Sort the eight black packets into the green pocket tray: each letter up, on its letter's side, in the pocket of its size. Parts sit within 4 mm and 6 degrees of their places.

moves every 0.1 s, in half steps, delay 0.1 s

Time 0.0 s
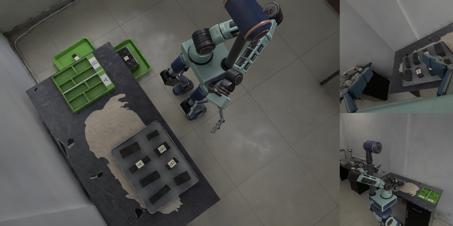C576 R545878329444532423433537564138e630835454

hold
B501500504
B505501516
B510503532
B515505546
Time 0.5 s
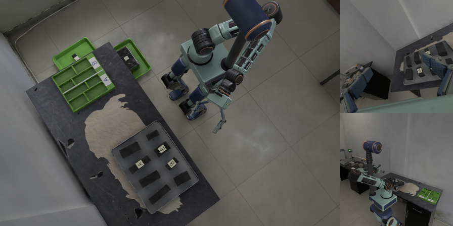C576 R549878327448531421430537561138e628835456

B519506557
B521507566
B522507569
B522507569
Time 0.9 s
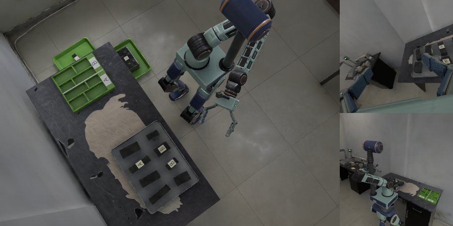C576 R566878320464532412420537547138e619835462

B520506566
B518506558
B515505547
B510503533
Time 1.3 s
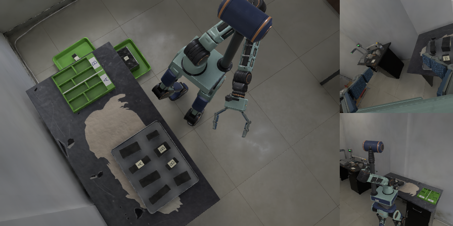C576 R582879317480532407413537531138e609835466

B505501517
hold
hold
hold
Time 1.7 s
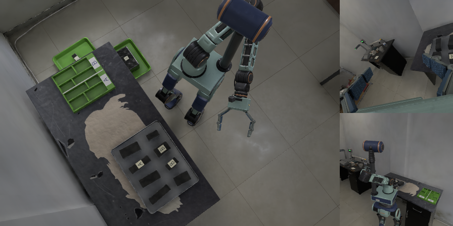C576 R585879317483532407412537529138e607835467

hold
hold
R500504500e500504500
R500518500e500516500
R500534500e502536500
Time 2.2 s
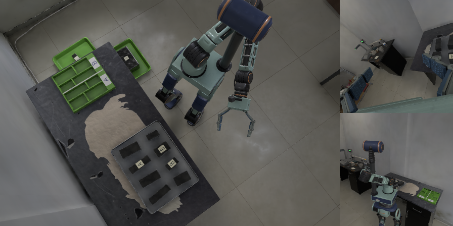C576 R585879317483532407412537529138e607837467

R500546500e514562502
R500550500e522578502
R500544500e512560502
R500540500e502542500
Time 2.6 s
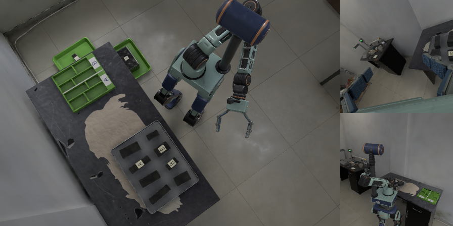C576 R585889317483531407412537529138e611851467

R498538500e496534499
R500528500e474496495
Re474480495
hold
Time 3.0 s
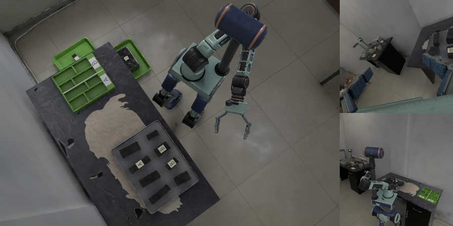C576 R585896317483532407412537529138e607853467

hold
hold
hold
hold
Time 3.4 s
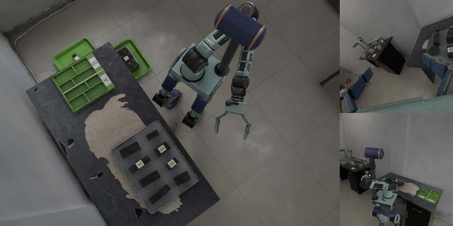C576 R585896317483532407412537529138e607853467

R511490496498498502500
R536464490495490503500
R570428486491482506500e490498512
R598390487484474511500e485500518
R623350496477468516500e482502523
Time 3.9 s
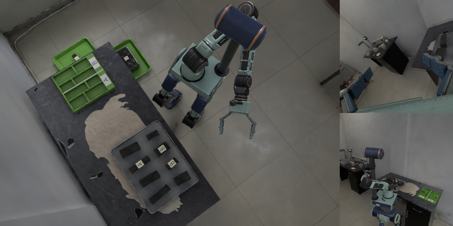C576 R596885315491526404408535518138e605852469

R640310513468466519500e479500529
R648280537463464526500e476500530
R645276561463464534500e475496528
R634294581468468543500e478496522
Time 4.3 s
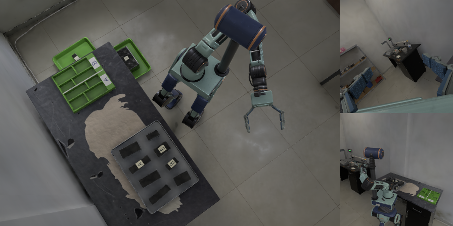C576 R625843319514505401402518487138e603854474

R617326594472474552500e485500518
R593360602477482559500e492506513
R565388601479492559500e500514510
R541410599482502554500e505516507
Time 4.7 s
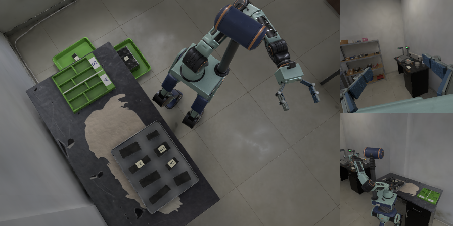C576 R648808340529497404407474473138e603857476

R522428589484508546500
R508442579485512538500
R499458563488512530500
R496474542493510519500
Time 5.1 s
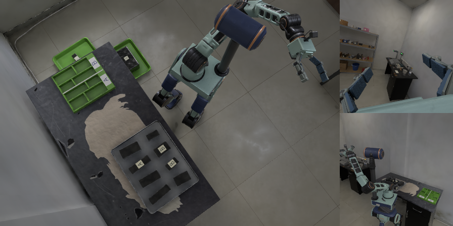C576 R652793359524495403420443483138e604860477

R498486522496504509500
hold
hold
hold
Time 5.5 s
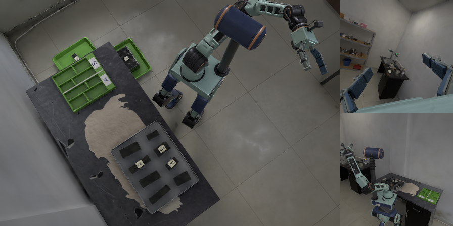C576 R652790363521494402424437487138e604860477

R500502500
R497496506498500500497
R494480519497500504500
R489462537495500505494
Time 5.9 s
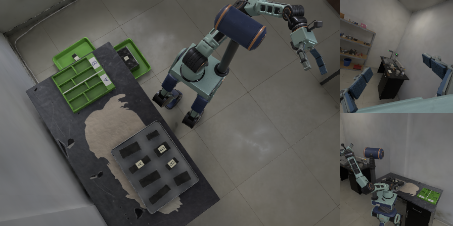C576 R651789364521494402424436488135e603860478

R480442553495500507500
R472430566492498509500
R459422572492498509497
R446420572495496507494
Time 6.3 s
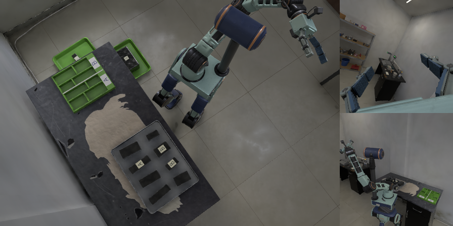C576 R646776376522490403428431490130e597855480

R436422564497496506500
R425424556497496506497
R415428544499496506500
R406436528501496504497
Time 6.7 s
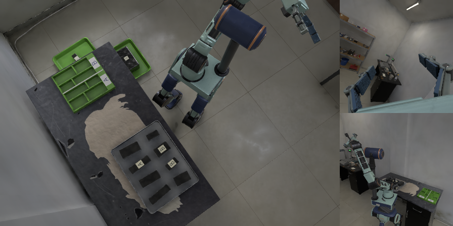C576 R632759390526489404432428490122e585845482

R395444509505496505500
R390456492507494505497
R387468475509496504500
R387482461511498504500
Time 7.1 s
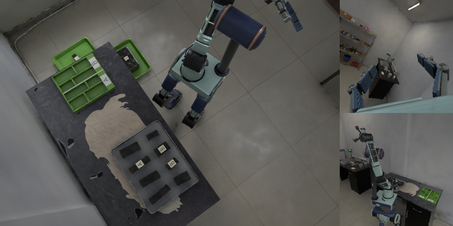C576 R608748391530495405435426483116e569833479

R390496447513498506497
R391508438513498506494
R394520432515500505500e442468473
R398530433517500505497
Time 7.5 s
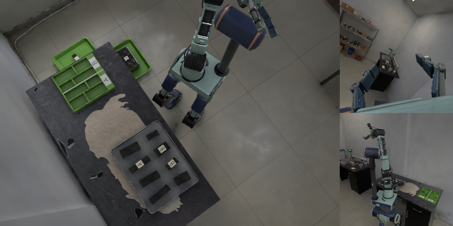C576 R584748379532506406439425474110e556825474

R402540434517502507500
R406548436517502507497
R411554439517502505500
R411560441517502505500
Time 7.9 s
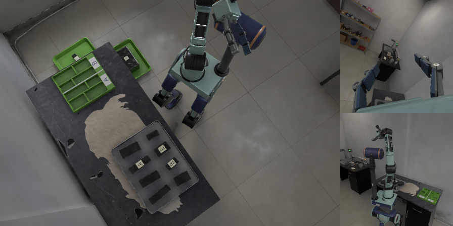C576 R563757365532520407443426464104e547821468

R412566446517504505497
R416570450517504505494
R415578452520502504500
R415584454520502504497e473490483
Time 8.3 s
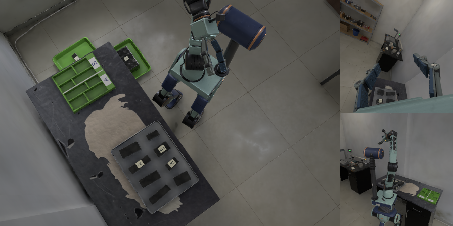C576 R544772353530533410445429456098e542818464

R418586459518502503500
R421588465518500503497
R426590468520500504500
R428594469520502504497
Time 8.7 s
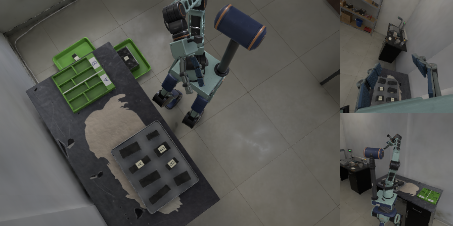C576 R526791345530545416446435446091e537817460

R432598473518502503500
R435600476518500503500e485492479
R439602479520500504497e487492473
R441608479520502504494e492490468
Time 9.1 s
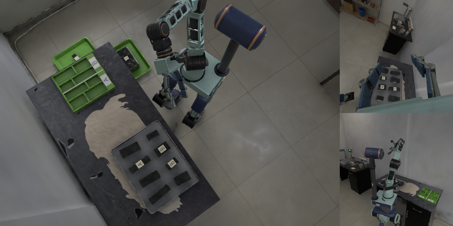C576 R511813339530557423448442437086e534815455

R443608479519502506500e494488464
R445608480521500508497e495486459
R447610478521500510500
R452612475522500514497
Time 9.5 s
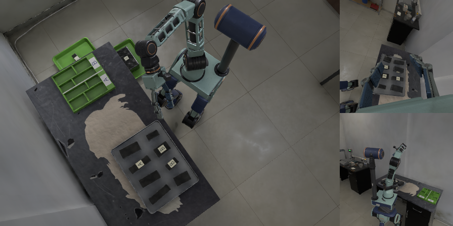C576 R499837334527569433450450429079e533812446

R454612473521500518500
R453614469523498520497
R451610465524496523500
R454610461526494527497
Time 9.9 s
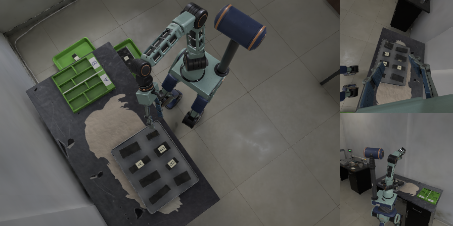C576 R488862328519582445458457420073e535809427

R455608457525492531500
R457606458525488533500
R458608454525484533497e523518386
R462610452523482533496e523526386
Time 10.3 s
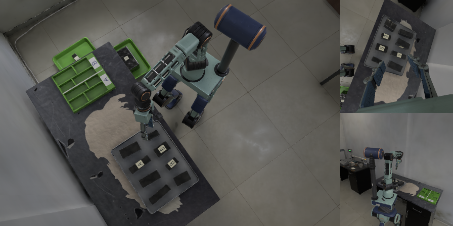C576 R479886319503593463474465410068e539811402

R466608451520480534500
R470608452520476534500
R476606453519470532500
R484608452517466531500
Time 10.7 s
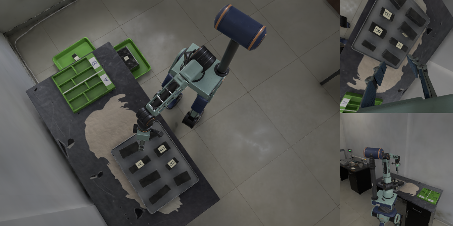C576 R471910309485597479497478403066e543819379

R492610452515460531500
R504608454513454531500
R518598458509452528500
R530578467504452523500
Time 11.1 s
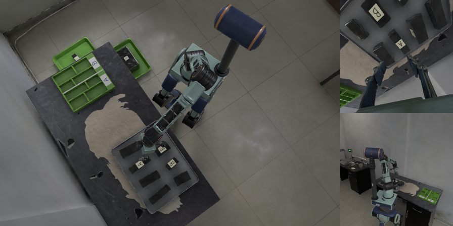C576 R470934299469594483531493405066e546828366

R539554477501454518500
R533530486498466512500
R519510493499482506500
hold
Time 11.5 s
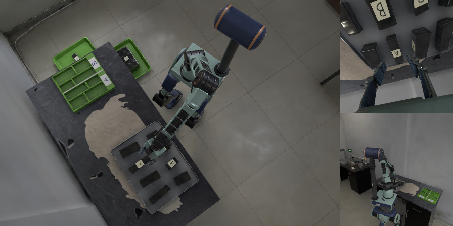C576 R476944295464590474558500418066e547828365

hold
hold
R498508498
R494516497
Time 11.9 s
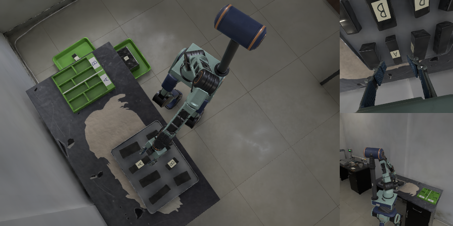C576 R477945295464590474559500419066e547829365

R489528496
R485538493
R485542491
R487538494
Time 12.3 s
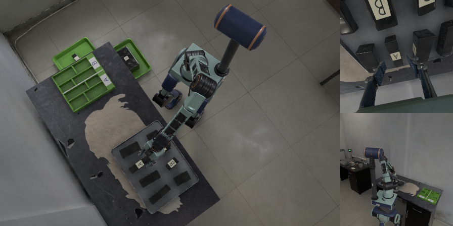C576 R474952293464590474559500419066e543833360

R489528496498498498500
R492518497
R496508499500500500500
hold
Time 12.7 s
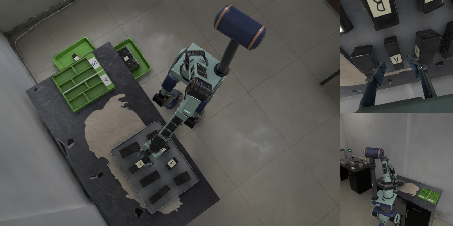C576 R472957293465590474559499419066e540835358

hold
hold
R496506497
R493514495
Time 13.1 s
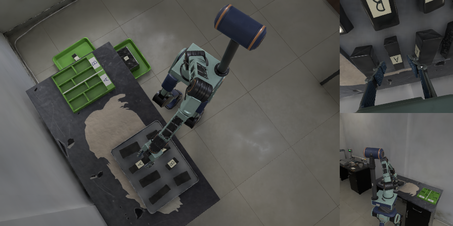C576 R472957292465590474559500419066e540835358

R487526494
R485532491500498500494
R487534492
R487528492500500500492
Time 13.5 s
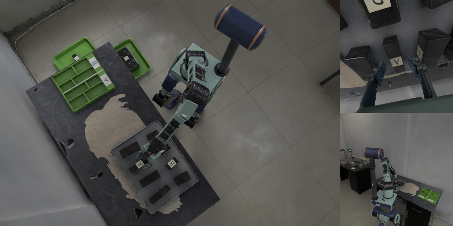C576 R469964291465590474560500420060e536839354

R491520494
R495512495
hold
hold
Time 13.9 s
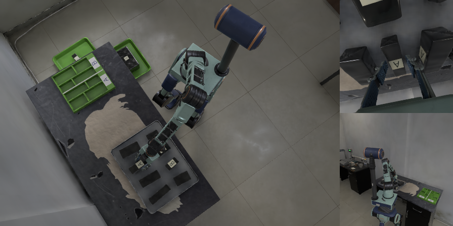C576 R468967290465590474559500420056e535842352

R500500500498500500474
R500500500
hold
hold
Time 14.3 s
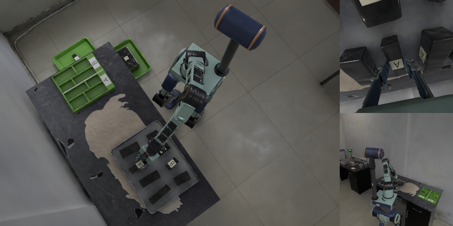C576 R468967290465590473559499420043e534842353

hold
hold
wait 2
R500486502
R497468504
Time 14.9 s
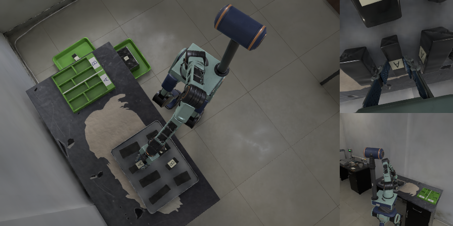C576 R467966290465590473559499420043e534841353

R486444510
R472426517
R452420532e491460541
R433428547e476464542
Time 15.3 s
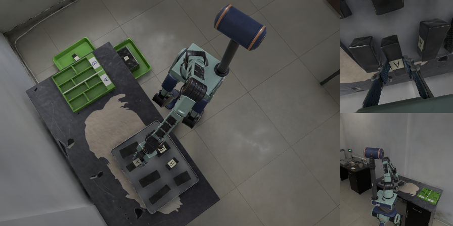C576 R461951294465590473559499420043e534833360

R421450557e458470543
R415468564502502500500e446480539
R408482571e440486538
R405488576
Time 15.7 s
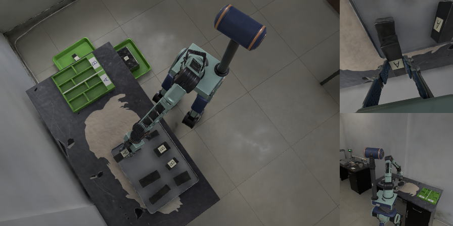C576 R443943308465590474559500419043e523828369

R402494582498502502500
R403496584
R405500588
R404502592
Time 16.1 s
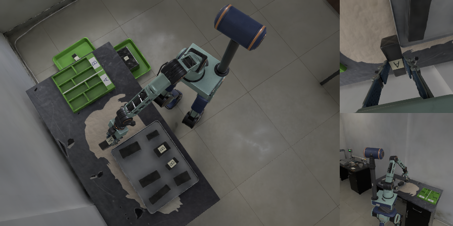C576 R422942326464590474558500419043e508827379

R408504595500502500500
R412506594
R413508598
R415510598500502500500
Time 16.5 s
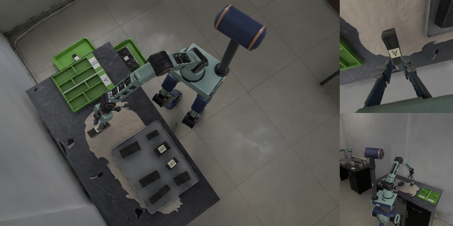C576 R402944347464590474558500418030e493830390

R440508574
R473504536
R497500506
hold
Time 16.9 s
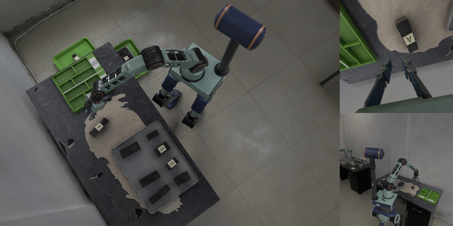C576 R394945357464590474557499418030e488832395

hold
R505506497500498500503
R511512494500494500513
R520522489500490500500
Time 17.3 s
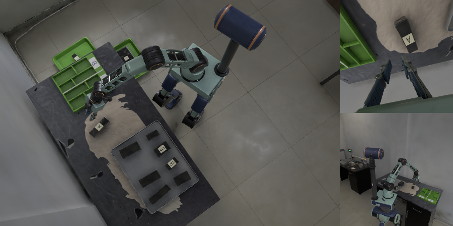C576 R395946356465590474559499419041e488832396

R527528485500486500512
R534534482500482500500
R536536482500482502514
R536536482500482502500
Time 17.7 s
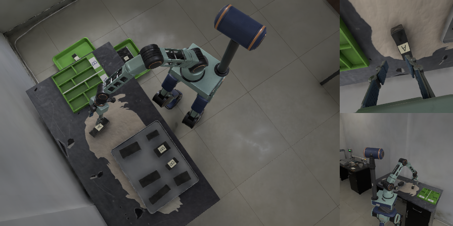C576 R402953353468590470568500427059e486833398

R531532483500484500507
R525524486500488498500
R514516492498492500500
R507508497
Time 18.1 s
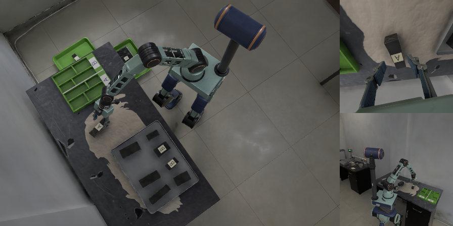C576 R407959350470590467575500434066e483834401

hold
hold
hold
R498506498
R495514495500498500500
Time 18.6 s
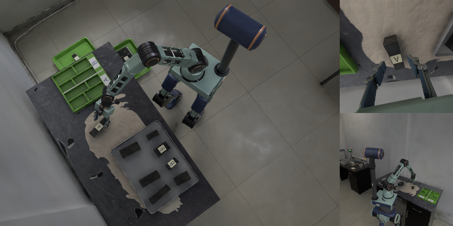C576 R407959350471589466575500434066e483835401

R492524490
R492532490502498500494
R492532488
R492526490500498500491
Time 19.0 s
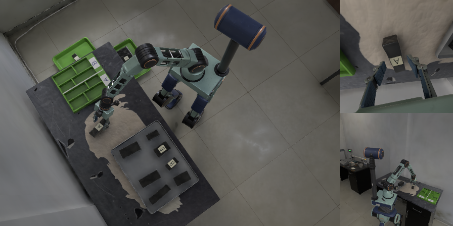C576 R406965348471590467576500435062e479839399

R493518493
R497514495
R498506498
hold
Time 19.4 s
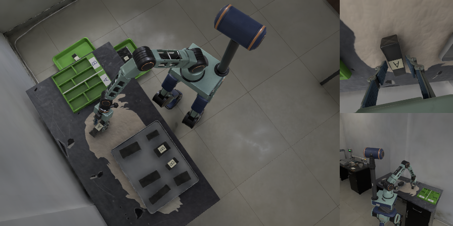C576 R405969346472590466577500436056e477842398

R500500502500500500474
hold
hold
hold
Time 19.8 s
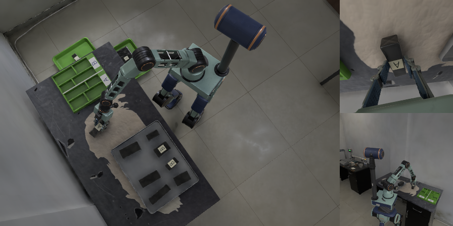C576 R404968346471590466577500436043e477842399

hold
hold
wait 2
R498494502
R492484509500502500500
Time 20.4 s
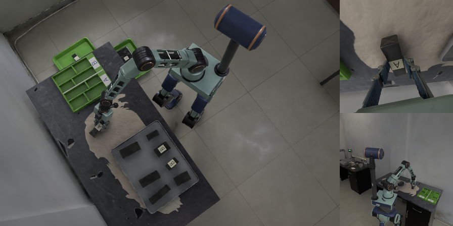C576 R404968347472590466577500436043e477842399

R479474525500504500500
R464466544500506500500
R443466569500510500500
R429470589500514500500
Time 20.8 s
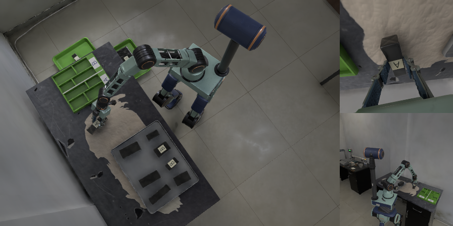C576 R398962354470590467574500433043e477840403

R425478598498514500500
R422482604500514502500
R424486608500516502500
R430488607500516502500
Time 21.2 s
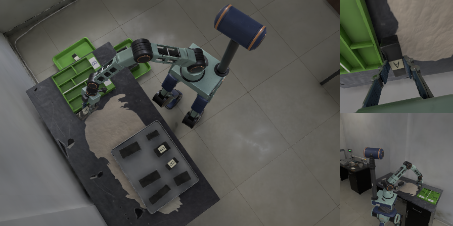C576 R382958376467590470566500425043e472843412

R437494598500514502500e477526528
R443498591502514500500e476530522
R455506571502510500500e480528523
R467512557502508502500e482524519
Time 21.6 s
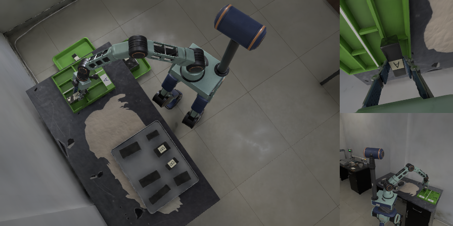C576 R368957397465590474558500419043e467849418

R482514531
R491510515500502502500
R497506504500502500500
hold
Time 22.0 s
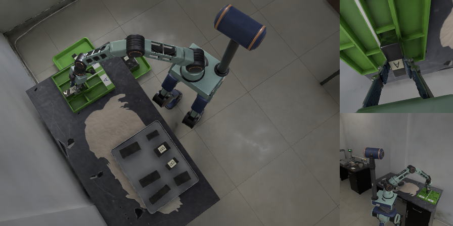C576 R365960403463590475556500417043e466852420

hold
hold
hold
R503502505500498500500
R503504507
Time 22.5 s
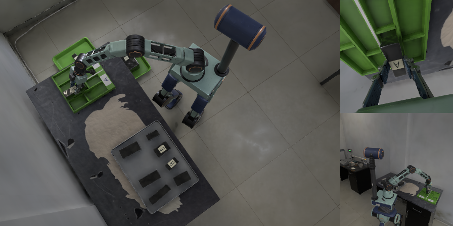C576 R365960403463590476556500417043e466852420

R501508504
R502510502
R500510500
R500510500
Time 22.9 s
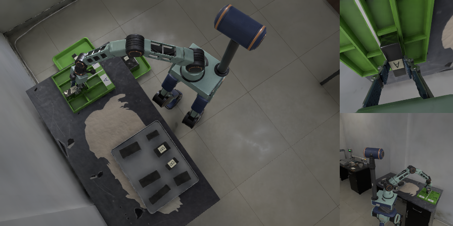C576 R365962404463590475556500417043e465853421

R500510500
R500510500
R500510500
R500512500
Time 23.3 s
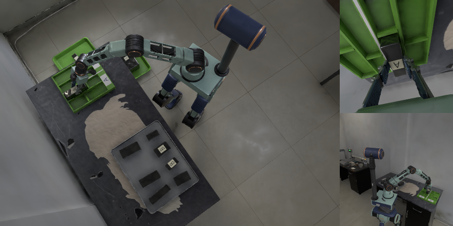C576 R365964404463590475556500417043e464854421

R500512500
R500510500
R500508500
R500508500
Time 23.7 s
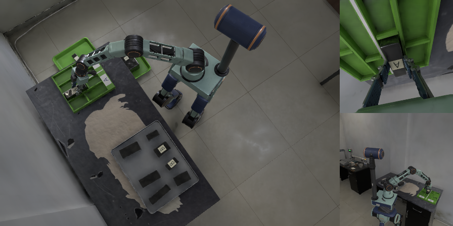C576 R365967404463590475556500417043e464855421

R500506500
hold
hold
R502502500500500500513
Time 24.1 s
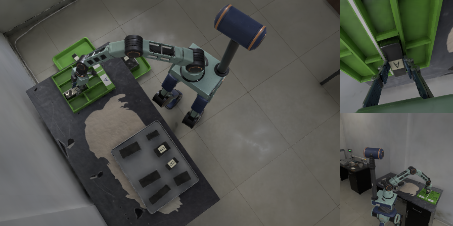C576 R365967404463590475556500417043e463856422

hold
hold
hold
hold
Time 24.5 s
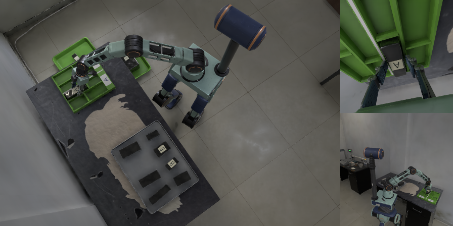C576 R365968404463590475556500417056e463856422

hold
R498494500
R498486500
R500472500
R503460496
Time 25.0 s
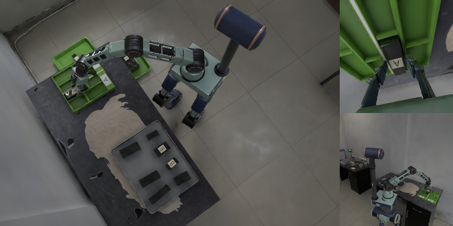C576 R365965404463590475556500417056e464854421

R511452486
R524450470500498500500
R542452447
R559458423500496500503
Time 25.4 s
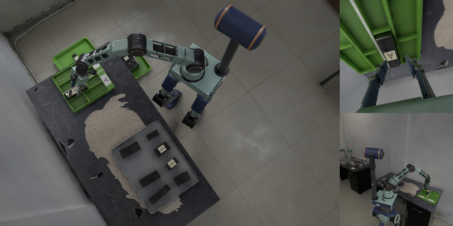C576 R371954397463589475557500418056e471845418

R571472411
R578482406500498498500
R585486404500496498500
R591488403
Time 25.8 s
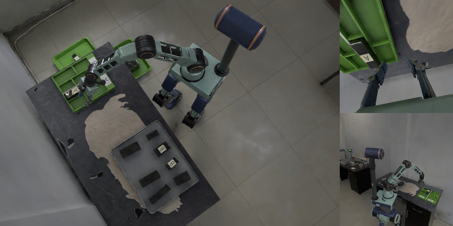C576 R387949377464589474559500419059e481834409

R597490404500496498500
R598492408500496498503
R599494414500496498500
R600494417500496498500
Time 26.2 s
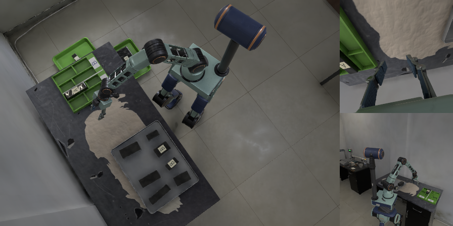C576 R409947357465590473561500421062e494826399

R604494417500496498500
R606494422
R607494426500496500500
R609496428500496500503
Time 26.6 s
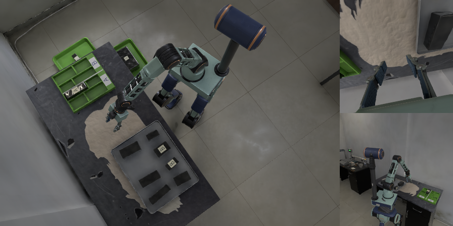C576 R432946339465590472563500422062e509821391

R610498431500496498500
R614496431
R618498434500496500500
R620498434500496500500
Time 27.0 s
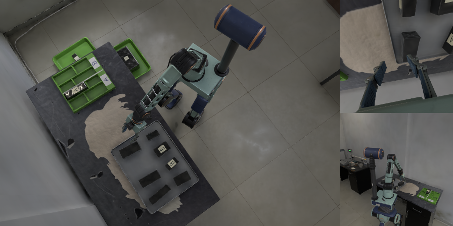C576 R457945325466590471564500424065e526819384

R621500437
R622500441502496498500
R619502446e591508480
R615502450500496500500e590512484
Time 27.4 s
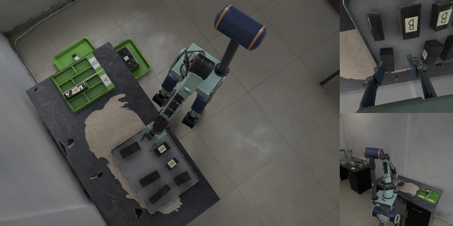C576 R483945312467590471566500425065e546820378

R617508450
R621512451500496500500
R614522454
R599530459
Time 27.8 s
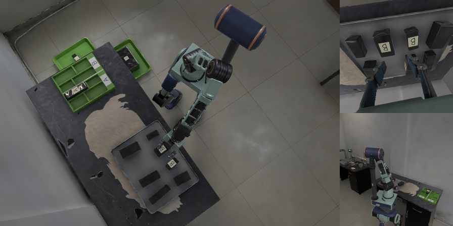C576 R509948302467590471567501426065e565825375

R571536468498498498500
R545536478498496498500
R519528487
R505518495
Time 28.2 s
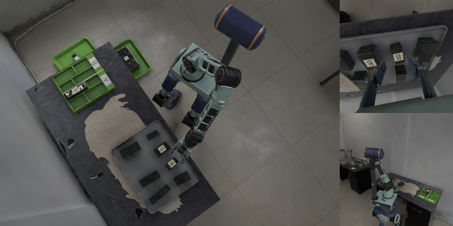C576 R519955296468590470568500427065e572830371

R500508498
R500502500
hold
hold
R497506495
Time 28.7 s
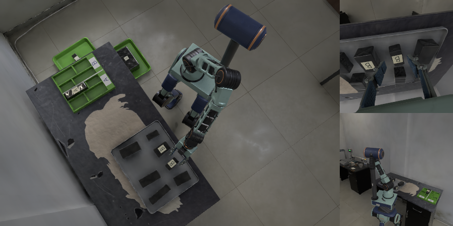C576 R519956296468590470569500427065e571830370

R494516491
R488526486
R487532483500500500496
R486536485
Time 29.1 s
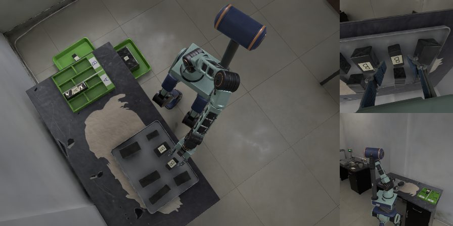C576 R517960294468590470569500427065e570834365

R488534488500500500491
R489526492
R495516493
R498506498
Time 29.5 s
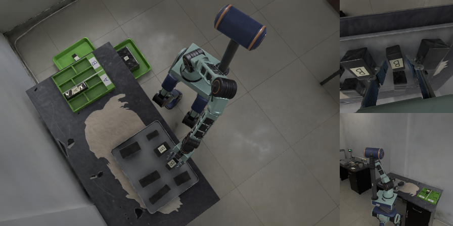C576 R515967291468590470568500427056e568838360

hold
hold
R500500500500500500474
hold
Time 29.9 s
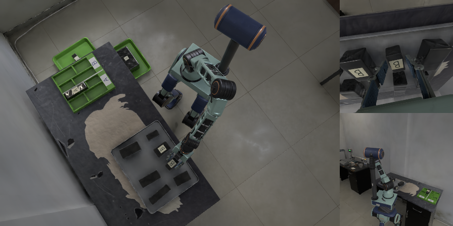C576 R515967291468590470569500427056e568838360

hold
hold
hold
hold
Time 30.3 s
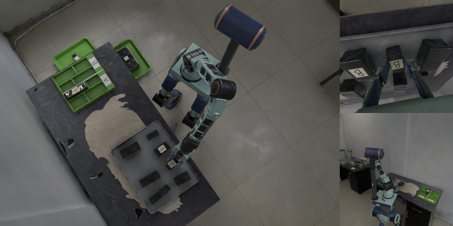C576 R515967291468590470568500427043e568838360

hold
hold
R498486500
R494470501
R481450507
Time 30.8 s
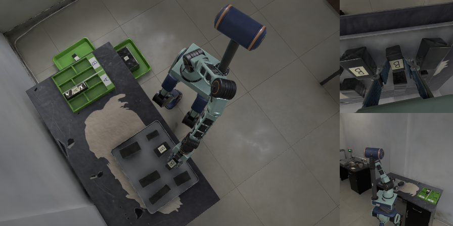C576 R514964291468590470569500427043e567836362

R463436514
R439432523
R413438533500502500500
R397454540
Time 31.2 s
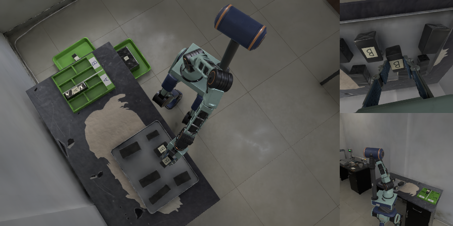C576 R501950296468590470568500427043e558827370

R391468543500504500500
R386478546
R387484551
R387488553500502500500
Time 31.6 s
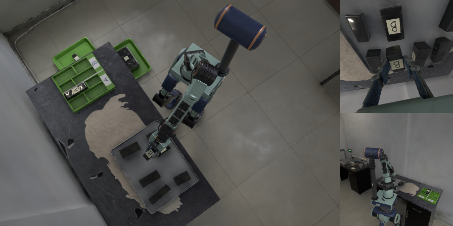C576 R477945306468590471567500426043e541822375

R386490555500504500500
R388492557500504502500
R388494559500504502500
R387494563e431504524
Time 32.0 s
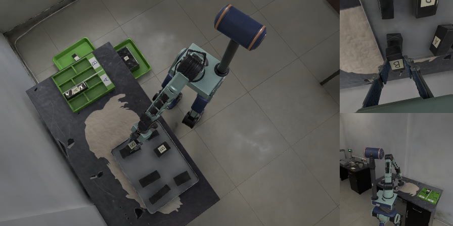C576 R452943319467590471565500424043e524821380

R391496566500502500500
R390498569500504500500
R389498571
R391498574500502502500
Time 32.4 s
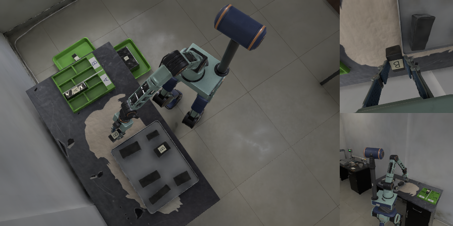C576 R428942334467590472564500423043e509823386

R392500578500504502500
R394500578
R398500579500504500500
R402500582
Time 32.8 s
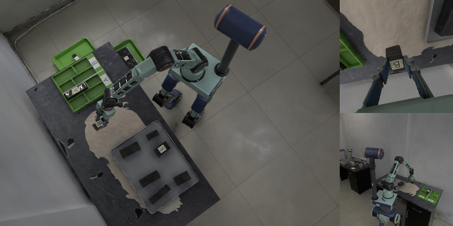C576 R405942351466590473562500421043e495828394

R406502583500502502500
R409504585498504502500e445532533
R411504586
R415506586500504502500
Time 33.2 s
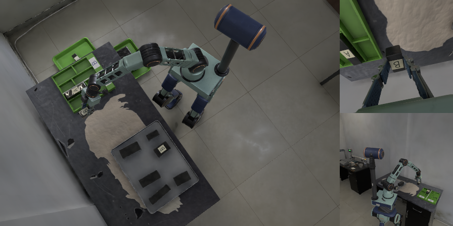C576 R385943369466590473560499420043e482835401

R416508593
R418508593500504502500
R420510593
R423518598
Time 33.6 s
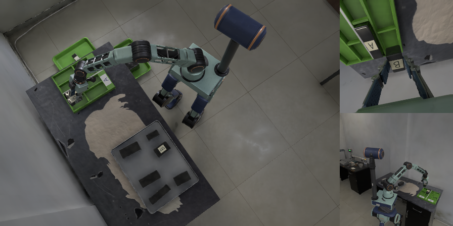C576 R366945390465590474558499419043e470846411

R430526597500504502500
R438536586
R451542570
R467546549502502502500
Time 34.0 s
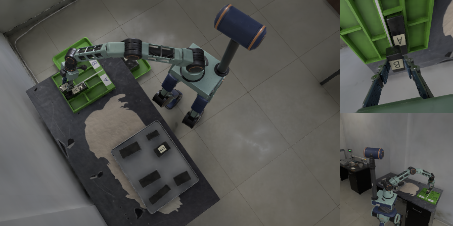C576 R353953408465590475557499418043e460862421

R481544529
R492532513
R497518506
R500506500
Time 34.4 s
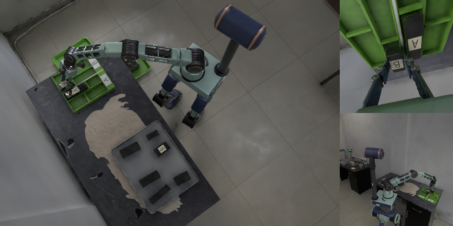C576 R350960413464590475557500418043e458868423

R500502498
hold
hold
hold
R502504502
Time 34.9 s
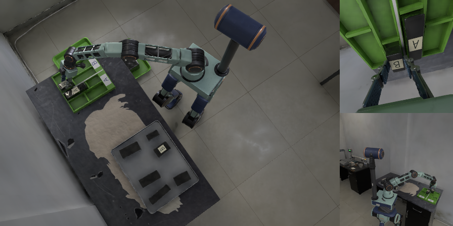C576 R350960412464590475557500418043e458868423

R502508502500500498500
R502510502
R500510500
R500510500
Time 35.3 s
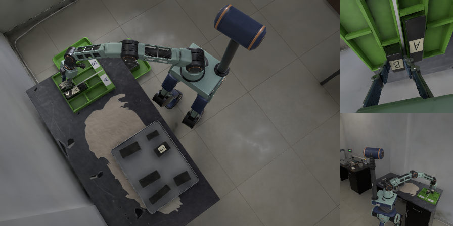C576 R350962413465590476557500418043e457870423

R500508500
R500508500
R500508500
R500510500
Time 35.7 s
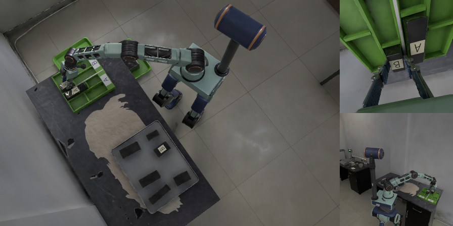C576 R350964413465590476557500418043e457871423

R500510500
R500508500
R500508500
R500510500
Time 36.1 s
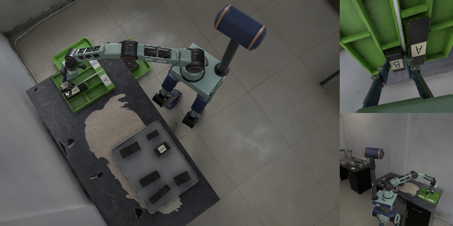C576 R350966413464590476557500418043e457872423

R500510500
hold
hold
R500504500500500500510
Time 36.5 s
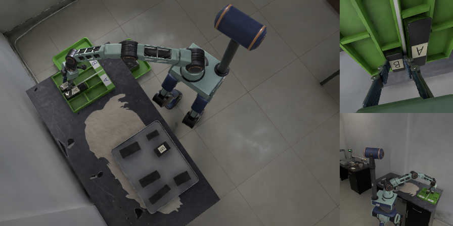C576 R350967413464590476557500418043e457872423

R500504500500500500504
hold
hold
hold
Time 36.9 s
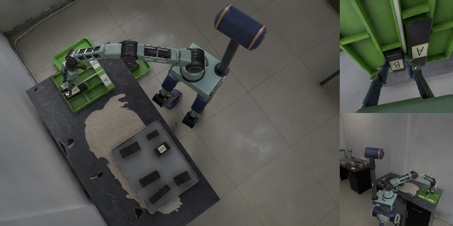C576 R350967413464590475557500418047e457872423

hold
R500494500
R500486500
R500472500
R504462499
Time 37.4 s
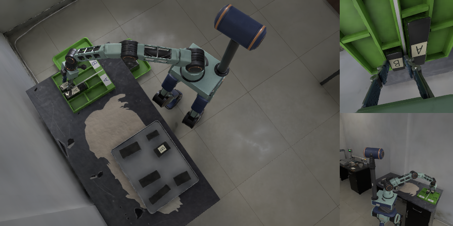C576 R350965413464590475557500418047e457870423

R514454490
R526454478500502498503
R548458460
R571466446500502498505
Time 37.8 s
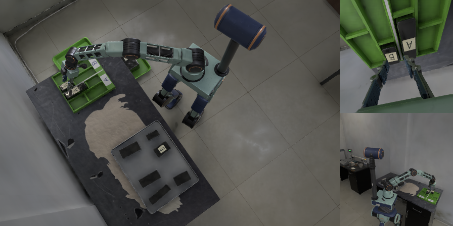C576 R356955408464590476556500417050e462858420

R589474433500502498500e555412455
R601482427501502496500
R607488426
R611492429503502496505
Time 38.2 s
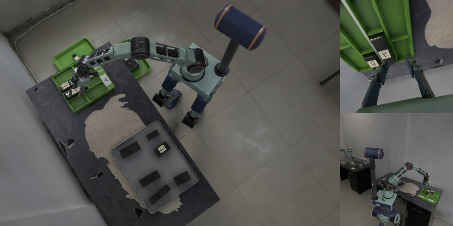C576 R378950393464590477554500416052e476839411

R612492431503502494500
R610494432501502494500
R611494435501502496500
R613494435501502496504
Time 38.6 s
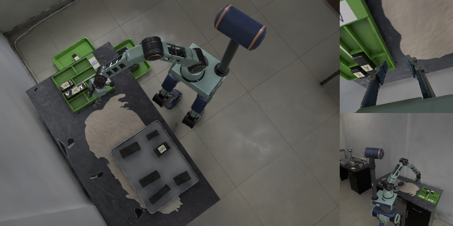C576 R402949378465591478553500415057e491827404

R617494436501502496500
R617496438501502496500
R616498442503502496500
R620498442503502496504
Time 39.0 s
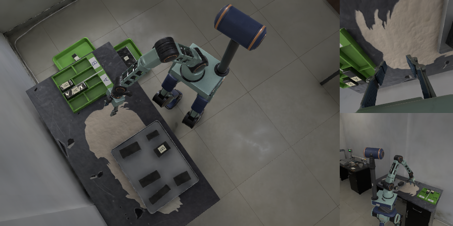C576 R428948364466592480551500414061e508819398

R622498441
R622498443501502496500
R622500445e578486484
R623502447503502496500e573488491
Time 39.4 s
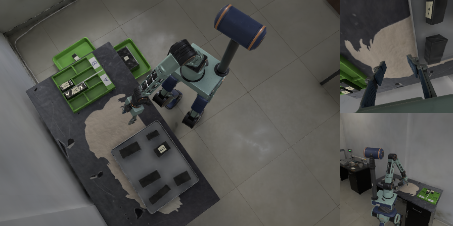C576 R455947352467592481550499413065e525815394

R623504447e568492494
R621508449500502498500e563496491
R610516455500502498500e556502482
R593524460500502498500
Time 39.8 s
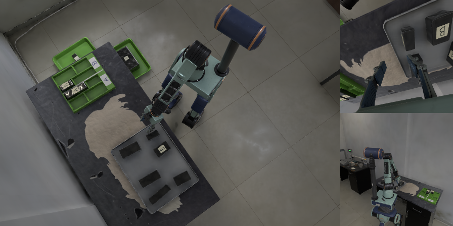C576 R481949342468593482548500413065e540814391

R568530470500502498500
R544532480
R520526489
R507516493
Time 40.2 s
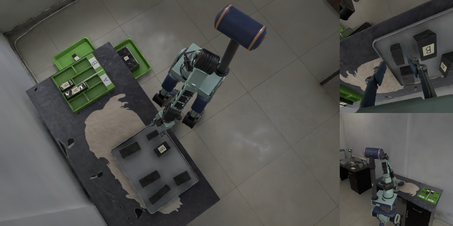C576 R491956337468593483547500412065e547817383

R502508498500500498500
hold
hold
hold
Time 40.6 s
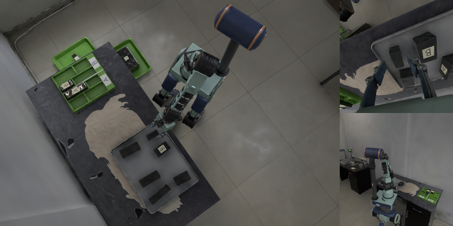C576 R491957337468593483547500412065e546818382

R498508498
R494516497
R491530496
R491538494498500500493
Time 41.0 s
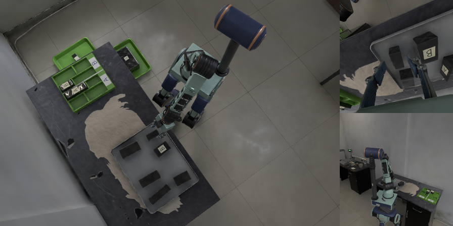C576 R490960336468593483547500412065e544820378

R491538494
R491534494500498500487
R493524495
R494514497
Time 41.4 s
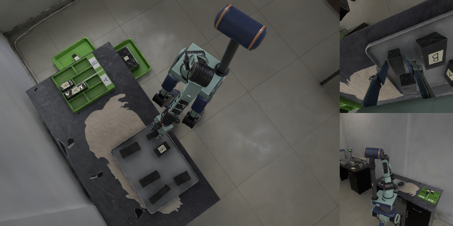C576 R488968335468593483548500412052e541824371

R498506500
hold
hold
R500500500500500500474
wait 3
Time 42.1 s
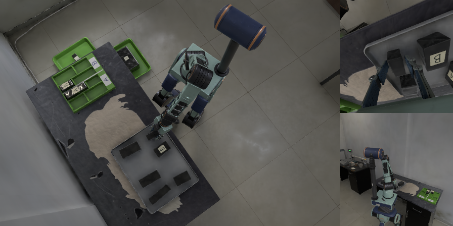C576 R488969335469593482548500412052e540825370

hold
hold
hold
hold
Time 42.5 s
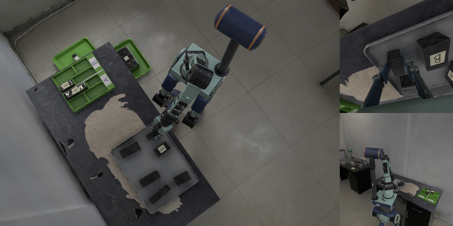C576 R488969335469593482548500412039e540825370

hold
hold
R500488502500500498500
R500476502503500496500
R494460509509496494500
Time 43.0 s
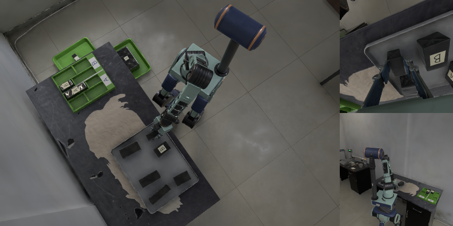C576 R488967335469594483548500412039e539823373

R489448516519490487500
R483448527531484477500e446478551
R477454538542478469500e439496522
R474472544548476462500e436520484
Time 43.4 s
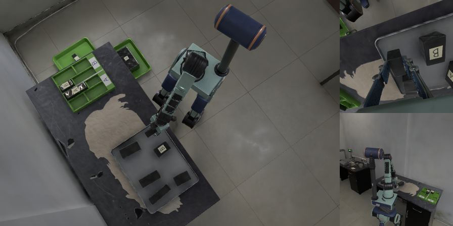C576 R485956340482598498556508418039e529818383

R471486548552474459500
R473496550552472459500
R473500550552472461500
R471504550554472461500
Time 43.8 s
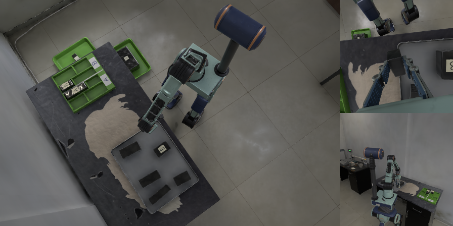C576 R479953350508594534575517436039e515830371

R471508548551474463500
R471512550554472461500
R470516552554472461500e454618431
R473526548551472463500e465624437
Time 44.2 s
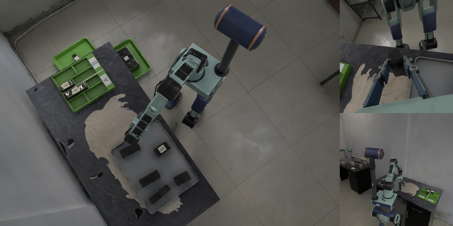C576 R472954360522568570590512459039e502852356

R476536542545476467500e470622450
R482540531533482475500
R488540522523488484500
R494530511512492492500
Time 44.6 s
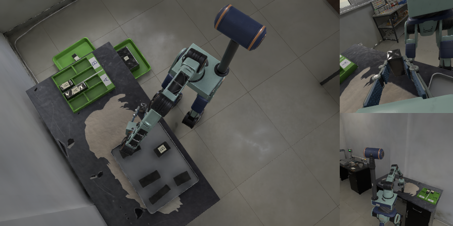C576 R467961368522539589597501476039e497875348

R499520504
hold
hold
hold
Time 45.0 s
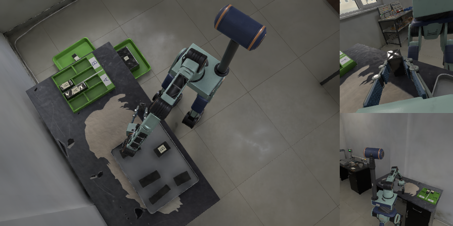C576 R467965369520536591598499478039e497877348

R500504500
R498508500
R498510500
R500510500
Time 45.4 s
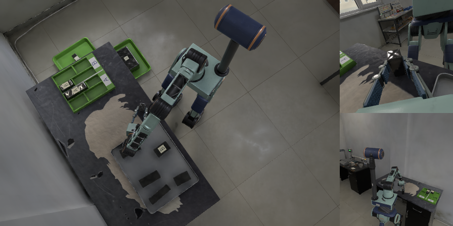C576 R467966369521536591598500478039e497878348

R500516500
R500500500
hold
hold
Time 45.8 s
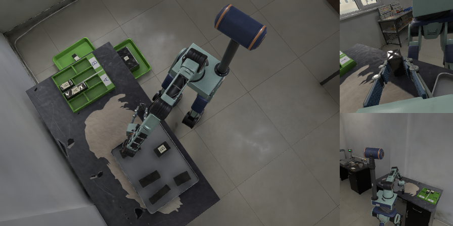C576 R467966369521536591598500478039e497878348

hold
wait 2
R500500500500500500525
hold
hold
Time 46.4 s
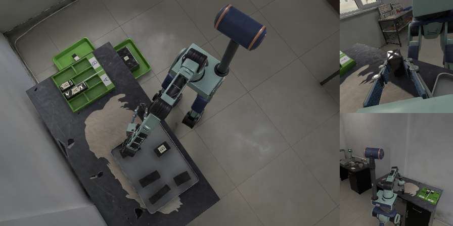C576 R467966369520536591598500478041e497878348

hold
hold
hold
hold
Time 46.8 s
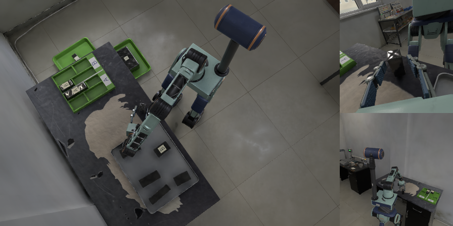C576 R467966369520536591598500478064e497878348

hold
R497492495
R496480487498502502500
R492462478491510506500
R487448473484518511500
R482448476477528516500
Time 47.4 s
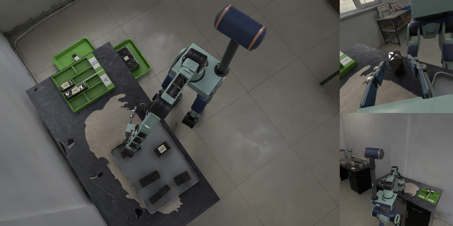C576 R466960366523541588596502473064e496872350

R481456482468538521500
R480472498465546522500
R480486511465552522503
R478496518468558519500
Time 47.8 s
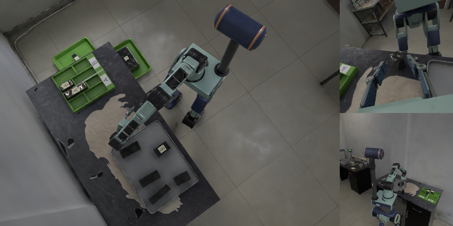C576 R462952363539564566583507445064e492855362

R478502522471562513500
R476506530479568506500
R478508533484570497504
R480510533492568488500
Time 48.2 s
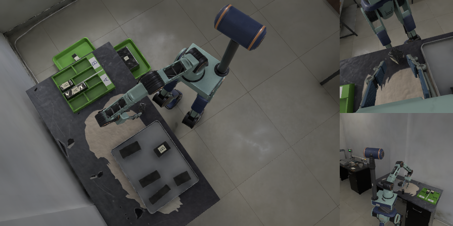C576 R457952369556577529547499412064e483849377

R482512531498562479500
R485516528501558470500
R487518526504552466500
R492522523506544469500
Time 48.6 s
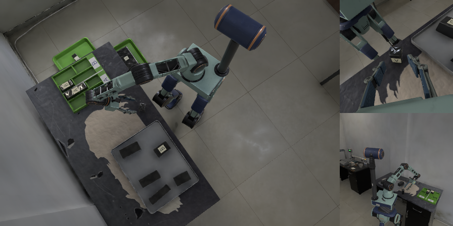C576 R453955375575566497501494400068e469860388

R497522516505534474500
R501518508503522482500
R501514504502510490500
hold
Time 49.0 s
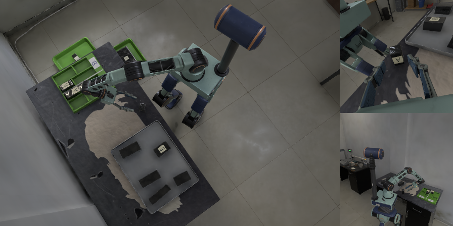C576 R452959378583552481479499402068e462869394

hold
hold
R505504497500498500500
R512508492500494500500
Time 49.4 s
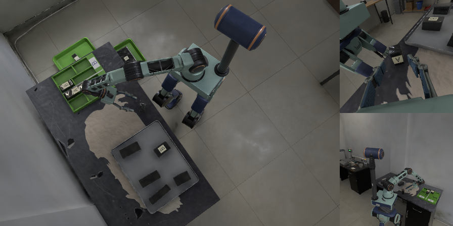C576 R452960378584552481478499402068e462870394

R523514488500492500500
R527516487502492500493
R528518489500494500500
R527516495500496500491
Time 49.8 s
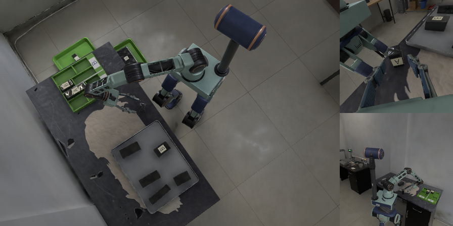C576 R457963376585552486484500401061e464869390

R521512498
R511506496
R504504499
hold
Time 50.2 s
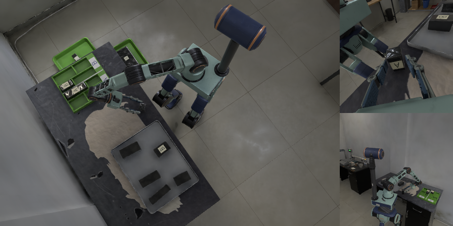C576 R461965375585552487485500401056e465869389

hold
R500500500500500500474
hold
hold
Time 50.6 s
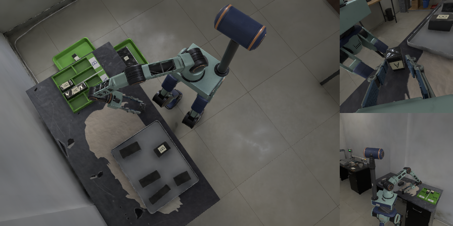C576 R461966375585552487485500401047e465869389

hold
hold
hold
hold
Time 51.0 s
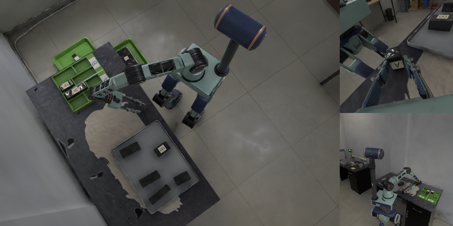C576 R461966375585552487485500401043e465869389

hold
R495492503500500502500
R491482506499498506500
R475472516495494515500
R454466528493490527500
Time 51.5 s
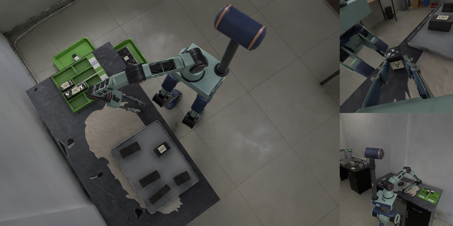C576 R458962377582556488487498401043e466864390

R431464544491484541500e528434511
R412466557488480555500
R399468563487476563500
R396472569486476565500
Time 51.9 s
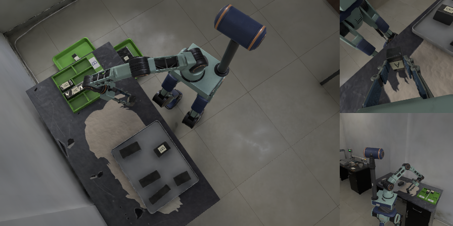C576 R440955389556582491504487401043e473848395

R400478567488476565500
R405480566489476563500
R402482568486476565500
R402486570484476566500
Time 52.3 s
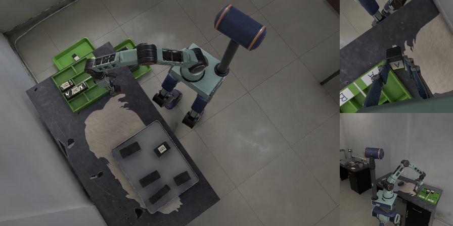C576 R418950403513598488530484406043e482834405

R406492570484476566500
R411500567486476565500
R422516561487480559500
R438532552489484549500
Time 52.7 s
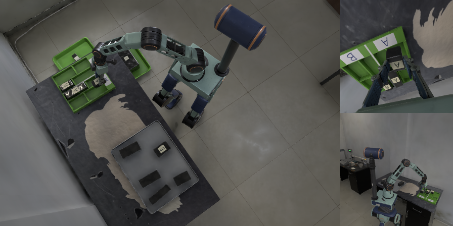C576 R399951418471593476551494414043e485829423

R459540535492490533500
R478540518495496517500
R489530504497498508500e486520532
R498520500e492512513
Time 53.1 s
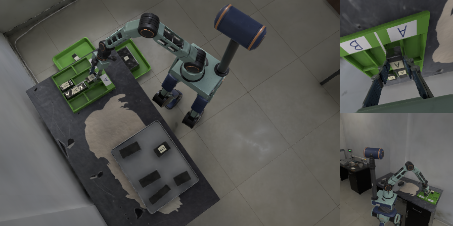C576 R393959423458586471556500417043e482834438

R500510500e497506506
Re500502502
R500500498500500500500
hold
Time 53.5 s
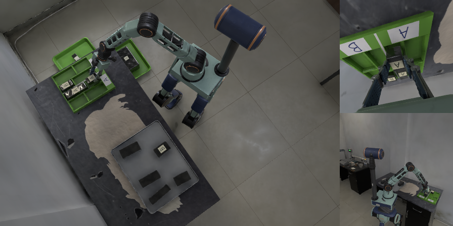C576 R393960423457586471556500417043e481835439

R500500498
R501504496
R499508494500500502500
R499510496
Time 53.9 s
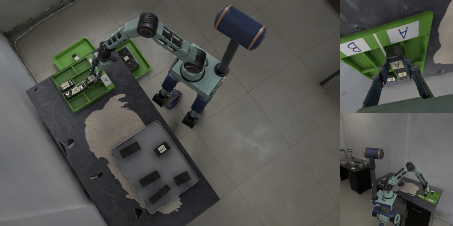C576 R393961422457585471556500417043e481835439

R500510500
R502510500
R500510500
R500510500
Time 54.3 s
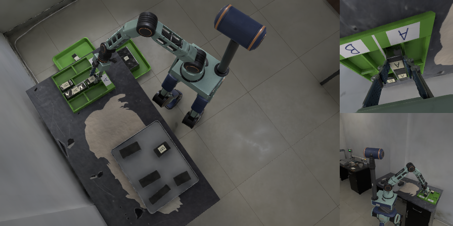C576 R393963422457585471556500417043e480837441

R500510500
R500510498
R500510498
R500510498
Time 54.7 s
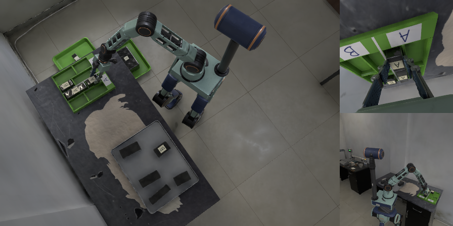C576 R393965422456585471556501417043e479838442

R500512498
R500512498
R500510498
hold
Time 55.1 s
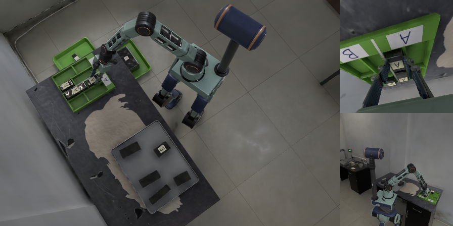C576 R393967422456585472556501417043e478839443

hold
R500500500500500500500
hold
hold
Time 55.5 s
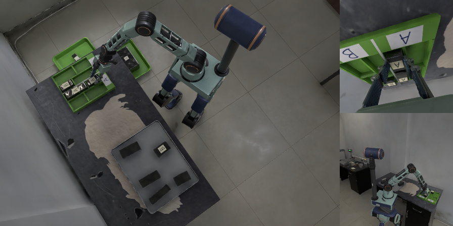C576 R393967422456585472556501417043e479839443

hold
R498502500500500500513
hold
hold
hold
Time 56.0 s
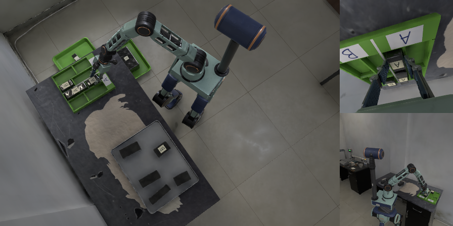C576 R393967422456585472556501417056e478839443

hold
hold
R502496500
R502490500498498500500
R502474498
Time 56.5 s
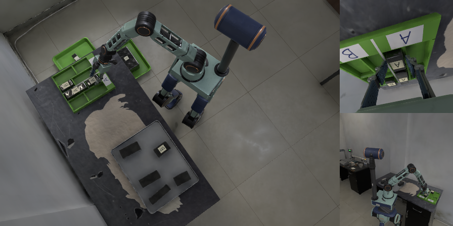C576 R393967422456585471556501417056e479839443

R501460494
R506450477
R512448457500500498500
R519452426
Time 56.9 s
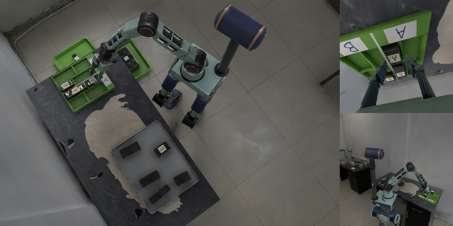C576 R394957419456585471556500417056e484832436

R528462403
R533472386500498500500
R538482381500498500503
R544488372500498500500
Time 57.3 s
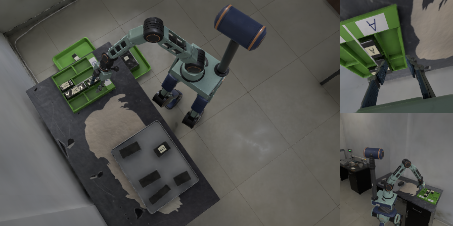C576 R400950397457585470557500418056e490825423

R547490376500498500500
R550492379
R553492377500496500500
R554494380
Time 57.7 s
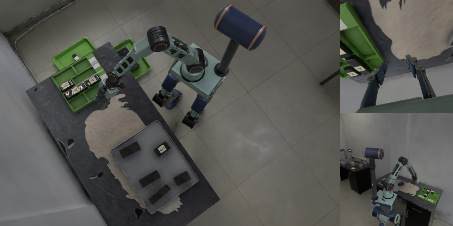C576 R411948370457585470558500419059e497823409

R556496384
R562496383500498498503
R563496385
R565496386500498500500
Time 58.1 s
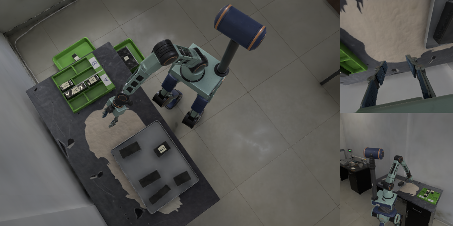C576 R424947344458586470559500419061e507822390

R569496389500496500500
R573498391
R577498390
R581498391498498502500e588524429
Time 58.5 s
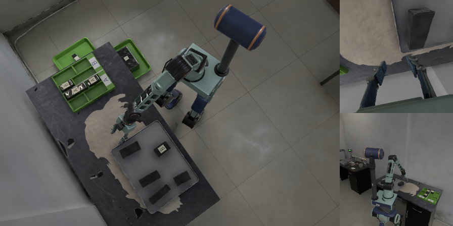C576 R439946320459586469560500420062e523826373

R584498395498496502503e589530437
R588500396500496500500e590534443
R587500400
R591502403500498500500
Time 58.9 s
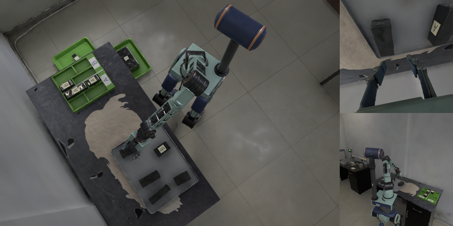C576 R457946297460586468562500421065e543833360

R595504403
R596504408500498500500
R600506408
R599510412498498500500
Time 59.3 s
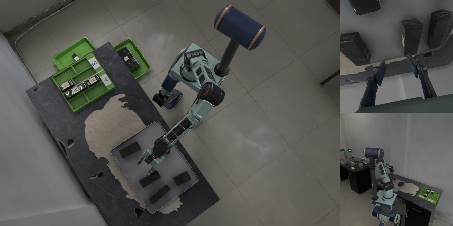C576 R478946277460586468562500422065e561844353

R599516414498496500500e565560477
R587526424e553562477
R577534433
R552540450
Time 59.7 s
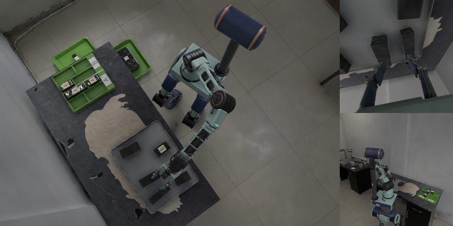C576 R498951259460586467563500423065e572858347

R531540465
R512530480498498500500
R503520492
hold
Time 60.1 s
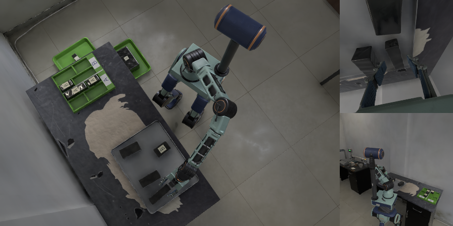C576 R504958252460586467564500423065e573864344

R500502500
hold
hold
R494506497
R487514494
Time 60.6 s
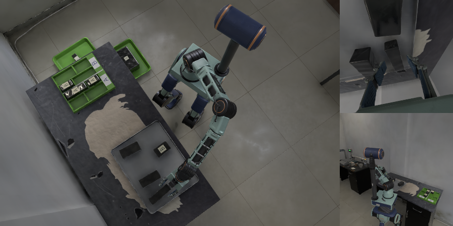C576 R504959252461585466564499423065e573864344

R480524488
R476530486500502500495
R478534486
R484532487500500500491
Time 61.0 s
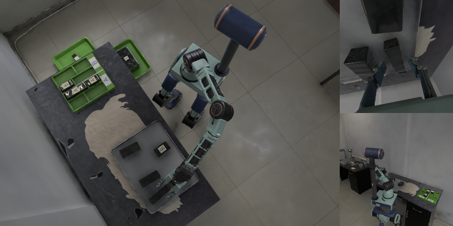C576 R500964249460586467563500423063e569870340

R489522492
R493514495
hold
hold
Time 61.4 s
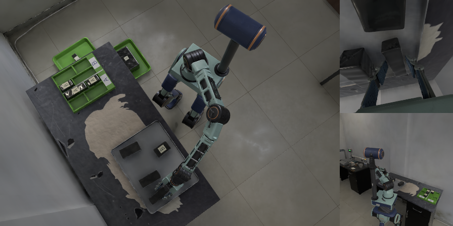C576 R497969247460586467563500423056e567873339

R500498500500500500474
hold
hold
hold
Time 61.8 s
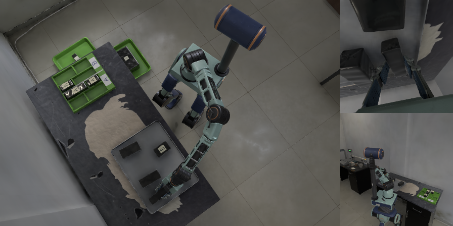C576 R497969247460586467563500423043e567873339

hold
hold
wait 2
R500486500
R499468504500500498500
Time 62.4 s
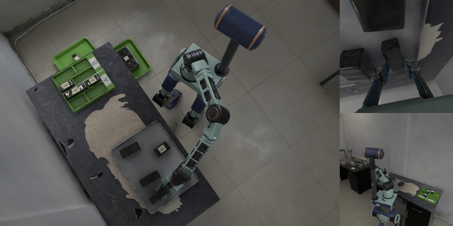C576 R497968247460586467563500423043e567872339

R496440511499504494500
R489420526498510489500
R481412549498516479500e482420531
R472420574496524469500
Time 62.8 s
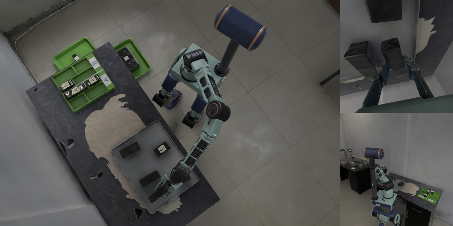C576 R496954252464588468559495420043e564859344

R464438597495530459500
R459454615494536452500
R459472623493538450500
R463482627493538448500e423434553
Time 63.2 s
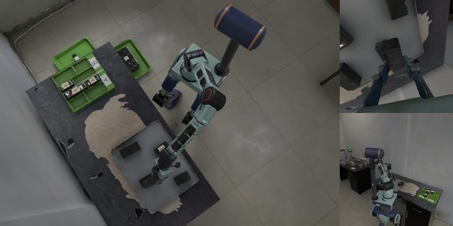C576 R488942274485594469534475409043e550838356

R463488625495536450500
R466492622494536452500
R465496626495536450500
R467498628495536450500
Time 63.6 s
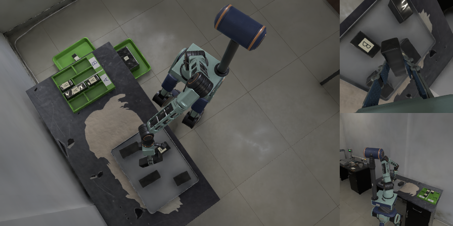C576 R481940301511592464497464407043e534828367

R470500623494534452500e428494528
R473502617494532456500e431504520
R472504621496532457500e424510517
R473506627496534455500e413518519
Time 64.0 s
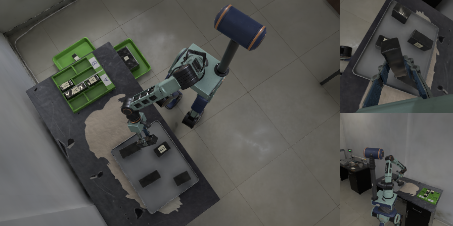C576 R474940327531583453461466414043e518828373

R475508630494534454500e403530519
R475512630494532456500
R477518626494530456500
R480528622495530459500
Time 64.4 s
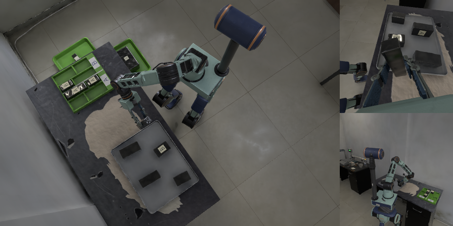C576 R469941355543567440432480430043e496836378

R483540607496526465500
R486550587497520471500
R491554559498514479500e428572526
R496550534498508487500e451558513
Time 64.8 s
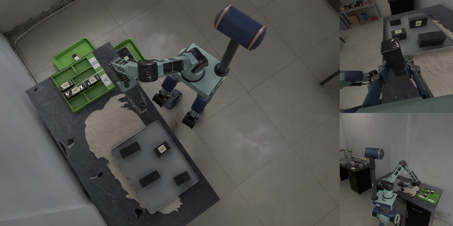C576 R465950377546553429417497444043e475851386

R500534512501504496500e477532504
R499520504
R500508500
hold
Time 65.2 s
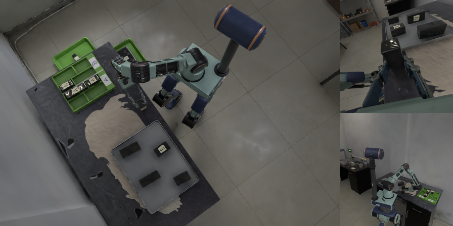C576 R465957380546551428416500446043e472856387

R500500500
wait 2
R500504500
R502506500
R502508500
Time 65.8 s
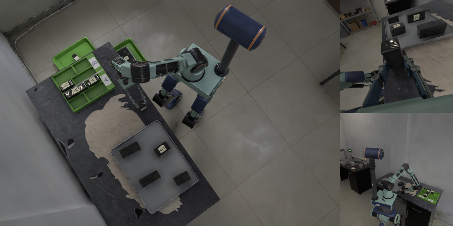C576 R465958380546552428416500446043e472856387

R502506500
R500506500
R500506500
R500504500
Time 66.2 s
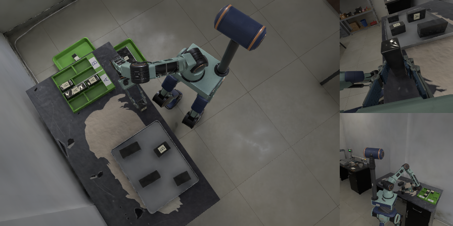C576 R465959380546551428416500446043e471857387

hold
hold
R500500500
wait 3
R500500500500500500525
hold
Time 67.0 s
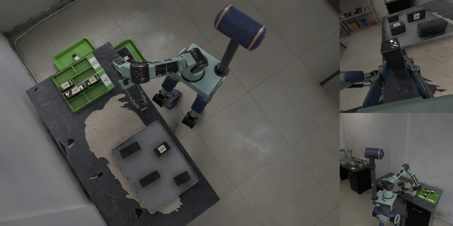C576 R465959380546551428416500446043e471857387

hold
hold
hold
hold
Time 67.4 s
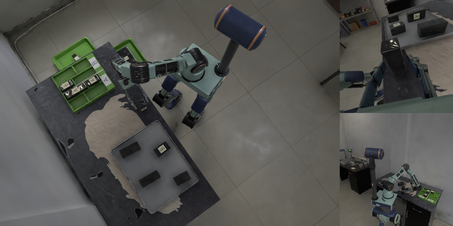C576 R465959380546551428416500446068e471857387

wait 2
R497488506
R491474515
R483448525501494504500
R478424531501488508500e526438533
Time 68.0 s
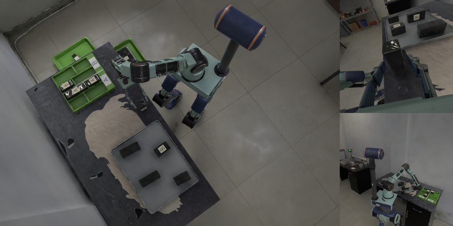C576 R464955382546552428416500446068e473853389

R480414531503476515500e537430531
R485416528504464521500
R494432513506454525500
R502452500507446530500
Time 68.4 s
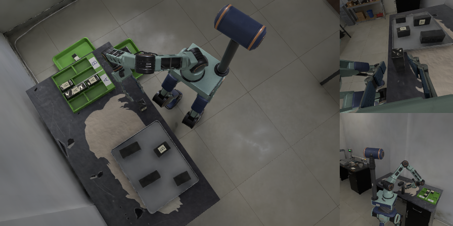C576 R460937388552560440430491429068e482839392

R506468491508440532500
R511478484509438530500
R514486480507438528500
R514492478508438526500e560474470
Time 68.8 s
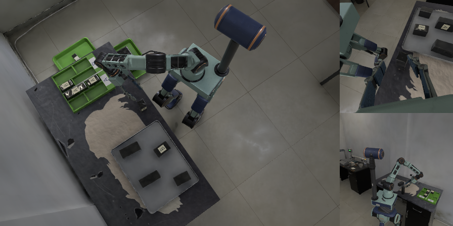C576 R462930386557576470471484406068e496830387

R517496475510436524500
R518498471510436522500
R520500469511436518500
R522502469513436517500
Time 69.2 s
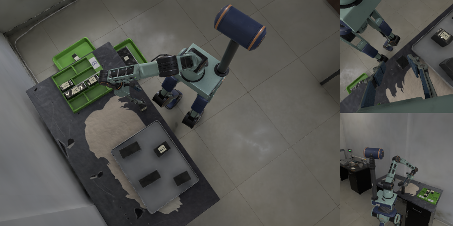C576 R466929380549587502522490403068e509825382

R520504469516434513500
R522504467519432509500
R521506465519434507500
R521508465522434504500e548512460
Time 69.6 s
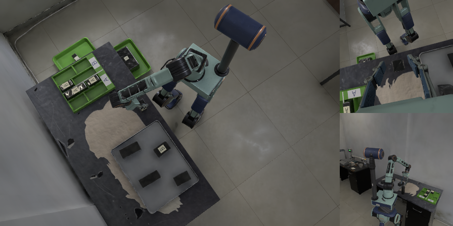C576 R470930373531589534567505426068e520825376

R520510467524436502500e545520453
R520512469527436499500
R517512473529438497500
R517514473529440497500
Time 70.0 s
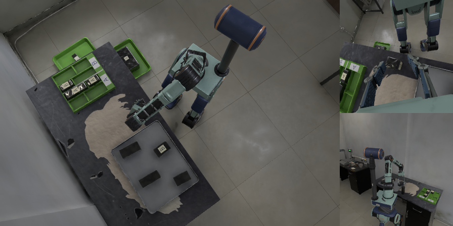C576 R474932366507580560594515468068e530829366

R517518473531440496500
R514522476534440494500
R510530479534442494500
R509540483534444492500
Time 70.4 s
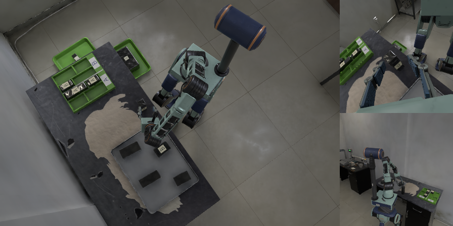C576 R477937361478563574598513517068e539837357

R505554493532452494500
R500564500525460494500
R495560507517474497500e523548465
R494550509509488497500e513538474
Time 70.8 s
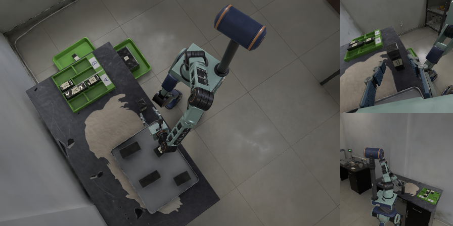C576 R478949359455548575586501550068e545848348

R495534507502494498500
R497518506
R499508504
hold
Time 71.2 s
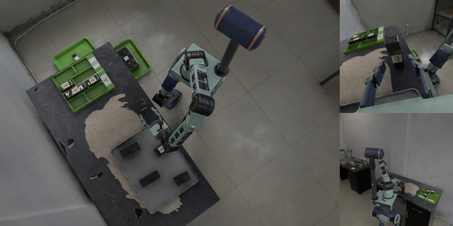C576 R477955361452546575584499554068e545851345

hold
hold
R495500505500504500500
R492504511500506500500
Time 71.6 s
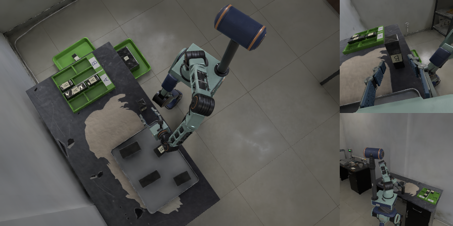C576 R477955361453547575584500554068e545851345

R486508520500506500500
R483512527500506502493
R481514529
R485514526500502500490
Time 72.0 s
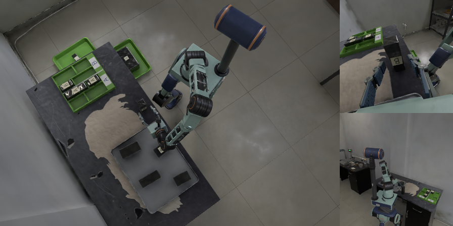C576 R474957366456546577587500550062e542853344

R491510519
R494506511
R497502504
hold
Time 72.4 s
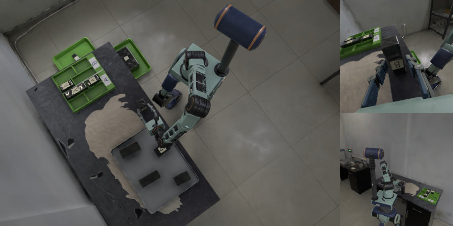C576 R472959369456546577587500549056e540854344

R500500500500500500474
hold
hold
hold
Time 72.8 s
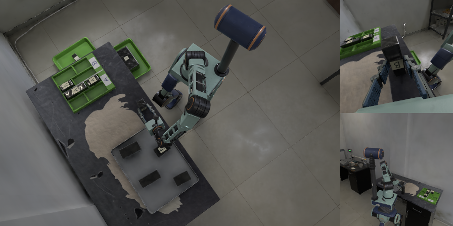C576 R472959369456546577587500549044e540854344

hold
hold
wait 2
R496492501498500500500
R489482506494504501500
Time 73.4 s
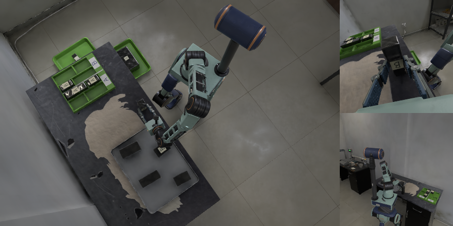C576 R472959369456546577587500549043e540853345

R468468519485510503500
R446460529477516506500
R421460545466524508500
R403466556458530509500
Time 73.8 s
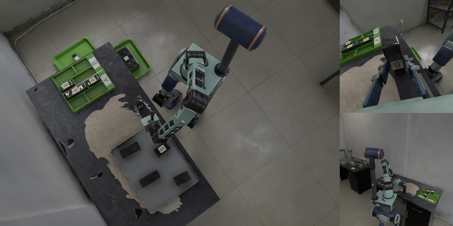C576 R463952374462556574591509540043e532842353

R396476558453532510500
R396482560453532512500
R395486562451534513500
R395488562451534513500
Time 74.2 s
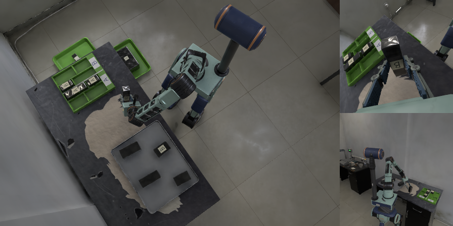C576 R440947387474577558596525510043e516831369

R391490566449536513500
R393494566447536513500
R394494568447536515500
R396494571445536514500e430496603
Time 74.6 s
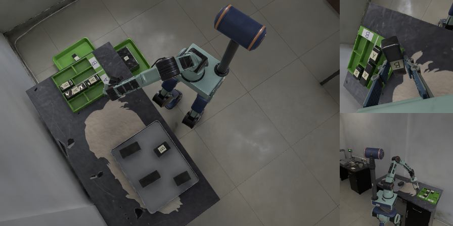C576 R417946402479593531591530471043e499827389

R395498573443538514500
R395502573445538514500
R404508568447536515500
R416518562451532513500
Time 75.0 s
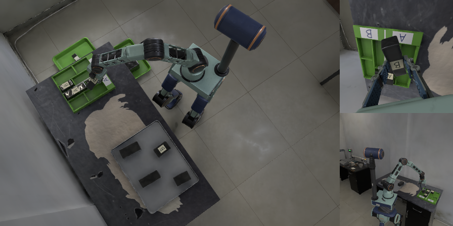C576 R394945418474596499575519436043e484831413

R425534556457528513500
R440550542464524510500
R461554525474516508500
R479550513485508505500
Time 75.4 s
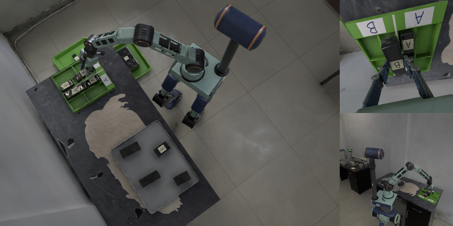C576 R379954430464590477559503419043e474842432

R492536499493504503500
R499522494
hold
hold
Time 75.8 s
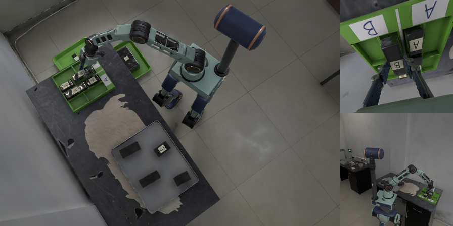C576 R377960431462589474556500417043e472845435

hold
hold
R500500500
R500502500
R500508500
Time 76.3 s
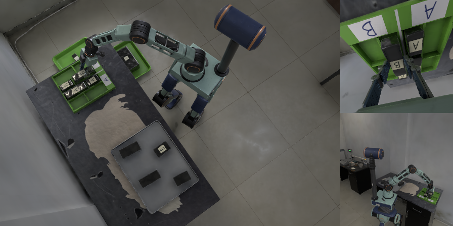C576 R377960431462589474557500418043e471845435

R500510500
R500510500
R502508500
R502510500
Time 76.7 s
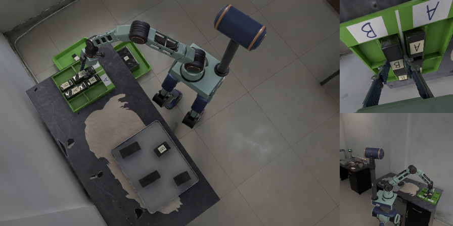C576 R377963431462589474557500418043e471846436

R500510500
R500510498
R500510500
R500510500
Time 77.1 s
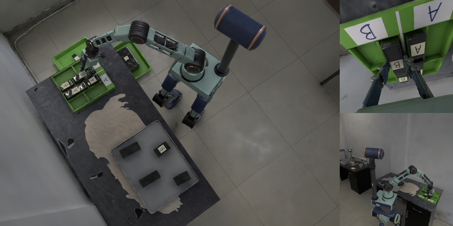C576 R377965431462589474557500418043e470847436

R500510500
R500508500
R500506500
R500506500
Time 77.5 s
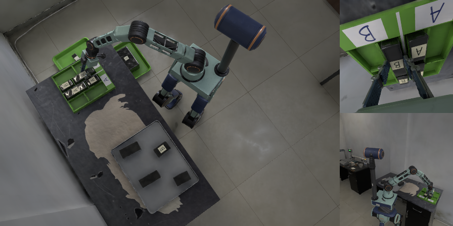C576 R377966431462589473557500418043e469848436

hold
hold
R500500500
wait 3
R500500500500500500510
R500500500500500500506
hold
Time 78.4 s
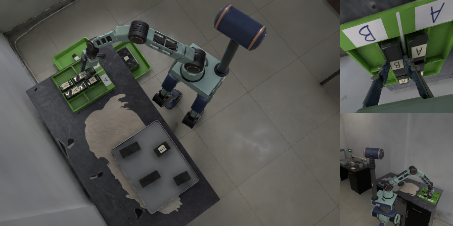C576 R377966431462589474557500418046e470848437

hold
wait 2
R500498500
R500490500
R502476498
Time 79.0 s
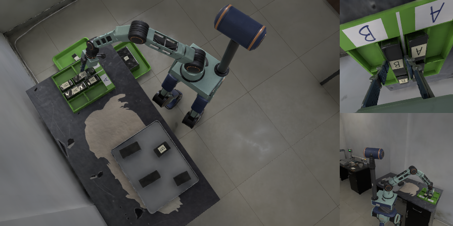C576 R377966431462589474557500418049e470848436

R503462494
R508456479
R516456458500502500504
R527462432
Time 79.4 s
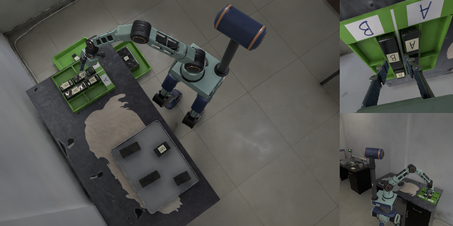C576 R379957426461588474556500417051e474841432

R536472411500502500507
R545480396500502500500
R553486390500502500504
R556490390500502500500
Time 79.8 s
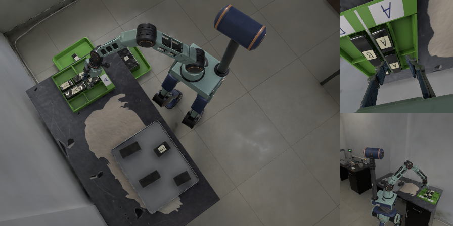C576 R389952405460588475554500416062e482832422

R561490389500504500504
R562490391
R564494396498502500503
R565496402498502500500
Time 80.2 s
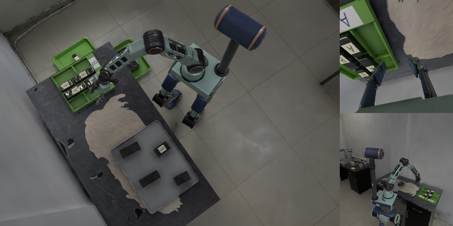C576 R402950381459588475552500415069e491826410

R566494402500502500504
R568494407500502500500
R574496404500502500504
R576496404500504500500
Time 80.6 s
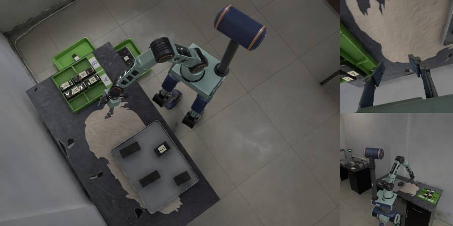C576 R417949360458588476551500414078e502822397

R579496402500504500503
R582498405
R589500402500502500500
R590504407
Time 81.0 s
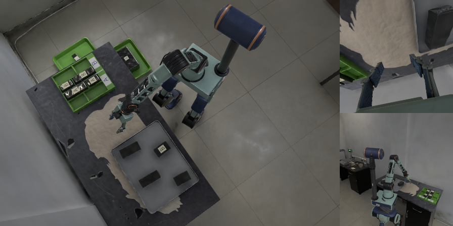C576 R435948339457587477548500412081e518822381

R592506405500502500500
R587512412500502502500
R577518421500502502500
R558526437e558534450
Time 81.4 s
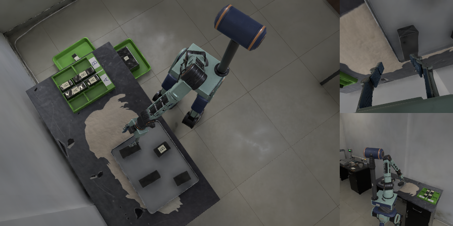C576 R454951321456587478546500411081e537827367

R536530456e533530461
R516526477498500500500
R506518491
R500508498
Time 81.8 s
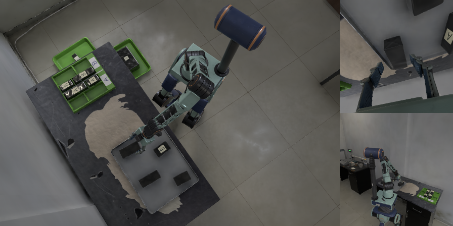C576 R459956314456587477546500411081e541832361

hold
hold
hold
R498506500
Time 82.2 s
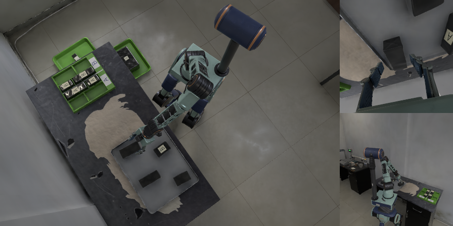C576 R459956314456587477546500411081e541832362

R494514497
R489526494
R485532491500498500495
R483532491
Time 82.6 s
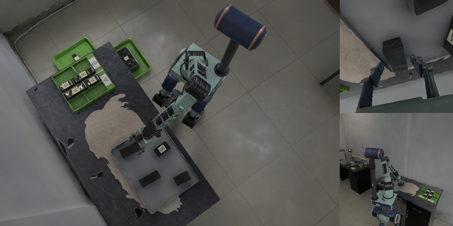C576 R457961313456587477546500411078e536834359

R487528492500500500493
R491520494
R494510497
R498504500
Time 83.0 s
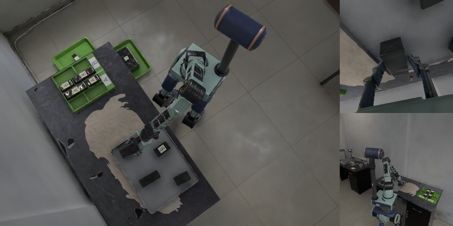C576 R454966312456587477546500411072e532837357

hold
hold
R500500500500500500474
hold
hold
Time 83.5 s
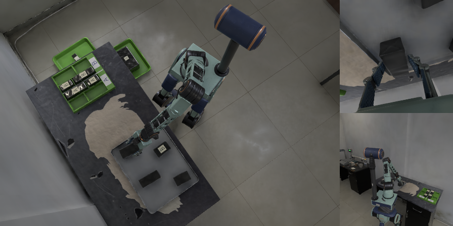C576 R454966312456587477546500411066e532837357

hold
hold
hold
hold
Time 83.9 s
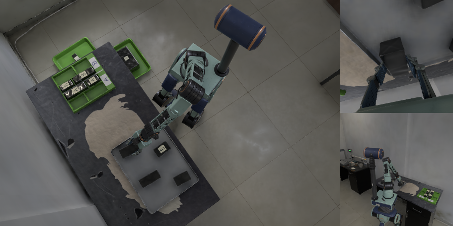C576 R454966312456587477546500411059e532837357

hold
R500490500
R499476504498502498500
R502454513497506491500
R502438525495512483500
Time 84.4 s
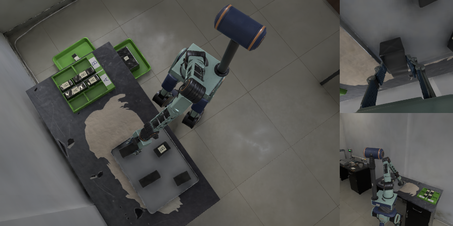C576 R454961313458588477545498411059e534834360

R504436543493520470500
R505444562489530457500
R505462574487536449500
R508478581486538445500e441482544
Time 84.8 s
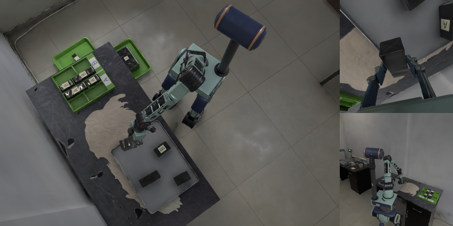C576 R456949325481595476522481404059e528825372

R509492583486540443500
R511496585484542440500
R512500581484540442500
R512502581486538445500
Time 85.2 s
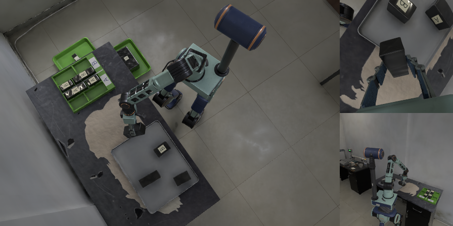C576 R458948343514593466481468407059e513825379

R513504584486540443500
R513506588484542440500
R513510588484540440500
R515512586484538442500e401560531
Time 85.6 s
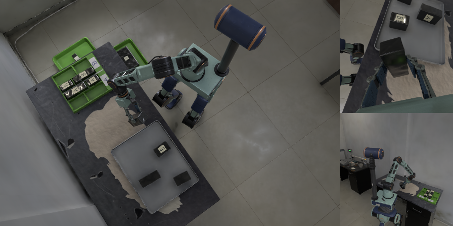C576 R461949362538576448442475422059e494833385

R515518584486538445500
R512526577487536449500
R509532561491528460500
R509532542493518472500
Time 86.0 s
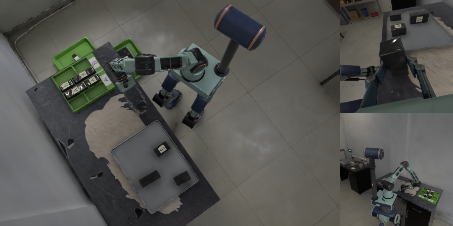C576 R464954378546554430418495443059e474848394

R506526521497510485500
R501518508
R502510502
R502504500500500500500
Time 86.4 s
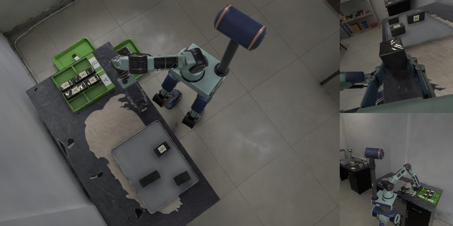C576 R464959381547549427416500446059e469854397

R500500500
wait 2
R500502500
R500506498
R498506498
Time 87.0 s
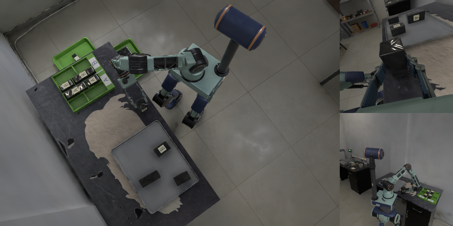C576 R464959381547549427416500446059e469854397

R498506500
R500506500
R502506500
hold
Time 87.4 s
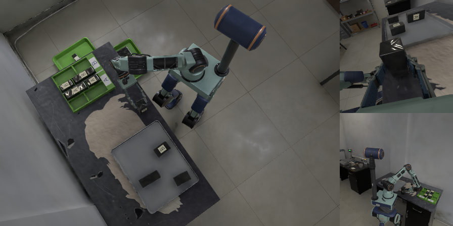C576 R464961380547549426416500446059e468855397

hold
R500500500
hold
hold
hold
R500500500500500500525
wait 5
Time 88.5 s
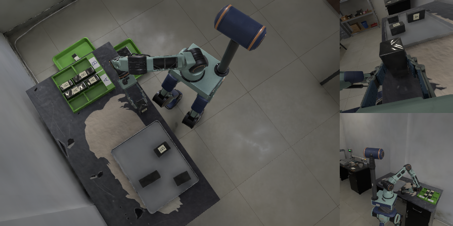C576 R464961381547549427416500446061e468855397

hold
hold
hold
hold
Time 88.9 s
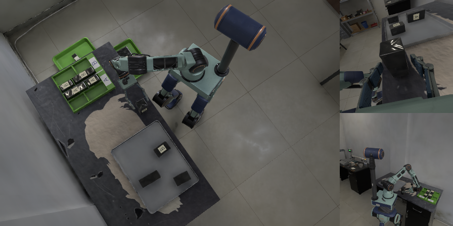C576 R464961381547549427416500446084e468855397

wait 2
R497488506
R491474515
R486450524501494504500
R481430529503488509500
R480420531503476515500
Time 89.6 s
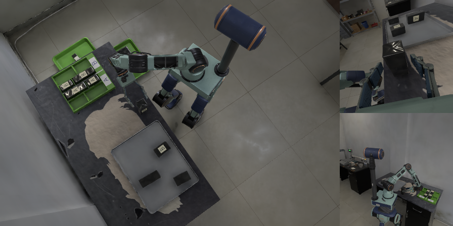C576 R462953384548551428417498444084e472848399

R485424526504464521500
R494440513507454528500
R502454500506446532500e552458469
R506472491507442530500e551466465
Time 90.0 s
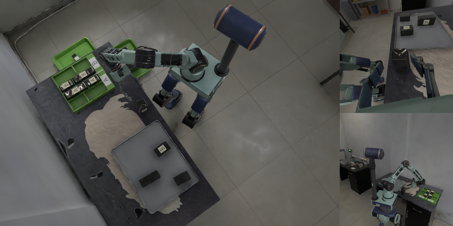C576 R460938389555563446438488423084e483837396

R509484485507442528500e552468469
R511490482509442528500e556468470
R514492478509440528500e558470470
R516496477509438526500
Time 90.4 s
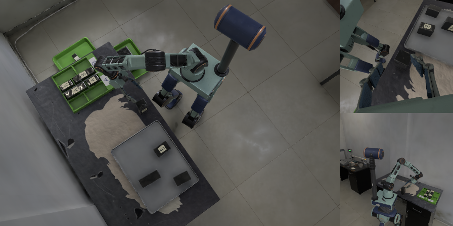C576 R462934386557578476481484403084e495830389

R517500475510436522500
R519502471511436520500
R520502469513434519500
R520504469516434515500
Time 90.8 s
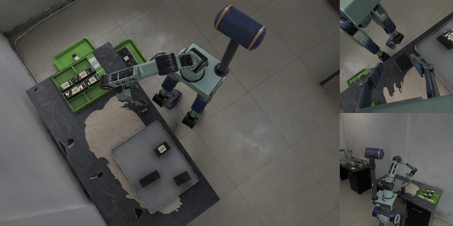C576 R466934380547588508531493405084e508825384

R520506467516432511500
R520508467519434507500
R520508467521434506500
R518510469522436504500
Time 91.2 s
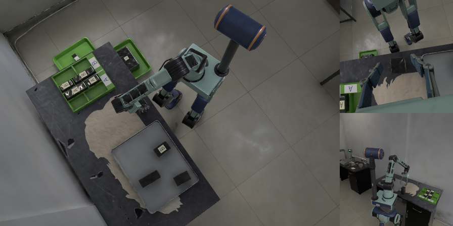C576 R470935373527588540574508433084e518826376

R519510471524436500500e543518453
R519512471527436497500
R518514471527440497500
R515516474527442495500
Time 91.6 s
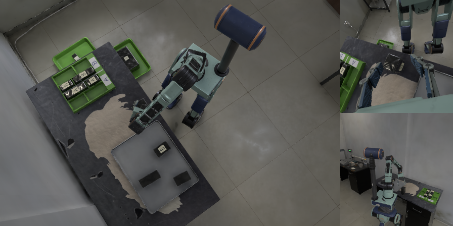C576 R474938366502578563596516478084e526830366

R514516478529444495500
R512522480531444496500
R511530482532444494500
R507542485532448492500
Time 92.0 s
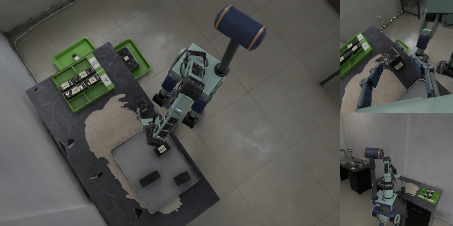C576 R477942361474562574596511524084e534838356

R503550492528458493500
R500552502519470495500
R497546508509482497500
R495534507504492499500
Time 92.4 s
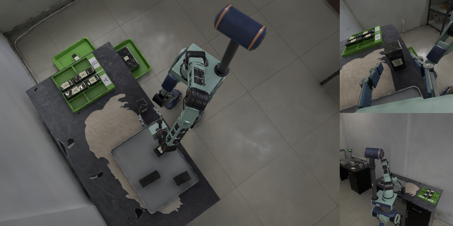C576 R477953360455550574586500551084e538847349

R497518504
R500508502
R500502502498500500500
hold
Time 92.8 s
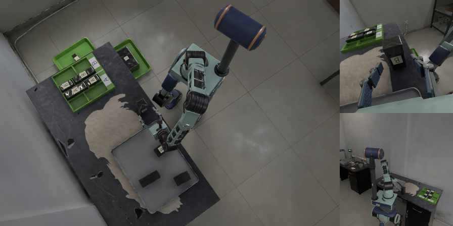C576 R477956361454549574585499553084e538849347

hold
R497502506
R492506511
R486512522500502500500
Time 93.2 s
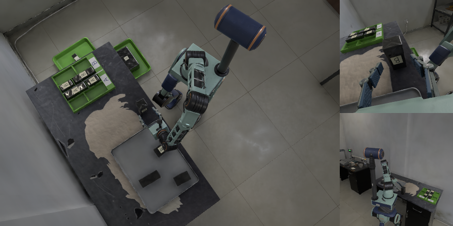C576 R476957362454550574585500553084e538848347

R481516529500502500493
R481518529
R486516524500500500490
R489510516
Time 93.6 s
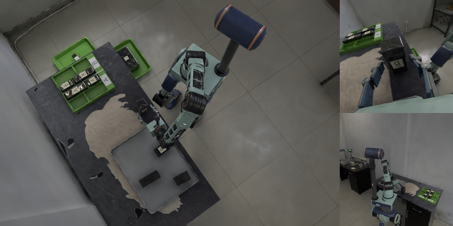C576 R472960368455550574585500552075e535850347

R492506509
R497504506
hold
hold
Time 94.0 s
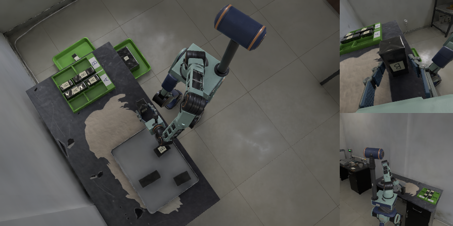C576 R471961370455550574585500552072e535851346

R500498500500500500474
hold
hold
hold
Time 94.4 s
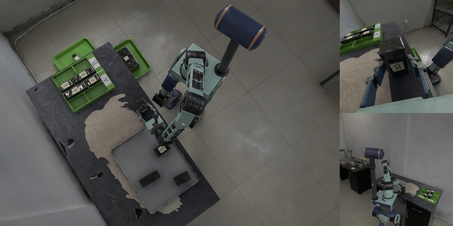C576 R471961370455550574585500552059e535850346

hold
hold
hold
hold
R498492500
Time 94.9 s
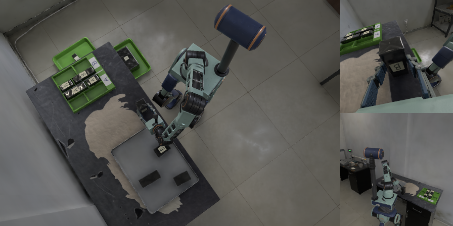C576 R471961370455550574585500552059e535850346

R493480503498502502500
R476462510491506503500
R454452518485512503500e481454537
R428452530477518504500e465448547
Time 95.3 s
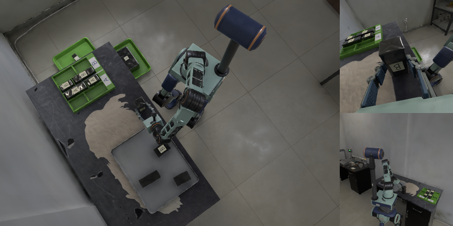C576 R466954372457554573587504548059e533843352

R405456540468524506500
R394466548464526510500
R392478547462526509500
R388484547461526511500
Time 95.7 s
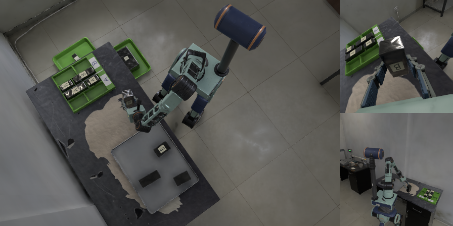C576 R444947381468570564594519527059e519834364

R383488550459528511500
R383490554457528511500
R383490554457528511500
R385492552457530511500
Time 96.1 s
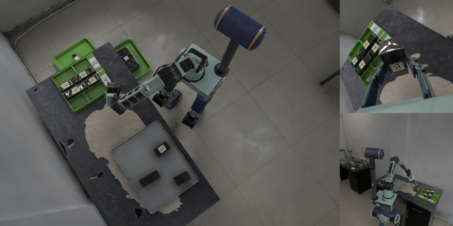C576 R419945393474585546595530498059e503831378

R383494554455530510500
R384496556455530512500
R386496555455530512500
R386498557453530512500
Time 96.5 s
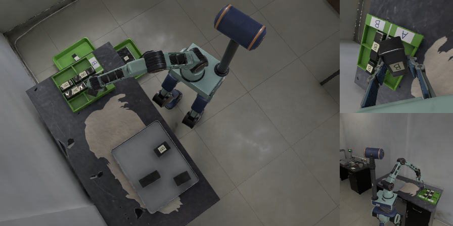C576 R393944405476595522589531465059e486834396

R386500557453530512500
R388502557453532512500
R393506554455532512500
R397512554455530512500
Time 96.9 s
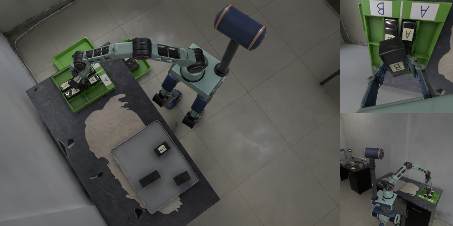C576 R369944418471595495575520436059e471845416

R404520550457528511500
R415534544462526509500
R429546534468522508500
R451552522478514508500
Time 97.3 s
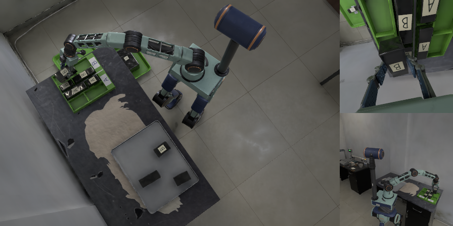C576 R350950429462589476560504420059e460865433

R474550511487508506500
R490536500
R497522493
R499510496500500500500
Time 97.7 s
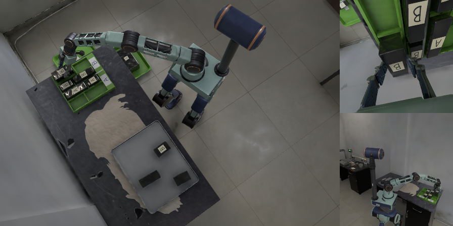C576 R346958431459587472557501418059e458873436

R500504498
hold
hold
hold
R500504498
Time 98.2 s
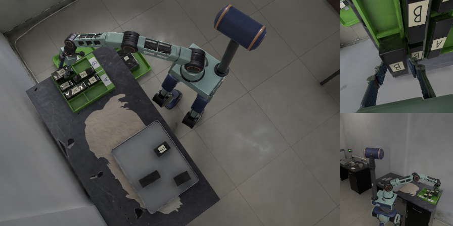C576 R346959431459587472557500418059e458873436

R500508498
R500510498
R500510500
R500510500
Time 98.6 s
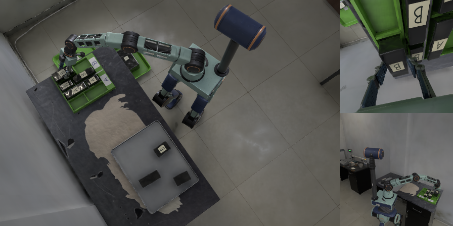C576 R346961430459587472557500418059e457874436

R500510500
R500510500
R500510500
R500510500
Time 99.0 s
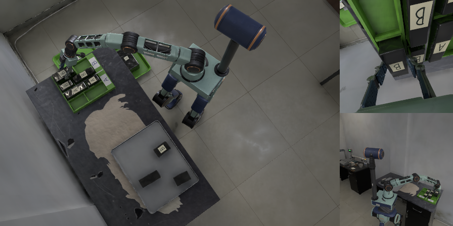C576 R346963430459587472557500418059e457875436

R500510500
R500510500
R500508500
hold
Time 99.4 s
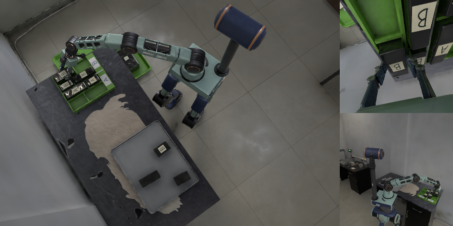C576 R346965430459587472557500418059e457877437

R502502500
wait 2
R500502500498500500510
R500502500500500500504
hold
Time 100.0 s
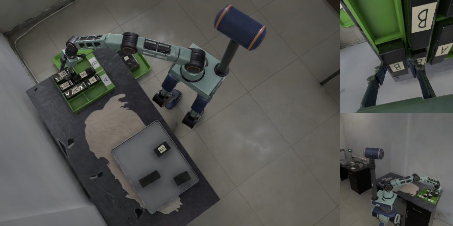C576 R346966430459587472557500418061e457877437

R500500500500500500500
hold
hold
hold
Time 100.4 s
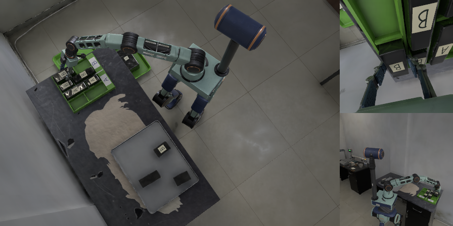C576 R346966430459587472557500418063e457877437

R500492500
R500484500
R500472500
R498462498
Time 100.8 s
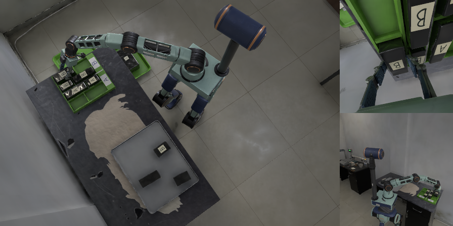C576 R346963430459587472557500418063e457875437

R501450492
R507442483
R519442461e520438469
R532448435500502500500
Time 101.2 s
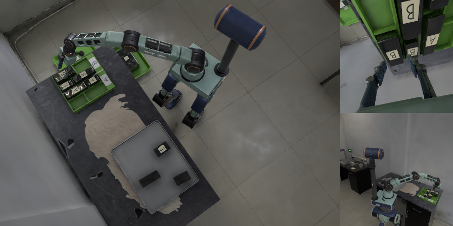C576 R348951426459587472557500418063e460865433

R547460409
R557470397500502498503
R563480389500502498500
R567486386500502498503
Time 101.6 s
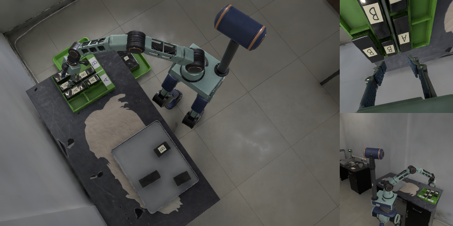C576 R360944404458587473555500416066e469847422

R573490387
R575492392
R579492390500502500500
R580494397500502500503
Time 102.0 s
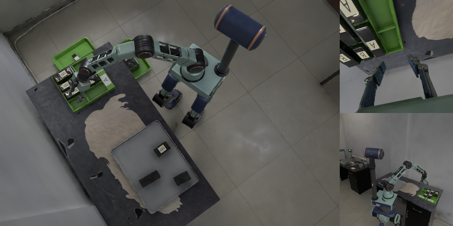C576 R376942380457587473553500415068e480836409

R586494398
R585496404500502498500
R589496402
R590496407500502498503
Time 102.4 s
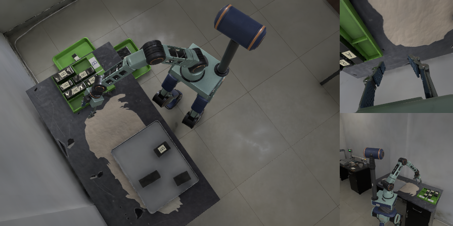C576 R395941358457587474552500415071e492828398

R594496407
R598498410
R602500411500502498500
R600498417
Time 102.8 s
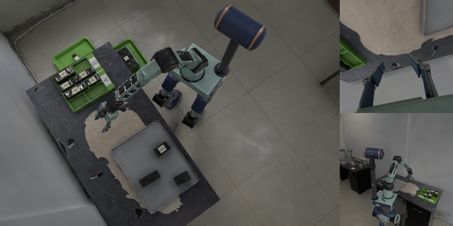C576 R416940339457587474551500414074e507824387

R604498417500502500500
R606498422500502500504
R607500424
R609502426502502500505
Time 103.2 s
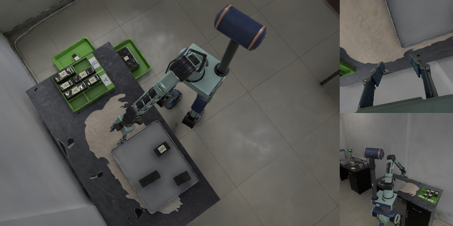C576 R439940322457587475550499413078e525823377

R611502429e600512455
R611500429e598516465
R614502431
R615502436500502500500
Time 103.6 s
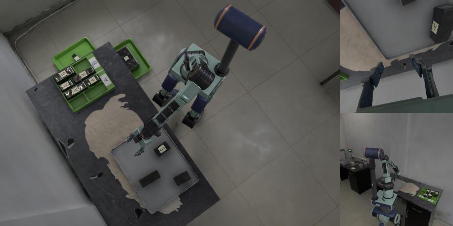C576 R464940306457587476549500413079e547826369

R619502438500502500503
R619504440500502500500
R620506442
R622508443
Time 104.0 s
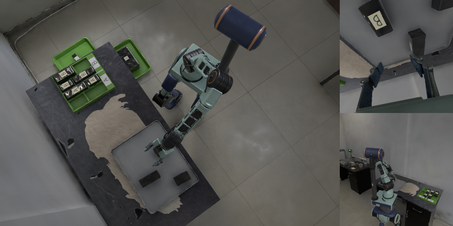C576 R490941293456587476547500412082e567832366

R621510447500502500500
R625512447
R625516449
R618522452500502500500e566552496
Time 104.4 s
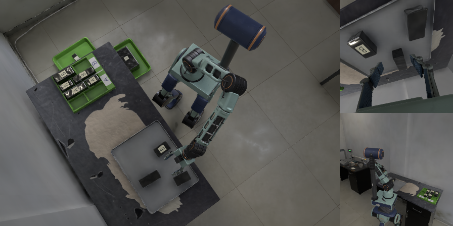C576 R517943282455587477546500411082e584841366

R603532458e555554490
R586542463e541552487
R554546473498500498500e523542484
R532546481
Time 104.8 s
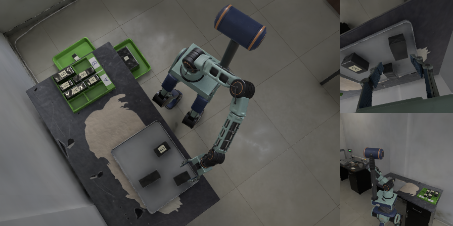C576 R536951274455586478545500411082e594853363

R512532490
R501518494
R498508500
hold
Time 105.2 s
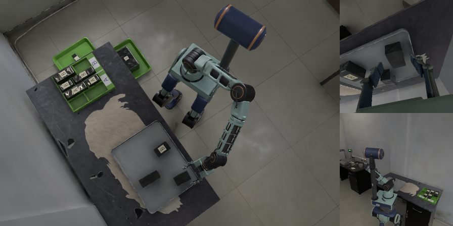C576 R537956272455587477545500411082e594856361

hold
hold
R496506499
R492516497
R487528496
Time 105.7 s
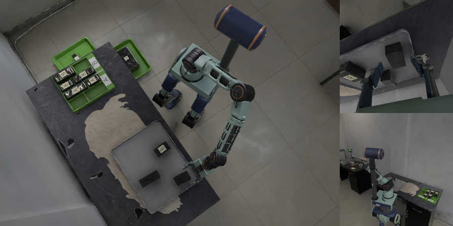C576 R537957272456587477545500411082e594856361

R483534495500500500494
R483534493
R485530493500500500490
R489522496
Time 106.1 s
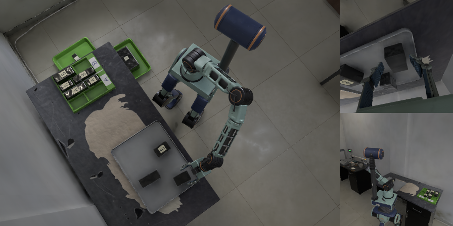C576 R533964271455587478545500411074e592861357

R494512497
R496506497
hold
R500500500
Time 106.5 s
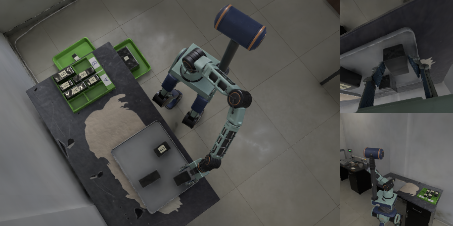C576 R532967270455587478545500411072e591862356

R502500500500500500474
hold
R500500500
hold
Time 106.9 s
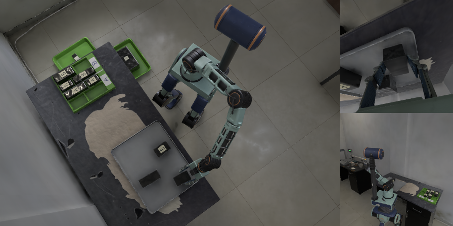C576 R532967270455587478545500411060e592862356

hold
hold
hold
hold
R500488500
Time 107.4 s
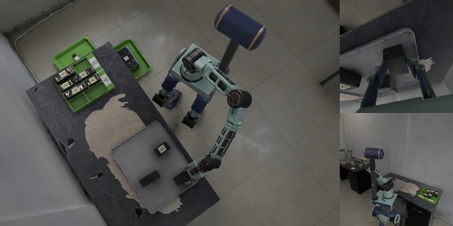C576 R532967270455587478545500411059e592862356

R498472502
R493444507499502496500
R485422516497506491500
R467416535495514481500
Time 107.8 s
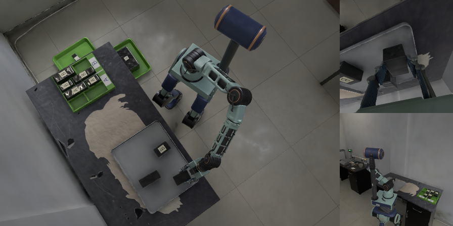C576 R530956272458588477543497410059e589853359

R452420550493520472500
R437438570491526462500
R428458584490530455500e393406544
R422478594488532453500
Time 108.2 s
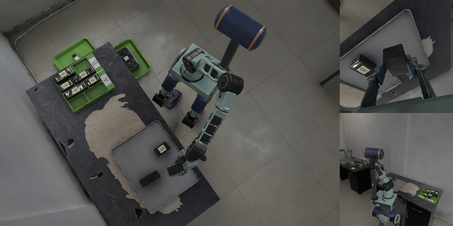C576 R517942286479595476523481404059e570831368

R423488600489534451500
R425496602489534451500
R426500605488534453500
R430502605488532453500e411484531
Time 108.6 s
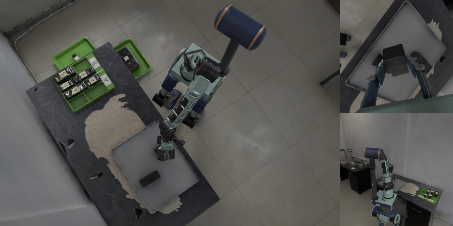C576 R501941309507595468489469405059e543819379

R434504606490532453500
R439506601489530457500
R441510599491528460500
R443512603491528460500
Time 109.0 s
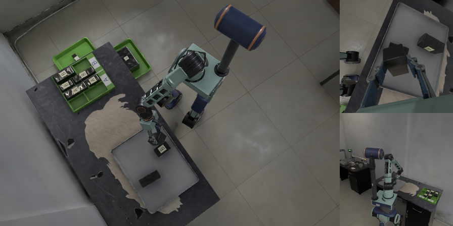C576 R487942331529585456457470415059e526820381

R444514606491528460500
R445514612489530457500e386550490
R445518612489528457500e376564498
R447524610489526459500e369574515
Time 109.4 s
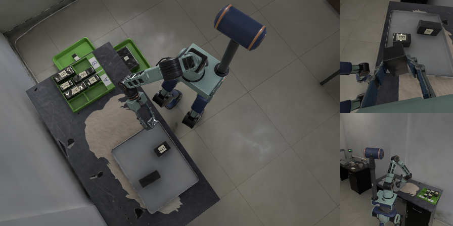C576 R475945355542569441432481429059e501831380

R453530611491526462500e370584531
R460540598492524466500
R470548578493520472500
R481550551495514483500
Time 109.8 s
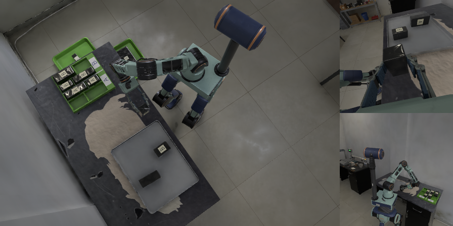C576 R466954376547552429418497443059e475849389

R488546530498508489500
R496530511
R497518504
R500508502
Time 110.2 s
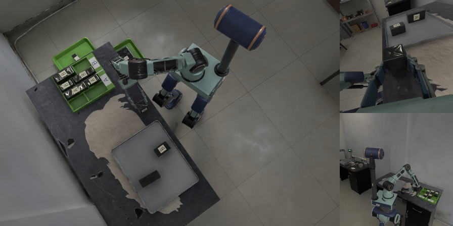C576 R464961380547549427416500446059e469857392

R500502500
hold
hold
R500500500
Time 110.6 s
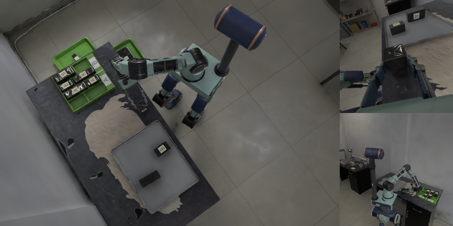C576 R464961380547550427416500446059e469858392

R502504498
R502506498
R502506498
R500506500
R500506500
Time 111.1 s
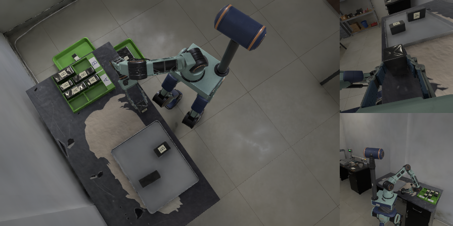C576 R465962380547550427416500446059e468858392

R500506500
hold
hold
R500500500
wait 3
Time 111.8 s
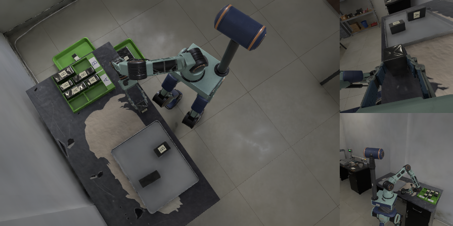C576 R465963380547550427416500446059e468859392

R500500500500500500525
hold
hold
hold
hold
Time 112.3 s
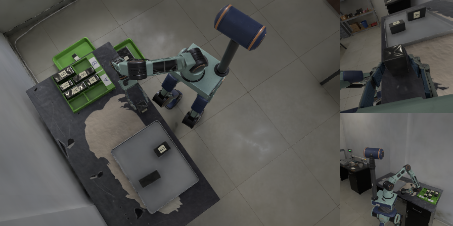C576 R465963380547550427416500446084e468859392

hold
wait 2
R497490506
R492476513502498502500
R488454520503490509500
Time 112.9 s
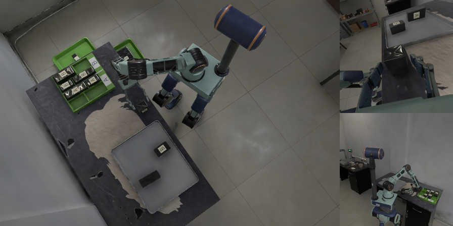C576 R464961381547550427416500446084e469857392

R487438524504480513500
R488436520504466521500
R492444513505454527500
R500462502507446530500e553456467
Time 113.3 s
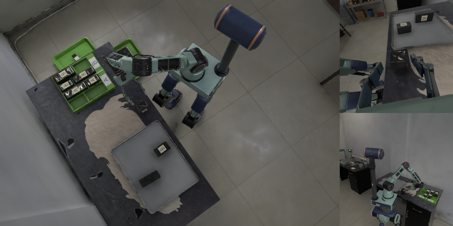C576 R462947386554561441432490427084e477845391

R505476493508442532500e556462459
R509486485508438532500e560464458
R511492484509438530500
R513496482509438528500
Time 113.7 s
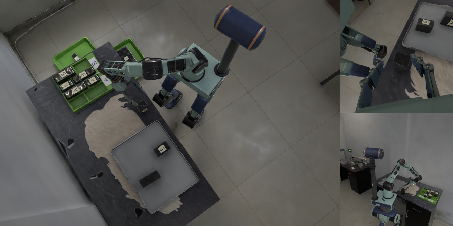C576 R464944383557577472475484405084e490837383

R516498479510438524500
R516500477510436522500
R515500474513436521500
R517502475513434519500
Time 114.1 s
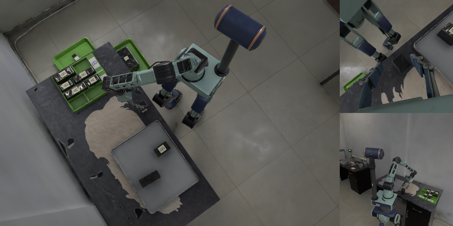C576 R467944379548587504525491403084e504832376

R517504473516432515500e564494463
R517504473516434511500e560502458
R518506471519436507500
R517506473522436504500
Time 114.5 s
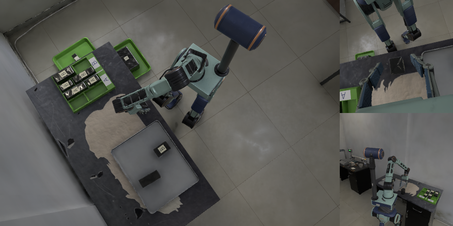C576 R471945373530589536569506428084e518831368

R517508473524434502500
R517508475526436501500
R514508476527438499500
R514510476529440497500
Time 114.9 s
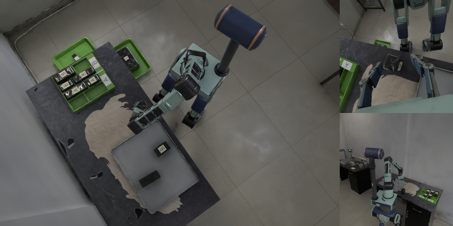C576 R474946367505579561595516472084e529836359

R514512476531440496500
R512514478534440494500
R511516482534440492500e558542462
R509524485534444494500
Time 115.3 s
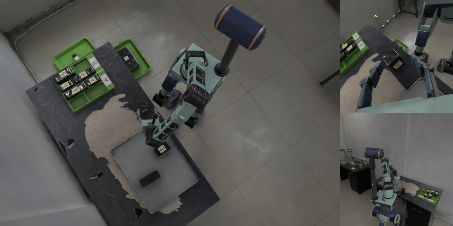C576 R477949362476562574597512521084e540844350

R506532489532450494500
R501538494525460494500
R500538500519472495500
R499530504511484498500
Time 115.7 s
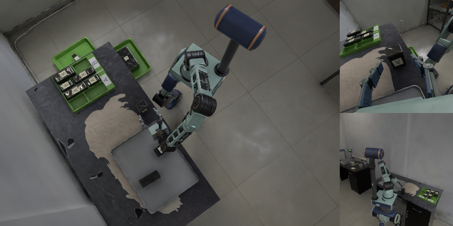C576 R477957361455548575586501551084e548854344

R497520504
R497508504500498500500
hold
hold
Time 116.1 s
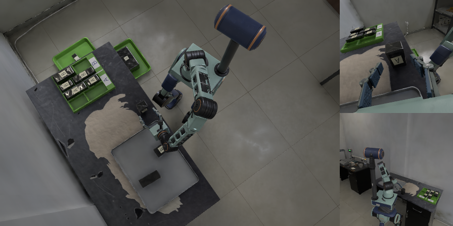C576 R477959361453547574584500554084e549856343

R497502506
R494506513
R488510522
R482514529498498500493
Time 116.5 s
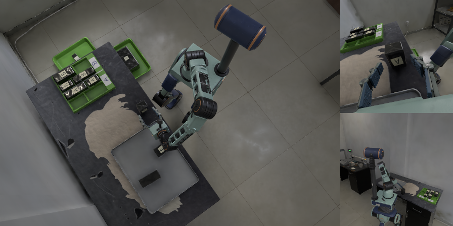C576 R475960364453547574584500554084e548856343

R482516529
R486514524500500500489
R489510516
R492506509
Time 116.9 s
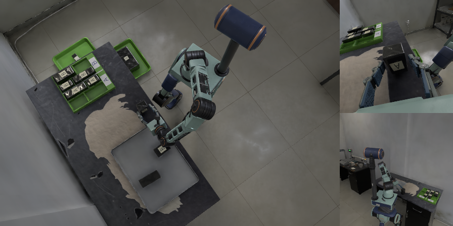C576 R472964369452547574584500554072e546857342

hold
hold
R500500500500500500474
hold
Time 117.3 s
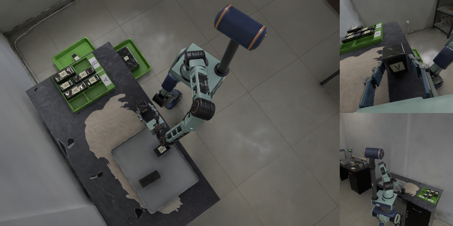C576 R472964370452547574584500554066e546857342

hold
hold
hold
hold
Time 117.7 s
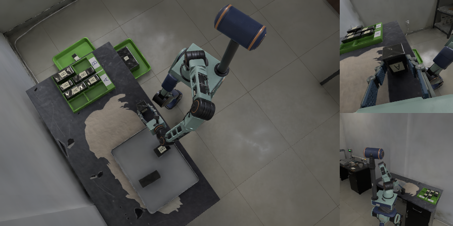C576 R472964370452547574584500554059e546857342

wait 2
R498492502498500500500
R489484502494502501500
R471474505485510503500
R448466509477518504500
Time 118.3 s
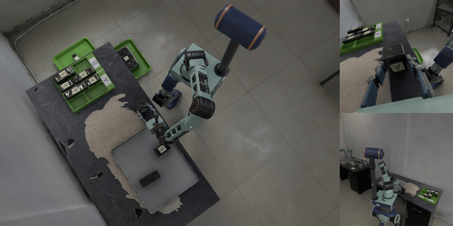C576 R469961370454551573586504551059e544853344

R421468512464526506500
R399474516455532510500
R387480518449538511500
R383486519445538512500
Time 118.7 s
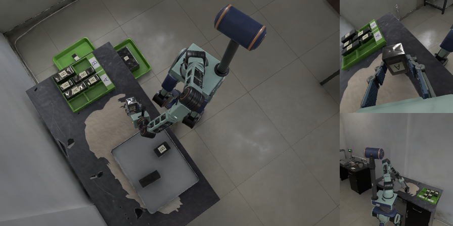C576 R448955374467571563594522525059e527842354

R380490521443538512500e410466561
R385494520443538512500
R385494520443540512500
R387496520445538512500
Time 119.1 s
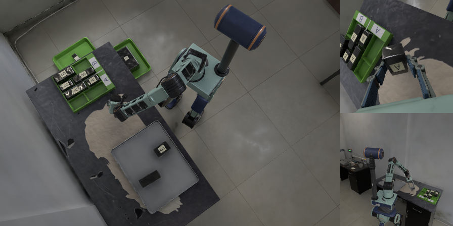C576 R422953378476590536593532483059e506836368

R387498518445538512500
R387498518443538512500
R387498520443538514500
R391502521443538514500
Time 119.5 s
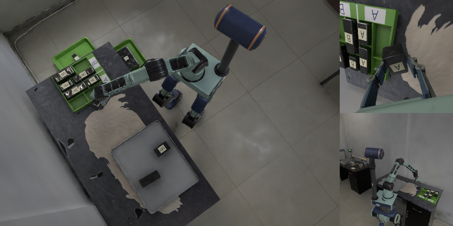C576 R397953383473596505579525444059e487836388

R399506518445536512500
R405512517449534511500
R425518513460528509500
R448524507470518507500
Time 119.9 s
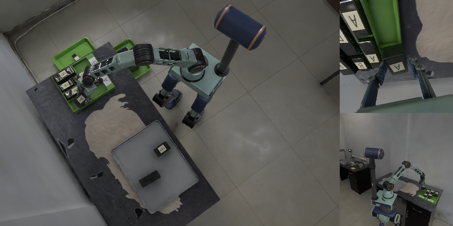C576 R376955388464591479561506421059e474842407

R471522501483510505500
R488518498491504503500
hold
hold
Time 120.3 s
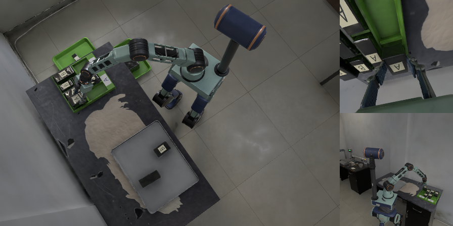C576 R372959388461588473557500418059e470846412

hold
hold
hold
R502500498
R503502496
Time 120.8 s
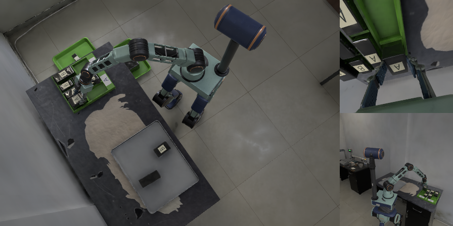C576 R373959388461588473557500418059e470846412

hold
hold
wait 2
R498502500500502500500
R498508500
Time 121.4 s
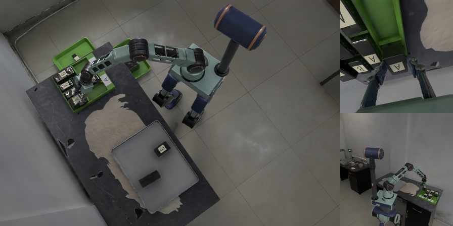C576 R373959388461588473556500417059e470846412

R498510500
R500510502
R500510502e497506495
R500510500
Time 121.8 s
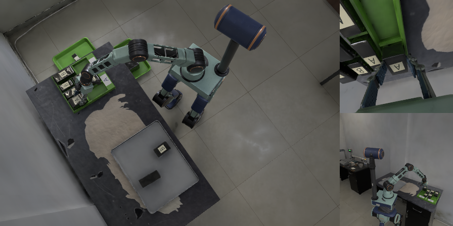C576 R372962388461588473556500417059e469847411

R500510498
R500508500
R500508500
R500510500
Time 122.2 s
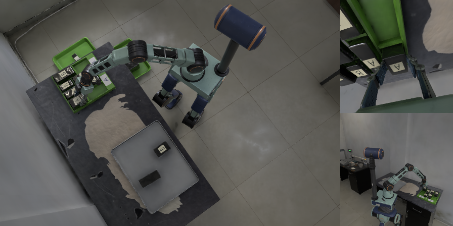C576 R372964388461588473556500417059e469849411

R500510500
R500508500
R500504500
hold
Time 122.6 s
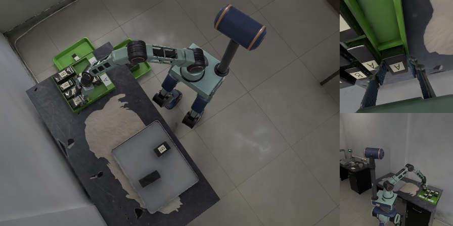C576 R372966388461588473556500417059e468850411

R500500500
hold
hold
hold
R500498502
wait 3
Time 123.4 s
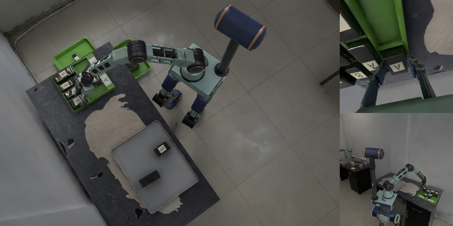C576 R372966388461588473556500417059e468850412

R500500500
R500504500498502500500
R502506498
R502506498
R500500500
hold
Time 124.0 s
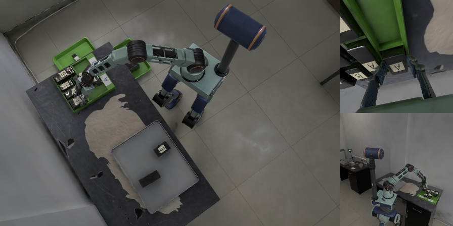C576 R372966388460588474556500417059e468850412

R500500500
hold
hold
hold
R500500498500500500510
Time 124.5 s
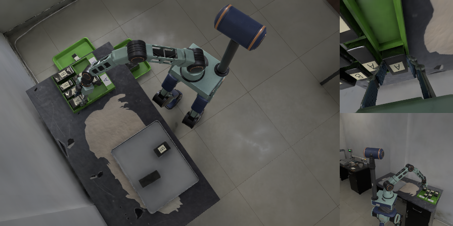C576 R372966388461588473556499417059e468850412

R500500498500500500504
R500500500
hold
hold
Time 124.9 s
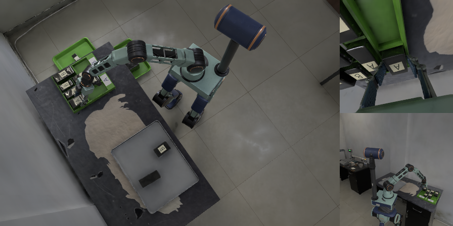C576 R372966388461588473556500417063e468850412

hold
R500494500
R500486500
R500474500
R502464498
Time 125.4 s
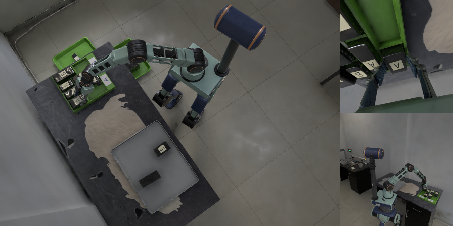C576 R372963388461588473556499417063e469848411

R509456494
R519454483
R537458464500498500500
R558466450502498498504
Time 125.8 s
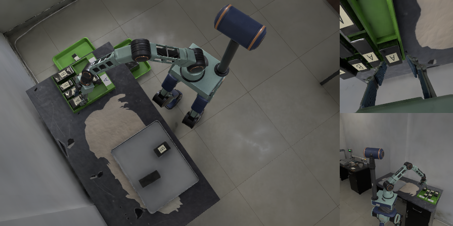C576 R377953384460588473556500417063e475841409

R577474435
R588482429502498498506
R597490426
R601492427
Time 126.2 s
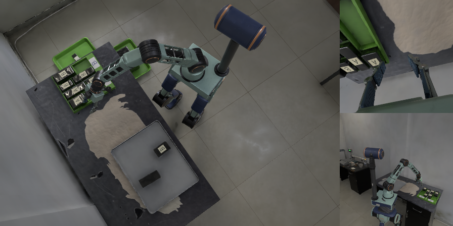C576 R396949369461588474557500418069e488830402

R602494429501498496503
R604494431501498496505
R603496435
R607496438502498498500
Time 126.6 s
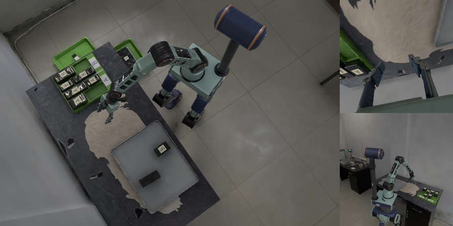C576 R419948354462589474557500418074e502823395

R611496437503498496500
R613498437503498496504
R612498443
R614498445500498498500
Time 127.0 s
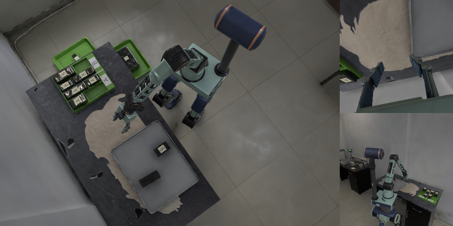C576 R443947340464590474558500419078e519819388

R617500446502498498500
R617502448503498496503
R617502450
R616502454500498498500
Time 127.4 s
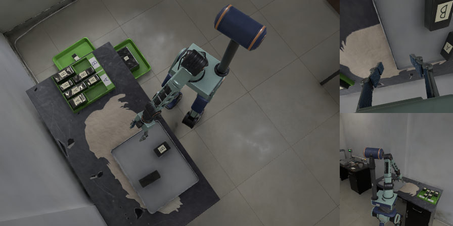C576 R468947329465590475559500419081e538818383

R620506453
R618510456502498498500e599516483
R609516461e588520483
R596524465500498498500e570522484
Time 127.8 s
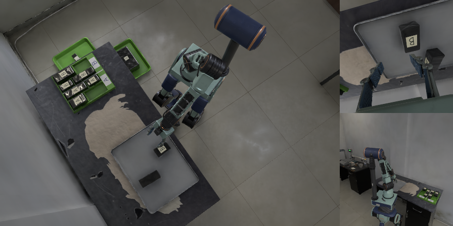C576 R494949320466591475559501420081e558821379

R566530473500498498500
R540532481
R520524489
R509516494
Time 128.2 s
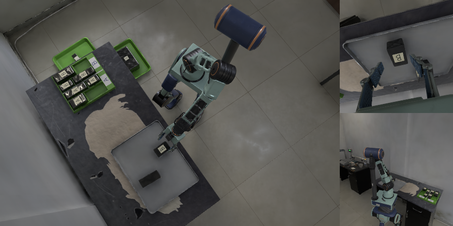C576 R504955316467591476560501420081e565825375

hold
R500502500
hold
hold
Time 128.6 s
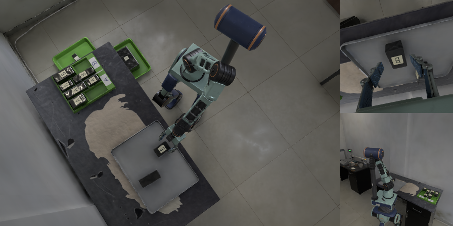C576 R504956316467591475560500420081e565825374

R496506497
R493514493
R490524490500498500500
R490532490500498498495
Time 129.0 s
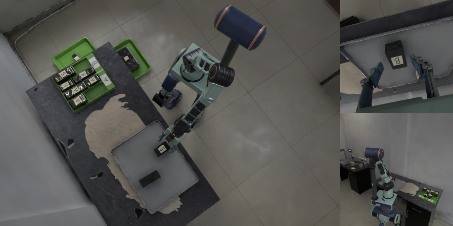C576 R503959314467591475561500420081e562827371

R488534490
R489532492500500500493
R493522493
R494514497
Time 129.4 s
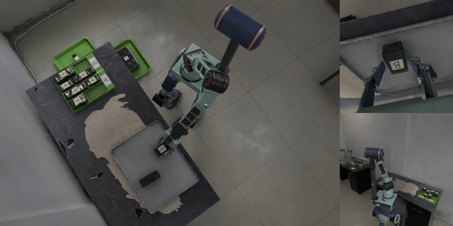C576 R500966312467591475561500421072e558830365

hold
hold
hold
R500500500500500500474
hold
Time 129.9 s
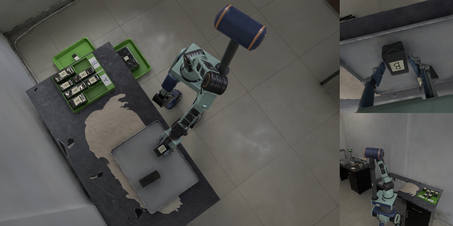C576 R500966312467591475561500421072e557830365

hold
hold
hold
hold
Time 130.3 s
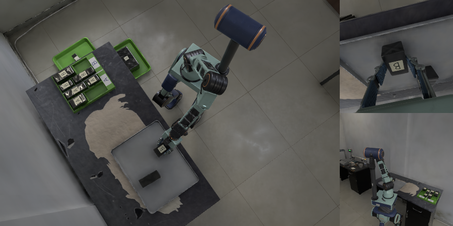C576 R500967312467591475561500421059e557830365

hold
hold
R498490502
R493476505
R477460512
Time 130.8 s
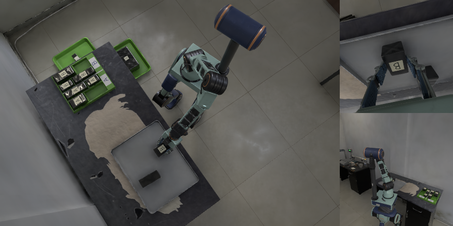C576 R500965312467591475561500421059e557829367

R457448523
R432448539
R413454551
R400464561500502500500
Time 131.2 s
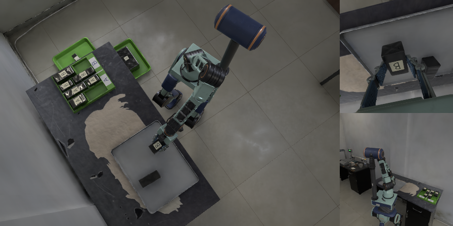C576 R488955319468591475561500421059e548821376

R395474566
R396482569
R395484573
R393486576500502500500
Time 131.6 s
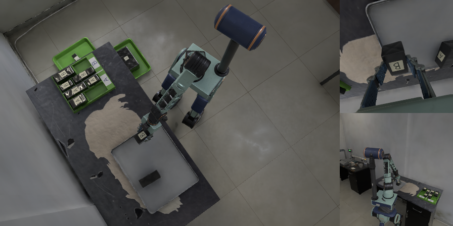C576 R466949334468591475560500420059e530817386

R392488580
R396490583500502502500
R397490587e442504540
R398490589500504500500e445508535
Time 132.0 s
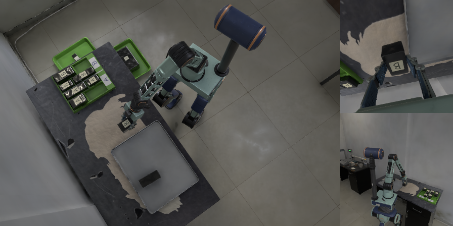C576 R442947351467591475560500420059e515817396

R403492588
R409494587
R415494586
R417494591500502502500
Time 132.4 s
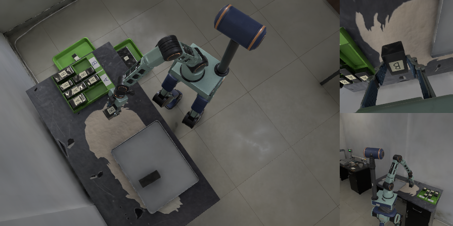C576 R422945370467591476559500419059e503820404

R416494595
R414496602
R416498607502502502500
R419498609
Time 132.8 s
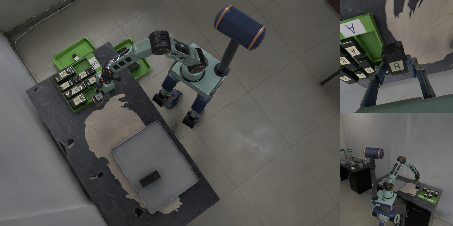C576 R403944392467591476558500419059e492825413

R420498614500502502500e449536537
R426500615e448540539
R431504613500502502500e451544548
R434510618e452550554
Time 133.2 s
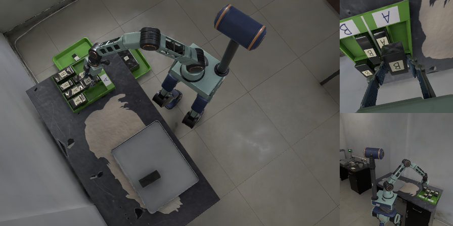C576 R386944416467591476558500418059e480834422

R441518615e451554556
R451530601502502502500e456556553
R460542584502504502500e461556546
R476548557
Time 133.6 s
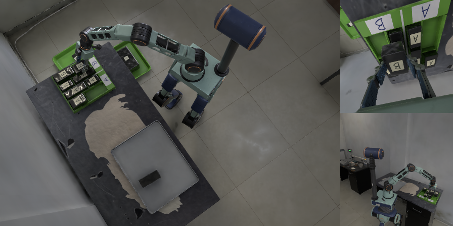C576 R374950440467591477557500418059e470847434

R486544534
R493530515
R497518504
R500508500
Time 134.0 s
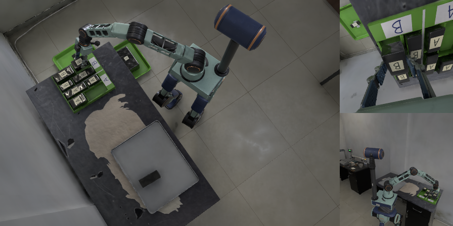C576 R371958447466591477556500417059e467852437

hold
hold
hold
R500502502500498498500
R499508504
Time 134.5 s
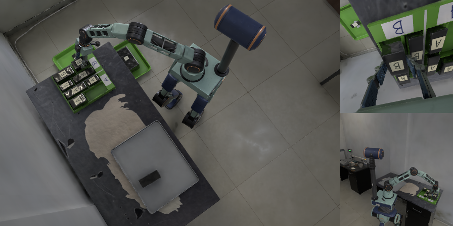C576 R371959447466591477556500417059e467853437

R500510502
R500510500
R502510500
R500512500
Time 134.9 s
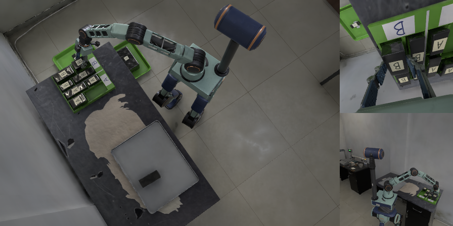C576 R371961448466591477557500418059e466854438

R500510500
R500510500
R500510500
R500510500
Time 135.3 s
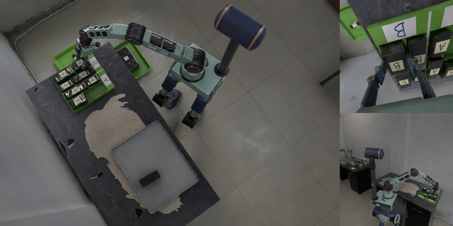C576 R371963448467591477557500418059e465855438

R500508500
R500510498
R500510498
R500510500
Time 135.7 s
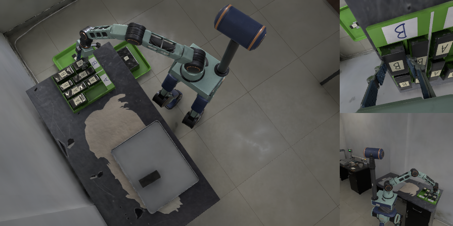C576 R371966448467591477557500418059e465857438

hold
hold
R502502500500500498510
R502502500500500498504
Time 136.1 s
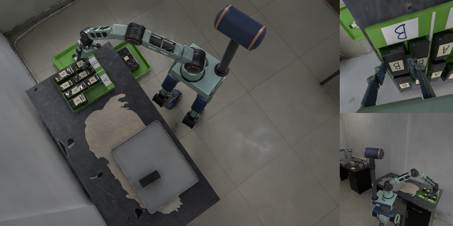C576 R371966448466591477557500418059e465857439

hold
hold
hold
hold
hold
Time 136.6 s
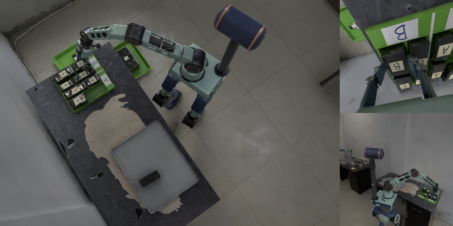C576 R371967448467592477557500418063e465857439

R500494500
R500484500
R500472500
R500462498
R502452490
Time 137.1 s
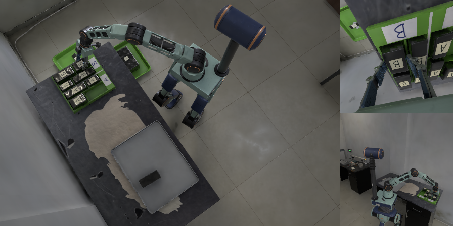C576 R371962448467592477557500418063e466854438

R505448474
R512450447498500502500
R520456422
R529464396
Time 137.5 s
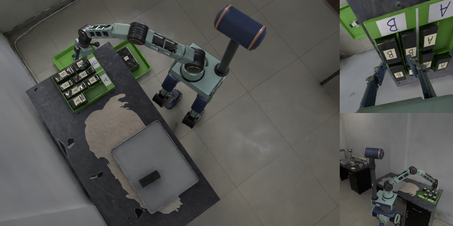C576 R373952439466591476556500417063e471845432

R534474380500502502503
R539484375
R544488378498500502504
R546490378498500502500
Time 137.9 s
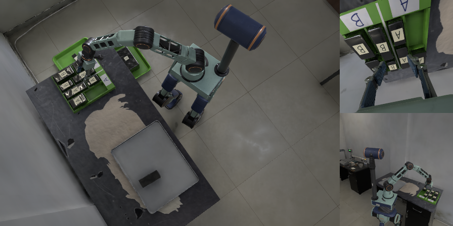C576 R381946413464590476556500417067e480834419

R550490379
R552492381498502500500e540474438
R553494388498502502500
R557494388
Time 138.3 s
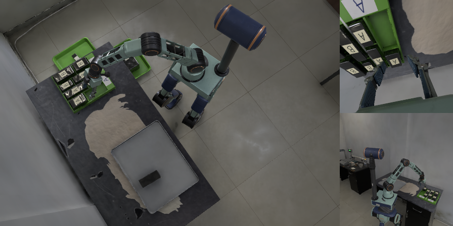C576 R392944387462589476555500416067e489828407

R561492385500500502503
R566494384498500502500
R570496385498502502504
R573494387
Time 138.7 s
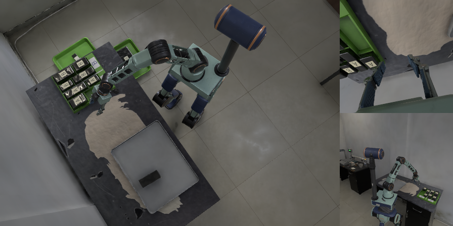C576 R406943363461588475554500416072e499824396

R580496386500500502500
R580496393
R582496395498502502500
R584498397498502502500
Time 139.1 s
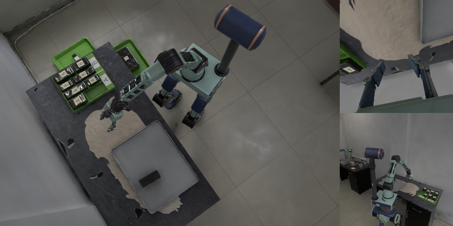C576 R423942338459588475553500415072e513823382

R580498405500500502503
R587498404500500502500
R592500405497502504500
R599500402e597524444
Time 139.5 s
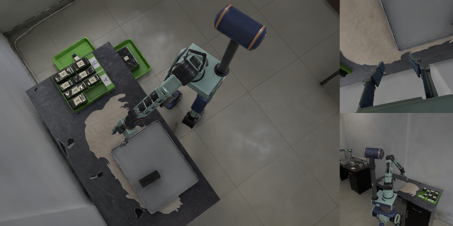C576 R441942317457587474552500415075e530826371

R603502403500500502500
R605504405500500502500
R604506411497502504500
R601510415
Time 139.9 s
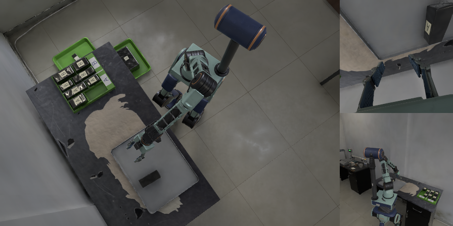C576 R464942296456586474551500414075e552833360

R602516417
R588524429500500502500
R572532438
R549540452498500502500
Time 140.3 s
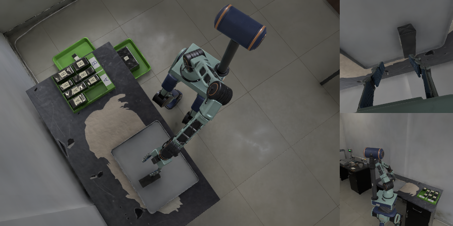C576 R484946279454585474550500413075e568845354

R531540465
R516532480
R503520492
R498508500
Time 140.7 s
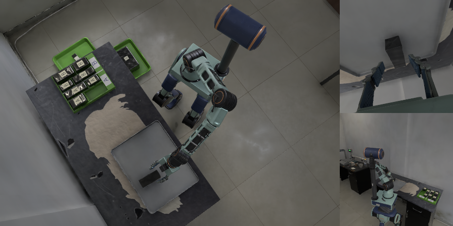C576 R490954273453584473550500413075e570851350

hold
R500500500
hold
hold
R496506497
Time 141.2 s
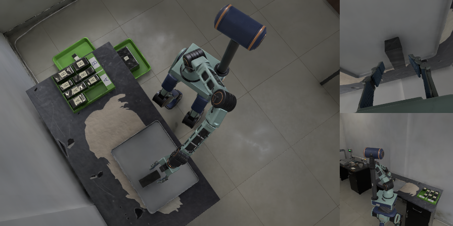C576 R490954273453584473550500413075e570851350

R491512494
R482524489
R478532486500500500495
R480534488
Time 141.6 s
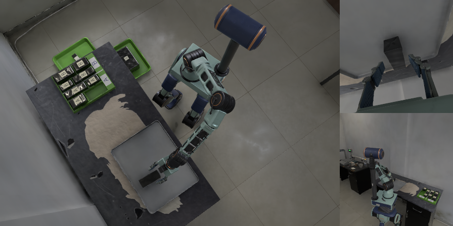C576 R487958271453584473550500413075e567855347

R481530491500500500491
R487522492
R491514494
R496506497
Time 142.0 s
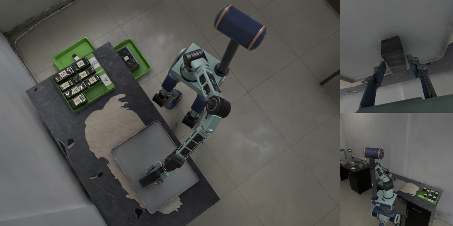C576 R484964269453584473550500413066e564858344

hold
hold
R500500502500498500474
hold
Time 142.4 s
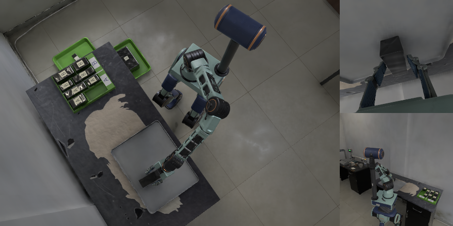C576 R483964269453584473550500414066e564858344

R500500500500500500500
hold
hold
hold
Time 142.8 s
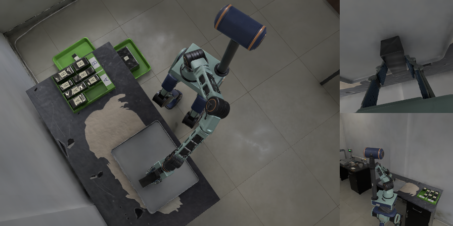C576 R483964269453584473551500414053e564858344

hold
hold
R499492504500500498500
R498482510503500496500
R491468527510496490500
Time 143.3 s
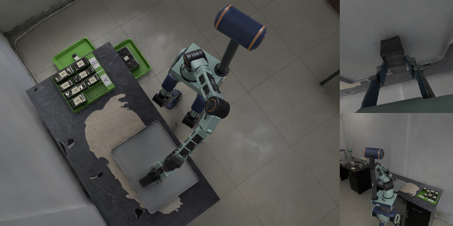C576 R483963269454585473551500414053e563856345

R485458550517494483500e455448522
R478456579527492472500
R473460603535488464500
R469466616540486458500
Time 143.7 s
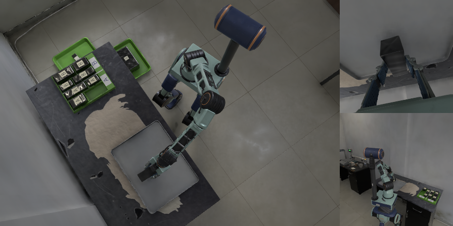C576 R480955283470594485556505417053e549844351

R470472623542488457500
R471478625542488457500
R473480625540486457500
R474484623540486458500e424528492
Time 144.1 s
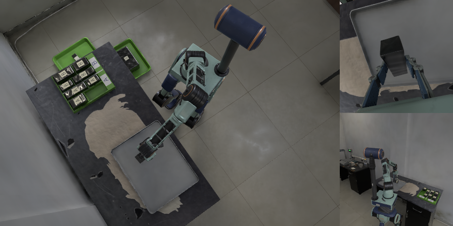C576 R474950309501599514566510426053e529842353

R476486620540488460500
R478488622540488460500
R477492628540486460500
R478498630540486458500
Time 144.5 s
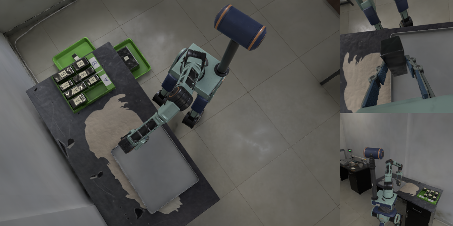C576 R469946336526587542576508435053e514850352

R481508627540488460500
R484524613535490466500
R488536591527490472500
R493546562520492481500e472562487
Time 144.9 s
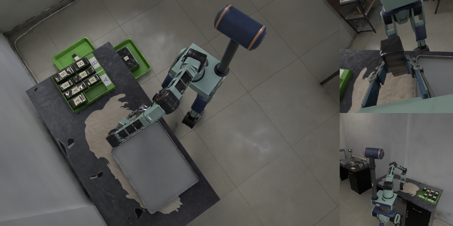C576 R465950361543563565582502444053e501863351

R496546536512496490500e484552487
R497534516505498497500
R499520506
R502508500500500500500
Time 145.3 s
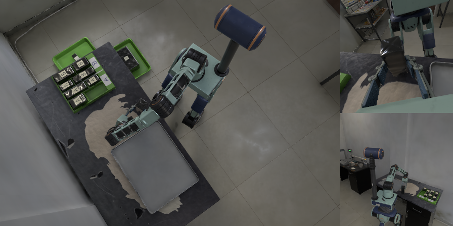C576 R464958368545554571584500446053e498871349

hold
R500500500
hold
hold
R500502500504500499500
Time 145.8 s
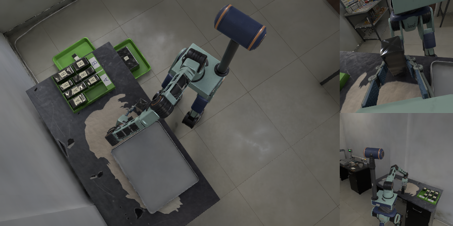C576 R464959368546554571584500446053e498872349

R502502502507500497500
R501504504507500495500
R501504504505500495500
R501508504505500497500
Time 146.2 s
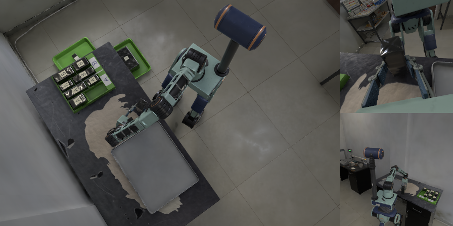C576 R464960369547549573584500446053e497875348

R500510502
R500510500
R500508500
R500508500
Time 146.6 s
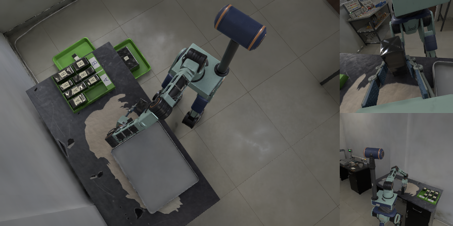C576 R464961369547548574584500446053e496877348

hold
R500500500
hold
hold
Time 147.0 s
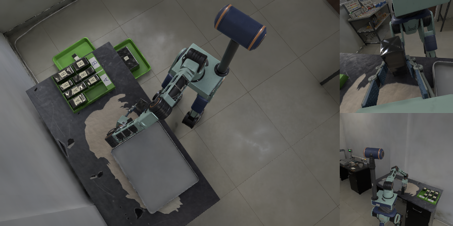C576 R464961369547549574584500446053e496877348

hold
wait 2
R500500500500500500525
hold
hold
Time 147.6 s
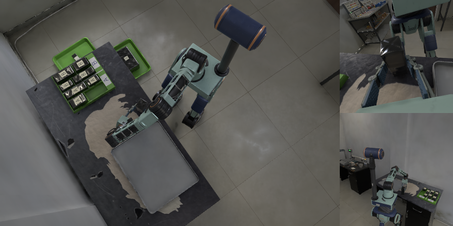C576 R464961369547549573584500446061e496877348

hold
hold
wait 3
R500484498
R497462495500500502500
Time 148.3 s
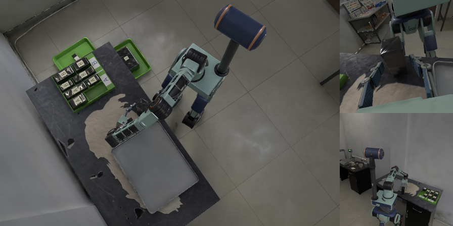C576 R464961369547549574584500446078e497876348

R494430491497502506500
R490406488492506509500
R488394490487512518500
R487398494481520529500
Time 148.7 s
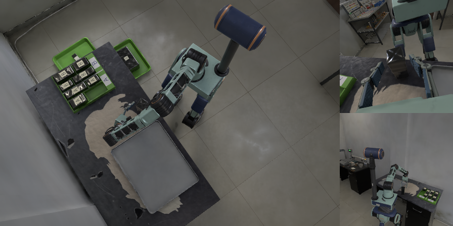C576 R463944367547555570582502443078e500861352

R487420502473528538500e542390548
R486450508470536543503
R486476512468544543500
R487494518468548541500
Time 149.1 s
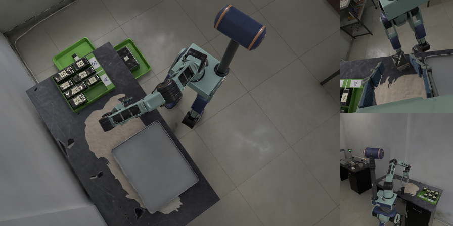C576 R460929368540580545564511424080e510837365

R486508522470552533500
R487518524471556523500
R487526528476558508500
R489530528481558494500e462504521
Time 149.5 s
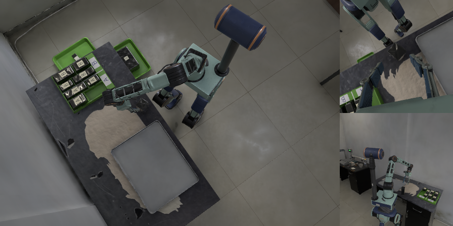C576 R457932373532594510526501403081e512827377

R491534527484556479503e433528508
R493536527486554465500
R493538527486552455500
R494540523487546449500
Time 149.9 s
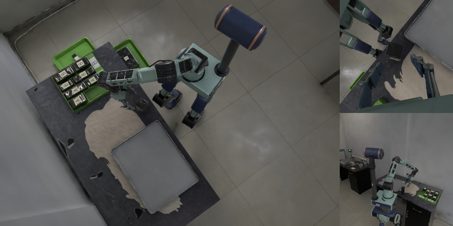C576 R455939379548586483483490402084e493837379

R496544520490540445500
R499548516489536447500
R500546510491526460500
R503544507493518470500e443560545
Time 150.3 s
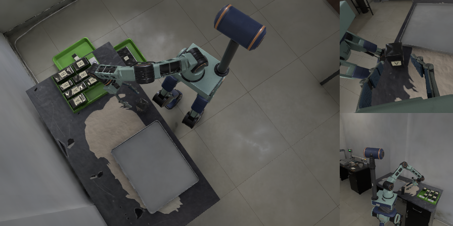C576 R454949383569560459452496412084e471857387

R502534502497510483500e465534538
R500520502499504494500e484514523
R500508498500502500500e496500509
hold
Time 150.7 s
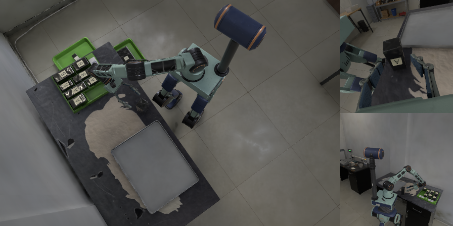C576 R455955383573551454446500416084e466862393

hold
hold
R506504499
R513510498500502500500
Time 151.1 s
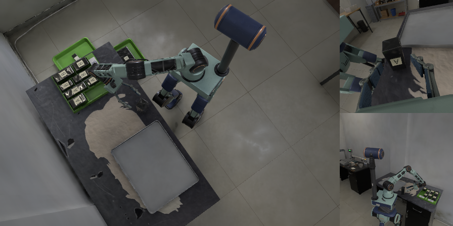C576 R455955383572552454446500416084e466862393

R519514493500504500500
R524518488500504500493
R525518486
R523516486500502500489
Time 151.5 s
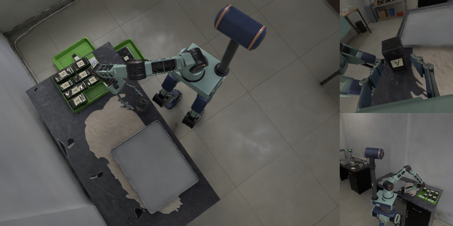C576 R459959382571551452444500417079e467861391

R514510488
R509506494
hold
hold
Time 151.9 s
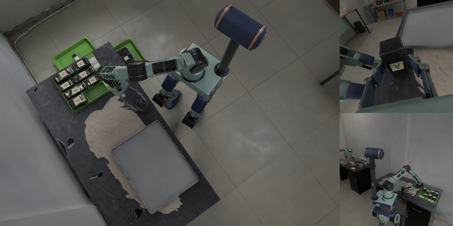C576 R462961379570551451443499418072e468861390

R500500500502500500474
hold
hold
hold
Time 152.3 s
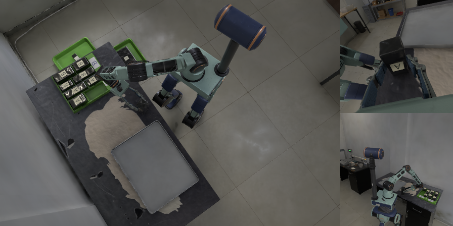C576 R462961379570552452443500418060e468860390

hold
hold
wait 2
R496494501500498502500
R489486504499496506500
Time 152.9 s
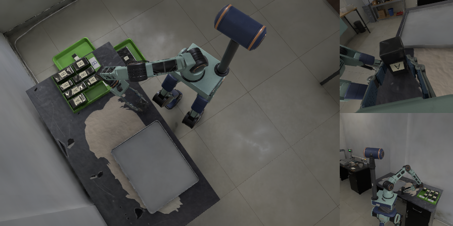C576 R462961379570552452443500418059e468860390

R476474508499490516500
R463470514499484526500
R448470519499478536500
R435474523500476545500
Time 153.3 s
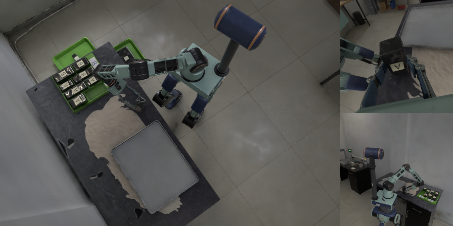C576 R456955382566562458452491413059e472852390

R426478527501472553500e535454496
R421482530500468557500e538456495
R419484530500466557500
R417486532501468559500
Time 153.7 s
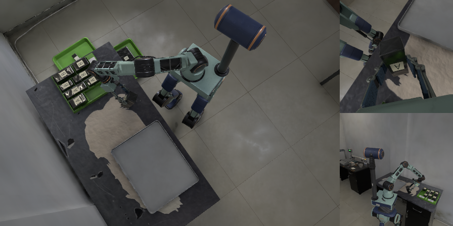C576 R439951388544585470480477405059e480842390

R417488532501468561500
R419488532499466561500
R419490532500466559500
R421492532500468559500
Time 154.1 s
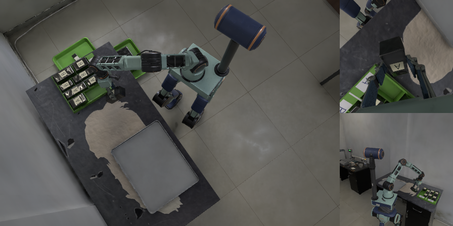C576 R421948395508597476516475404059e488833394

R423498531500470559500
R426504529500470557500
R434516527501472551500e491492551
R447528523501478541500e478504553
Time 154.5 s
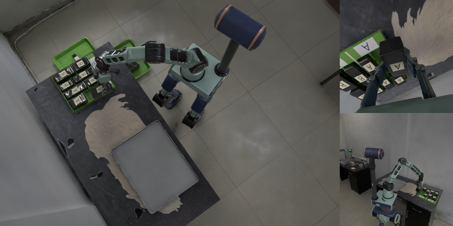C576 R405949401473593474546489412059e489829404

R462540518499484530500e471512550
R477542512498490520500e470516541
R491534506500496510500
R498520502
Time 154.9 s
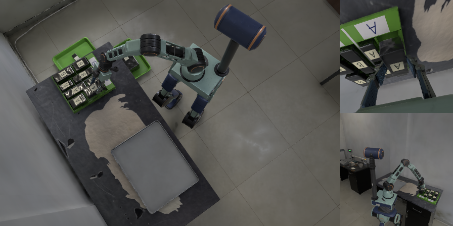C576 R397957405458586471557500418059e483832413

hold
R500502498
hold
hold
R500502500498500502500
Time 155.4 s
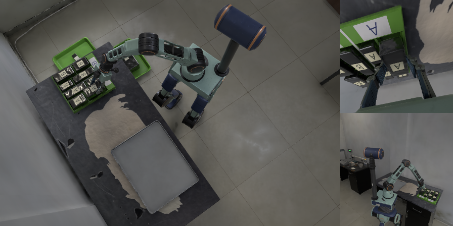C576 R397958405457586471557500418059e482832413

R502506498
R502510500
R500510500
R500510500
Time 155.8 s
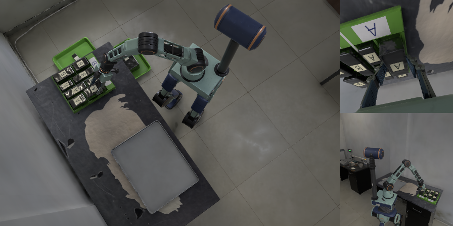C576 R397960405457585470557500418059e481833414

R500508500
R500508500
R500510500
R500512498
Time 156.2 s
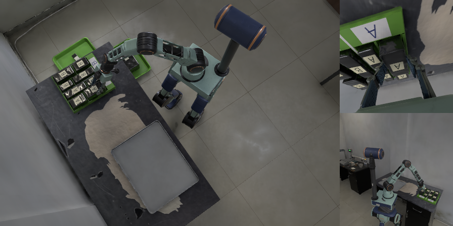C576 R397962405457585470557500418059e480834414

R500510498
R500508500
R498508500
R500510500
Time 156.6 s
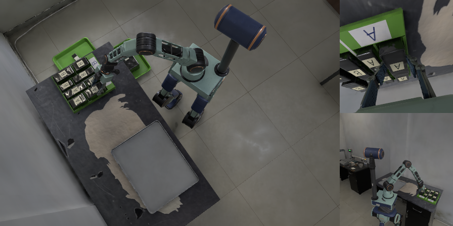C576 R397964405457585470557500418059e479835414

R500510500
R500508500
hold
hold
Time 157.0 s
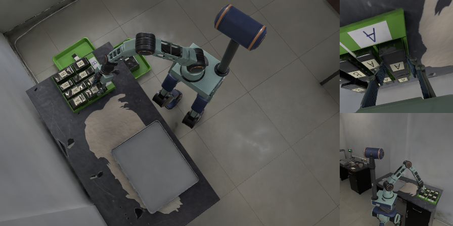C576 R397965405457585470556499417059e478836415

R500500500500500500500
hold
hold
hold
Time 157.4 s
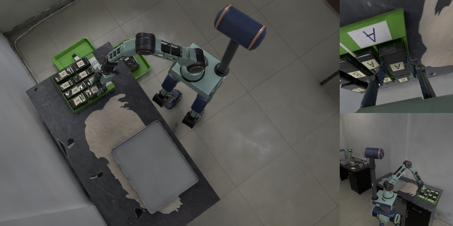C576 R397965405457585470556499417059e478836415

R500500500500500500510
R500500500500500500504
hold
hold
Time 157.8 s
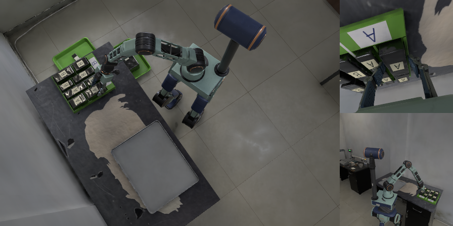C576 R397965405457585470556499417064e478836415

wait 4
R500498500
R500492500502500500500
R500478500
R500462500
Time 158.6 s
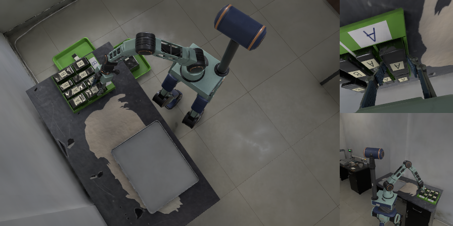C576 R397964405457585470556500417063e480834414

R502448500
R506440503500500500507
R518436511
R533438520500500500521
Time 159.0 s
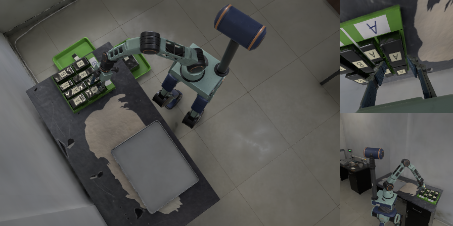C576 R398952405456585470556500417065e488827413

R550440536
R567444547500500498515
R572452552
R567460547500498500510
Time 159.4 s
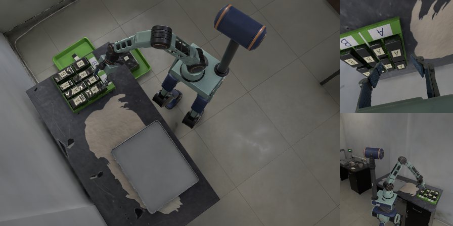C576 R410939413456585471556500417095e503818417

R549472533
R529484521
R512494510
hold
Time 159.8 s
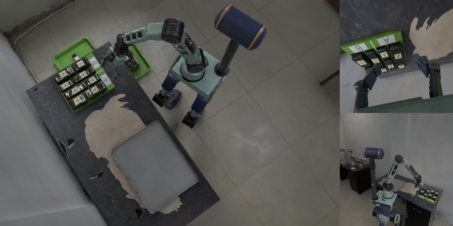C576 R420934420456585470557501418100e511814420

hold
hold
hold
hold
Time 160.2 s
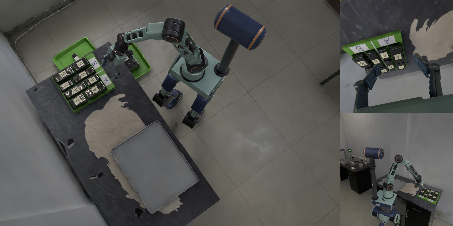C576 R420934420456585470557500418100e511814420

hold
hold
hold
hold
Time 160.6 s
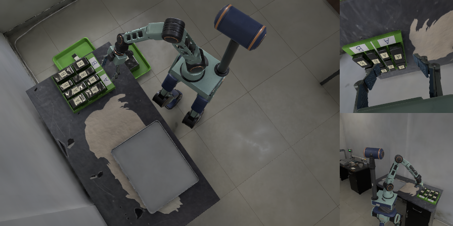C576 R420934420456585470557500418100e511814420

hold
hold
hold
hold
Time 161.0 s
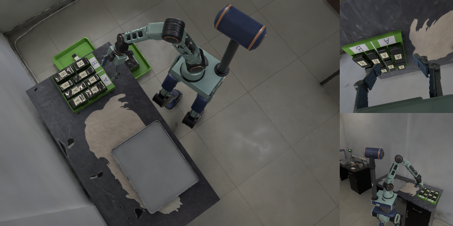C576 R420934420456585470557500418100e511814420

done
